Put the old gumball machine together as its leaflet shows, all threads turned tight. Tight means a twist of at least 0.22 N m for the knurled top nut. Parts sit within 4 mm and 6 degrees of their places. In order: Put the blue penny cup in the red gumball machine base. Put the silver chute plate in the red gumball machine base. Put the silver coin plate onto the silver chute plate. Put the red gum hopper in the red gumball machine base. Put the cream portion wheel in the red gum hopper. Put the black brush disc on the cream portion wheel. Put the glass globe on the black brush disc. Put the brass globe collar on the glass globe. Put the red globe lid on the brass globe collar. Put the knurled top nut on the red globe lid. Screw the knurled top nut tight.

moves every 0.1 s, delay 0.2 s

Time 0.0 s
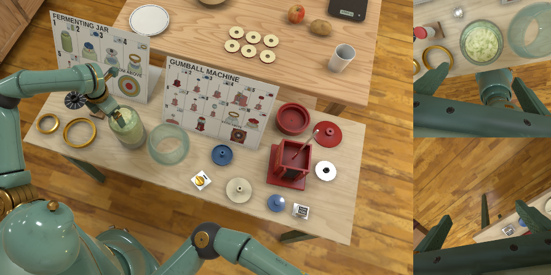C568 R564733229500600501426500567110e505703261 L424730363500600500575500433110e354696362

hold
R499497499 L499497499
R499492499e499496498 L499493499e498489496
R499486499e499491496 L499487499e497480493
R498481498e498486494 L498480498501500499500e497475492
R498478498501500500500e497482492 L498476498e497473491
R499473499501500499500e497478491 L499472499e499470490
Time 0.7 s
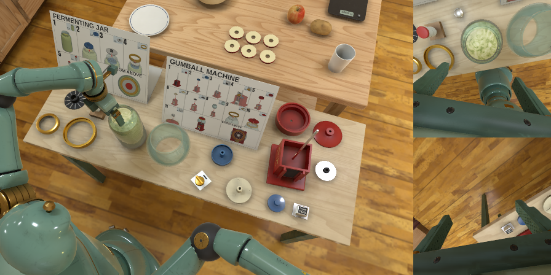C568 R564728229500600501426500567110e505701260 L423726363500600500575500434110e354692360

R500475499e497480492 L500475499e500473491
R500480499e498483493 L500480499e500478494
R500480500e497482493 L500480500e499477494
R499478500e497480492 L499478500e499475493
R499477499e497480492 L499477499e500476493
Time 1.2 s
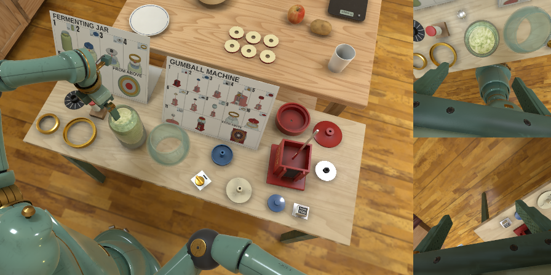C568 R564716229501600501426500567110e503691255 L423713362501600500575500434110e353678355

R500480499e498482493 L499480499e500479494
R500483500e498484494 L500483500e500481495
R500483500e498485494 L500483500e500481496
R500480500e498483493 L500481500e501479495
R499480500e498482493 L500480500e501479495
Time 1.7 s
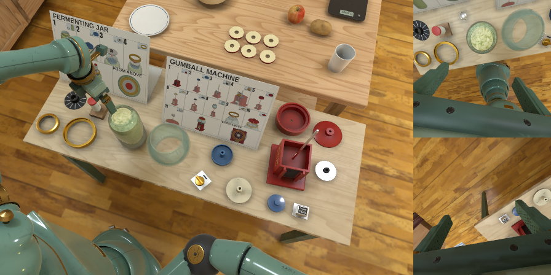C568 R564705229501600501426500567110e502680252 L423702362501600500575500434110e353665352

R499481500e498483494 L500481500e501480495
R500482500500500500500e499483494 L500482500e500481496
R500482500e499483493 L500482500e500480496
R500480499e499481493 L500479500500500500500e501478495
R500480499500500500500e499481493 L499479500e501479495
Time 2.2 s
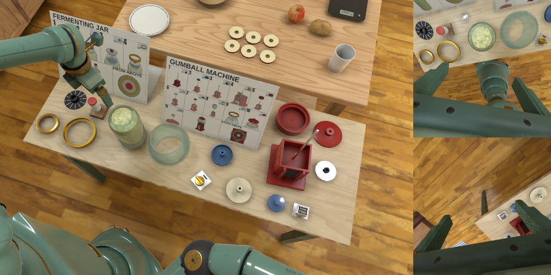C568 R564695229500600501426500567110e501671248 L423692363501600500575500434110e354655350

R500482500e499483494 L499482500e501481496
R500484501e499486495 L500485500e501482497
R500487501500500500500e500488496 L501488500e501483498
R500493500 L500493500500500500500e501488499
Le501496500
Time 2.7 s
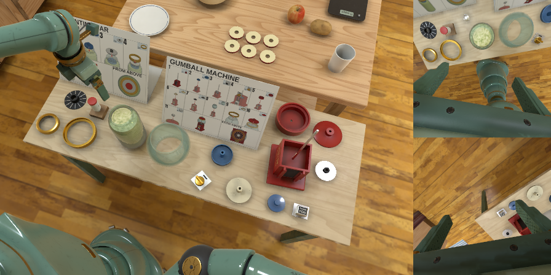C568 R564685229500600501426500567110e501662245 L423683363500600500575500434110e354644347

hold
hold
hold
hold
hold
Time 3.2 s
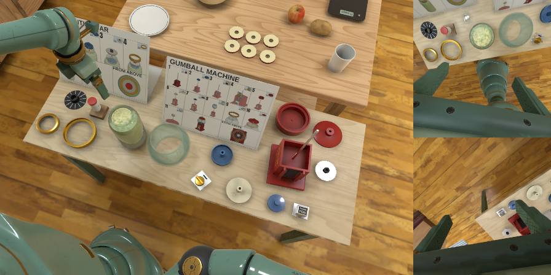C568 R564685229500600501426499567110e501660244 L424682363500600500575500434110e354641347

B502499503
B505497506
B508496510
B511495513
B513493516
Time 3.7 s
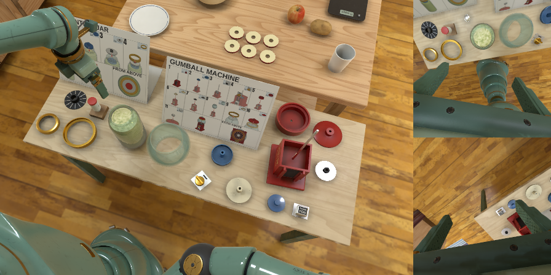C568 R566685232500600501425499566110e501660246 L423682364500600500576500435110e354641347

B516492519
B518491522
B520490525
B522490527
B523489528
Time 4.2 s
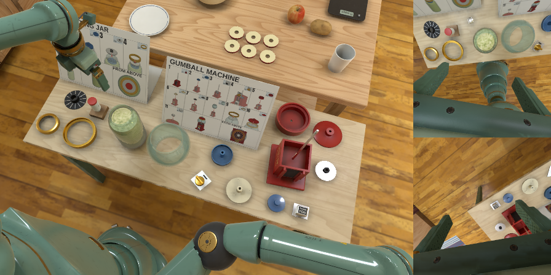C568 R573685248500600501421499561110e508660256 L422682370500600500580500440110e355641348

B525488530
B526488531
B526488532
L500500500 B526487532
B526487532
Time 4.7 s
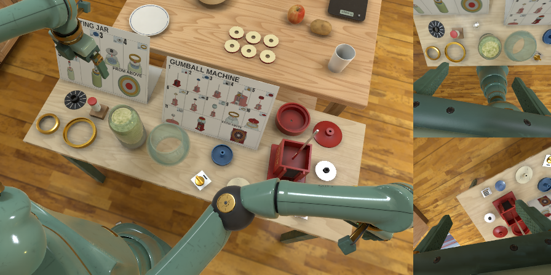C568 R584685274500600501414499552110e517660275 L420682378500600500586500449110e355641349

L500499499 B526488532
B525488531
B524488529
B523489527
B521490525
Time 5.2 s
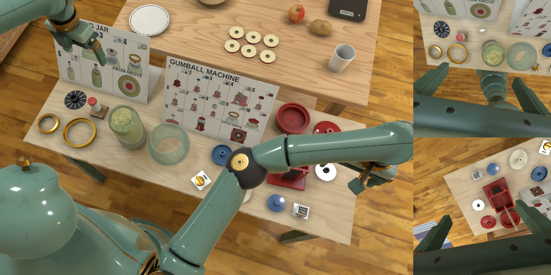C568 R591685303500600501409499541110e525660296 L416682387500600500591500460110e355641351

B519491523
B517492521
B515493518
B512494515
B509495511
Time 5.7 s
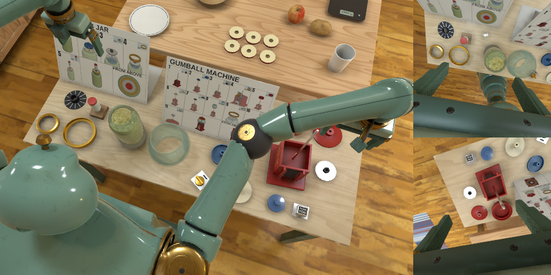C568 R594685325500600501406499533110e529660313 L413682394500600500595500468110e355641352

B506497508
B504498505
hold
hold
hold
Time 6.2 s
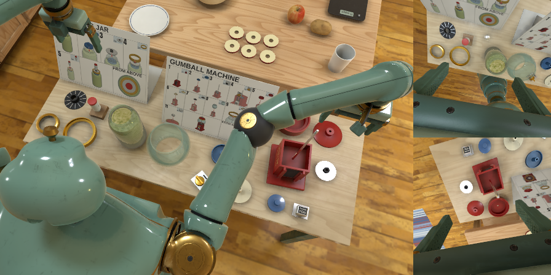C568 R595685333500600501405499530110e530660320 L411682396500600500596500471110e355641353

hold
hold
hold
hold
Re502505501
hold
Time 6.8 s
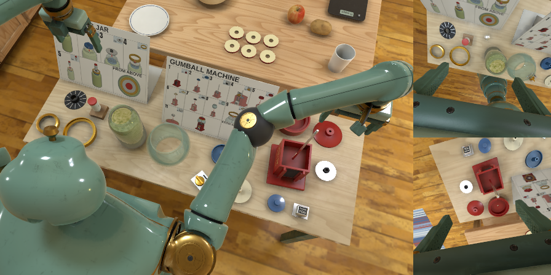C568 R595685333500600501405499530110e530660320 L411682396500600500596500471110e355641353

R497504503499497499460
R491511512497490496460
R484520520494483493460e473521517
R477527527491478491476e461525520
R474532530490475489500e456533519
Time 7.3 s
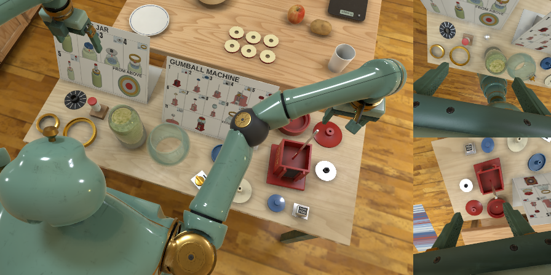C568 R592688336504600498402504520070e529665322 L411682396500600500596500471110e355641353

R473535529490474489500e457541514
R472537525490473490500e459547508
R471538523490474490500e460549503
R471539520491474491500e464554496
R470540518491474491500e471559488
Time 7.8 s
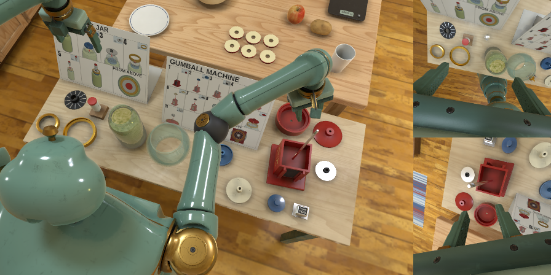C568 R578707351527596488407523472046e507684330 L411682396500600500596500471110e355641353

R469541514491475492500e476562480
R468543510492475492500e481563473
R468543506492475492500e485562466
R467543502491474492500e491559459
R466542498491473492500e498557452
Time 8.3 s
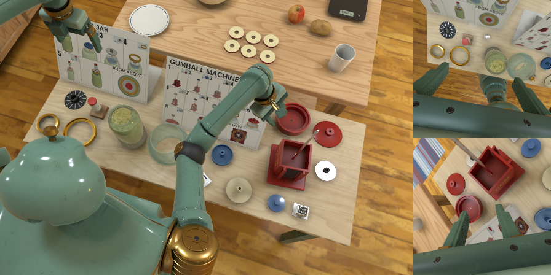C568 R561729359548587491436529429046e491715322 L411682396500600500596500471110e355641353

R466542495491472492500e505552447
R466541493491471491500e509545444
R465541492491471491500e507538443
R465540490491470491500
R465539488492470491500
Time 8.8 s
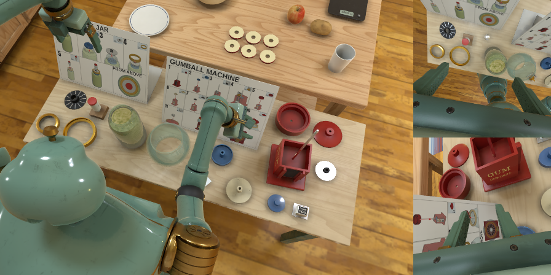C568 R543751357564577507485522403046e491744296 L411682396500600500596500471110e355641353

R465537487493470492500
R466535486493471492500
R470531487494475492500
R478523490496481494500
R487514494497488496500
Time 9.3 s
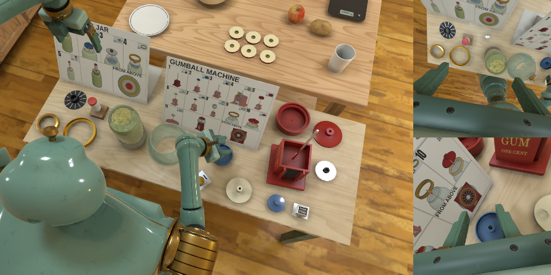C568 R523771350565569533541505409046e494756266 L411682396500600500596500471110e355641353

R496506497
R500501499500499500500
hold
hold
hold
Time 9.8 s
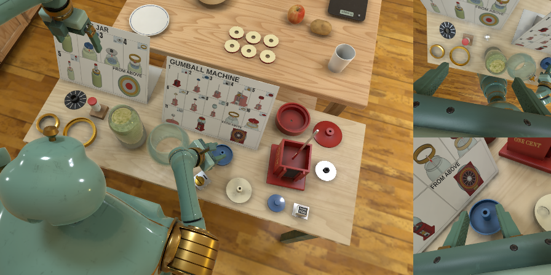C568 R518776348562567540554500416046e497757257 L411682396500600500596500471110e355641353

hold
R502499500
hold
R501499500
hold
hold
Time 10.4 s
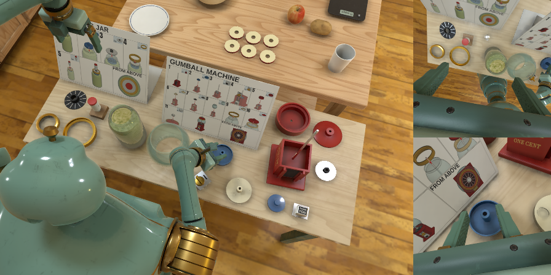C568 R519776348562567540554500416046e497757257 L411682396500600500596500471110e355641353

R502508501
R505516502
R506521502
R505521502
R504519502500499500500e509499500
R504515502e509499501
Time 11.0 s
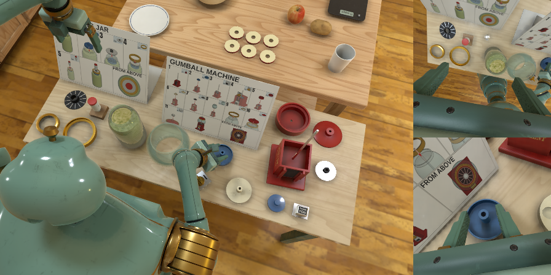C568 R521784349563567540554500416046e500757256 L411682396500600500596500471110e355641353

R504512502
R503510502
R502506501
hold
hold
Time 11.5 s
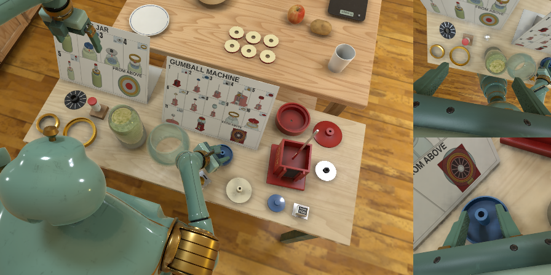C568 R522790350562567540554500416046e502757257 L411682396500600500596500471110e355641353

hold
hold
hold
R499500499
R498500499
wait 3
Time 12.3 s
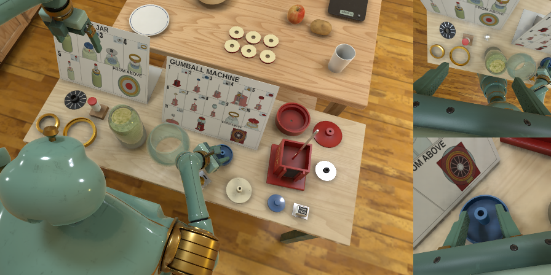C568 R522790350562567541554500416046e502757257 L411682396500600500596500471110e355641353

R500499500500500500460
R500499500500500500460
R500499500500500500466
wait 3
R500487500
R501472500
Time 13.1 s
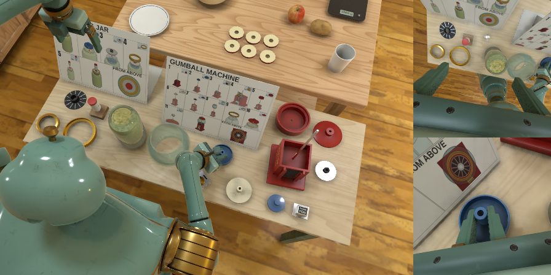C568 R522790350562567540554500416019e502757257 L411682396500600500596500471110e355641353

R504460501500501500500
R509454502500502499500
R516451503500503499500
R522450504500504500500e502497525
R526449506500505500500e503495530
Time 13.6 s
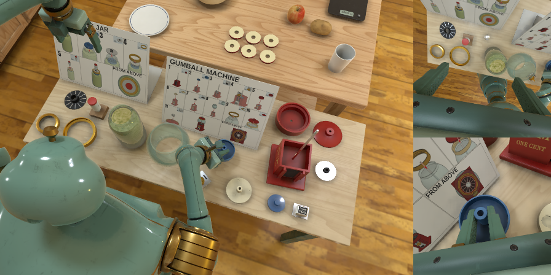C568 R524775351562567540554500416019e501757259 L411682396500600500596500471110e355641353

R528449506500505499500e501493534
R528450506500505499500e500490537
R527450506500505500500e500488540
R528450506500505500500
R528450505500505499500
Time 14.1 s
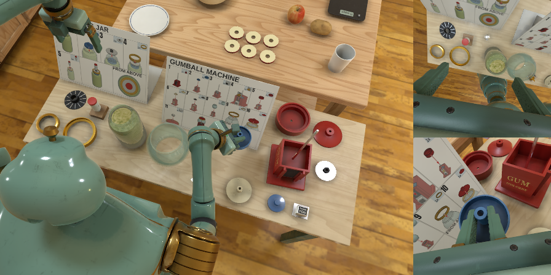C568 R537749354565567535547500412019e501754275 L411682396500600500596500471110e355641353

R527450505500505499500
R527450505500505499500
R527450506500505499500
R527450505500505499500
R527451505501505500500
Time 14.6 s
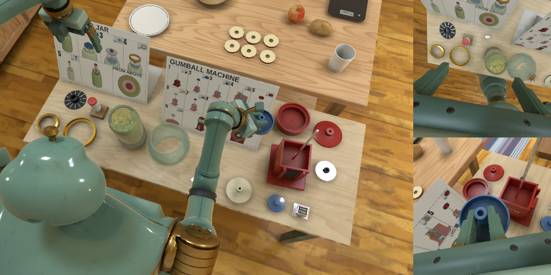C568 R552723357568567529539500408019e500743298 L411682396500600500596500471110e355641353

R525454504501505500500
R520463503500504499500
R514474502
R508486501
R503494500
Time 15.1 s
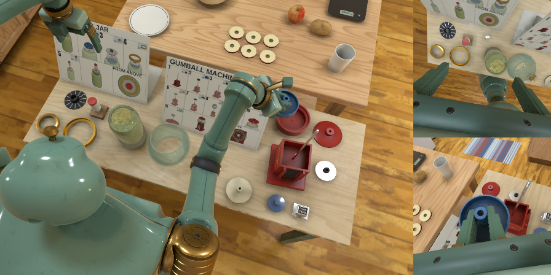C568 R565699360569568523532500405019e503724317 L411682396500600500596500471110e355641353

hold
hold
R507500491500501500500
R516501483e512505494
R523502476
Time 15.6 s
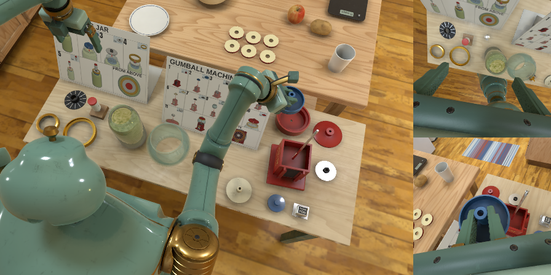C568 R567696360570567523531500405019e505721318 L411682396500600500596500471110e355641353

R527502472
R528502470
R527501471501501499500
R525502473
R521504477
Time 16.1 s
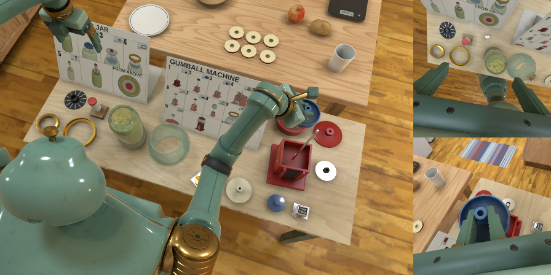C568 R579697348570567523531500405019e512723315 L411682396500600500596500471110e355641353

R512508486
R504510495
R501509499
R500507499
hold
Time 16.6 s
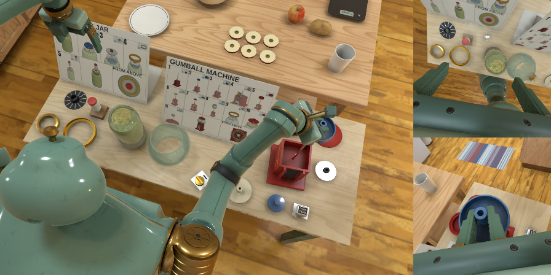C568 R588700339571567523530501405019e518727310 L411682396500600500596500471110e355641353

hold
hold
R499506501
R499513500
R500512499
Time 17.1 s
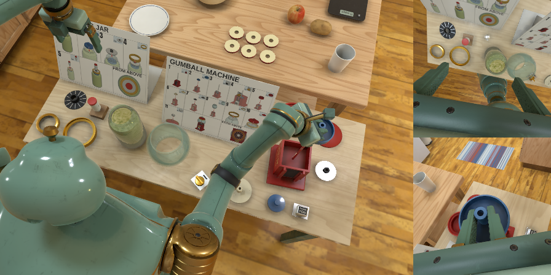C568 R588702339571567523530501405019e518729309 L411682396500600500596500471110e355641353

R500508499
R500504500
hold
hold
hold
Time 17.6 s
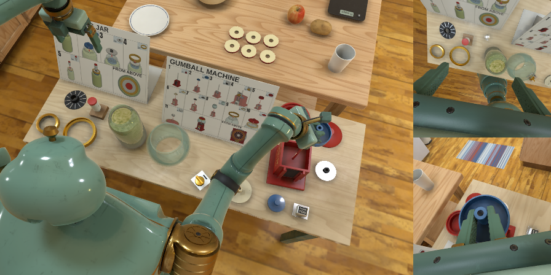C568 R588707339571567523530501405019e518733305 L411682396500600500596500471110e355641353

R500512499
R499525499
R500536499
R500541499
R499544500
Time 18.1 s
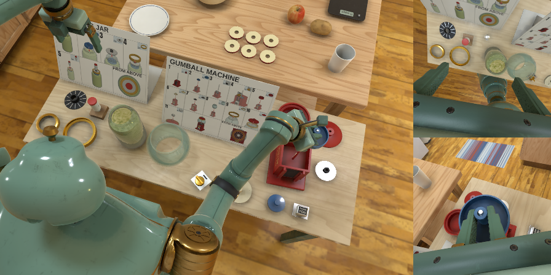C568 R588715339571567522529501404019e518736301 L411682396500600500596500471110e355641353

R499544500
R499544500
R499543499
R499543499
R500544499
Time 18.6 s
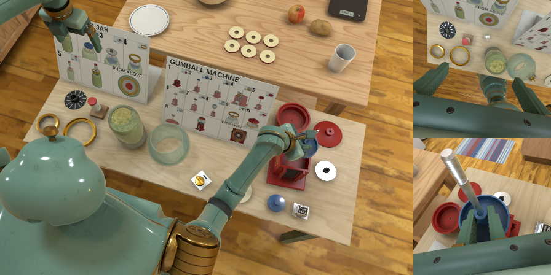C568 R588738340571567522529500404019e513747286 L411682396500600500596500471110e355641353

R500543500
R499542500
R499537499
R499530499
R500521499
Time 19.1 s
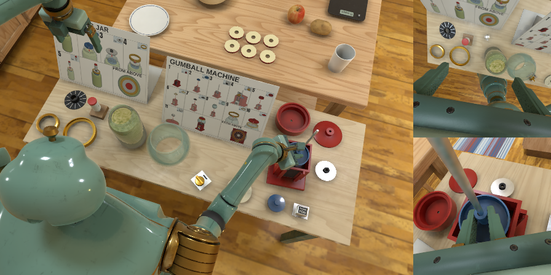C568 R588762340571567522529501404019e507753276 L411682396500600500596500471110e355641353

R500513500
hold
R499501499
hold
hold
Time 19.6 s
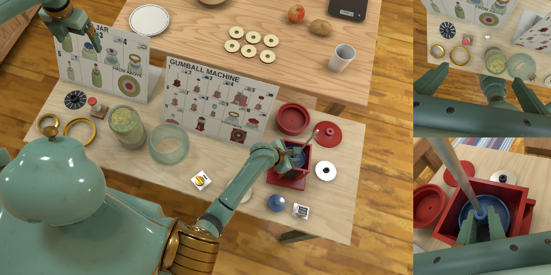C568 R588770340571567522529500404019e505754273 L411682396500600500596500471110e355641353

R500500500500500500515
hold
hold
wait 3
R491491497
R481482494e491503495
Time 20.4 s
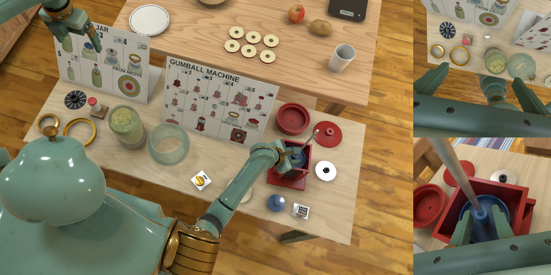C568 R588770340571567522529501404034e505754273 L411682396500600500596500471110e355641353

R475476492
R474474489500501500500
R482475476501509501500
R492478461502518502500
R502483450503526502500
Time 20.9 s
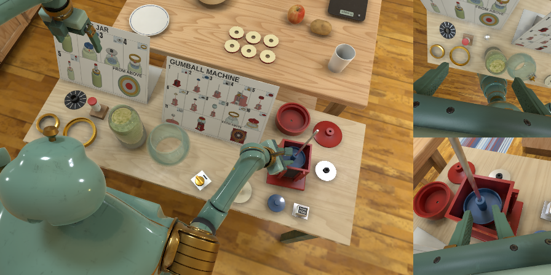C568 R577758333572567520525502403034e498755271 L411682396500600500596500471110e355641353

R509487445503531502500
R513492446504533503500
R513496448504533503500
R514499451504533503500
R514501453504533503500
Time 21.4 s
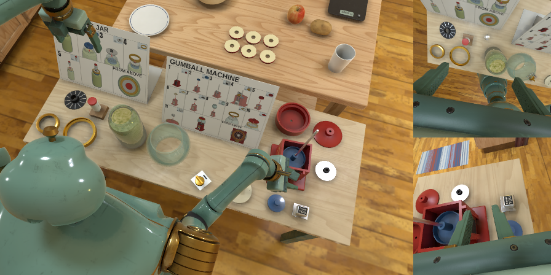C568 R581753309571570490478508403034e494754276 L411682396500600500596500471110e355641353

R514504457505533503500
R513507462505533504500
R512511469505533504500
R511515478505532504500
R509518488505532505500
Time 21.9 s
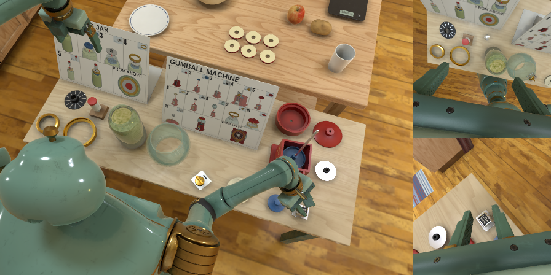C568 R589756285547577458423513437034e504749287 L411682396500600500596500471110e355641353

R508521497505532505500
R507525505505532505500
R506527510505531505500
R505528516505530505500
R505528520505528505500e536478505
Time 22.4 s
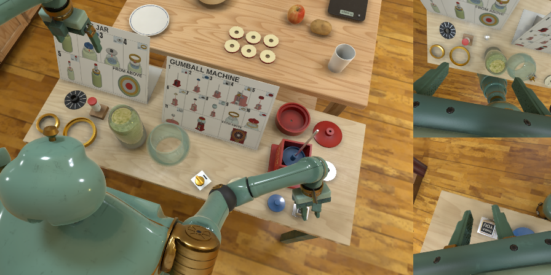C568 R593767284514584447401508487034e516742294 L411682396500600500596500471110e355641353

R504524519504522504500e530480503
R502517515503515503500e522486498
R500508508502508501500
R500502502
hold
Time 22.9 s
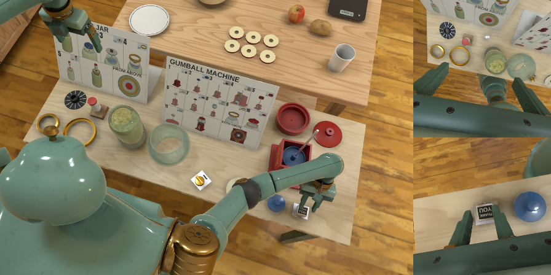C568 R595779293486586451404500528034e533732296 L411682396500600500596500471110e355641353

hold
R499508498501500500522
R498517497
R498520497
R499519497
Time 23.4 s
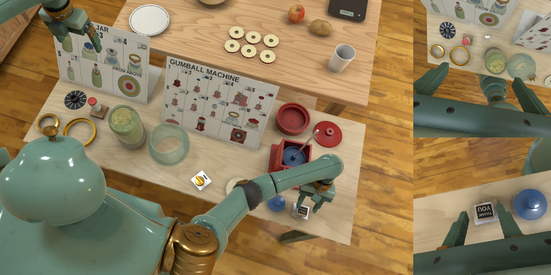C568 R594782293485587453404500529056e534732295 L411682396500600500596500471110e355641353

R499516498
R499513499
hold
R500502500
hold
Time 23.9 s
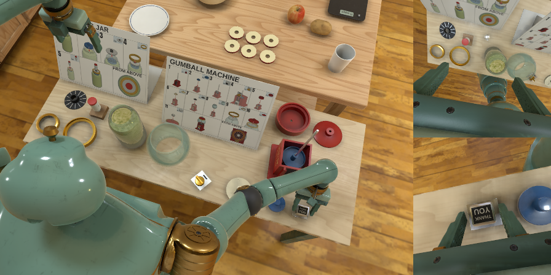C568 R594791292485587453404499529056e535735291 L411682396500600500596500471110e355641353

hold
R500499500500500500460
R500499500500500500460
R500499500500500500460
R500500499500500500490
R500500499500500500490
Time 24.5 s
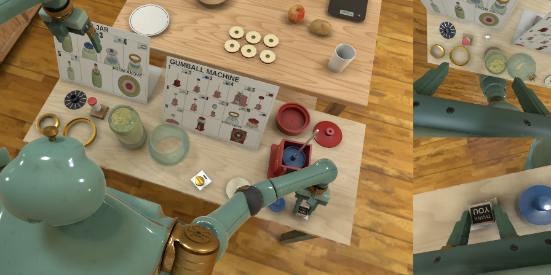C568 R594791292485587453404500529039e535735291 L411682396500600500596500471110e355641353

R499499499500500500490
hold
R500500500
hold
hold
hold
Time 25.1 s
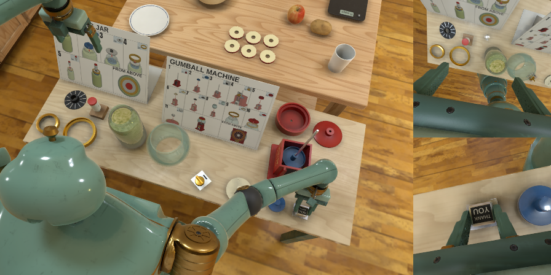C568 R594791292485587453404499529039e535735291 L411682396500600500596500471110e355641353

R500487500
R500473500501500500500
R499464503506501498500
R497463506511501497500e484492524
R496474509517501495500e481495522
R494488511522501493500
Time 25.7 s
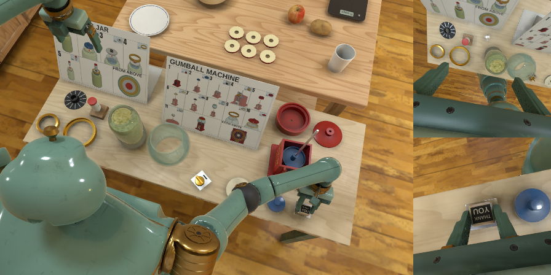C568 R594782293487589457404500529039e532734294 L411682396500600500596500471110e355641353

R494493512524501492500
R493491513525501492500
R492489513525500492500
R491487512525499492500
R491484512526499492500
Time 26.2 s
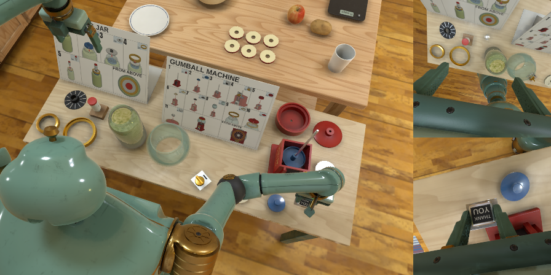C568 R591774299498600495405500530039e522735300 L411682396500600500596500471110e355641353

R491483511526499492500
R490483510525498492500
R490483510525498492500e489505498
R491483510526498493500e491508494
R492483508525497493500e493508492
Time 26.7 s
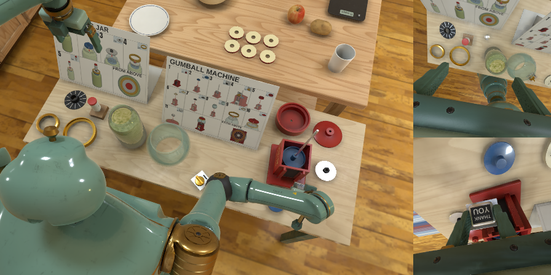C568 R586765305512590541404500528039e513737302 L411682396500600500596500471110e355641353

R492483507525496493500
R492484507524496494500
R493487505519497496500
R495491503513498497500
R498495501507499498500
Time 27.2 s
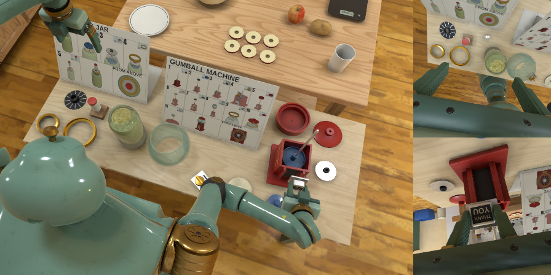C568 R582756309518560578403500523039e510740300 L411682396500600500596500471110e355641353

R499498501
hold
hold
R503501511500500501500
R505503522
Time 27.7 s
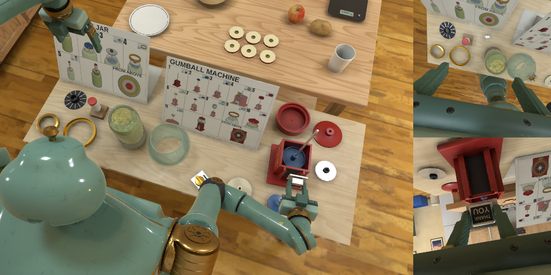C568 R580754310518549585402500521039e509740300 L411682396500600500596500471110e355641353

R505505524
R503507518
R501508509
R500508502
R500506500
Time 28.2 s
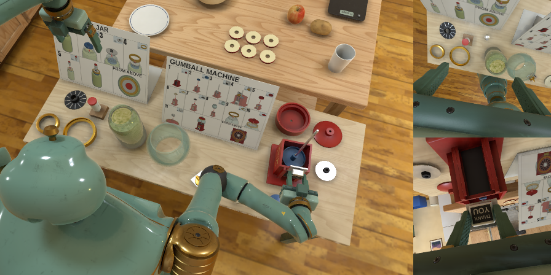C568 R582756319518549585402499521039e510733308 L411682396500600500596500471110e355641353

R500503500
R501502501
R501502501
R500503501
R500504500
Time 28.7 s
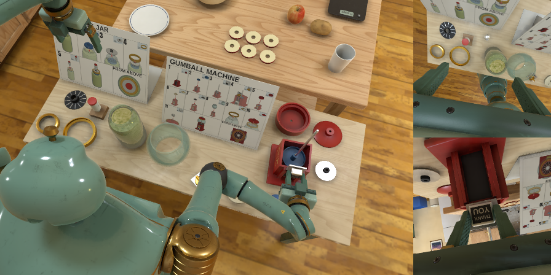C568 R582760320518550585402499521039e510731310 L411682396500600500596500471110e355641353

hold
hold
hold
R499513499
R499527499
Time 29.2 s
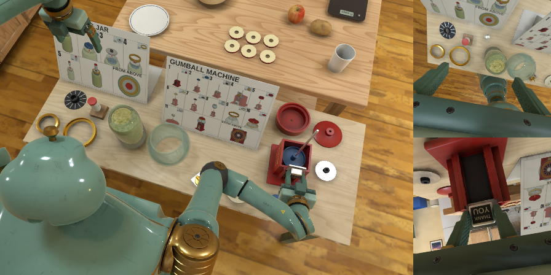C568 R582761321518550585402499521039e510731310 L411682396500600500596500471110e355641353

R500537499
R500541499e505504495
R500539499
R500532499
R499522499
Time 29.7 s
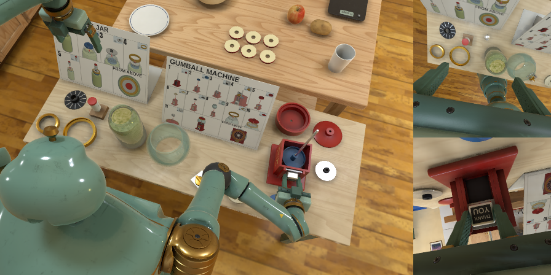C568 R582776321517549585402499521039e512731309 L411682396500600500596500471110e355641353

R499514499
R500507499
hold
hold
hold
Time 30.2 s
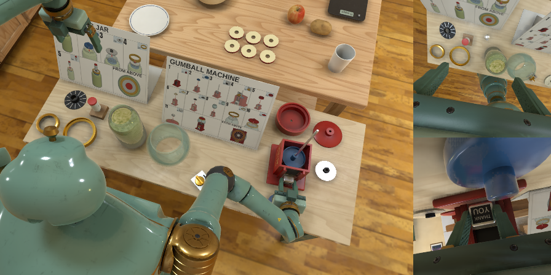C568 R582787321518549585402499521039e514733307 L411682396500600500596500471110e355641353

R500501499499500501515
hold
hold
R499499500500500500500
hold
hold
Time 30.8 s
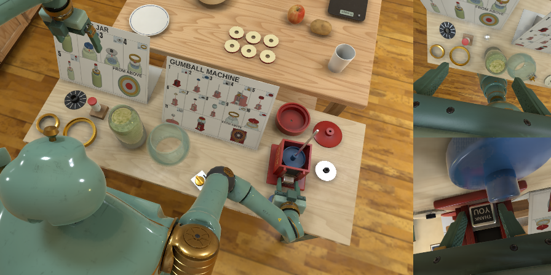C568 R582787321518550585402499521054e514733307 L411682396500600500596500471110e355641353

hold
R497493488500500500504
R493486478500498499500
R481483477498489496500
R470483481495480493500
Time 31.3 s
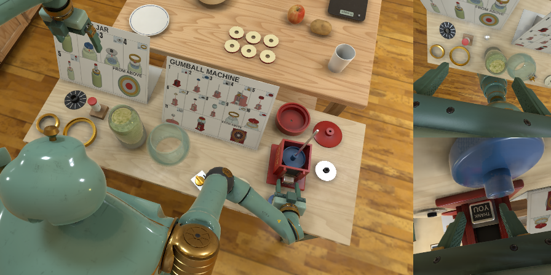C568 R581785317518550585402499521058e514733306 L411682396500600500596500471110e355641353

R462486487494473492500
R459488492494469491500
R458489493495468490500
R458490493495468489500
R458491495495468489500
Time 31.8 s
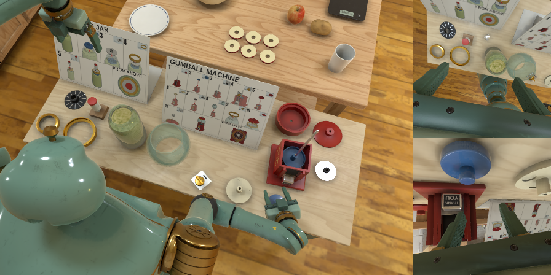C568 R562777309487560579405515473058e500752282 L411682396500600500596500471110e355641353

R457493497495468489500
R457496499495468489500
R459498501495468489500
R460501505495468489500
R461504508495468489500
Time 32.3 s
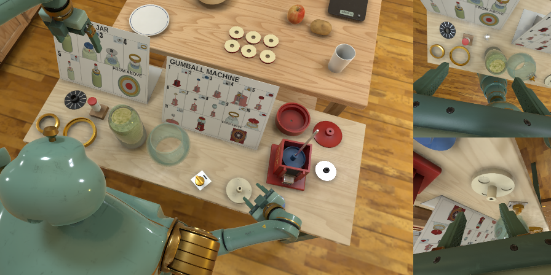C568 R543774307464572560435526429058e496757258 L411682396500600500596500471110e355641353

R462507511495468488500
R463508513494469487500
R463507514494469487500
R464505514494469486500
R465504513494470486500
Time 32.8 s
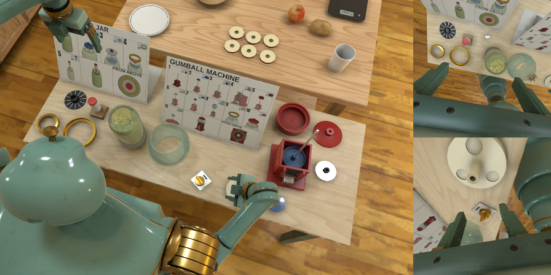C568 R523777313457586527491526404058e501757247 L411682396500600500596500471110e355641353

R466503513494471486500
R467502512494471487500
R469501511494473487500
R476500509495478489500
R483500506496485492500
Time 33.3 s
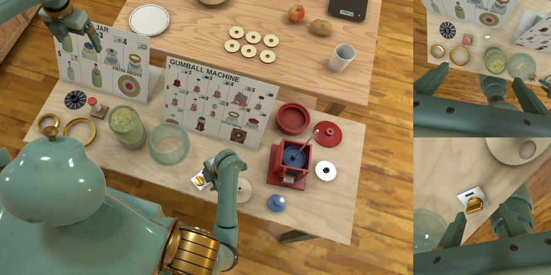C568 R504779319475597497548510413058e517755252 L411682396500600500596500471110e355641353

R491500503498492496500
hold
R500499499
hold
R500501500
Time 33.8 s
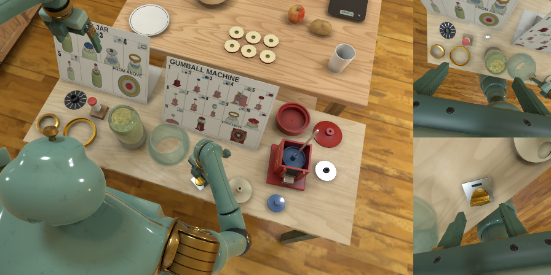C568 R498779322487599489564500423058e527750263 L411682396500600500596500471110e355641353

R498509500
R497517499
R497520499500500501500
R498520499e482507492
R499517500
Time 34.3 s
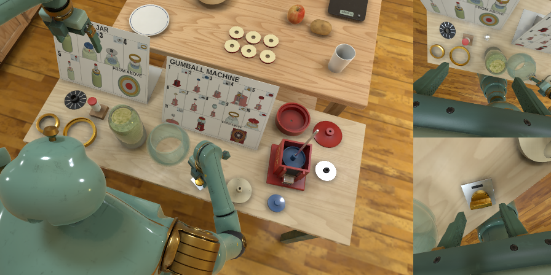C568 R498784321486598489564500423058e523752261 L411682396500600500596500471110e355641353

R499512500
R500507500
R500502500
hold
hold
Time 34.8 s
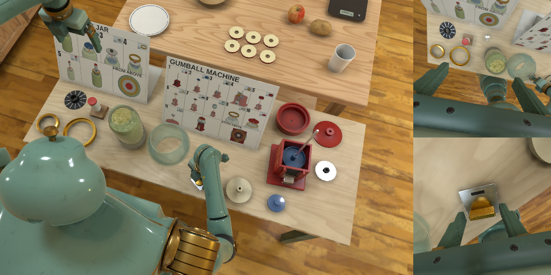C568 R497791322486598489564500423058e516755258 L411682396500600500596500471110e355641353

R500500500500500500460
R500500500500500500460
R500499500500500500460
R500499499500500500490
R500499499500500500490
R500499500500500500490
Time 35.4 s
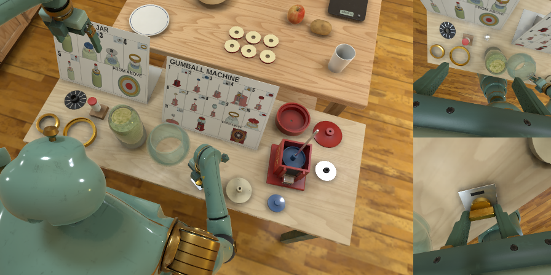C568 R497791322486598489564500423041e516755258 L411682396500600500596500471110e355641353

R500499500
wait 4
R500486500
R501473500501501499500
R506465499502502494500
R513465499503504489500
R520478498506505483500
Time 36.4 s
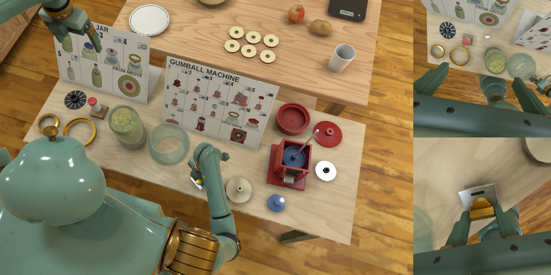C568 R497786322487599490563500423041e521753260 L411682396500600500596500471110e355641353

R524493497509506478500
R525499497512506476500e517491493
R526499499513504476500e514492491
R526499502514502477500e508496488
R526498505516500478500e502500483
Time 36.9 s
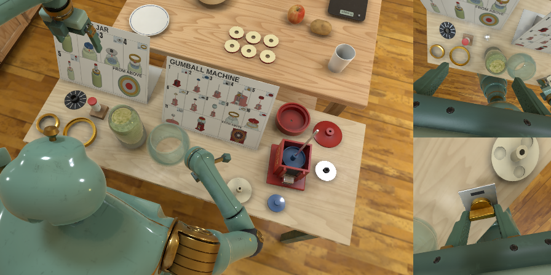C568 R508777321519598504554493416041e536745262 L411682396500600500596500471110e355641353

R526495509517498479500e499502479
R525493513518496479500e499501479
R526491517519493480500
R526488518519491482500
R526483513519488484500
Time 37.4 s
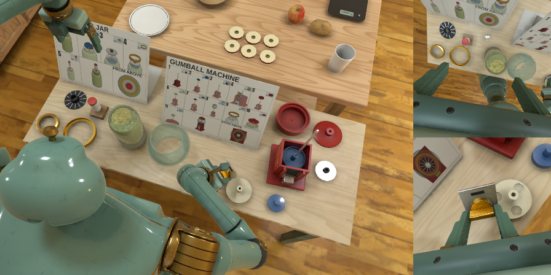C568 R523775326557575535554498416041e539744251 L411682396500600500596500471110e355641353

R525480505518486484500
R524478497517483486500
R524477493516481487500
R523477490514479489500
R522477488512478490500
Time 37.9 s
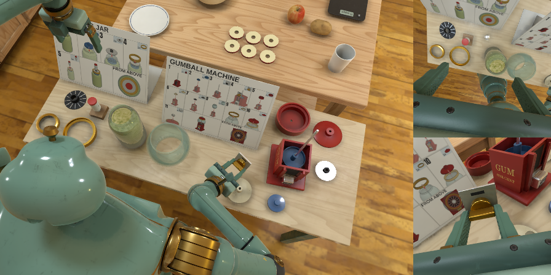C568 R535766330561543566571507430041e550734240 L411682396500600500596500471110e355641353

R521477486509477492500
R519479485506477493500
R515483487503481495500
R511488491501487496500
R506493495500493498500
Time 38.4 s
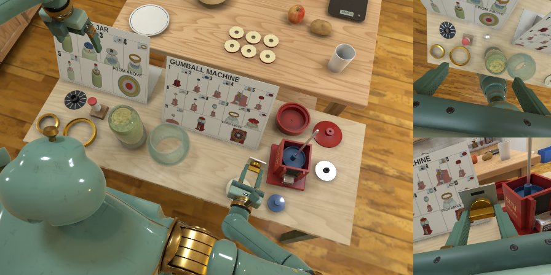C568 R547754324532519593594503466041e568699231 L411682396500600500596500471110e355641353

hold
hold
hold
R513501500
R528502499501500500500
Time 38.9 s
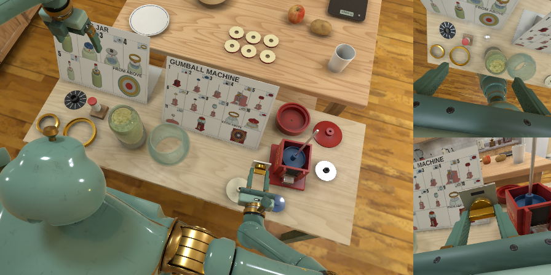C568 R550751321521517596598500479041e571688232 L411682396500600500596500471110e355641353

R539503498
R544504498501501499500
R546504497
R545505497
R539505498
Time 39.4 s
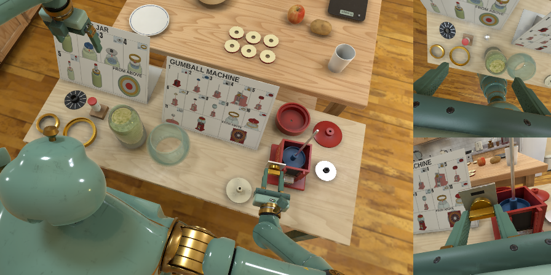C568 R567753321521516596598500479041e571683233 L411682396500600500596500471110e355641353

R530506498
R517508498
R505510499
R500508500
R499504500
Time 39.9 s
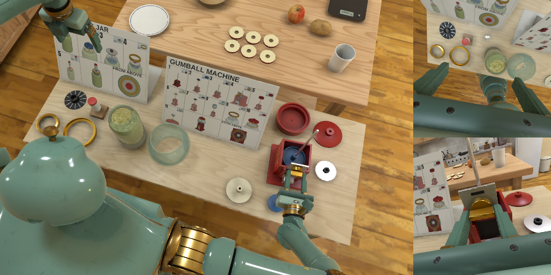C568 R583756321521516596598500478041e571684232 L411682396500600500596500471110e355641353

R500502501
R500502501
R500503501
R500504500
R500503500
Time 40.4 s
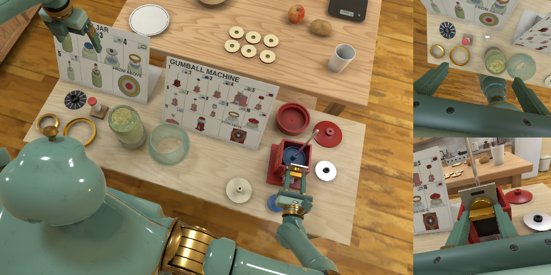C568 R583759321522516596598500478041e571687232 L411682396500600500596500471110e355641353

hold
hold
R500511500
R500522500
R499526499501500500500
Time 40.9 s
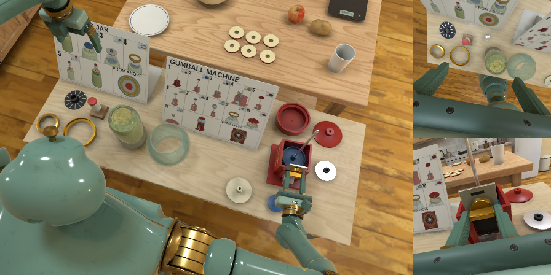C568 R583761321522516596598500478041e571689232 L411682396500600500596500471110e355641353

R500523499
R500518499
R500512499
R499506499
hold
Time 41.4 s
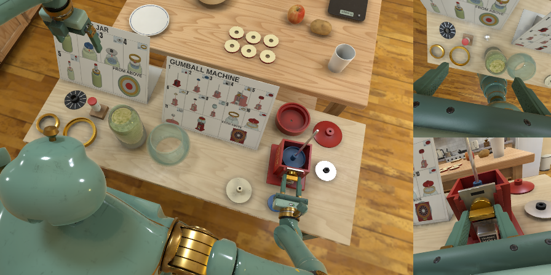C568 R583772321521515597598500479041e568701232 L411682396500600500596500471110e355641353

R500499500
R500499500
hold
R500500500
hold
R500500499
hold
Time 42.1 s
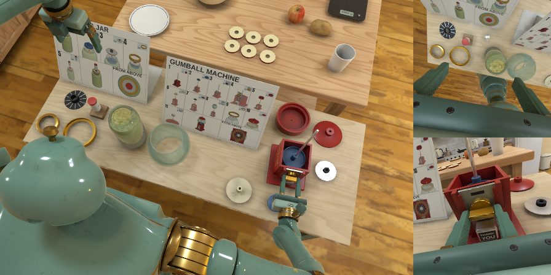C568 R583774321521515596598500478041e567703232 L411682396500600500596500471110e355641353

hold
R500500500500500500515
hold
hold
hold
hold
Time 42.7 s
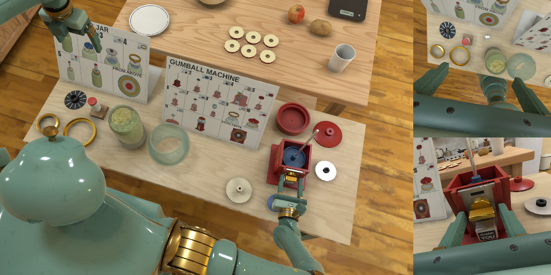C568 R583774321521515596598500478056e567703232 L411682396500600500596500471110e355641353

hold
R497498488
R494496476
R494499465500499499500
R494501460501498499500
R489499462
R484496468
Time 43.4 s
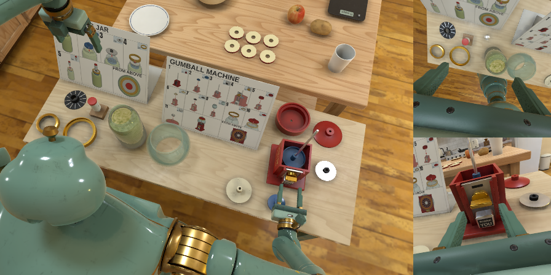C568 R581774308520515597598499480056e568698229 L411682396500600500596500471110e355641353

R486496474500501500500
R492497479500502501500
R497499487
hold
hold
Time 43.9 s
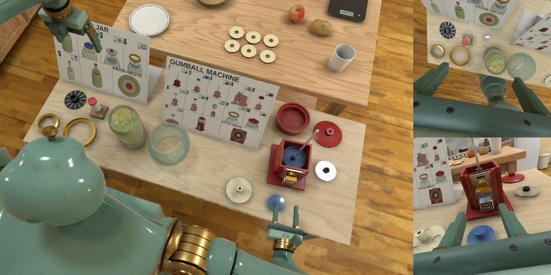C568 R576773295521516596598500478056e569693228 L411682396500600500596500471110e355641353

hold
B500499500
B502493500
B505483500
B508471501
B511460501
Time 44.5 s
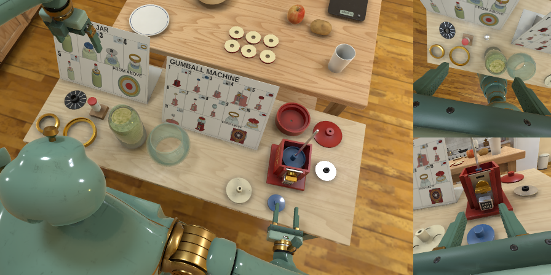C568 R576773295521515596598500478056e570693228 L412682396501600500596499471110e356641353

B514452500
B515447500
B516444501
B516445501
B515448501
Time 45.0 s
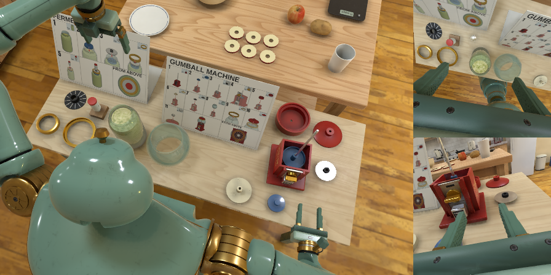C568 R599773295521515596598500478056e592693227 L435682395500600500596500471110e378641352

B512456500
B510465500
B507477500
B503489500
R497498500
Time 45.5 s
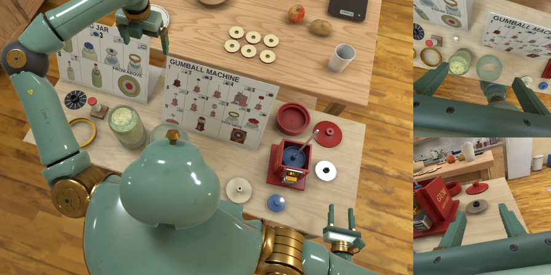C568 R627773294521515597598500479056e621693227 L462682394500600500596500471110e406641351

hold
hold
hold
R500498512498498500486
R498494526495496500500
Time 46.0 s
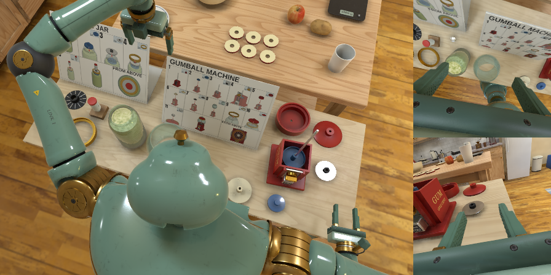C568 R628773294521515597598500479056e621693227 L463682394500600500596500471110e407641351

R498492540493495500500
R498491548492493500500
R497491552491492500500
R497491552490492499500
R496491553490492499500
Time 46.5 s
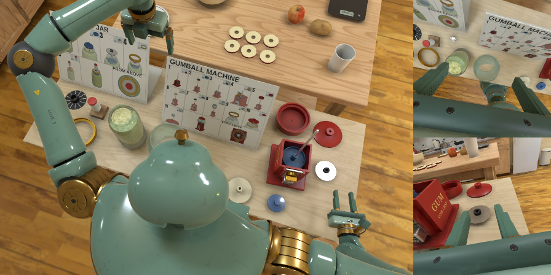C568 R627770310514524596599498486042e623690230 L463682394500600500596500471110e407641351

R496492553490493500500
R496493553490493500500
R496494553490492500500
R494496553490492500500e494537523
R493498553490492500500e492540531
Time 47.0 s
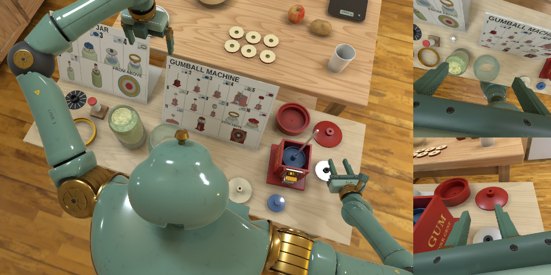C568 R624766341500542591600496502042e622699236 L463682394500600500596500471110e407641351

R492503552490493500500
R490506552490493499500
R488510551490493499500
R486514550490492499500
R484517548490493499500
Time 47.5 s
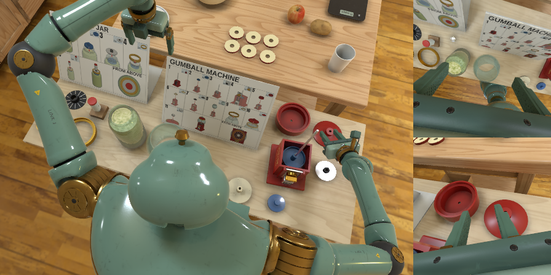C568 R620766367489556582599497516042e618715252 L463682394500600500596500471110e407641351

R484517543491494499500
R486515534493495500500
R490511523495496500500
R495506511
R499502503499500499500
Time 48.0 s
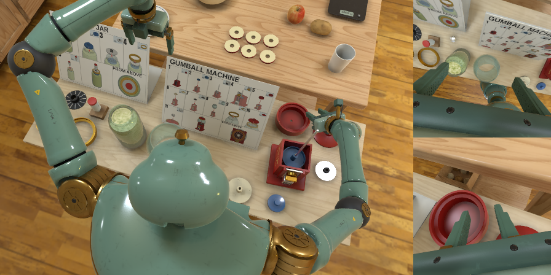C568 R611774390479568570596500529042e606721283 L463682395500600500596500471110e407641351

hold
hold
R500500500
hold
R500504500
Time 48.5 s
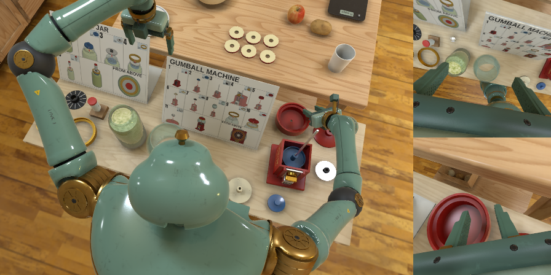C568 R610776393478570568595500531042e604721287 L463682394500600500596500471110e407641351

R499512502
R498519503
R498521504
R498520504
R498517503
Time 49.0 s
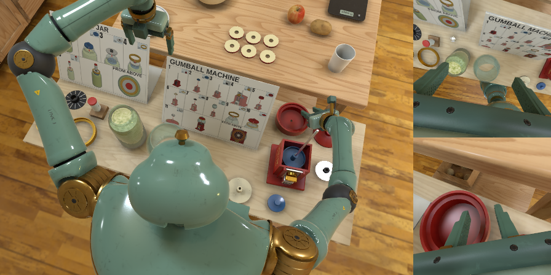C568 R610782394478570568595500531042e601723290 L463682395500600500596500471110e407641351

R499514502
R500512502
R500508501
R500504500
hold
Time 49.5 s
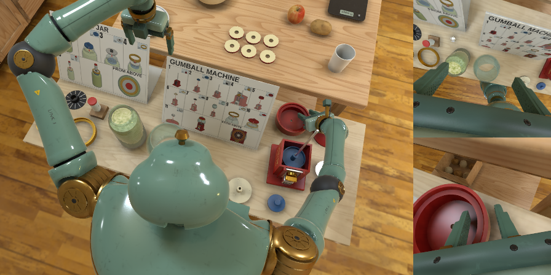C568 R609790396478570568595500531042e593724297 L463682394500600500596500471110e407641351

hold
hold
hold
R500499500500500500460
R500499500500500500460
R500499499500500500478
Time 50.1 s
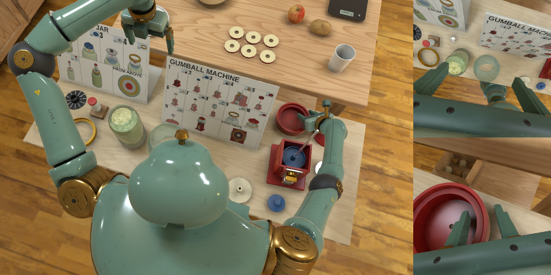C568 R609791396478570568595500531022e592724298 L463682394500600500596500471110e407641351

hold
R500499499500500499500
hold
hold
R499500500
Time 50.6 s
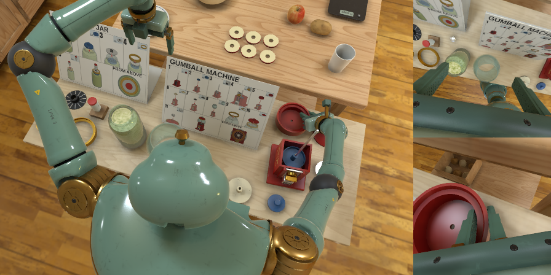C568 R609791396478570568595500530020e593724298 L463682395500600500596500471110e407641351

hold
R500498500
R500487500
R501474500
R501462499
R501452496501499501500
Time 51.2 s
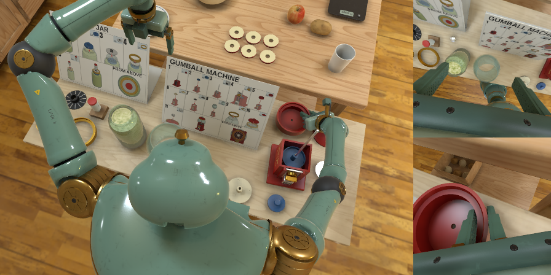C568 R609786396479571567595499530019e596724294 L463682395500600500596500471110e407641351

R501447494501497501500
R502445493501496502500e523479485
R503445492500495502500e521477488
R504445490500495501500e519477489
R504444490501495501500e517478490
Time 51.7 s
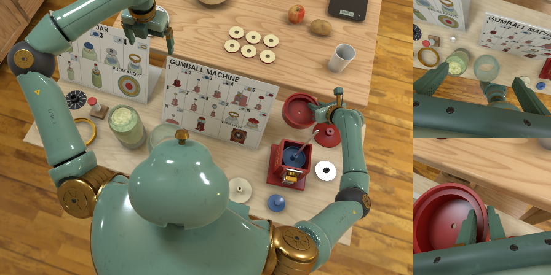C568 R610763393476570567594499534019e607717286 L463682395500600500596500471110e407641351

R504443490501494502500
R503444489500494502500
R502444487500495501500
R501444484501494501500
R500445481501494501500
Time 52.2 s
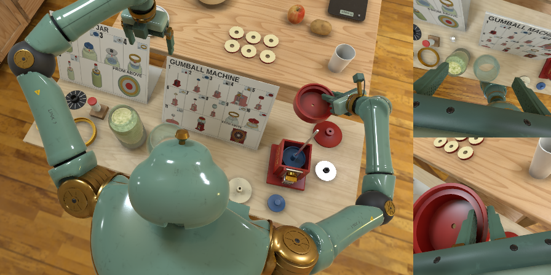C568 R612735388469570564590499544019e616705281 L463682395500600500596500471110e407641351

R498447478500494501500
R496449475500494501500
R493451470500493501500
R491454466500493501500e509479477
R489460461500494501500e510474470
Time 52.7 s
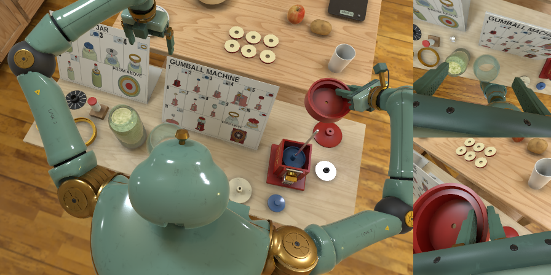C568 R611709376463570561585499553019e621694275 L463682395500600500596500471110e407641351

R487466457500494502500e509474464
R485474452500493502500e506481460
R484481450500492501500
R483490447500492501500
R484498447499492501500
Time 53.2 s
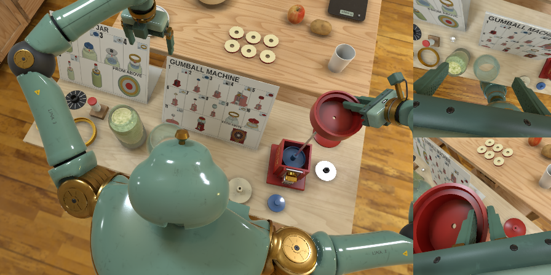C568 R605693353456570556578499563019e626683258 L463682395500600500596500471110e407641351

R484505449499492501500
R485508453499493501500
R488508463499494501500
R492506474500496501500
R496503487500498501500
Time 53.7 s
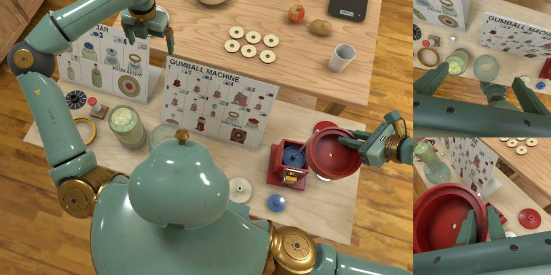C568 R598695327450571550569499572019e624676232 L463682394500600500596500471110e407641351

hold
hold
hold
R500498499499500501500
hold
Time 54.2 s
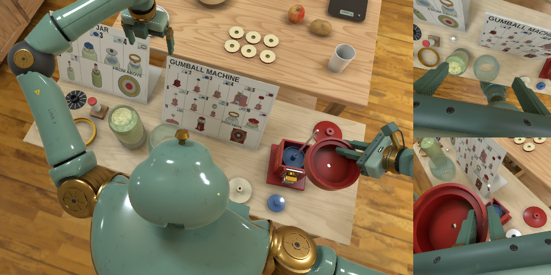C568 R596697323448571548567499574019e622673225 L463682395500600500596500471110e407641351

R500499505
R499500515498500501500
R498500526497500501500
R498501535497500501500
R498501539497500501500
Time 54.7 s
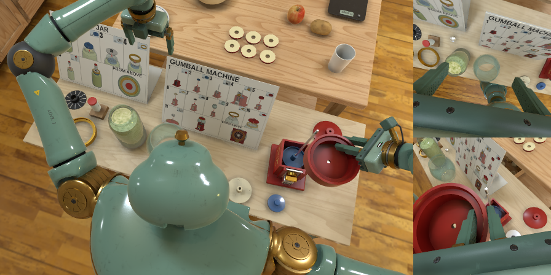C568 R596697327448571547567501574019e623674229 L463682394500600500596500471110e407641351

R497501539497500501500
R497501536497500501500e502509544
R498502533497500501500
R499504524
R499508511
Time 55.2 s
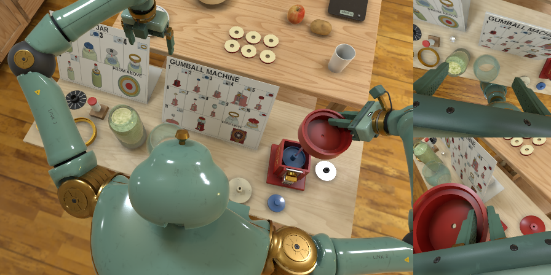C568 R595699349447574542566506575019e626683258 L463682395500600500596500471110e407641351

R500509502
R499506498
R499504498
hold
R500499499
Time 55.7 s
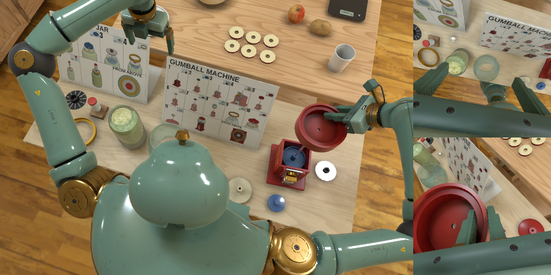C568 R594703352447573542567506574019e626685260 L463682394500600500596500471110e407641351

hold
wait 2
R500505500
R500511500
R500512499
R499508499
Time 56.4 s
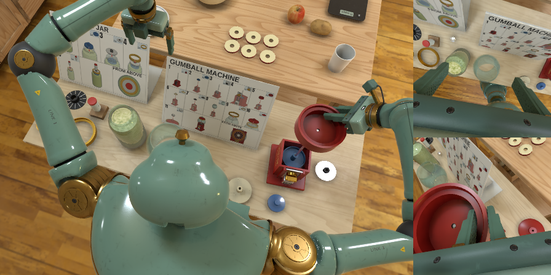C568 R594704352447574542567506574019e626685260 L463682395500600500596500471110e407641351

R499503499
hold
hold
hold
hold
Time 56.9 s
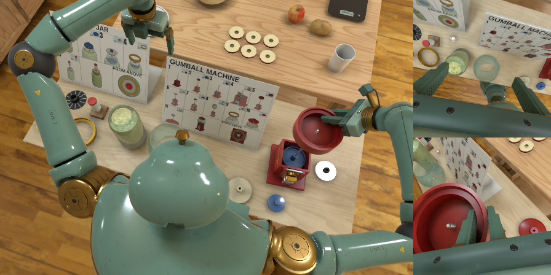C568 R594708352447573542567506574019e626686259 L463682395500600500596500471110e407641351

hold
R499498498
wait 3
R500511499
R500524499
R500534499
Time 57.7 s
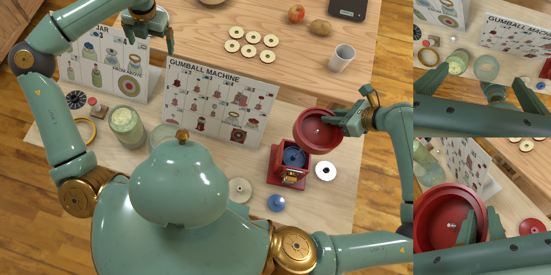C568 R594708352447573542567506574019e626686259 L463682395500600500596500471110e407641351

R500538499
R500541499
R499541498
R499541498
R500542498
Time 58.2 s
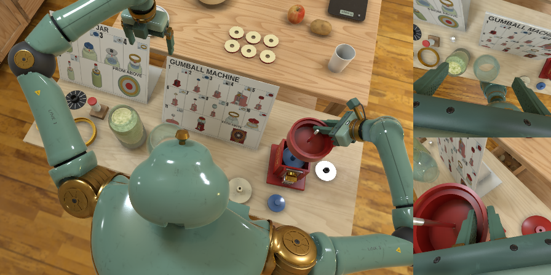C568 R594729352447573542567506574019e626691257 L463682395500600500596500471110e407641351

R500541499
R500540499
R500535499
R500527499
R499518499
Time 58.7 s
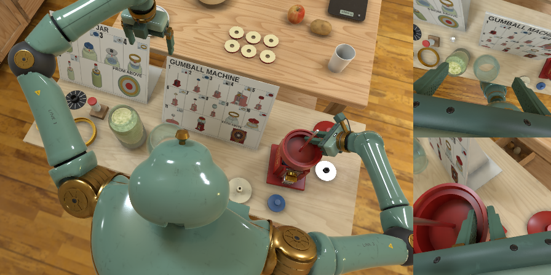C568 R594752352447573542567506574019e624699257 L463682395500600500596500471110e407641351

R500511498
R499505499
hold
R499499499
R499499499499500501500
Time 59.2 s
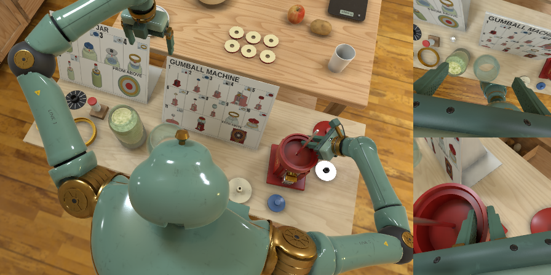C568 R594759352447574542567506574019e623703258 L463682394500600500596500471110e407641351

hold
hold
R499500499500500500514
hold
hold
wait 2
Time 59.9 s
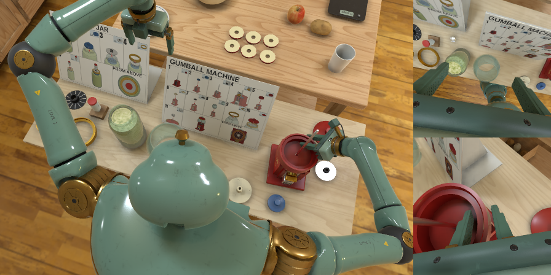C568 R594759352447574542567505574033e623703258 L463682394500600500596500471110e407641351

hold
hold
hold
R501500500
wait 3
R506490495500500500515
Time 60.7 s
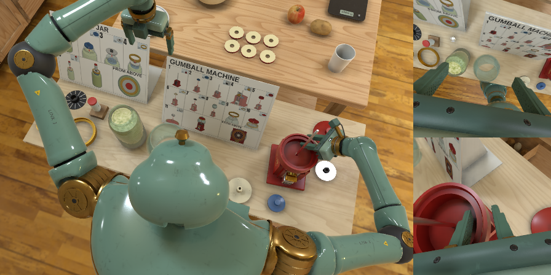C568 R595760352447574542567506574033e623703258 L463682394500600500596500471110e407641351

R511481488
R509474477500498500500
R503471468500496501500
R495470461500495502500
R488471456499494502500
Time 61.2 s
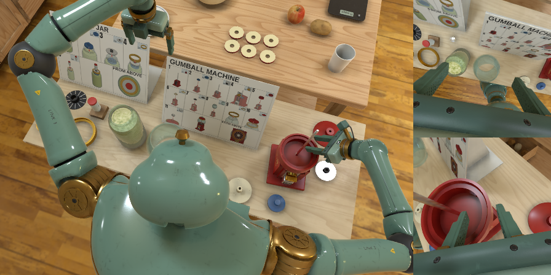C568 R598751345446574541566506575048e624698253 L463682395500600500596500471110e407641351

R483474454499493502500
R479477455500492502500
R471485457500491502500
R464495461500491502500
R458506469501491502500
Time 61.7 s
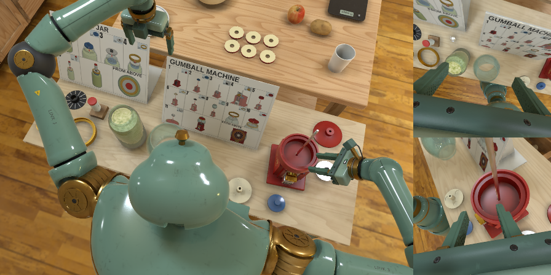C568 R591738322441573535557507582048e625681235 L463682394500600500596500471110e407641351

R454515477501491502500
R454522485501492502500
R456527490502492502500
R458531495502492502500
R460534499502492501500
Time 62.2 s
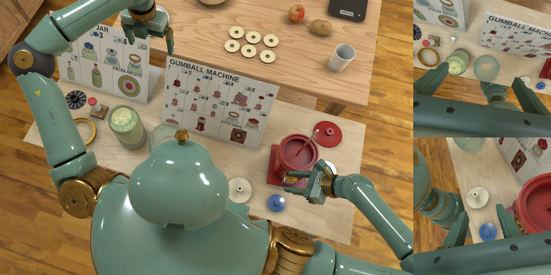C568 R566747309433570526542507591048e624679232 L463682394500600500596500471110e407641351

R462537503503492501500
R466538506504492501500
R469538507503492500500e494540525
R472536507503493500500
R478529506503495500500
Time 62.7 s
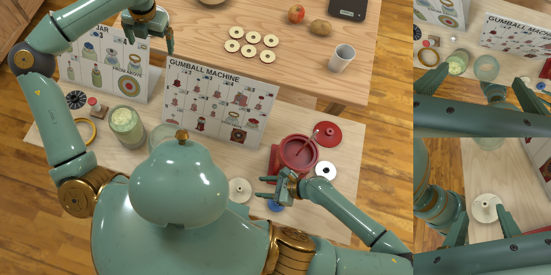C568 R546767311428567519527503596048e623702245 L463682394500600500596500471110e407641351

R485521505502496499500
R493511503501498499500
hold
hold
hold
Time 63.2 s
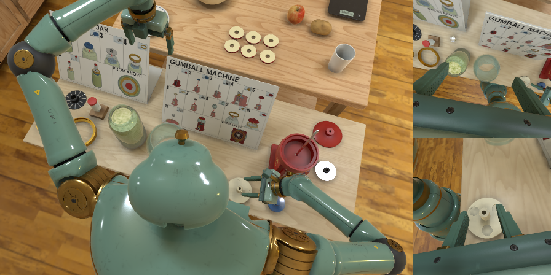C568 R539776313427567516521500598048e620711251 L463682395500600500596500471110e407641351

R497507500
R494515500501500500500
R493520501
R493520501
R493518501
R495514501
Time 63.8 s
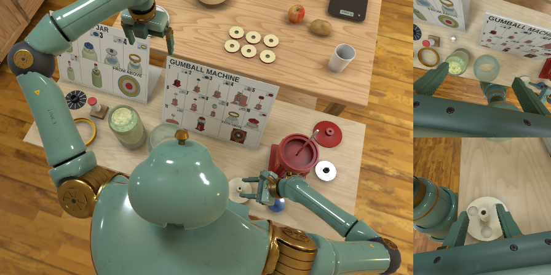C568 R537782313427567517521499598048e618715252 L463682394500600500596500471110e407641351

R496512500
R497510500
R498506500
hold
hold
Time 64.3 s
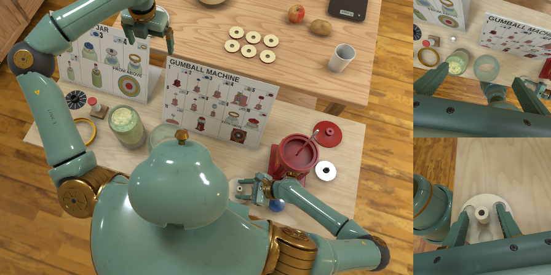C568 R534789314427567517521499598048e615720254 L463682394500600500596500471110e407641351

hold
R500499500500500500460
R500500500500500500460
R500500500500500500460
R500500499500500500490
R500500499500500500490
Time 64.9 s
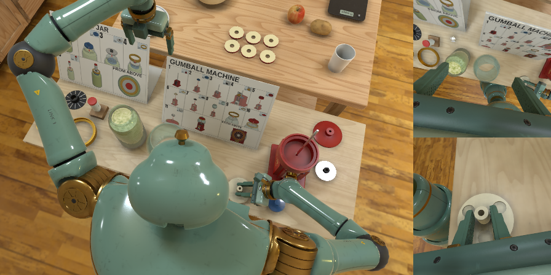C568 R534790314427567517521499598021e615721254 L463682394500600500596500471110e407641351

R500500500500500500490
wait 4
R500488500
R500475499
R504464499500501500500
R508458499501502501500
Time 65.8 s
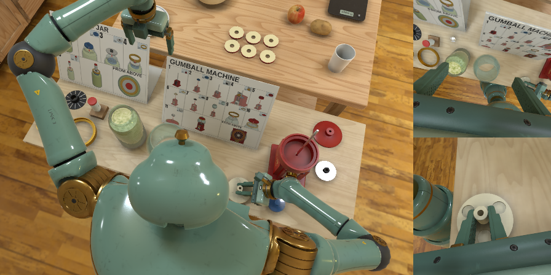C568 R534787314427567517521499598021e615720254 L463682395500600500596500471110e407641351

R516456500501504501500
R524456500501505501500
R529458499501506501500
R532459499501508500500
R532459498501509500500
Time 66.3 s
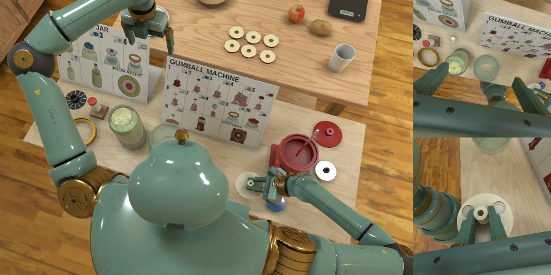C568 R543765313429566522528497596021e622705248 L463682394500600500596500471110e407641351

R532458498501509501500
R531458497500510501500
R531457497500511501500
R529456497500510501500
R527454497500509501500
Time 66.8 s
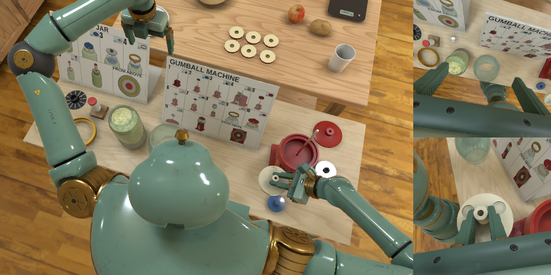C568 R560743312434566535544497590021e625681233 L463682394500600500596500471110e407641351

R526454498500508501500e485471474
R526454499500508500500e484478475
R526453499499507500500
R525454499499507501500
R524455499500507501500e488492484
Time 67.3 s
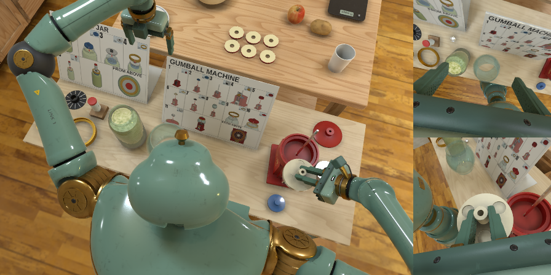C568 R574718311440566545558498581021e618662219 L463682394500600500596500471110e407641351

R523457499500506500500e492500488
R519466499500505500500e495501493
R513476500500503501500e499505497
R507487501500502500500e501506499
hold
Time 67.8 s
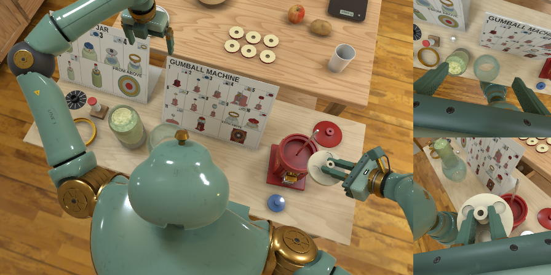C568 R586698310445567550566499575021e612658211 L463682394500600500596500471110e407641351

R500499500500500500500
hold
R500500501
R500500511
R499500522
R498501532
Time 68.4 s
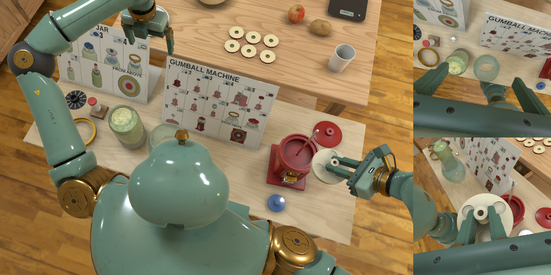C568 R587696311445567550567499574021e612660211 L463682394500600500596500471110e407641351

R498502538
R498502540
R498501540
R498502537
R499504530e506532539
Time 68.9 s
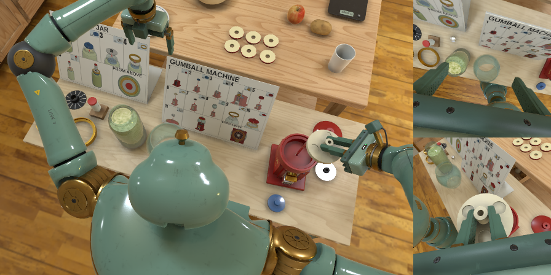C568 R586697327445567550567500575021e623671229 L463682394500600500596500471110e407641351

R499506518e502515520
R499509507
R499509501
R500507499
hold
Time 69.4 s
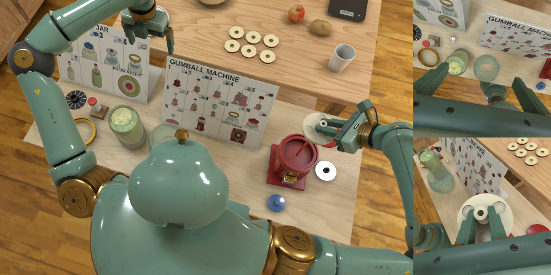C568 R585700340445567550567499574021e626685244 L463682395500600500596500471110e407641351

R500501500500500501500
hold
hold
R500506499
R500512499
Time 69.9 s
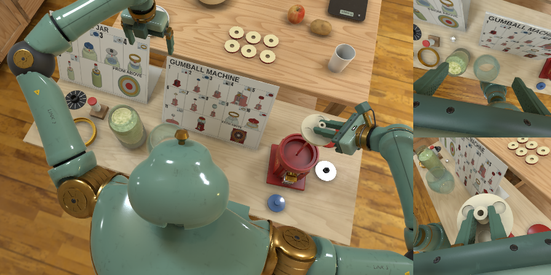C568 R585702340444566550567500574021e626685244 L463682394500600500596500471110e407641351

R500512499
R500508499
hold
hold
hold
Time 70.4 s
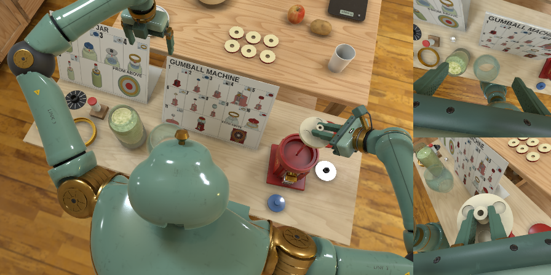C568 R585707340444566550567500574021e626685242 L463682394500600500596500471110e407641351

R500511499
R500524499
R499534500
R500539500
R500541499
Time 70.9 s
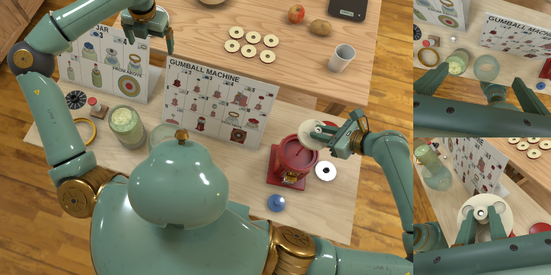C568 R585714340444566550567500574021e626686241 L463682394500600500596500471110e407641351

R500541499
R500542499
R500541499
R500541499
R500540499
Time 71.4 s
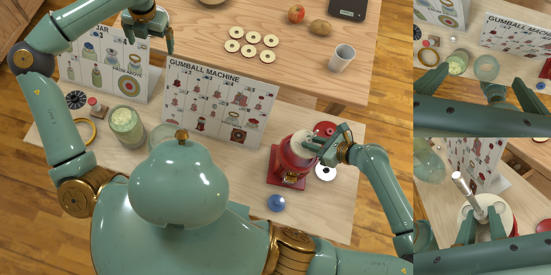C568 R585734341444566550567500574021e625691241 L463682394500600500596500471110e407641351

R500534499
R500526499
R500518499
R499512499
R500506500
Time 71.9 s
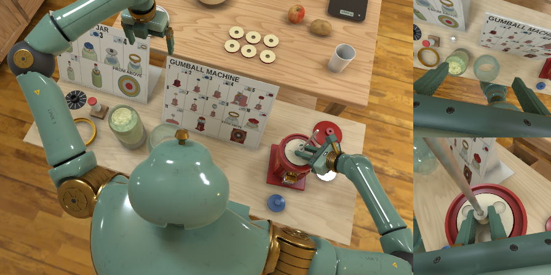C568 R585753341444566551567500574021e623699243 L463682394500600500596500471110e407641351

hold
hold
hold
R500500500500500500500
hold
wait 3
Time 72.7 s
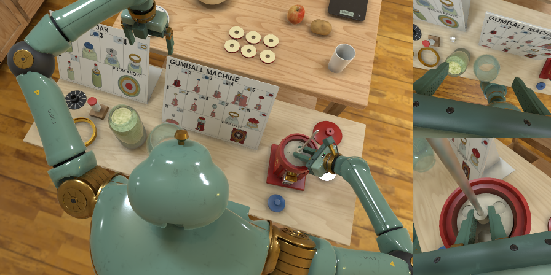C568 R585756341445566551567499574021e623701243 L463682394500600500596500471110e407641351

hold
hold
hold
R500499500500500500515
R500500500
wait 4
R507491493 L488507501500507503460
R516482486 L475516503501514506460
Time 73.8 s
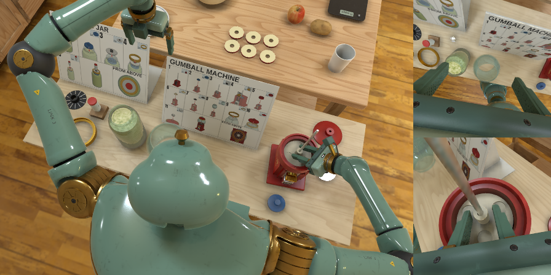C568 R585757341445566551567499574036e623701243 L463682394500600500596500471110e407641351

R525474483 L463524504502521509460
R532470483 L455529505502526512482
R538468484 L452532507502528513500
R538469486 L452532508502529513500
R531474489 L452533507502529514500
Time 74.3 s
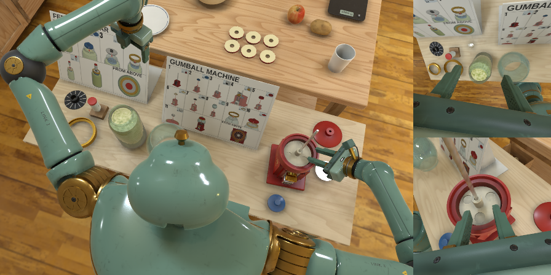C568 R597745334445566551568499574036e625688237 L446693396486599505579514441070e399648351

R522482492 L453534507502529514500
R512491496 L454534507502529514500
R504497499 L455534508502528513500
L456536508502528513500
L457537508502529513500
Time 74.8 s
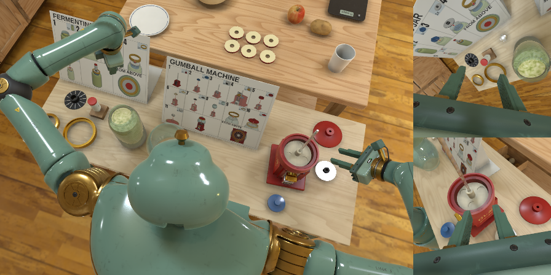C568 R610735330445566551567499574036e625678234 L421712400469593521532531410056e383664346

L460538508502529513500
L461539507502529513500
L462539507503529513500
L463540507503530513500
L465541507502530513500
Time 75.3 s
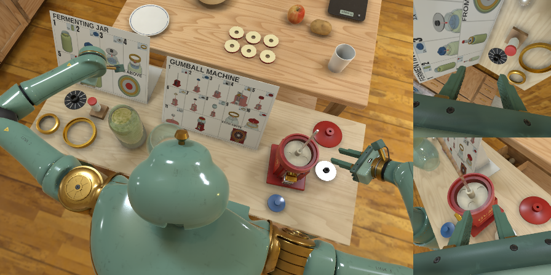C568 R610735330445566551567499574036e625678234 L399732404463584541475534409056e369678333

L465541507502530512500
L466542507503529512500
L466543507503529512500
L467543506502529512500
L468542505502529512500
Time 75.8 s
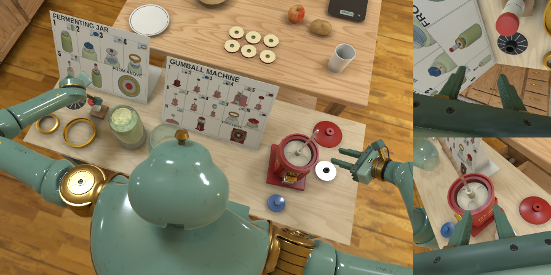C568 R610735330445566551567499574036e625678234 L379755408472574562425523438056e361682319

L472539504502526511500
L476534503502523509500
L479530503501520508500
L483525502500516506500
L488519500500511504500
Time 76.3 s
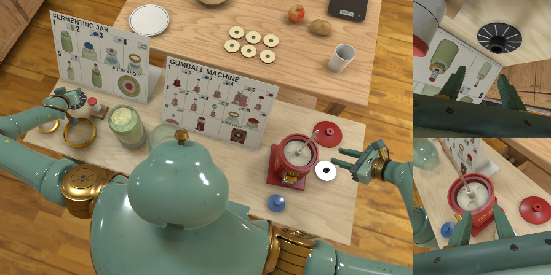C568 R610735330445566551567499574036e625678234 L364775411490567573402506481056e362686319

L494510499500506503500
L498503499
L500500500500500500500
hold
hold
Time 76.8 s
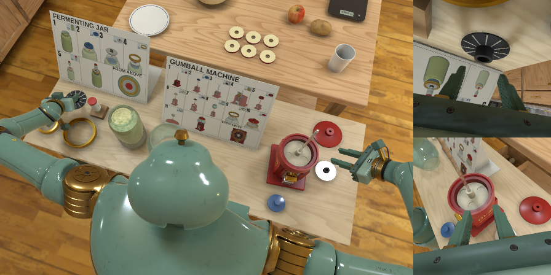C568 R610735330445566551567499574036e625678234 L360781411496567574400500495056e364690322

L501508505
L501517509
L501521510
L500520508500499500500
L499516506
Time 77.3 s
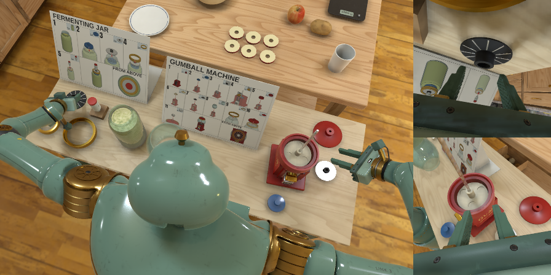C568 R610735330445566551567499574036e625678234 L360786414496567574400500495056e365694324

L499513504
L499508502
hold
hold
hold
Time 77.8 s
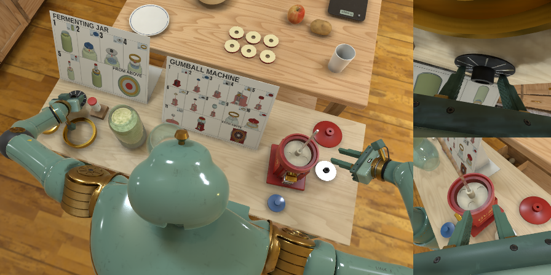C568 R610735330445566551567499574036e625678234 L360793416496567574400500494056e369703326

L499500500500500500460
L500500500500500500460
L500500500500500500460
L500500500500500500490
L500500500500500500490
L500500500500500500490
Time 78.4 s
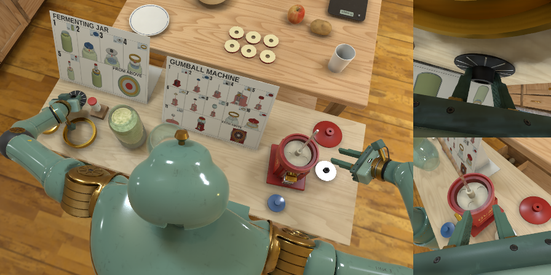C568 R610735330445566551567499574036e625678234 L360793416496567574400501494033e369703326

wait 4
L500489500
L500477500
L498466499501501500500
L498461496502501499500
L495458489503502497500
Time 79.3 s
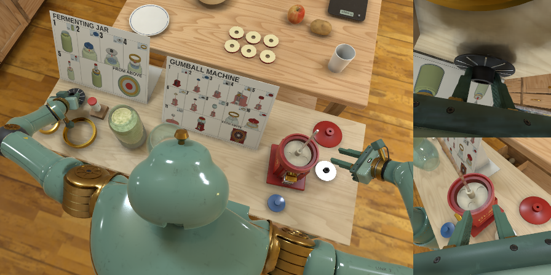C568 R610735330445566551567499574036e625678234 L360785416496567574400500494033e367695326

L493458482503502496500
L491459476503502498500
L492461473
L494462474500500500500
L496463479498499501500
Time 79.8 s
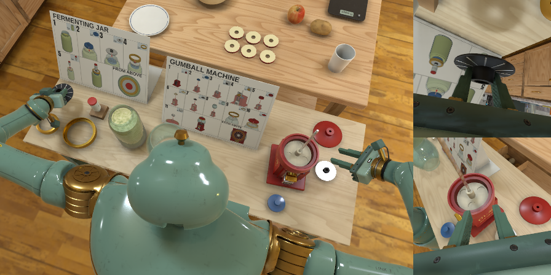C568 R610735330445566551567499574036e625678234 L356766407500563577400504496033e359683314

L499469488497499502500
L501477496496499503500
L501488500
L501496500
hold
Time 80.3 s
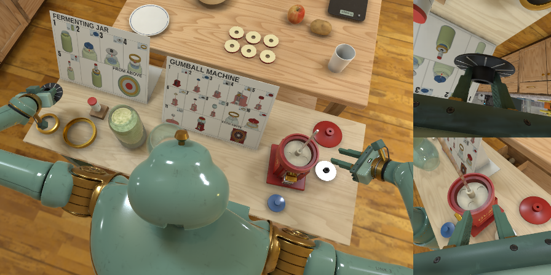C568 R610735330445566551567499574036e625678234 L355750400496567574400500494033e359663307

hold
hold
B500494500
L500500500 B500483500
B500471500
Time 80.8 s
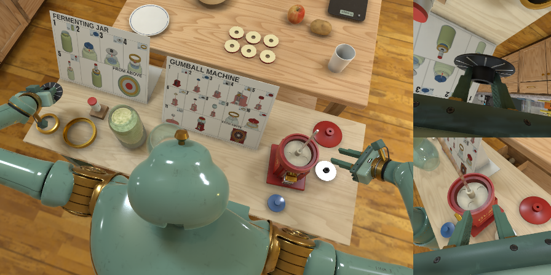C568 R610735329445566551567499574036e626678233 L355750400496567574400501494033e360662307

B499461500
B499455500
B499453499
B499454499
B500459500
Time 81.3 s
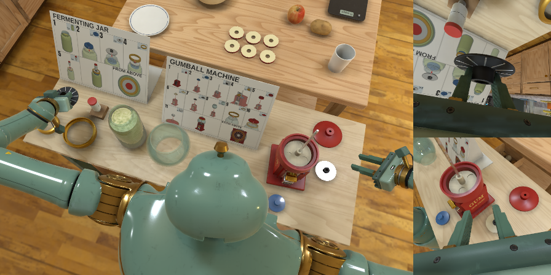C568 R628735323445566551567499574036e640678229 L373750394496567574400500494033e375662303

B500467500
B500477500
B500489500
hold
hold
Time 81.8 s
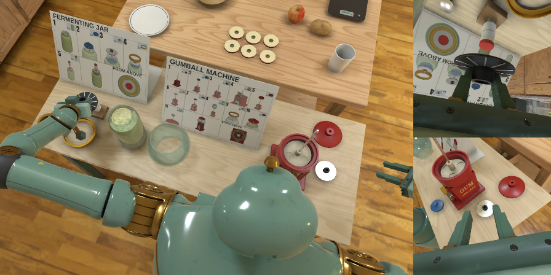C568 R645735318445566551567499574036e658678222 L390750388496567574400500494033e393662297

hold
hold
hold
hold
hold
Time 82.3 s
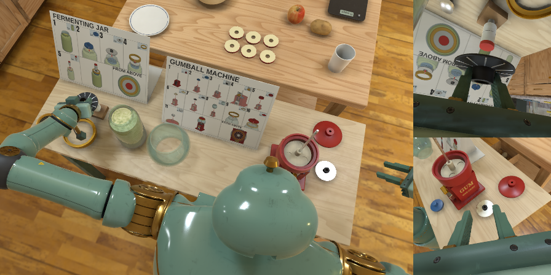C568 R645735318445566551567499574036e659678222 L390750389496567574400500494033e394662297

hold
hold
L505494499500504499500
L510489498500509499500
L514483497501514498500
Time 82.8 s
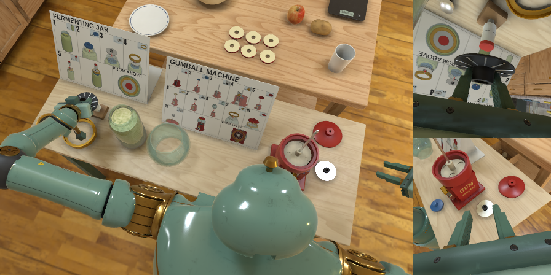C568 R645735318445566551567499574036e659678222 L390750389497567574400501495033e394662297

L518480497501518497500
L520477497501519497500
L521476496501519497500
L522476495501520497500
L523475495501520497500
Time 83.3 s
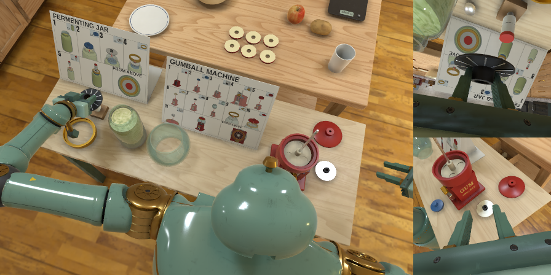C568 R644735318445566551567499574036e659678222 L400739387523565572404505526033e391665286

L523474495501520497500
L523474495502520497500
L525473495502519496500
L526473494501519497500
L526472493501520497500
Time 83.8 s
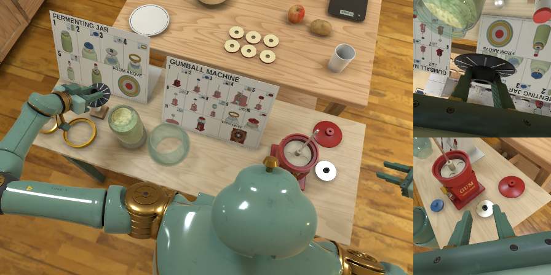C568 R644735318445566551567499574036e659678222 L412726384550562561419508559033e391666283

L527472493502520497500
L529471493502520497500
L530470492502520497500
L532468491502519497500
L534468491502519497500
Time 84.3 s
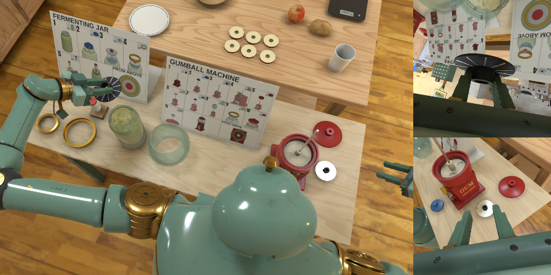C568 R644735318445566551567499574036e659678222 L427711381571557540446508584033e391667287

L536467490502520498500
L539466490502520498500
L542466489502518498500
L544466488503517498500
L545467488503516498500
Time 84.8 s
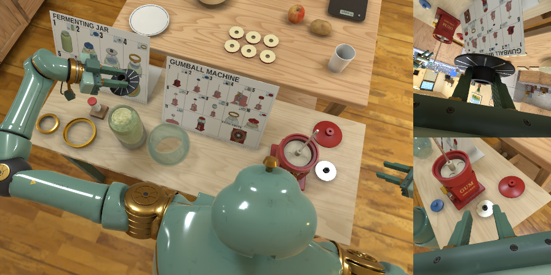C568 R644735318445566551567499574036e659678222 L447693376583554515478506597033e392671296

L546468489502514498500
L547471489502512499500
L548474489502511500500
L550476488502509500500e520510536
L551479488502507500500
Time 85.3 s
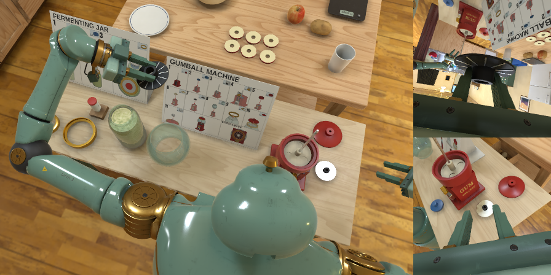C568 R644735318445566551567499574036e659678222 L470678371585553497502502600033e396678309

L551483487502506500500
L551487487502505500500
L552492485502503501500
L553497484502501502500
L553502482501500502500
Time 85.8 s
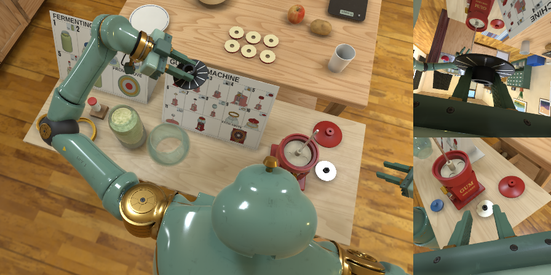C568 R644735318445566551567499574036e659678222 L500669363583555488514499599033e411682331

L551507482501499502500
L549513481501497502500
L548517480500496502500
L546521479500496503500
L543526478500495503500
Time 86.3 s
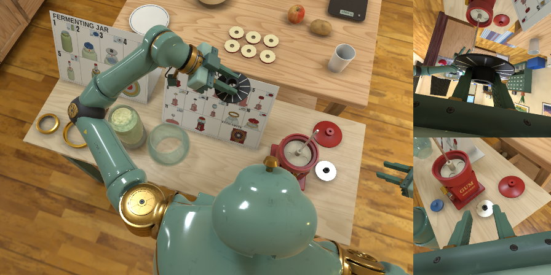C568 R644735318445566551567499574036e659678222 L528674354580560491512499599033e427683343

L541530478500494503500
L539532478499493503500
L536533479499492503500
L533533480499493503500
L525528483499494502500
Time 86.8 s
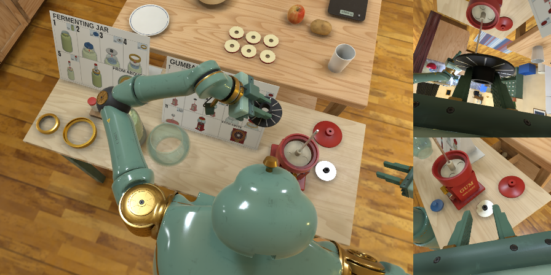C568 R644735318445566551567499574036e659678222 L548688344577564498502500600033e440685349

L516521488499496502500
L507512494500498501500
L502504498
hold
hold
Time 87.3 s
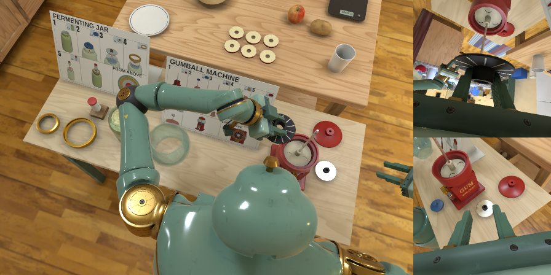C568 R645735318445566551567499574036e659678222 L559698338574567504495500600033e452688352

L512501500
L525501500500499501500
L536502500
L541502500
L543502500499500500500
L542503501
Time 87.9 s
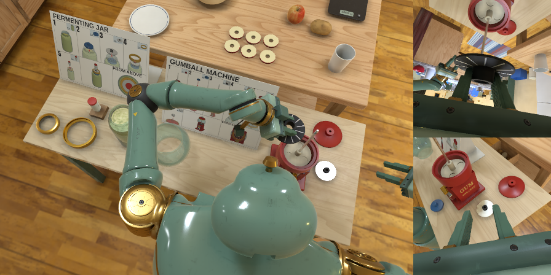C568 R645735318445566551567499574036e659678222 L570699338573568504494501600033e466687354

L535512501500500500500
L527521500
L515532500
L504540500
L499544499
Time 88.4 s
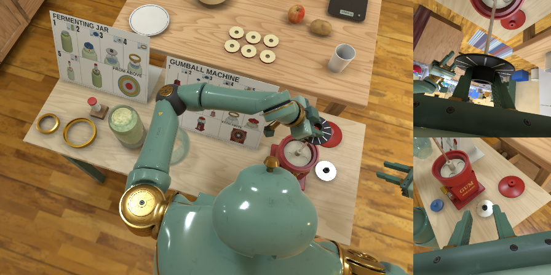C568 R645735318445566551567499574036e659678222 L588705339573569503494501600033e480689353

L499544499
L500543499
L499544500
L499544500
L499541500
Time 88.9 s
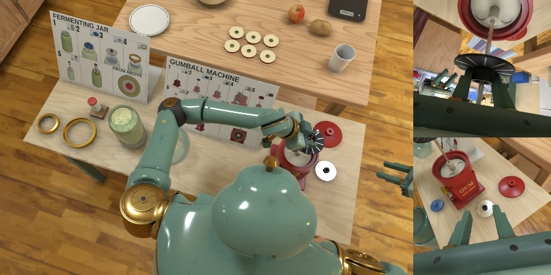C568 R645735318445566551567499574036e659678222 L589730339573568503494501600033e478706349

L499534499
L499525500
L499513499
L499504500
L500500500
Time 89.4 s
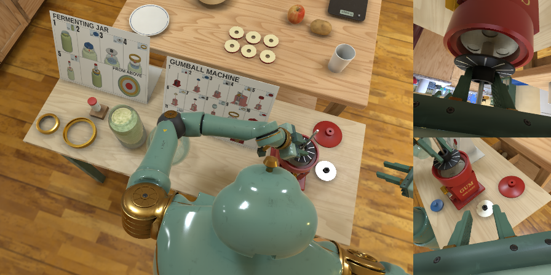C568 R645735318445566551567499574036e659678222 L589747339573568503494501600033e477715345

hold
hold
L499502500
L499505500
L499504500
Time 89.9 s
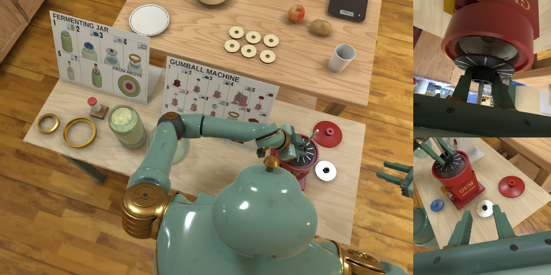C568 R645735318445566551567499574036e659678222 L589749339573568504494501600033e477715345

L500501500
hold
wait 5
L499499499
hold
hold
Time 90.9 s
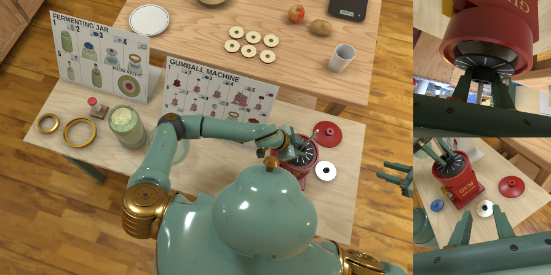C568 R645735318445566551567499574036e659678222 L589750339573568504494501600033e477716344

hold
L500509500
L500517500
L500517500
L499512500
L499507499
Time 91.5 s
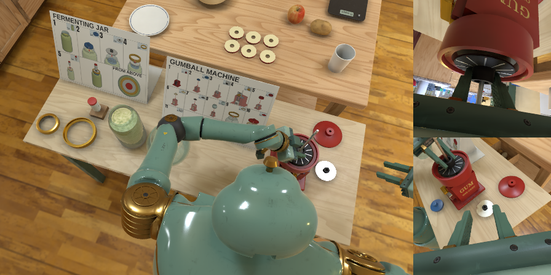C568 R645735318445566551567499574036e659678222 L589754339573568504494501600033e477718343

hold
hold
L499501500500500501516
hold
hold
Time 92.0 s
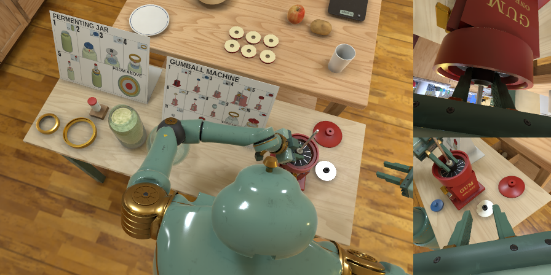C568 R645735318445566551567499574036e659678222 L589757339573568504494501600033e476720342

hold
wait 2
L491491500
L481482500
L472475501
L465474502499501501500
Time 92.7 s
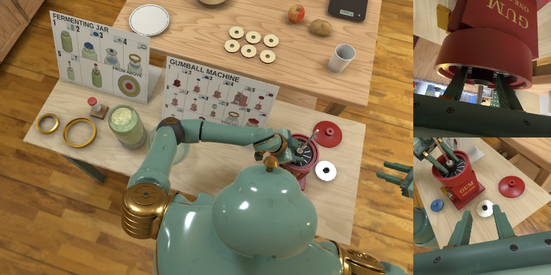C568 R645735318445566551567499574036e659678222 L587756339573568504494501600049e475719343

L458475506499502501500
L453478511499503502500
L450480513499504503500e452474504
L449482513499504503500e452473500
L447485512500504503500
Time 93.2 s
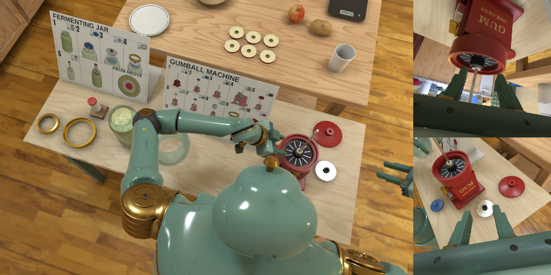C568 R645735318445566551567499574036e659678222 L568744342572570502496501600049e456711347

L446489511500505504500
L445494510500505504500
L444498509500505505500
L443502508500505505500
L444506507500505505500
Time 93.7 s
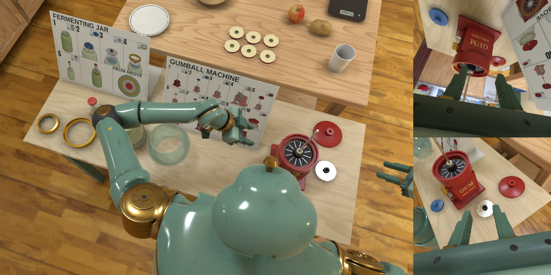C568 R645735318445566551567499574036e659678222 L539737348568574497503502600049e430699342

L444509506500505506500
L444510506501504506500
L444511506501504506500
L443513505501504506500
L444514505501504506500
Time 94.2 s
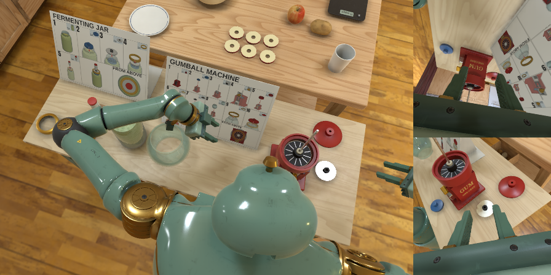C568 R645735318445566551567499574036e659678222 L507741351559580493511501599049e407690324

L444514505501504506500
L446514504501504506500
L449513504501504506500
L459511503501503505500
L471508502501502504500
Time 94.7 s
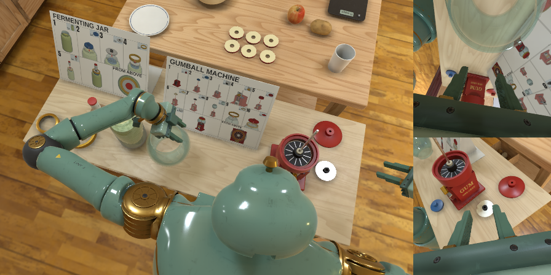C568 R645735318445566551567499574036e659678222 L477748354550586491518500598049e397683310

L485504501
L495501500
hold
hold
L501510500500499501528
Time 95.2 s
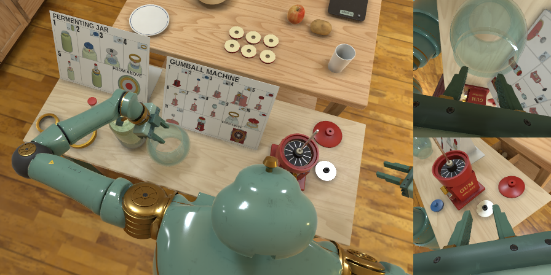C568 R645735318445566551567499574036e659678222 L467751354547588490520500598049e396682307

L503519501
L504523501
L503521500
L502517500
L501514499
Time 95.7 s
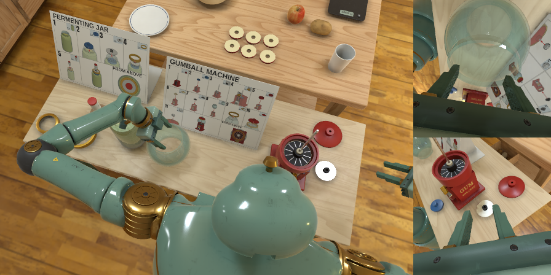C568 R645735318445566551567499574036e659678222 L468759355546588491520500598077e397684310

L500508499
hold
L500500500
hold
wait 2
L500498500500500500534
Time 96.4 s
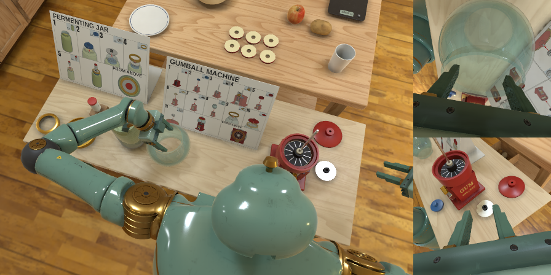C568 R645735318445566551567499574036e659678222 L469764354546588491520500598077e398686311

L500497500
L500496500
L500494500
L500485500
L501475499
L506463499
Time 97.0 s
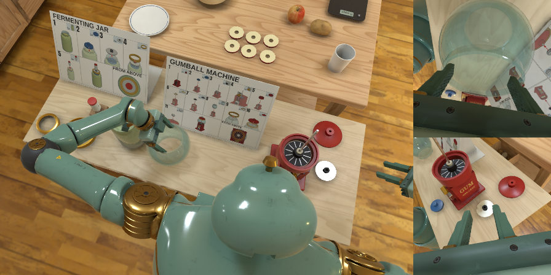C568 R644735318445566551567499574036e659678222 L469763355546589491520500598093e398686311

L512455498
L522452497500500499500
L530454496
L536456495500500498500
L538456494e511497521
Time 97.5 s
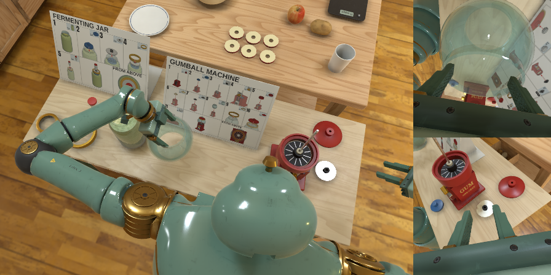C568 R644735318445566551567499574036e659678222 L475742354545589490520501598094e398683312

L537456494e516497525
L537455495e519497528
L538456494500501498500
L538456495
L537457494
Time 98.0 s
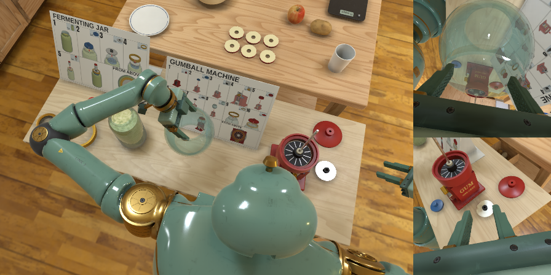C568 R644735318445566551567499574036e659678222 L493721351546588490520501598094e405682323

L538457494501500498500
L539458494
L539459493
L540460493
L541461493
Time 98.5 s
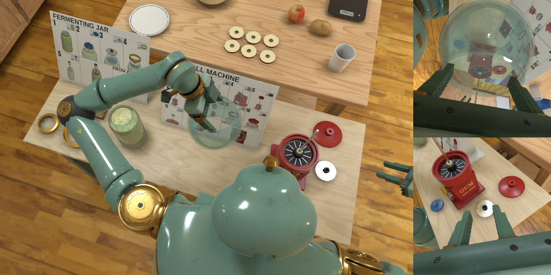C568 R644735318445566551567499574036e659678222 L514699348547588490520501598094e421676340

L543462492
L544464491
L545468491
L547471490
L550477490
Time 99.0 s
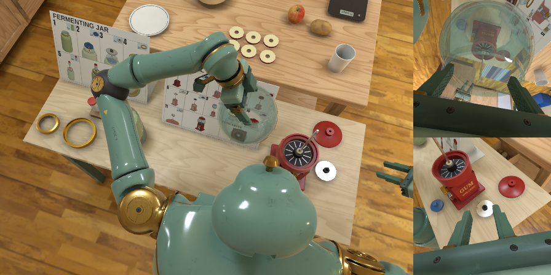C568 R645735318445566551567499574036e659678222 L539678344547588489520501598094e451661351

L552482490
L554488491500500500500
L554492492
L553498494501500500500
L550501496
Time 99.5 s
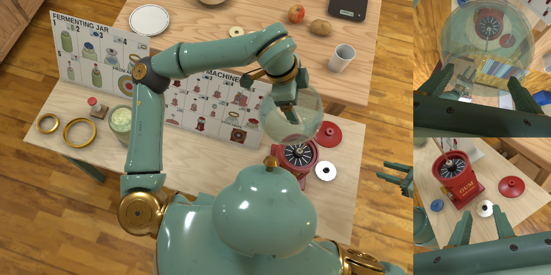C568 R645735318445566551567499574036e659678222 L567668340546588489520502598094e479652349

L539504498
L527504499
L513502501
hold
L498498501
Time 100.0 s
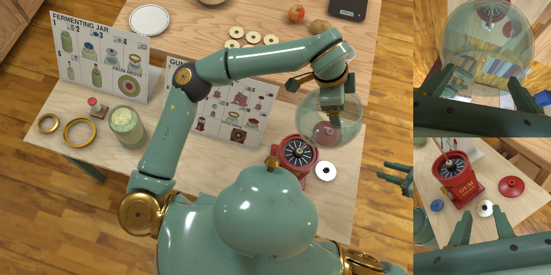C568 R645735318445566551567499574036e659678222 L588670338546588489521501598094e496650344

hold
hold
hold
hold
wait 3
L498509500500500501500
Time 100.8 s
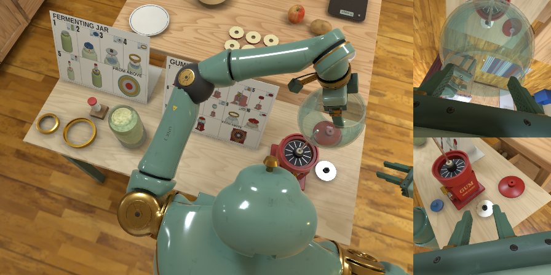C568 R645735318445566551567499574036e659678222 L589670338546588490520500598094e496651343

L497522500
L497533500
L498538500
L499541500
L499541499
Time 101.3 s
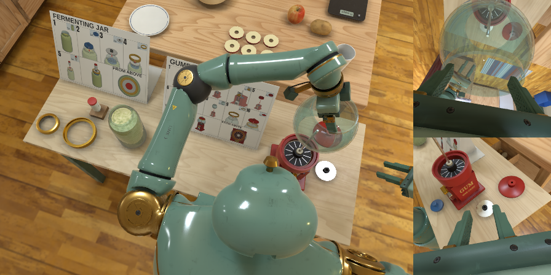C568 R645735318445566551567499574036e659678222 L588682339546588490520500598094e495656346

L499541499
L498540499
L498540499
L499539499
L499532499e500523501
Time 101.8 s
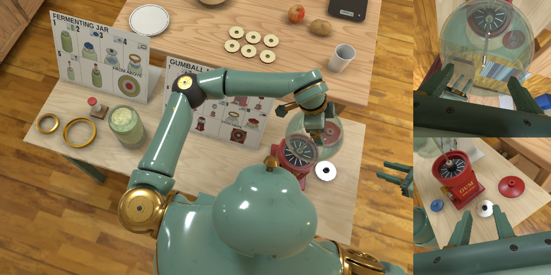C568 R645735318445566551567499574036e659678222 L588707339546588490520500598094e492673350

L499523500
L498511499
hold
hold
hold
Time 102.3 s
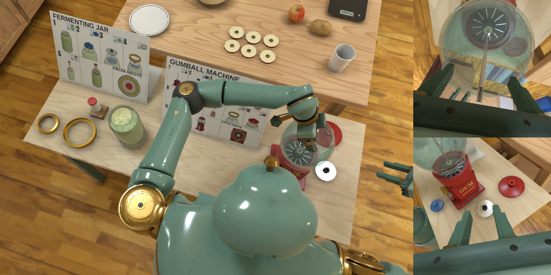C568 R645735318445566551567499574036e659678222 L588719339545589490520501598094e492680351

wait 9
L499502500
L499505500
L499507499
L499506499
L499506499
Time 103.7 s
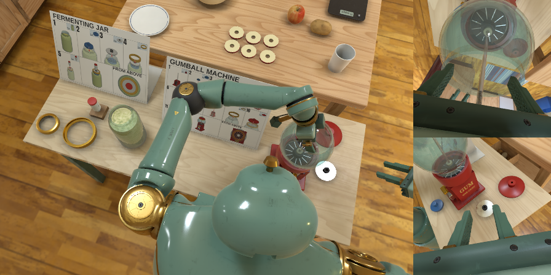C568 R645735318445566551567499574036e659678222 L588721339545589490520501598094e492681351

L499505500
hold
hold
hold
hold
L499499499500500500490
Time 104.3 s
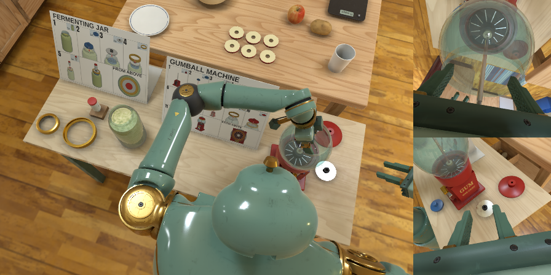C568 R645735318445566551567499574036e659678222 L588724339545589490520500598094e491683351

L499499499500500500490
L500499499500500500490
L500500500500500500490
hold
hold
hold
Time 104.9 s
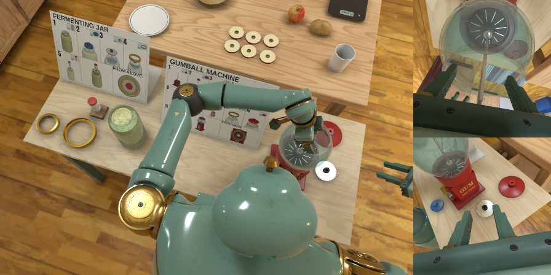C568 R645735318445566551567499574036e659678222 L588723339545589490520500598074e492683351

hold
L493488501
L487476502
L479469503499500499500
L472470503497499498500
L460479502492498496500
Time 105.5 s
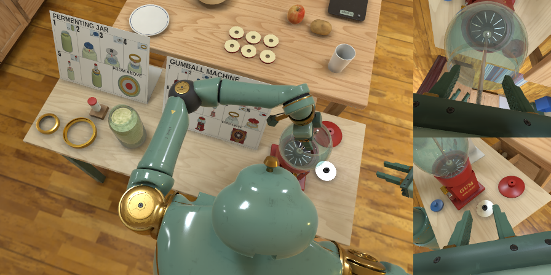C568 R645735318445566551567499574036e659678222 L583715340546588490520501598074e487679352

L450490501488498493500
L445496500487497492500
L444497500487495493500
L444498499487495494500
L444498499488494494500
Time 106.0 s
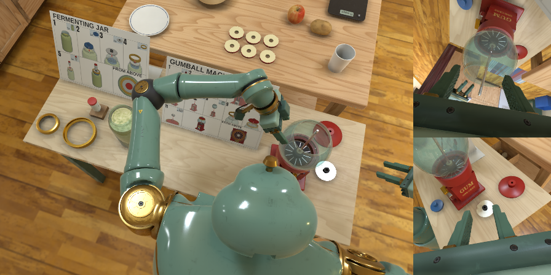C568 R644735318445566551567499574036e659678222 L561709340556580479516514598074e464684354

L444498501489493494500
L444499501489493495500
L445500501490493495500
L444500502491492496500
L444502503491491497500
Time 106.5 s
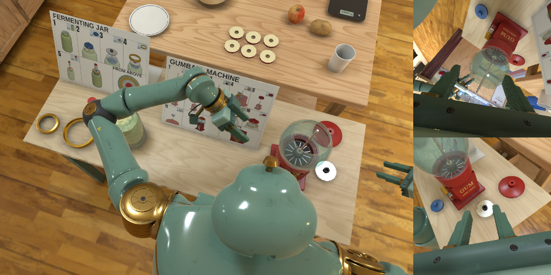C568 R644735318445566551567499574036e659678222 L528708340569567472506533594074e423693339

L444503504492490498500
L444505504493490498500
L444506505493490499500
L444507506494489500500
L444508507495489501500
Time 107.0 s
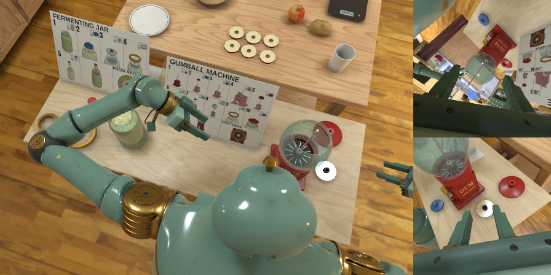C568 R644735318445566551567499574036e659678222 L498710342577559477491546588074e398682312

L444510507496489503500
L444512508496489504500
L444513509497489504500e496479469
L444515509498489505500
L444516509499489506500
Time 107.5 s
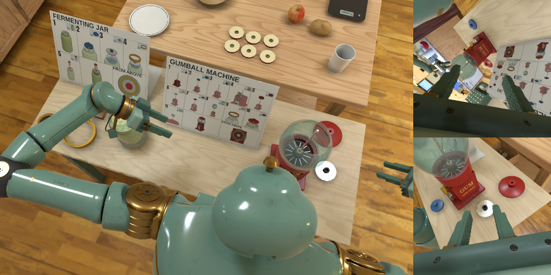C568 R645735318445566551567499574036e659678222 L472714345579561488473551582074e392667293

L444517509499490507500
L444519510500491509500
L444521510500491510500
L444524511501491510500
L445525510502492511500
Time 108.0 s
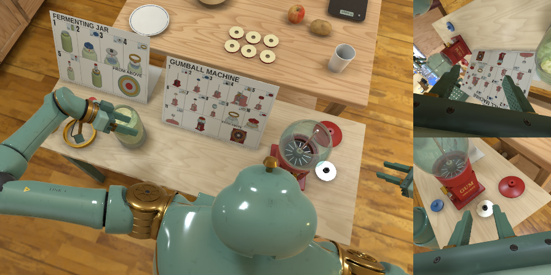C568 R645735318445566551567499574036e659678222 L442723350572569502453547574074e392660282

L447528510502493512500
L449532510502493513500
L451536510503494513500
L453539510503495513500
L456542509503497513500
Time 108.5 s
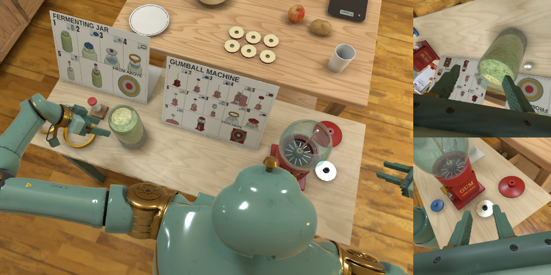C568 R645735318445566551567499574036e659678222 L414738355556582513435534568074e392659283

L459545509504498514500
L463548509504498514500
L468550508503499513500
L473552508503500512500
L477550507503500511500
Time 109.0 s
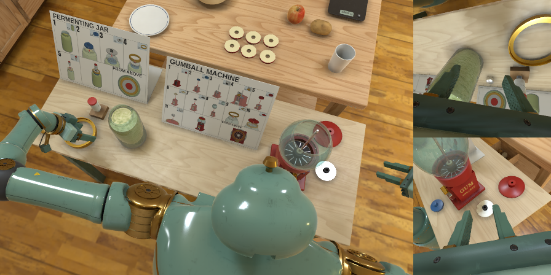C568 R645735318445566551567499574036e659678222 L391764360534592521426512566074e392670293

L483541505503500509500
L489530503502500507500
L494516501
hold
hold
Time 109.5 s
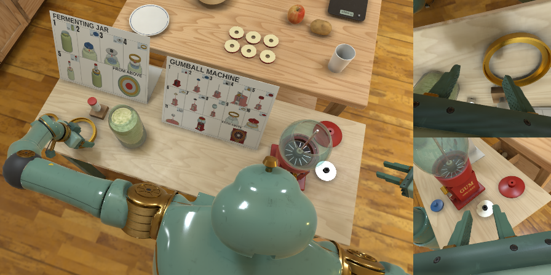C568 R644735318445566551567499574036e659678222 L384782363522595524425501566074e393680301

hold
hold
L500509501500500501462
L499519502
L499523503
L499520503
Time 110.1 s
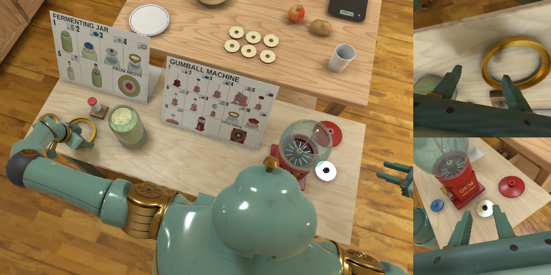C568 R645735318445566551567499574036e659678222 L384785363520595524425500566053e394682302

L500517501
L501513500
L501507500
hold
L500500500
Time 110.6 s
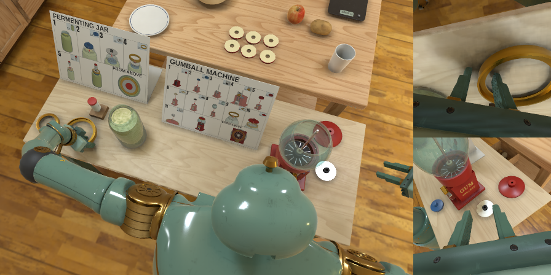C568 R644735318445566551567499574036e659678222 L384795364520595524425499566036e396690307

L500500500
L500500500500500500464
hold
hold
hold
hold
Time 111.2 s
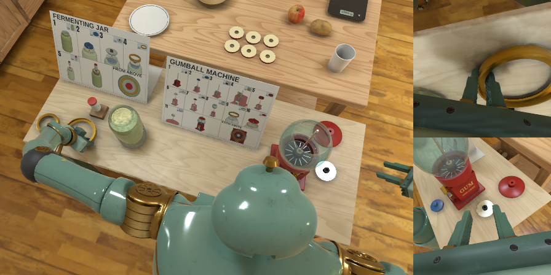C568 R644735318445566551567499574036e659678222 L384795364520595524425499566013e396690307

hold
L500486500
L500472500
L499459499500502499500
L501451498499505497500
L501446496498509494500
L502444495497512492500e495482484
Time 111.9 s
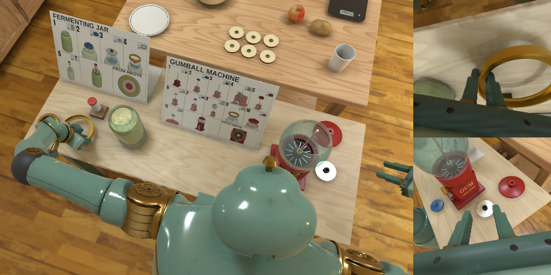C568 R644735318445566551567499574036e659678222 L384785364521595523426500567013e394683303

L503443494496514492500
L505443493497515492500
L512444492497516492500
L521446491498516491500
L531452489499515492500
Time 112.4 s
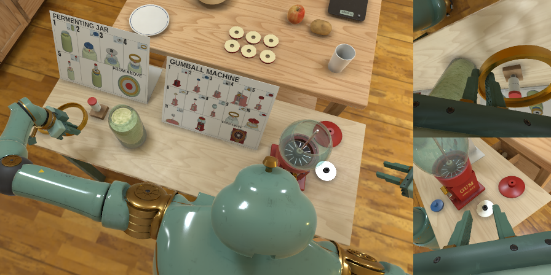C568 R644735318445566551567499574036e659678222 L385756361536593513442511581013e392672295

L539458488500514493500e499485484
L545463488500513494500e499489485
L548467488500511494500
L550471488500510495500
L551473488501510495500
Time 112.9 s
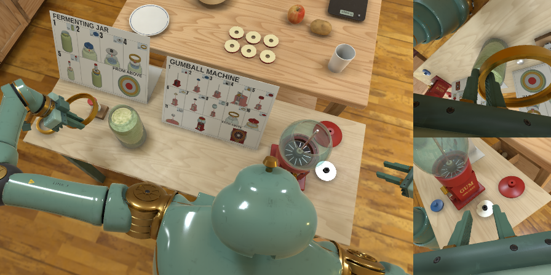C568 R644735318445566551567499574036e659678222 L402731355548588500468518593013e391664287

L552475487501510496500
L553478488501509496500
L554480488501509496500
L554481488502508496500e499507504
L554482488502508497500
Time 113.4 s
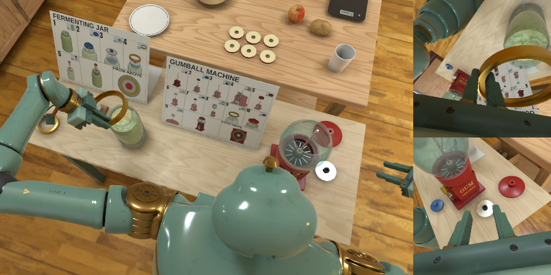C568 R644735318445566551567499574036e659678222 L429718349553584492486518597013e392660283

L555484489502509497500
L555486489502509497500
L556486490503509497500
L556487490503509498500
L556488489503509498500
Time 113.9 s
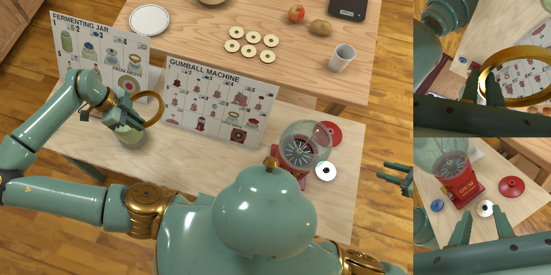C568 R645735318445566551567499574036e659678222 L461709343554583486503515599013e392667292

L556490490503509498500
L556490490503509498500
L555491491503509499500e538531559
L555492491504509499500
L556493491505510499500
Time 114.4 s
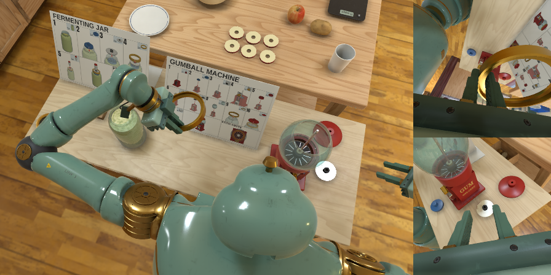C568 R644735318445566551567499574036e659678222 L491704338553583481520510597013e404685321

L556495491504510500500
L555495491504509501500
L555496491504509501500
L555496491505509501500
L555497492505510502500
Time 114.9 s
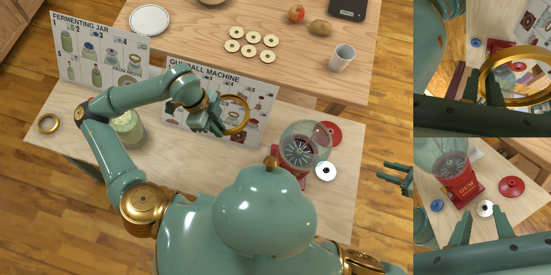C568 R644735318445566551567499574036e659678222 L518701335547585478536505593013e428689343

L554498492504510503500
L554499492504510503500
L555499493505509503500
L554499493505509504500
L553500494505509505500
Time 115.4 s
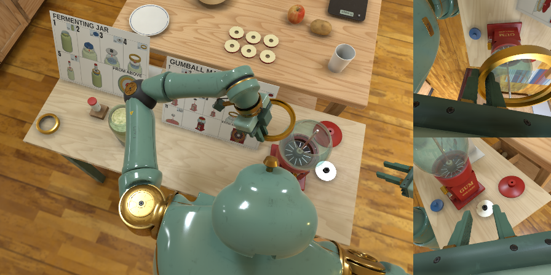C568 R645735318445566551567499574036e659678222 L550700330536590476553501585013e468680354

L549500494505509505500e555483488
L539500495504507504500
L528500497503505502500
L514500500
L504500501500501500500
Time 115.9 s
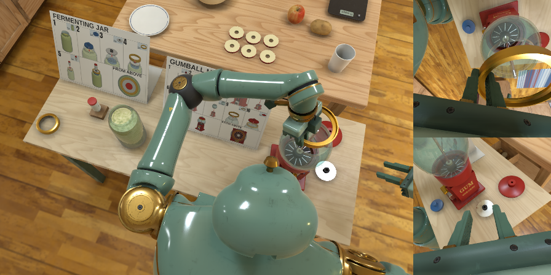C568 R645735318445566551567499574036e659678222 L573700328524595479565500576013e492672350

hold
hold
L499511500
L499524500501499500500
L499533501
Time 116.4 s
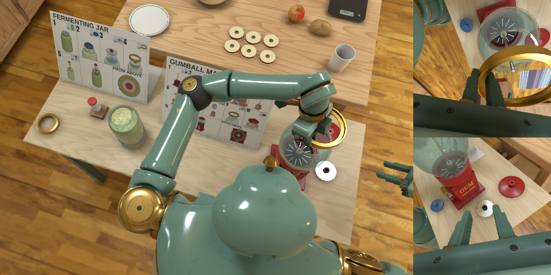C568 R645735318445566551567499574036e659678222 L577701328523595479567500575013e496670349

L499535500
L499528500
L499519499
L500513500
L500510500
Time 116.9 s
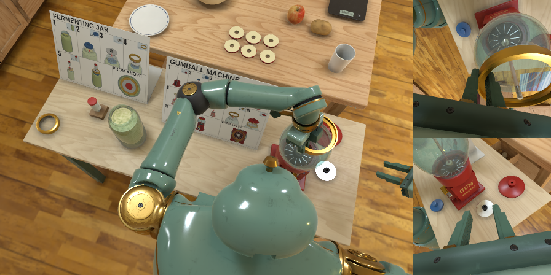C568 R645735318445566551567499574036e659678222 L577716328523595480566500575013e495680350

L499505500
hold
hold
hold
L500500499500500500515
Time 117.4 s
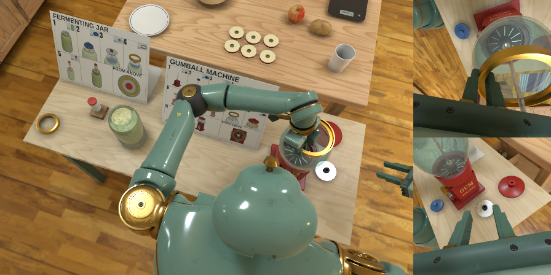C568 R645735318445566551567499574036e659678222 L577721328523595480566500575013e494683350

hold
hold
hold
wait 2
R498507510500501500520 L497487503
R496516521500503500500 L492475506500499500500
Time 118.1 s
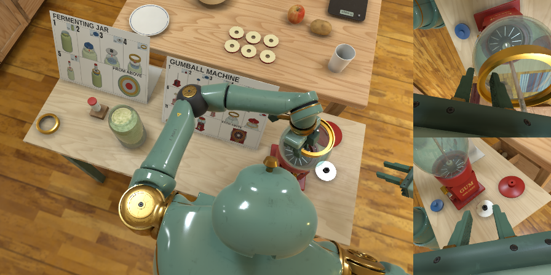C568 R645735318445566551567499574036e659678222 L577721328523595480566500575028e494683350

R494525531499505499500 L479473510500494501500e483488506
R493530537499506499500 L465478513499488502500
R491532541499506499500 L453486515498483502500
R491533542499506498500 L447493515498479502500
R492533543499506498500 L445497515498477503500
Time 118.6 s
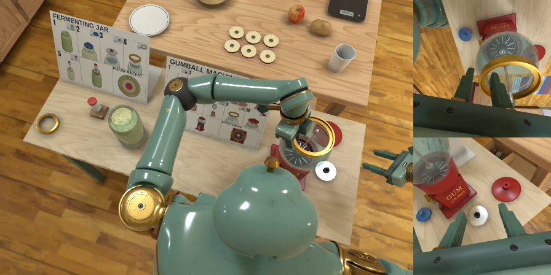C568 R642747332448567554572500569056e659695230 L566710332524595482556501583028e486678352

R492533543500507498500 L445497515497477504500
R492534542500507498500 L444497515497477504500
R492534542499507498500 L443498515497476504500e446504493
R493532541499506498500 L443499514498476503500e446506489
R494530538499506498500 L444500514498477503500
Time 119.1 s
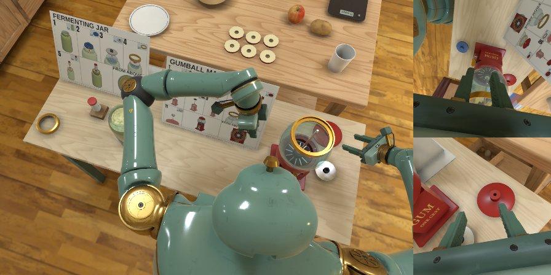C568 R637765355455569558579500561056e652714250 L537708340526596489518507598028e458679354

R495525530499505499500 L443500513497476504500
R496516521500504499500 L443500513497477504500
R498508510 L443502511498477504500
L443503510498477503500
L443504510498478503500
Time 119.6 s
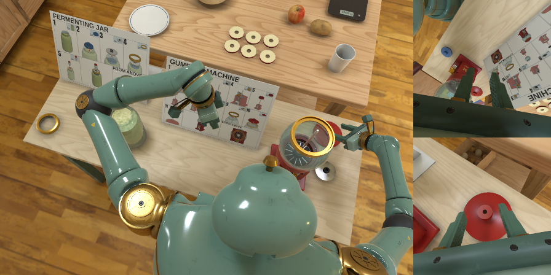C568 R633778371461570560584500555056e641723268 L507708347525597495475511596028e429681344

L442506510497478503500
R501500500 L443508509497477504500
L443509508498476504500
L443511508498475504500
L443512508497474503500
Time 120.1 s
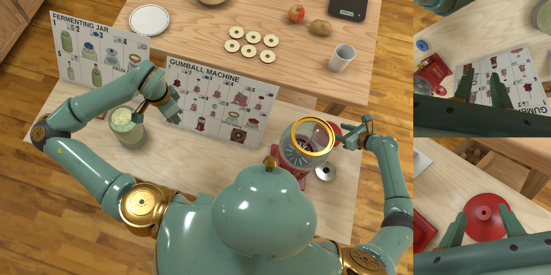C568 R634778372461570560584500554056e641723269 L477711352521598501437513577028e405680323

L443513508497473503500
L443514508497472504500
L444515507497471504500
L443515507497470504500
L443515507497470504500
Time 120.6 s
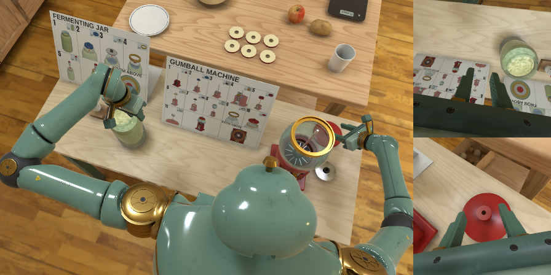C568 R634778372461570560584500554056e641723269 L446718356515599504408513537028e393675300

L443516507497470504500e496496481
L444516507497469504500e498498488
L444516507497468505500e499499493
L446516506497469505500e499502496
L449515506497471504500e500501501
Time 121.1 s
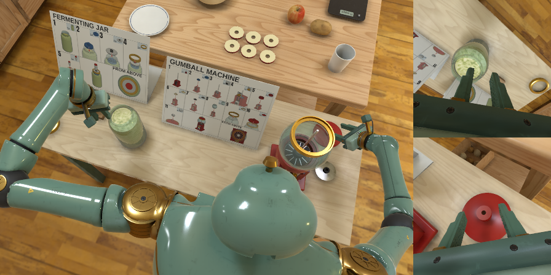C568 R634778371461570560584500554056e641723269 L413727359506600504403507475028e390672288

L459512504498476503500e500502502
L471509503498483503500e501500505
L485504502499491502500e501499504
Le500501501
L500500500
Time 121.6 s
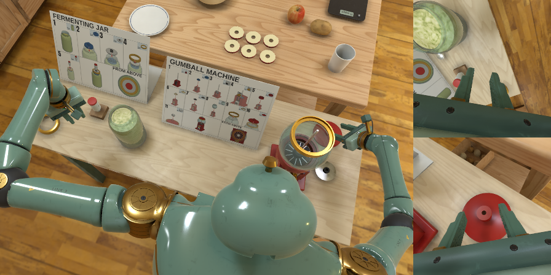C568 R634778372461570560584500554056e641723269 L395733361501600500419501442028e390672288

hold
R499502500
R498509503
R496516505
R495519506
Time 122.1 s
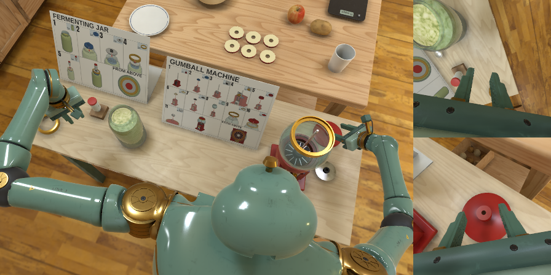C568 R634778372462570560584500554056e640723269 L395733361501600501419501441028e390673289

R495518505
R497515504
R498512503
R499507502
hold
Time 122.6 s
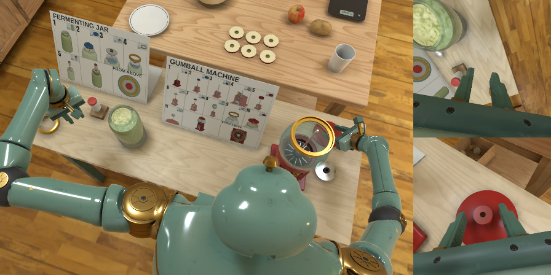C568 R631788375461570560584500554056e634727275 L395733361501600501419501441028e390673289

R500499500500501500500
hold
hold
R500500500500500500460
R500500500500500500460
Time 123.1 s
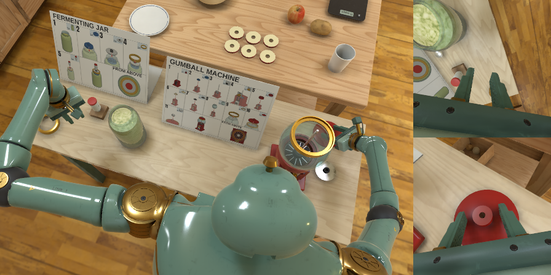C568 R631789375462570560584500554056e633727276 L395733361501600501419501441028e390673289

R500500500500500500460
R500499500500500500490
R500499500500500499490
R500499500500500499490
R500500499500500500500
hold
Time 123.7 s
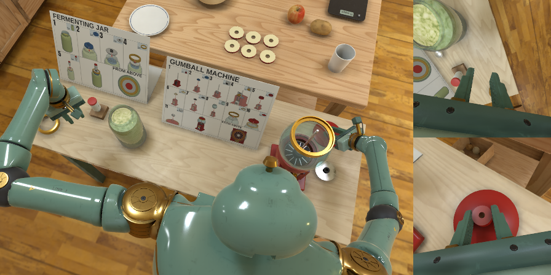C568 R631789375462570560584500554031e633727276 L395733361501600501419501441028e390673289

hold
hold
hold
R500487500
R500474500
R499461499501499500500
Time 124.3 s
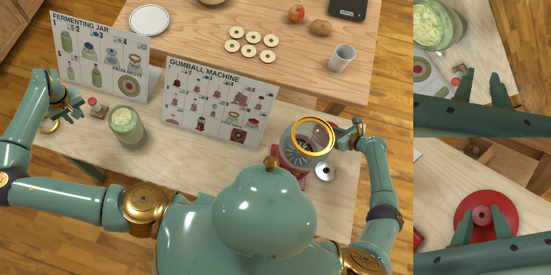C568 R631789375462570560584500554031e633727276 L395733361501600500419501441028e390673289

R498454497501497500500
R496449495500495500500
R494447494500493501500
R493446493500491501500
R493446492500490501500
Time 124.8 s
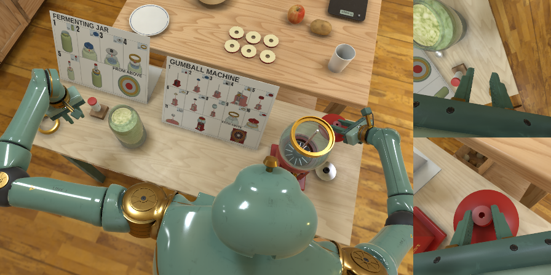C568 R630767373460571558582499558031e642720270 L395733361501600500419501441028e390673289

R492445492501490500500
R491445491501490500500
R491445490500490501500
R491445490500490501500
R490446490500490500500
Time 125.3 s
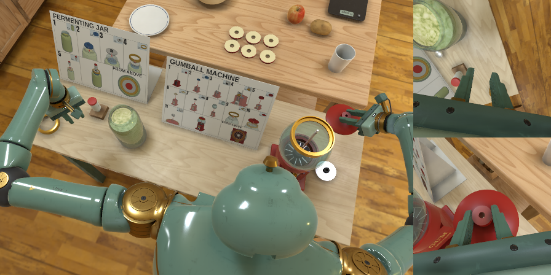C568 R626739369450571550571499571031e649709268 L395733361501600500419501441028e390673289

R489446489500490500500
R488446487501490501500
R486447484501490501500
R484452481500491501500
R482457480500491500500
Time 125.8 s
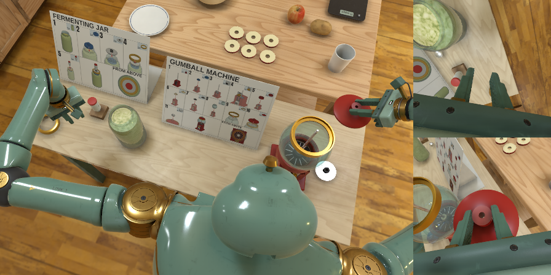C568 R620711362442570541557499582031e653697271 L395733361501600500419501441028e390673289

R483468481500492500500
R487479485500494501500
R492489491
hold
hold
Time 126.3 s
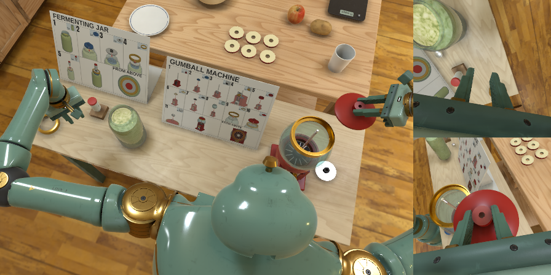C568 R612695353437571533546500589031e655688270 L395733361501600500419501441028e390673289

R500498500
R498498499
R490499495
R480500490501500500500
R471500486e503499493
R465500484e505489490
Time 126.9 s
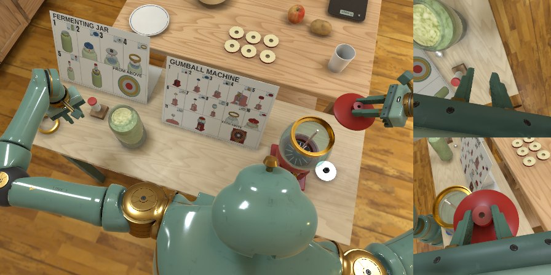C568 R610695352437570533546500589031e655688269 L395733361501600500419501441028e390673289

R463501483e506480488
R464501483e505475489
R468502484e504476490
R473503486e502478493
R484506491e501488496
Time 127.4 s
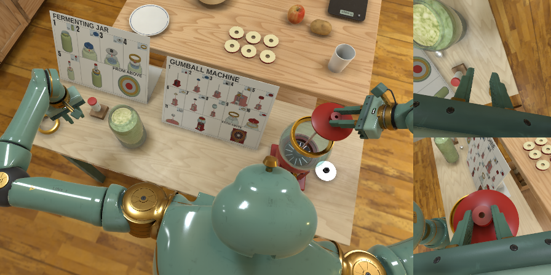C568 R591696343437570533546499589031e658679263 L395733361501600500419501441028e390673289

R494509496e501498497
R499509499
R500506500
R500503500
hold
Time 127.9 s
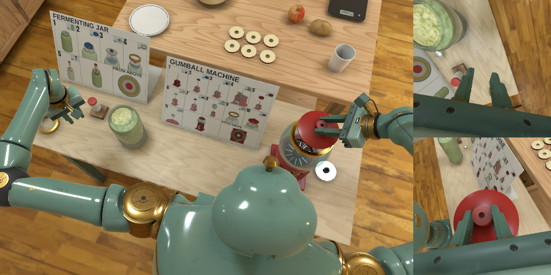C568 R585700340437570533545499589031e658677262 L395733361501600500419501441028e390673289

hold
R500499499
R500500499
R500506499
R501511499
R501511499
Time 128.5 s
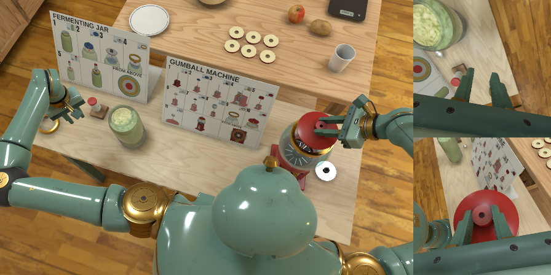C568 R585701340437570533545499589031e658677262 L395733361501600501419501441028e390673289

R500508499
R500503499
hold
hold
R500506499
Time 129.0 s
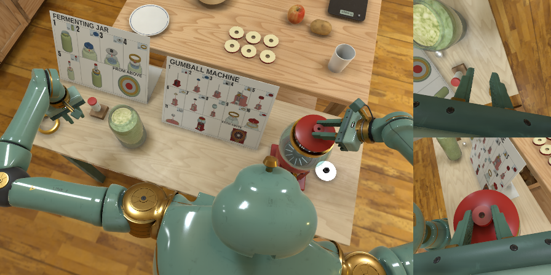C568 R585706340437570533545499589031e658679261 L395733361501600501419501441028e390673289

R500514499
R500515499
R501510500
R500505499
hold
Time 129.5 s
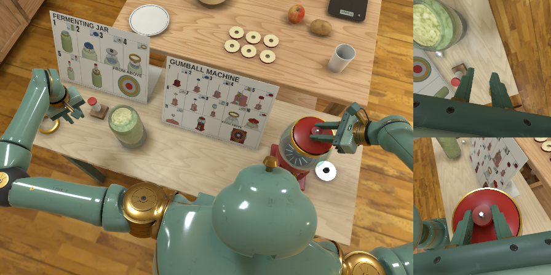C568 R585711340437570533545499589031e658681261 L395733361501600500419501441028e390673289

hold
hold
R500500500
hold
hold
R500501500501500500515
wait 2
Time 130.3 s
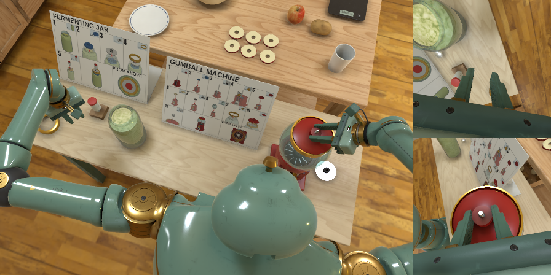C568 R585712340437570533545499589037e658682261 L395733361501600501419501441028e390673289

hold
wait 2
R507492496
R516483492
R526479489501499500500 L500499499
R534481488502498500500
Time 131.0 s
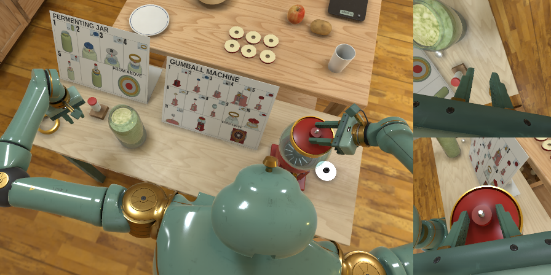C568 R587710339437570533545499589046e659681258 L395733361501600500419501441028e390673289

R540490487
R541498486500500500500
R533503487498501500500
R522503489498501500500
R511502494
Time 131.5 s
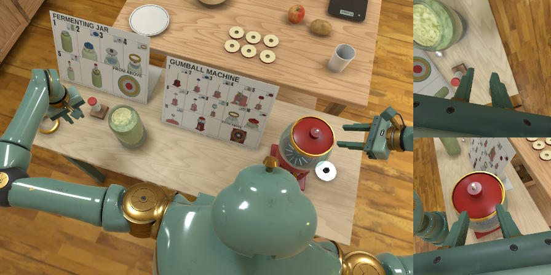C568 R606705333437569534545497589046e661679245 L395733361501600501419501441028e390673289

hold
hold
hold
B500502496
B499507483
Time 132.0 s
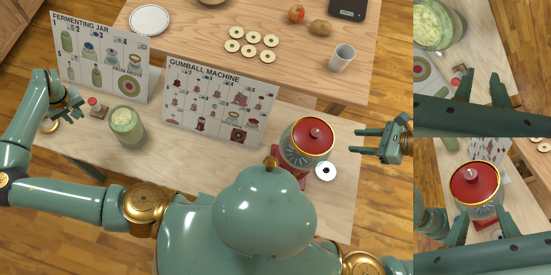C568 R610705331437570533545499589046e661679243 L395733361501600501419501441028e390673289

B498513466
B498519450
B498523440
B497525436
B497525438
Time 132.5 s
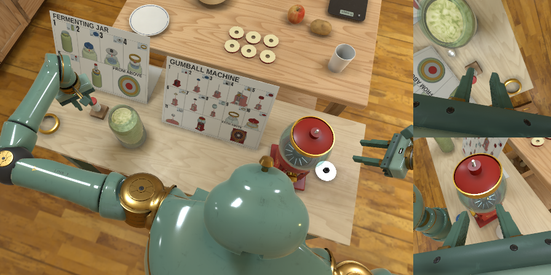C568 R613705321441570540555498583046e655679231 L402733376501600501413501451028e390673301

B498522445
B498516459
B499509477
hold
hold
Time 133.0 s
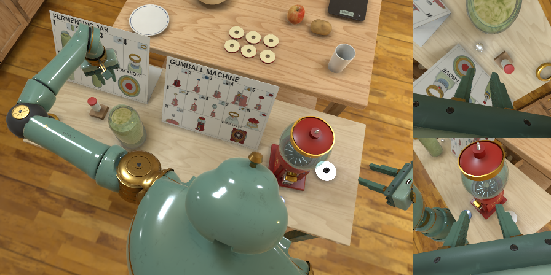C568 R615705305450570551570498571046e637679205 L419733400501600500405501469028e393673332

hold
hold
L502510502499497499528
L504522505499493498500
L504534506498490498500
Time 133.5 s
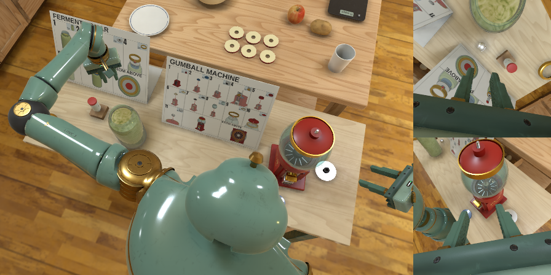C568 R615705305450570551570498571046e637679205 L419733400501600500405501468028e393673332

L501542504498487498500
L498547501499485499500
L496548499500485500500
L496549497500485500500
L497548496501485501500
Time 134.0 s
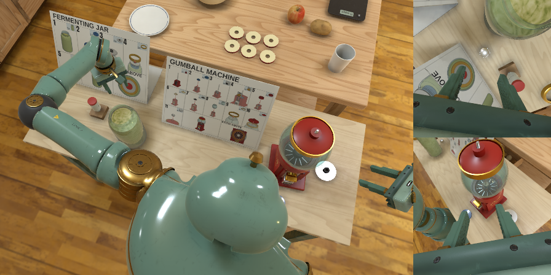C568 R615705305450570551570499571046e637679205 L420754402504600497415502448056e396676338

L498547496502486502500
L499543496502487502500
L499533496502490502500
L499523497502493502500
L500511499
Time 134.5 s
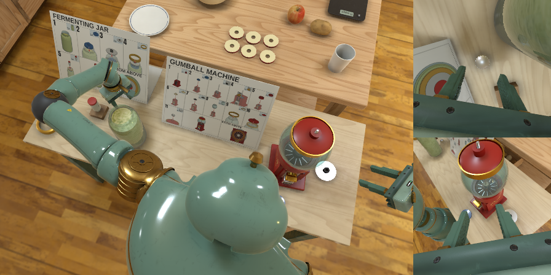C568 R615705305450570551570499571046e637679205 L419779400502600499431501428056e400681344

hold
L500500499500500500500
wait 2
L500499500
L500504500
L501513501
L501519501
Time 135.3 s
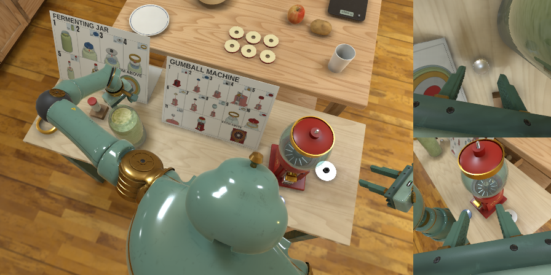C568 R615705305450570551570499571046e637679205 L419783400501600501434501425056e402683346

L501520500
L500518500
L499515499
L500510500
L500504500
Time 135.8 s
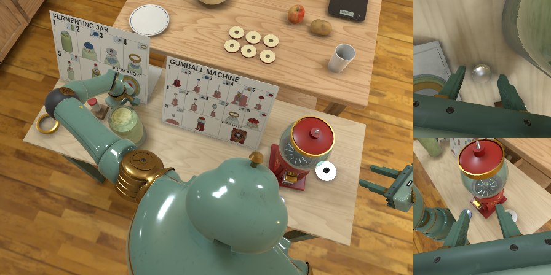C568 R615705305450570551570499571046e637679205 L419792400501600501434501425056e405687349

hold
hold
hold
hold
L501500501
hold
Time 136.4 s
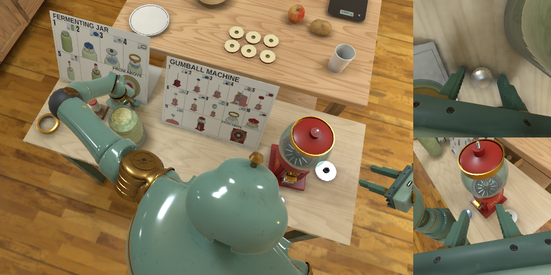C568 R615705305450570551570499571046e637679205 L419795400501600501434501425056e406689350

hold
hold
L500499499500500500460
L500499499500500500460
L500499500500500500460
L500500500500500500490
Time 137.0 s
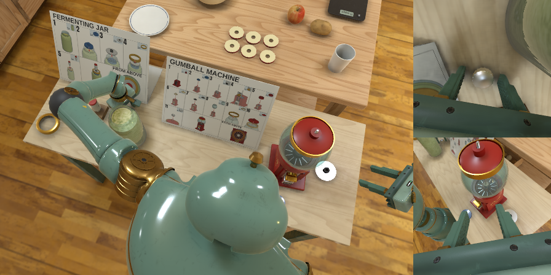C568 R615705305450570551570499571046e637679205 L419795401501600501434501425045e406689350

L500500500500500500490
L500500500500500500490
L500500500500500500490
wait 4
L500486500
L500472500
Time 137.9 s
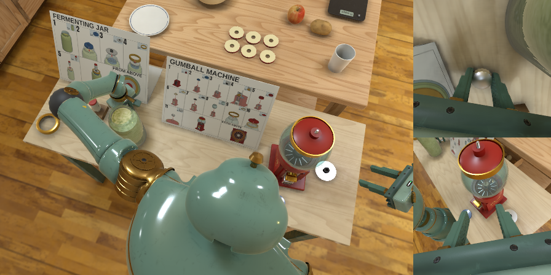C568 R615705305450570551570499571046e637679205 L419795401500600501434501425031e407689350

L501460500500499500500
L504452501
L507448502499497500500
L510446503498496499500
L512445504498496499500e492493490
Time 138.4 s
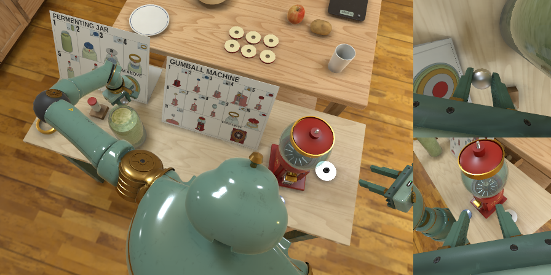C568 R615705305450570551570499571046e637679205 L421776401500600501435501424031e401682345

L514445504498495499500e493496492
L520447501499494499500
L528451498499494499500
L536458493498494500500
L543464490498493500500
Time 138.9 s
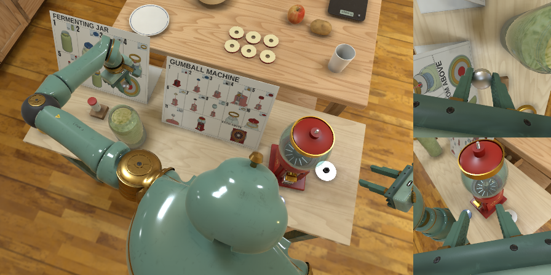C568 R615705305450570551570499571046e637679205 L429748402502600499442501418031e397677339

L547470487498493500500
L549475485498493499500
L552479483499494499500
L553483482499494499500
L553486481499494500500
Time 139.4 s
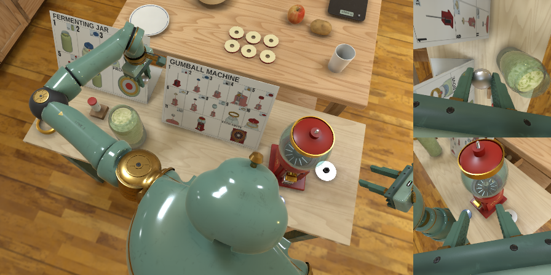C568 R615705305450570551570499571046e637680205 L455730395503600497454499411031e402678346

L553488480499493500500
L553489480499494499500e528502525
L552489480499494499500
L552488479499494500500
L551489479500494500500
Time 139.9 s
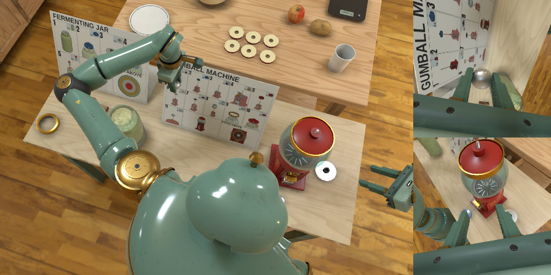C568 R615705305450570551570499571046e637680205 L484723386503600496464498407031e416680360

L552488478500494499500
L551487478500494499500
L550487477500494500500
L550486477500494500500
L550486477500495500500
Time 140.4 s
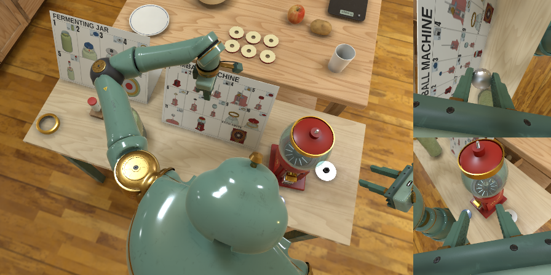C568 R615705305450570551570499571046e637680205 L511717375503600497475497403031e440681372

L550486477500495500500
L549486477500494500500
L549486476500494500500
L549485476501494500500
L549485476501494500500
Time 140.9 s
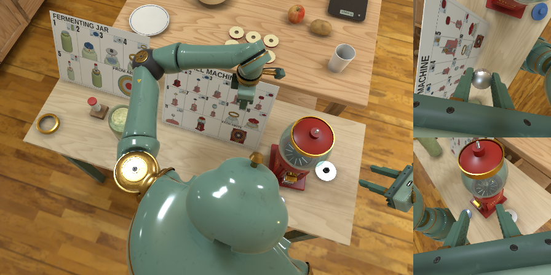C568 R615706305450570551570499571046e637680205 L538710363502600497486497401031e469677375

L549485476501495499500
L549485476501495499500
L548485476501494500500
L548484476501494500500
L547485476501495500500
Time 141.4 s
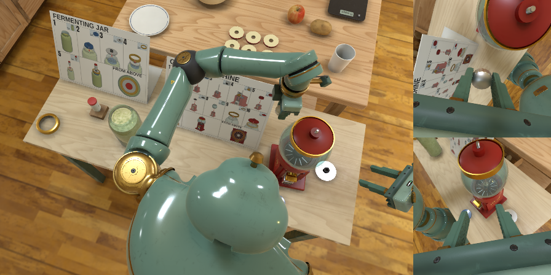C568 R615706305450570551570499571046e637680205 L562703351501600498496498400031e492671369

L544485477501495499500
L535488482501496499500
L525491488501497499500
L512496495
hold
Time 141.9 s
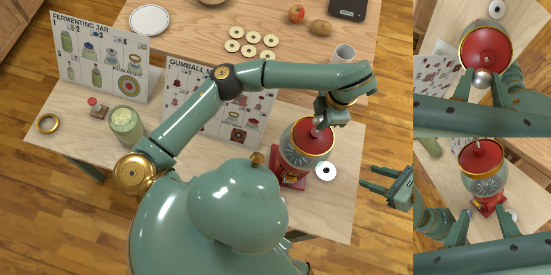C568 R615706305450570551570499571046e637680205 L585696340500600500505500400031e515663352

hold
hold
L500499500
hold
L500505499
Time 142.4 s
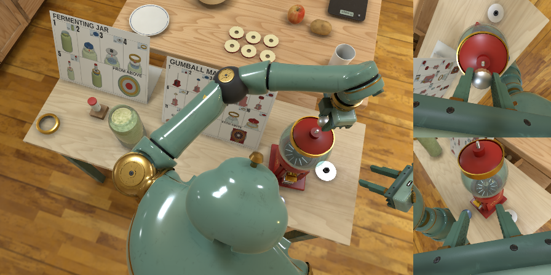C568 R615706305450570551570499571046e637680205 L587695340501600500506500400031e518662349

L501516499
L501523499
L501521499
L500516499
L499511499
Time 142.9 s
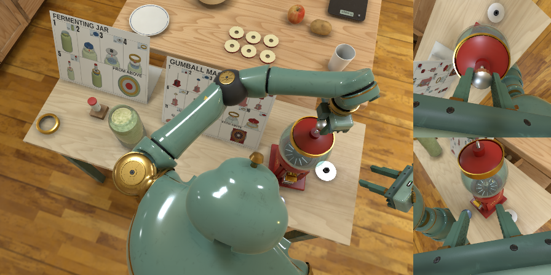C568 R615706305450570551570499571046e637680205 L587702339501600500506500400031e518666350

L499507500
hold
hold
hold
L500501500
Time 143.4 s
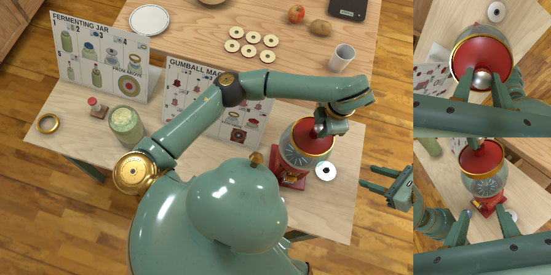C568 R615705305450570551570499571046e637680205 L587707339500600500506500400031e518670351

L500503500500500500500
L500504500
L500503500500504500500
L500502500500523500500
L500501500500544500500
L500501500500554500500
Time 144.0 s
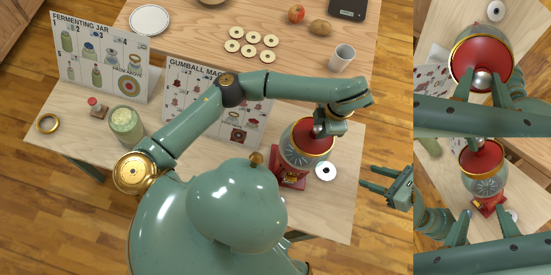C568 R615705305450570551570498571046e637680205 L587708339500600500500500400031e518671351

L500501501500556500500
L500501501500556500500e500496500
L501501501500556500500
L501501502500556500500
L501501502500557500500
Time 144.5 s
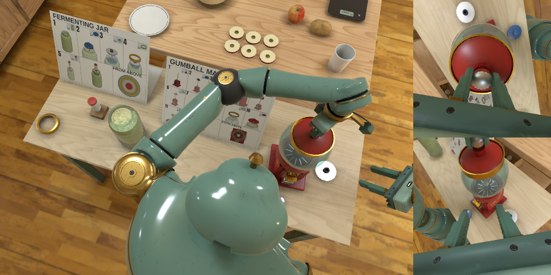C568 R615705304450570551570498571046e637679205 L587708339500600500416500445031e517667352

L502501502500557500500
L502501502500556500500
L503501502500556500500
L503501502500557500500
L503501502500557500500
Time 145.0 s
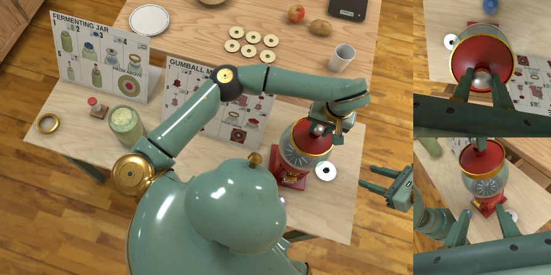C568 R615705305450570551570498571046e637679205 L586708339500600500411500545031e516662351

L503501502500556499500e500498500
L504501501500556499500
L504501501500556499500
L504501500499556499500
L504501500499557499500
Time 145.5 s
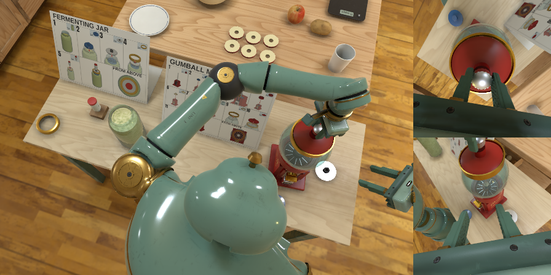C568 R615705305450570551570498571046e637679205 L586708339499600500493500600031e516659351

L503501499499557499500
L503501499499557499500
L503501499499557499500
L503501498499557500500
L503501498499556500500e500501499
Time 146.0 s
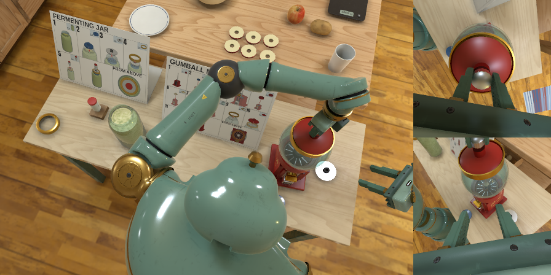C568 R615705305450570551570498571046e637679205 L586708340500600500583500556031e515656350

L503501498499557500500
L502501498499557500500
L502501498499553500500
L501501498499533500500
L501501498499512500500
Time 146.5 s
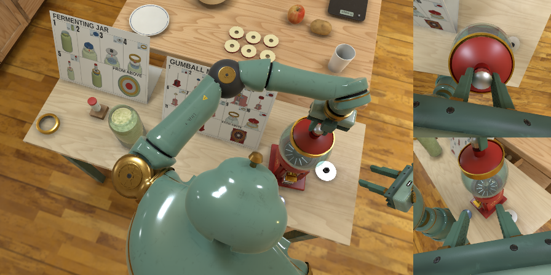C568 R615705305450570551570498571046e637680205 L587708340500600500590500457031e515655349

hold
hold
L500499500500500500500
hold
hold
hold
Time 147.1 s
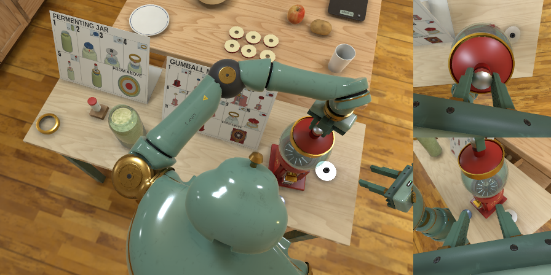C568 R615705305450570551570499571046e637680205 L587708340500600500580500440031e515654349

L500500498500476500511
L501501498500452500500
L500501498500442500500
L499500499500442500500
L499500500500442500500
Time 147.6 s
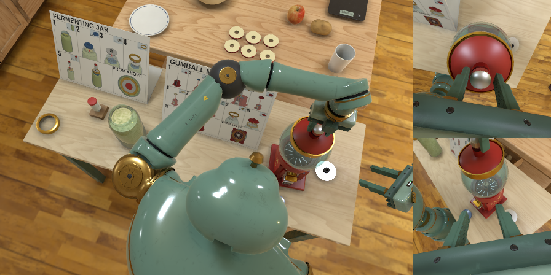C568 R615705305450570551570499571046e637680205 L588708339500600500598500481042e516655349

L499500500500441500500
L500500500500441500500
L500499500500442500500
L499499499500442500500e500507503
L499499499501442500500
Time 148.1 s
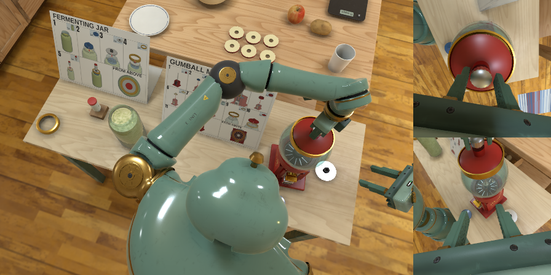C568 R615705305450570551570499571046e637680205 L587709339500600499562500578042e516656350

L499500500501442500500
L500499500500441500500
L500500500500442500500
L499500500500442500500
L499500499500442500500
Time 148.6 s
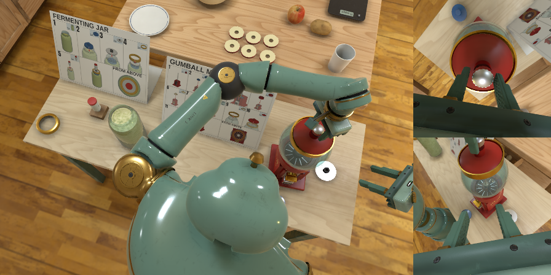C568 R615705305450570551570498571046e637680205 L587708339500600499460501592042e516659351

L499499499501441500500e502508502
L499499499501441501500
L500500500500442500500
L500500500500442500500
L499500500500441500500
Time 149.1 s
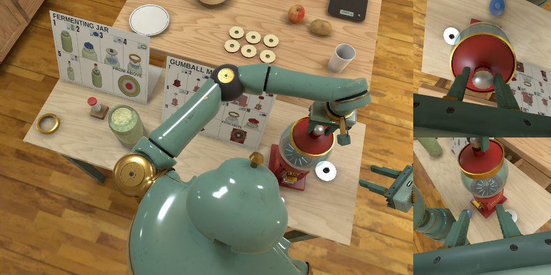C568 R615706305450570551570499571046e637680205 L587708339500600500400500508042e516662351

L499499500500442500500
L499499499500442500500e501510501
L499500499500441501500
L500500500500442501500
L500500500500442500500
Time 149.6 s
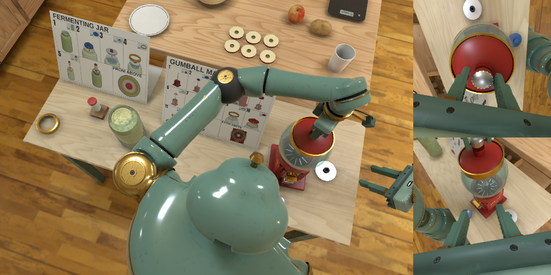C568 R615705305450570551570499571046e637680205 L587708339500600500446500416042e517666352

L500499500501445500500
L499500500500465500500
L499499500500488500500
hold
hold
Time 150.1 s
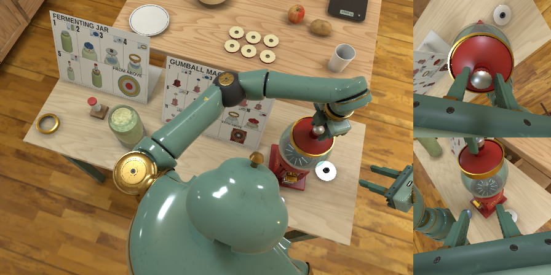C568 R615706305450570551570499571046e637679205 L587708339500600499528500404042e518670352

hold
hold
L499500499
hold
L499500499
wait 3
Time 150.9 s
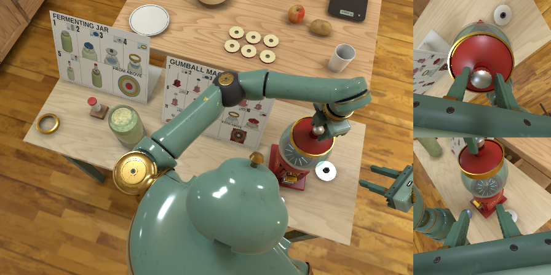C568 R615705305450570551570499571046e637679205 L587708339500600500528500404042e518670352

L499499500500524500484
L499500500500548500500
L499499498499557500500e499493500
L499500499500557500500
L499500499500558500494
L499500499500558500500
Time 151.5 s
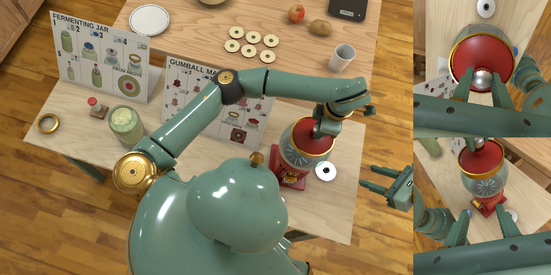C568 R615705305450570551570499571046e637679205 L587708339500600500463500407031e517668352

L499500499500559500500
L499500499500559500500
L499500499500558500500
L500500499500558500500e500496499
L500500499500558500500
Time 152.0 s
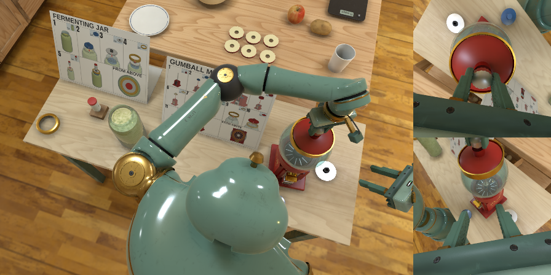C568 R615706305450570551570499571046e637679205 L587708339500600500401500489031e516663352

L500500499499558500500
L500500499499558500500
L500500499500557500500
L500500499500558500500
L500500499500558500500
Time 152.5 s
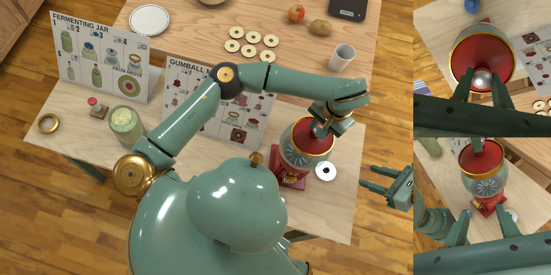C568 R615705305450570551570498571046e637680205 L587708339500600500442500582031e516660351

L500500499500558500500
L500500499499558500500
L500500498499558500500e500500500
L500500498499558500500
L500500498499558500500
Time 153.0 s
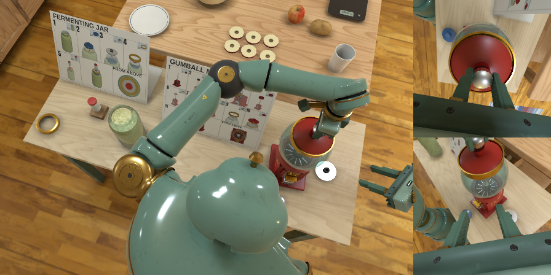C568 R615705305450570551570499571046e637680205 L587708339500600500544500590031e515656350

L500500498499557500500
L500500498499558500500
L499500498499558500500
L499500498499558500500
L499500498499554501500
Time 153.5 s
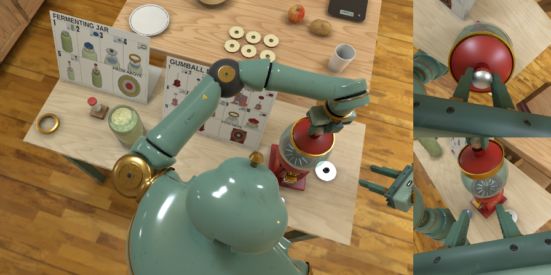C568 R615706305450570551570499571046e637679205 L587709339501600500600499504031e515655350

L499500498500534501500
L499500498500513500500
hold
hold
L499499499500500500500
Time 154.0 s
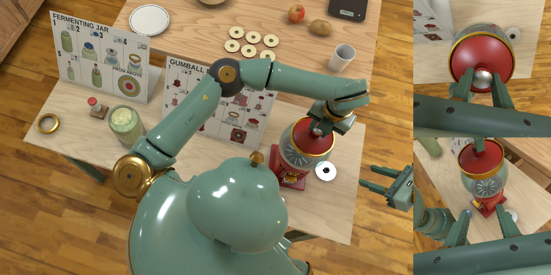C568 R615706305450570551570499571046e637679205 L587709339500600500583500444031e515653349

hold
hold
hold
L499499499500500500500
hold
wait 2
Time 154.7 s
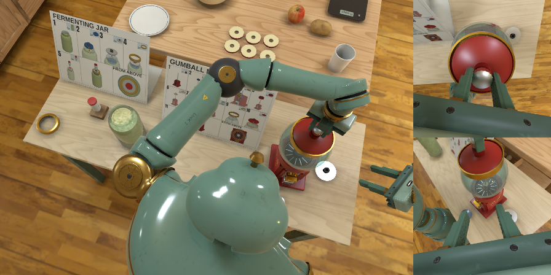C568 R615706305450570551570499571046e637679205 L587709339500600500582500443031e515653349

L499499499500495500511
L499500499500474500500
L499500499500453500500
L500500499500443500500
L500499500500442500500
L499499500500441500500
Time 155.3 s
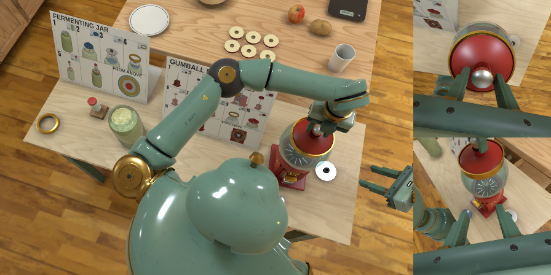C568 R615705305450570551570499571046e637679205 L587709339500600500597500475042e515654349

L499499500500441500500
L500500500500441500500
L500500500501442500500
L500500499501442500500
L499499499500442500500e500507503
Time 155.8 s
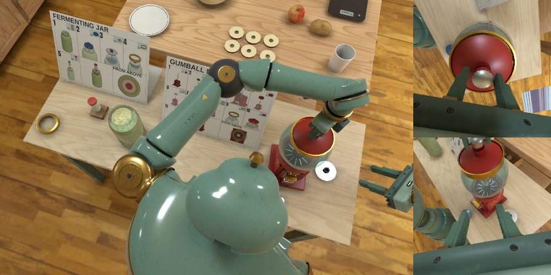C568 R615705305450570551570499571046e637679205 L587709339500600499567500574042e515655350

L499499500500442500500
L499500500500442500500
L500500500500441500500
L500499499500441500500
L499500499500441500500
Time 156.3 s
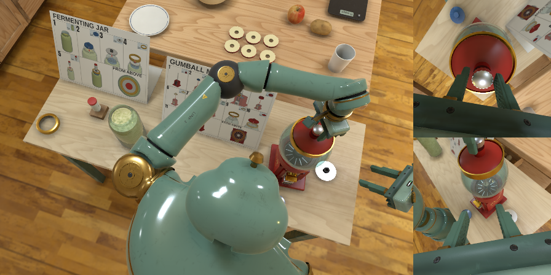C568 R615705305450570551570499571046e637679205 L587709339500600500456501590042e515658351

L499500500501442501500
L500499500500442501500
L500499500500442500500
Re500501500 L499500500501442500500e501510502
L499500500500442500500
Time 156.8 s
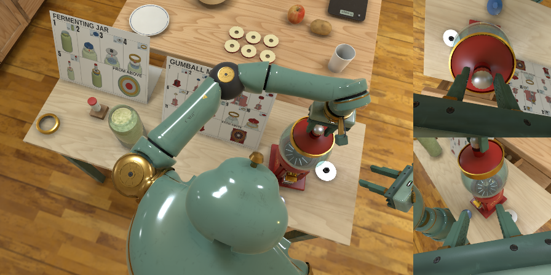C568 R615705305450570551570499571046e637679205 L587709339500600499401500513042e516660351

L500500499500442500500
L500500499500442500500
L500499499500441500500
L499499500500442501500
L499500500500442501500
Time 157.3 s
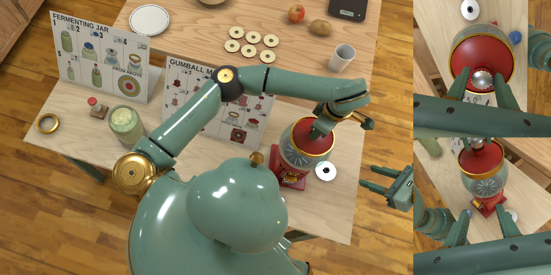C568 R615705305450570551570499571046e637680205 L587709339501600500451500413042e516666352

L500500500500446500500
L500500500500466500500
L499499500501488500500
L499499499500498500500
hold
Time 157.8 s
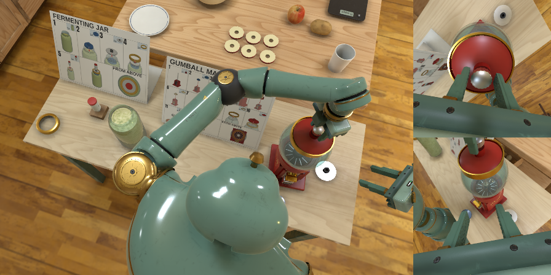C568 R615706305450570551570499571046e637680205 L587709339500600499531499405042e517668352

L500500500500504500484
L499500500500525500500
L499500500500547500500
L500500499500557500500
L500500499500559500500e498496500
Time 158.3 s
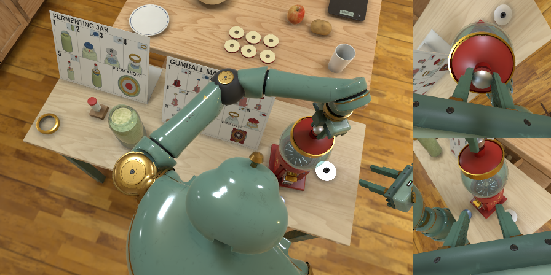C568 R615705305450570551570499571046e637680205 L587709339500600500519500402032e517667352

L500500499500559500493
L500500499500559500504
L500500499500559500500
L500500499499559500500
L500500499499560500500
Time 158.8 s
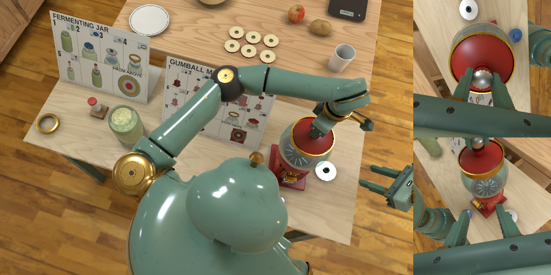C568 R615705305450570551570499571046e637680205 L587709339500600500422500437031e516664352

L500500499500559500500
L500500499500559500500
L500500499500559500500
L500500498499559500500
L500500498499559500500
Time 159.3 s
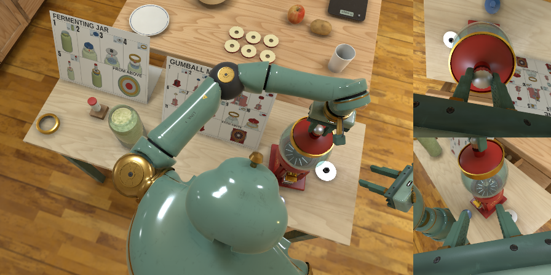C568 R615705305450570551570499571046e637680205 L587709339500600500409500540031e516659351

L500500499499559500500
L500500499499559500500e498499500
L500500499499559499500
L500500498499559500500
L499500498499560500500
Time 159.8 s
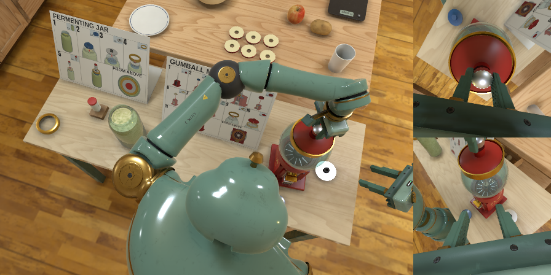C568 R615706305450570551570499571046e637680205 L587709339500600500494500600031e515657350

L499500498499559500500
L499500499499559500500
L499500499499559500500
L499500498499559500500
L499500498499559500500
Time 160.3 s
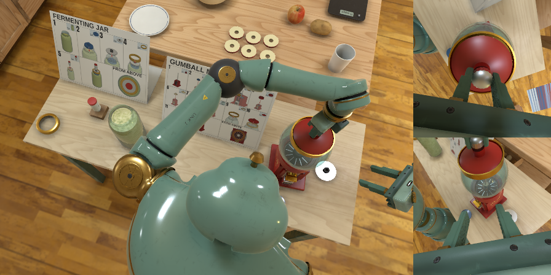C568 R615706305450570551570499571046e637680205 L587709339500600500586500550031e515654349

L499500498499559500500
L499500499500555500500
L499500499500535500500
L499500499500513500500
hold
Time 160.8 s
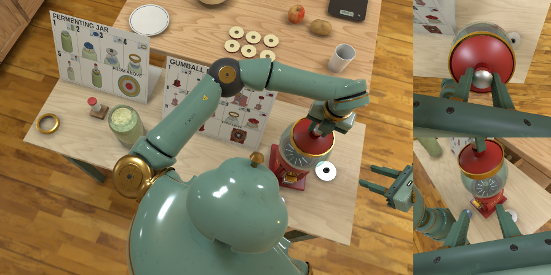C568 R615706305450570551570499571046e637680205 L587709339500600500586500448031e515653349

hold
L499500499500476500511
L499500499500451500500e502505502
L499500499500441500500
L500499500500441500500
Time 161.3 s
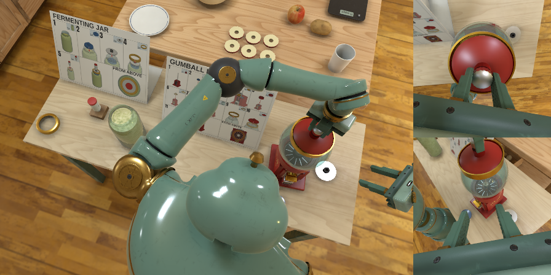C568 R615706305450570551570499571046e637680205 L587709339500600500586500449031e515653349

L500499500500441500500
L500499499500442500500
L499500500500441500500
L499500500501442500500
L500500500501442500500e500506502
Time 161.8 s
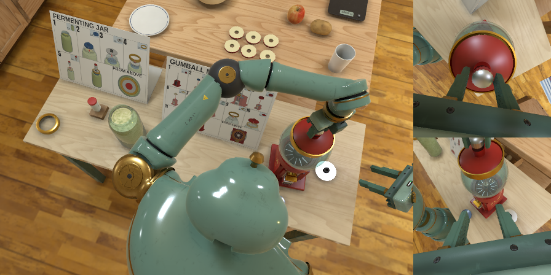C568 R615706305450570551570499571046e637680205 L587709339500600499585500552042e515654349

L500500499500442500500
L500499500500442500500
L499499500500442500500
L499499499501441500500
L499500500501441500500
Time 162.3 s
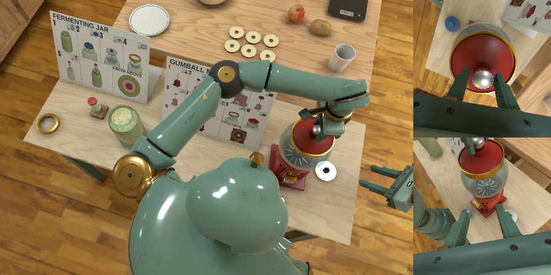C568 R615705305450570551570499571046e637680205 L587709339500600499483501599042e515657351

L500500500500442500500
L500500500500442500500
L500500500500442500500e502509502
L499499499500441500500
L499499499500441500500
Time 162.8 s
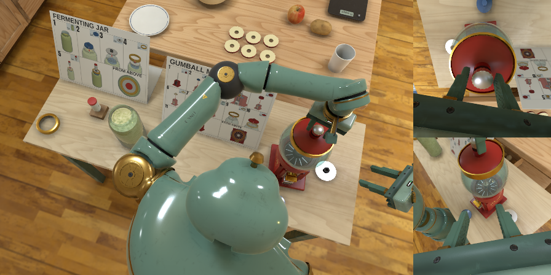C568 R615705305450570551570499571046e637680205 L587709339500600500405500531042e516660351

L499500500500442501500
L500500500500442501500
L500500500500441500500
L500500499501442500500
L499499500501442500500
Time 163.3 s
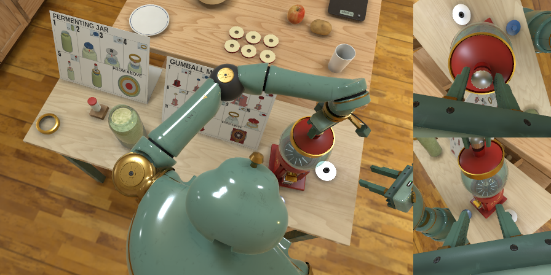C568 R615706305450570551570499571046e637680205 L587709339500600500428500430042e516664352

L499499499500442500500e501510501
L499500500500446500500
L500500500500466500500
L500499499500487500500
hold
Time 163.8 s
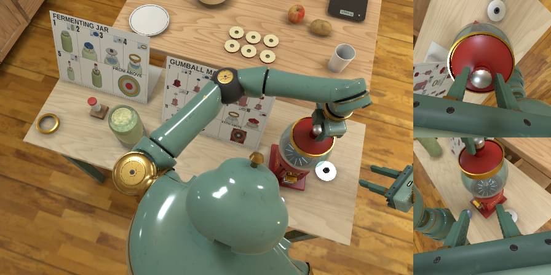C568 R615705305450570551570499571046e637679205 L587709339500600500515500401042e517667352

hold
L499500500500525500484
L499500500500548500500
L499500499499557500500
L499500499500558500500
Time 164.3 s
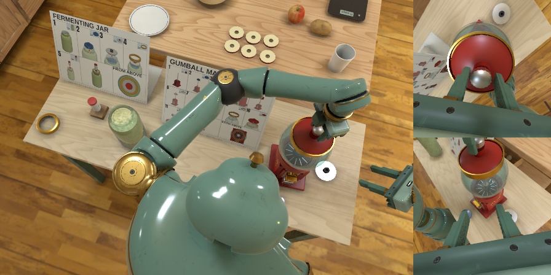C568 R615706305450570551570499571046e637679205 L587709339500600500513500401032e517667352

L499500499500558500493
L499500499500558500504e501495499
L499500499500558500500
L499500499500558500500
L499500499500558500500
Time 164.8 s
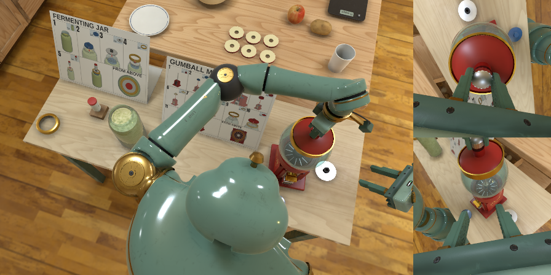C568 R615706305450570551570499571046e637680205 L587709339500600500413500450031e516662352

L500500499500557500500
L500500499500558500500
L500500499500558500500
L500500499500558500500
L500500499500558500500
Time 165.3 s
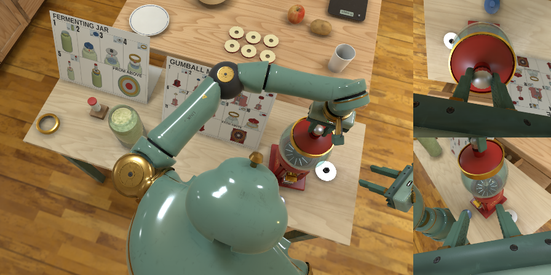C568 R615705305450570551570499571046e637680205 L587709339500600500409500543031e515659351

L500500499500558500500e500498499
L500500499500558500500
L500500499500558500500
L500500499499558500500
L500500498499558500500
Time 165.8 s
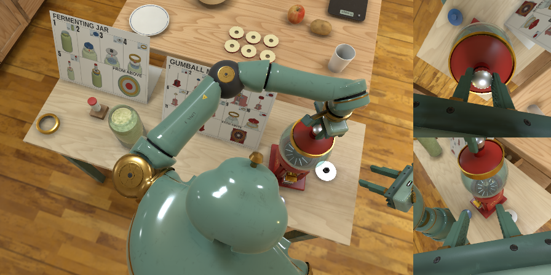C568 R615706305450570551570499571046e637680205 L587709339500600500494500600031e515657350

L500500498499558500500
L500500498499558500500
L500500498500558500500
L500500498500558500500
L499500498499558500500
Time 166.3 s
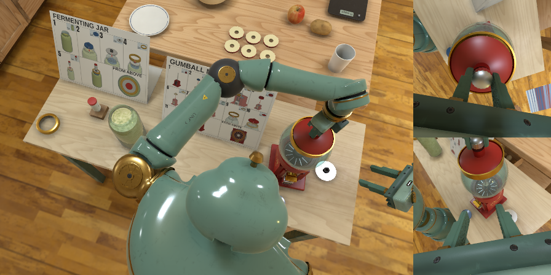C568 R615705305450570551570499571046e637680205 L587709339500600500585500553031e515654349

L499500498499558500500
L499500498499553500500
L499500498500534500500
hold
hold
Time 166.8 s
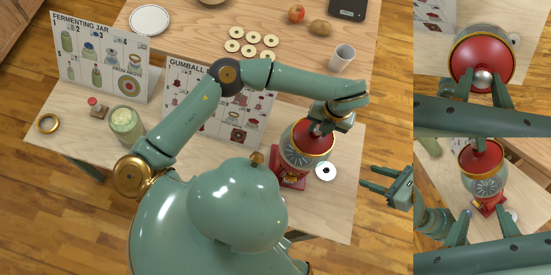C568 R615706305450570551570499571046e637680205 L587709339500600500588500452031e515653349

hold
L499499499500500500500
hold
hold
hold
L499499499500500500500
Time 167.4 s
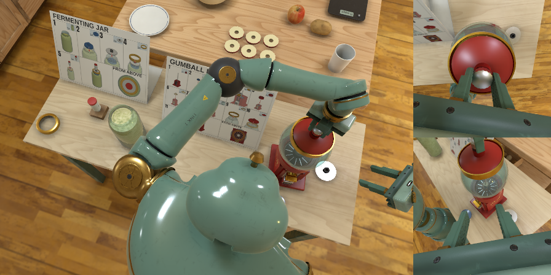C568 R615706305450570551570499571046e637680205 L587709339501600500582500442031e515652349

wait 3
L499500499500475501511
L499500498500451501500
L499500499500441500500
L500499500500441500500
L500499501500441500500
L500500500501442500500
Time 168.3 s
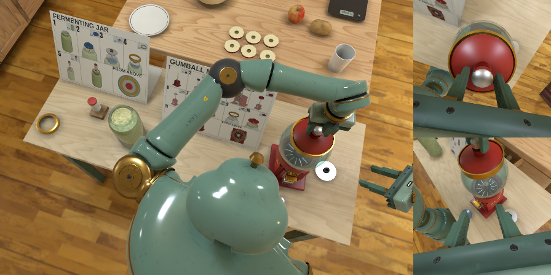C568 R615705305450570551570499571046e637680205 L587709338500600500600500495042e515653349

L499500500501442500500
L499499499501442500500
L499499500500442500500
L500500500500442500500
L500500500501441500500
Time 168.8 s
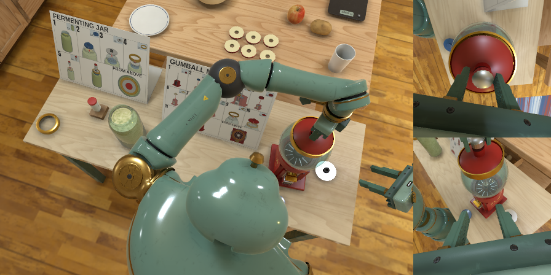C568 R615705305450570551570499571046e637680205 L587709339500600500551500586042e515654349

L500499499501442500500
L499499499501442500500e500507503
L499500500500442500500
L499500500500442500500
L500500500500442500500
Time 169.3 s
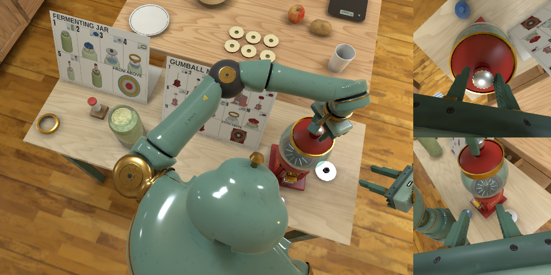C568 R615705305450570551570499571046e637680205 L587709339500600500449500586042e515656350

L500499499501442500500
L500499500501441500500
L499500500500441500500
L499500500500442500500
L499500500500442500500
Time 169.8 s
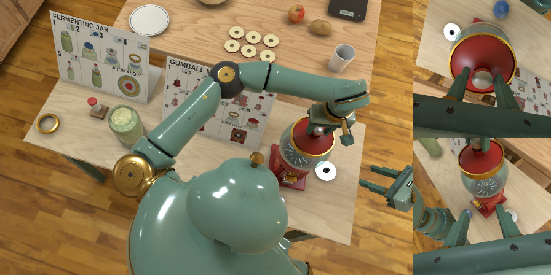C568 R615705305450570551570499571046e637680205 L587709339500600500400500495042e515658351

L500499499500442500500
L500499499500442501500
L500500500500442501500
L499500500500442500500
L499500500501446500500e501512502
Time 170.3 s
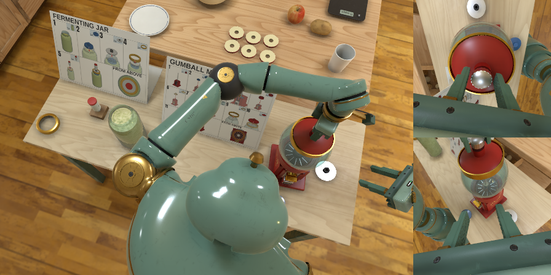C568 R615705305450570551570499571046e637680205 L587709339500600500458500409042e516661351

L499499499500465500500
hold
hold
hold
L500500500500524500484
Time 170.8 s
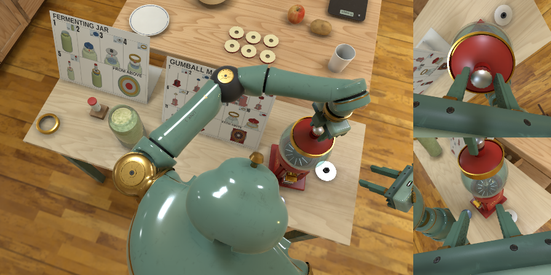C568 R615706305450570551570499571046e637680205 L587709339500600499530500405042e516665352

L500500500500547500500
L499500500500556500500
L499499499500557500500
L499499499500557500500
L499500499500558500493
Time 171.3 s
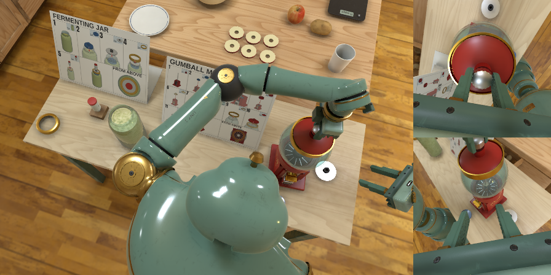C568 R615706305450570551570499571046e637680205 L587709339500600500476500403031e516663352

L499500499500558500504
L499500499499558500500
L499500499499557500500
L499500499500557500500
L500500499500557500500
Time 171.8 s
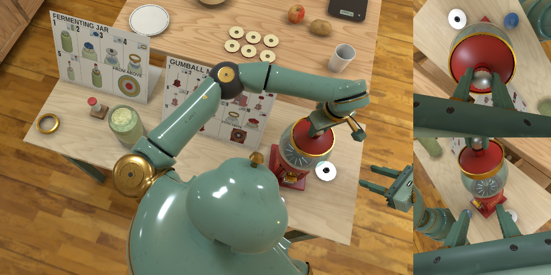C568 R615706305450570551570499571046e637680205 L587709339500600500403500475031e515659351

L500500499500557500500
L500500499500557500500e499500500
L500500499499557500500
L500500499499558500500
L500500499499558499500
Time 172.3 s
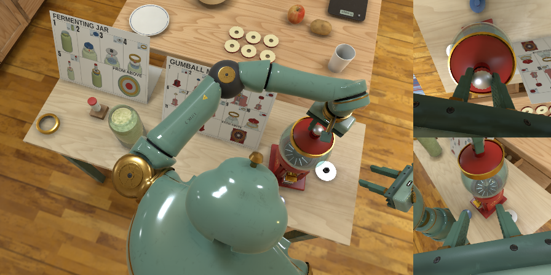C568 R615706305450570551570499571046e637680205 L587709339500600500438500578031e515657350

L500500499499557499500
L500500499499557500500
L500500498499557500500
L500500498499555500500
L500500499500484500500
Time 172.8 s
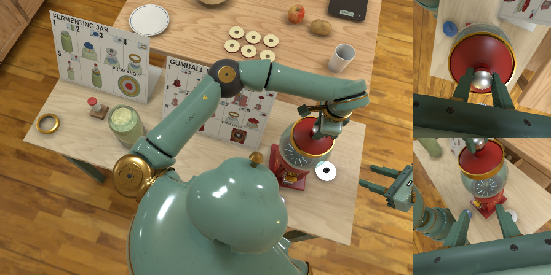C568 R615705305450570551570499571046e637680205 L587709339500600500528500596031e515655350

hold
L499499500
hold
L499499500500498500500
L499499500500498500516
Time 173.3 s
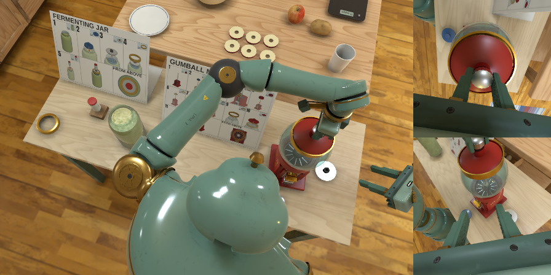C568 R615706305450570551570499571046e637680205 L587709339500600500536500593032e515654349

hold
hold
hold
hold
hold
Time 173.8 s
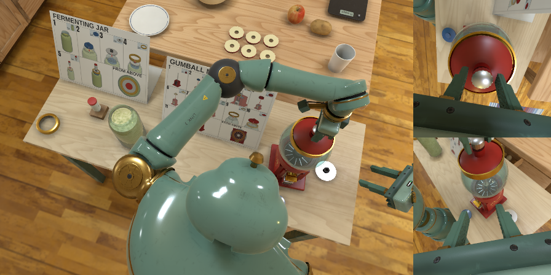C568 R615705305450570551570499571046e637680205 L587709339500600500534500594048e515654349

L499489499500500500513
L497478500
L489471505
L479471512499500500500
L469478520
L463487525
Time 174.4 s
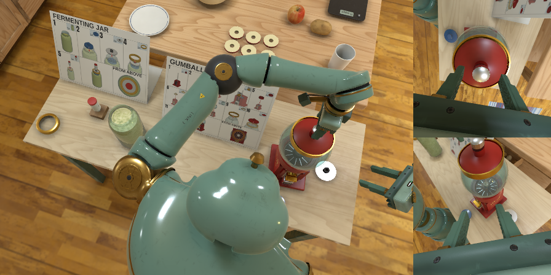C568 R615706305450570551570499571046e637680205 L584700340500600500535500594061e513650349

L462493527
L465496526
L473497522501500501500
L482498516
L491499508
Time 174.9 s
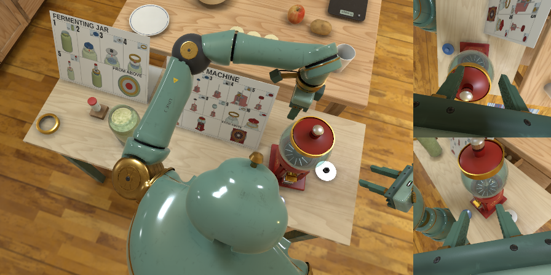C568 R615705305450570551570499571046e637680205 L565695353501600499535500594061e495645359

L497500503
hold
hold
hold
hold
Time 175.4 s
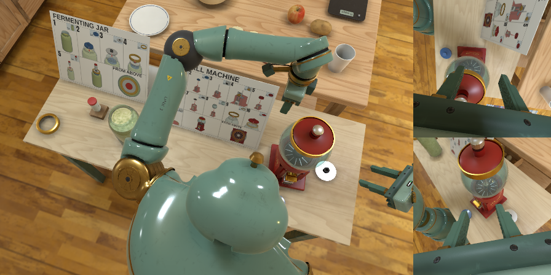C568 R615706305450570551570499571046e637680205 L562694356500600500535500594061e490644361

hold
hold
hold
hold
hold
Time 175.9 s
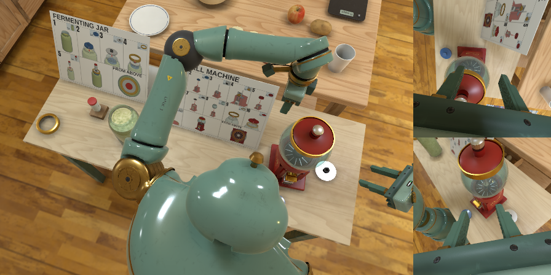C568 R615705305450570551570499571046e637680205 L562694356500600500535500594061e490644361

hold
hold
hold
hold
hold
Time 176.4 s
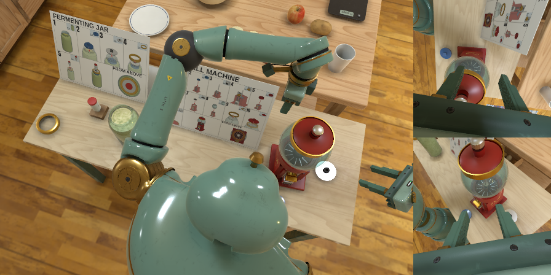C568 R615705305450570551570499571046e637680205 L562694356500600500535500594061e490644361

done
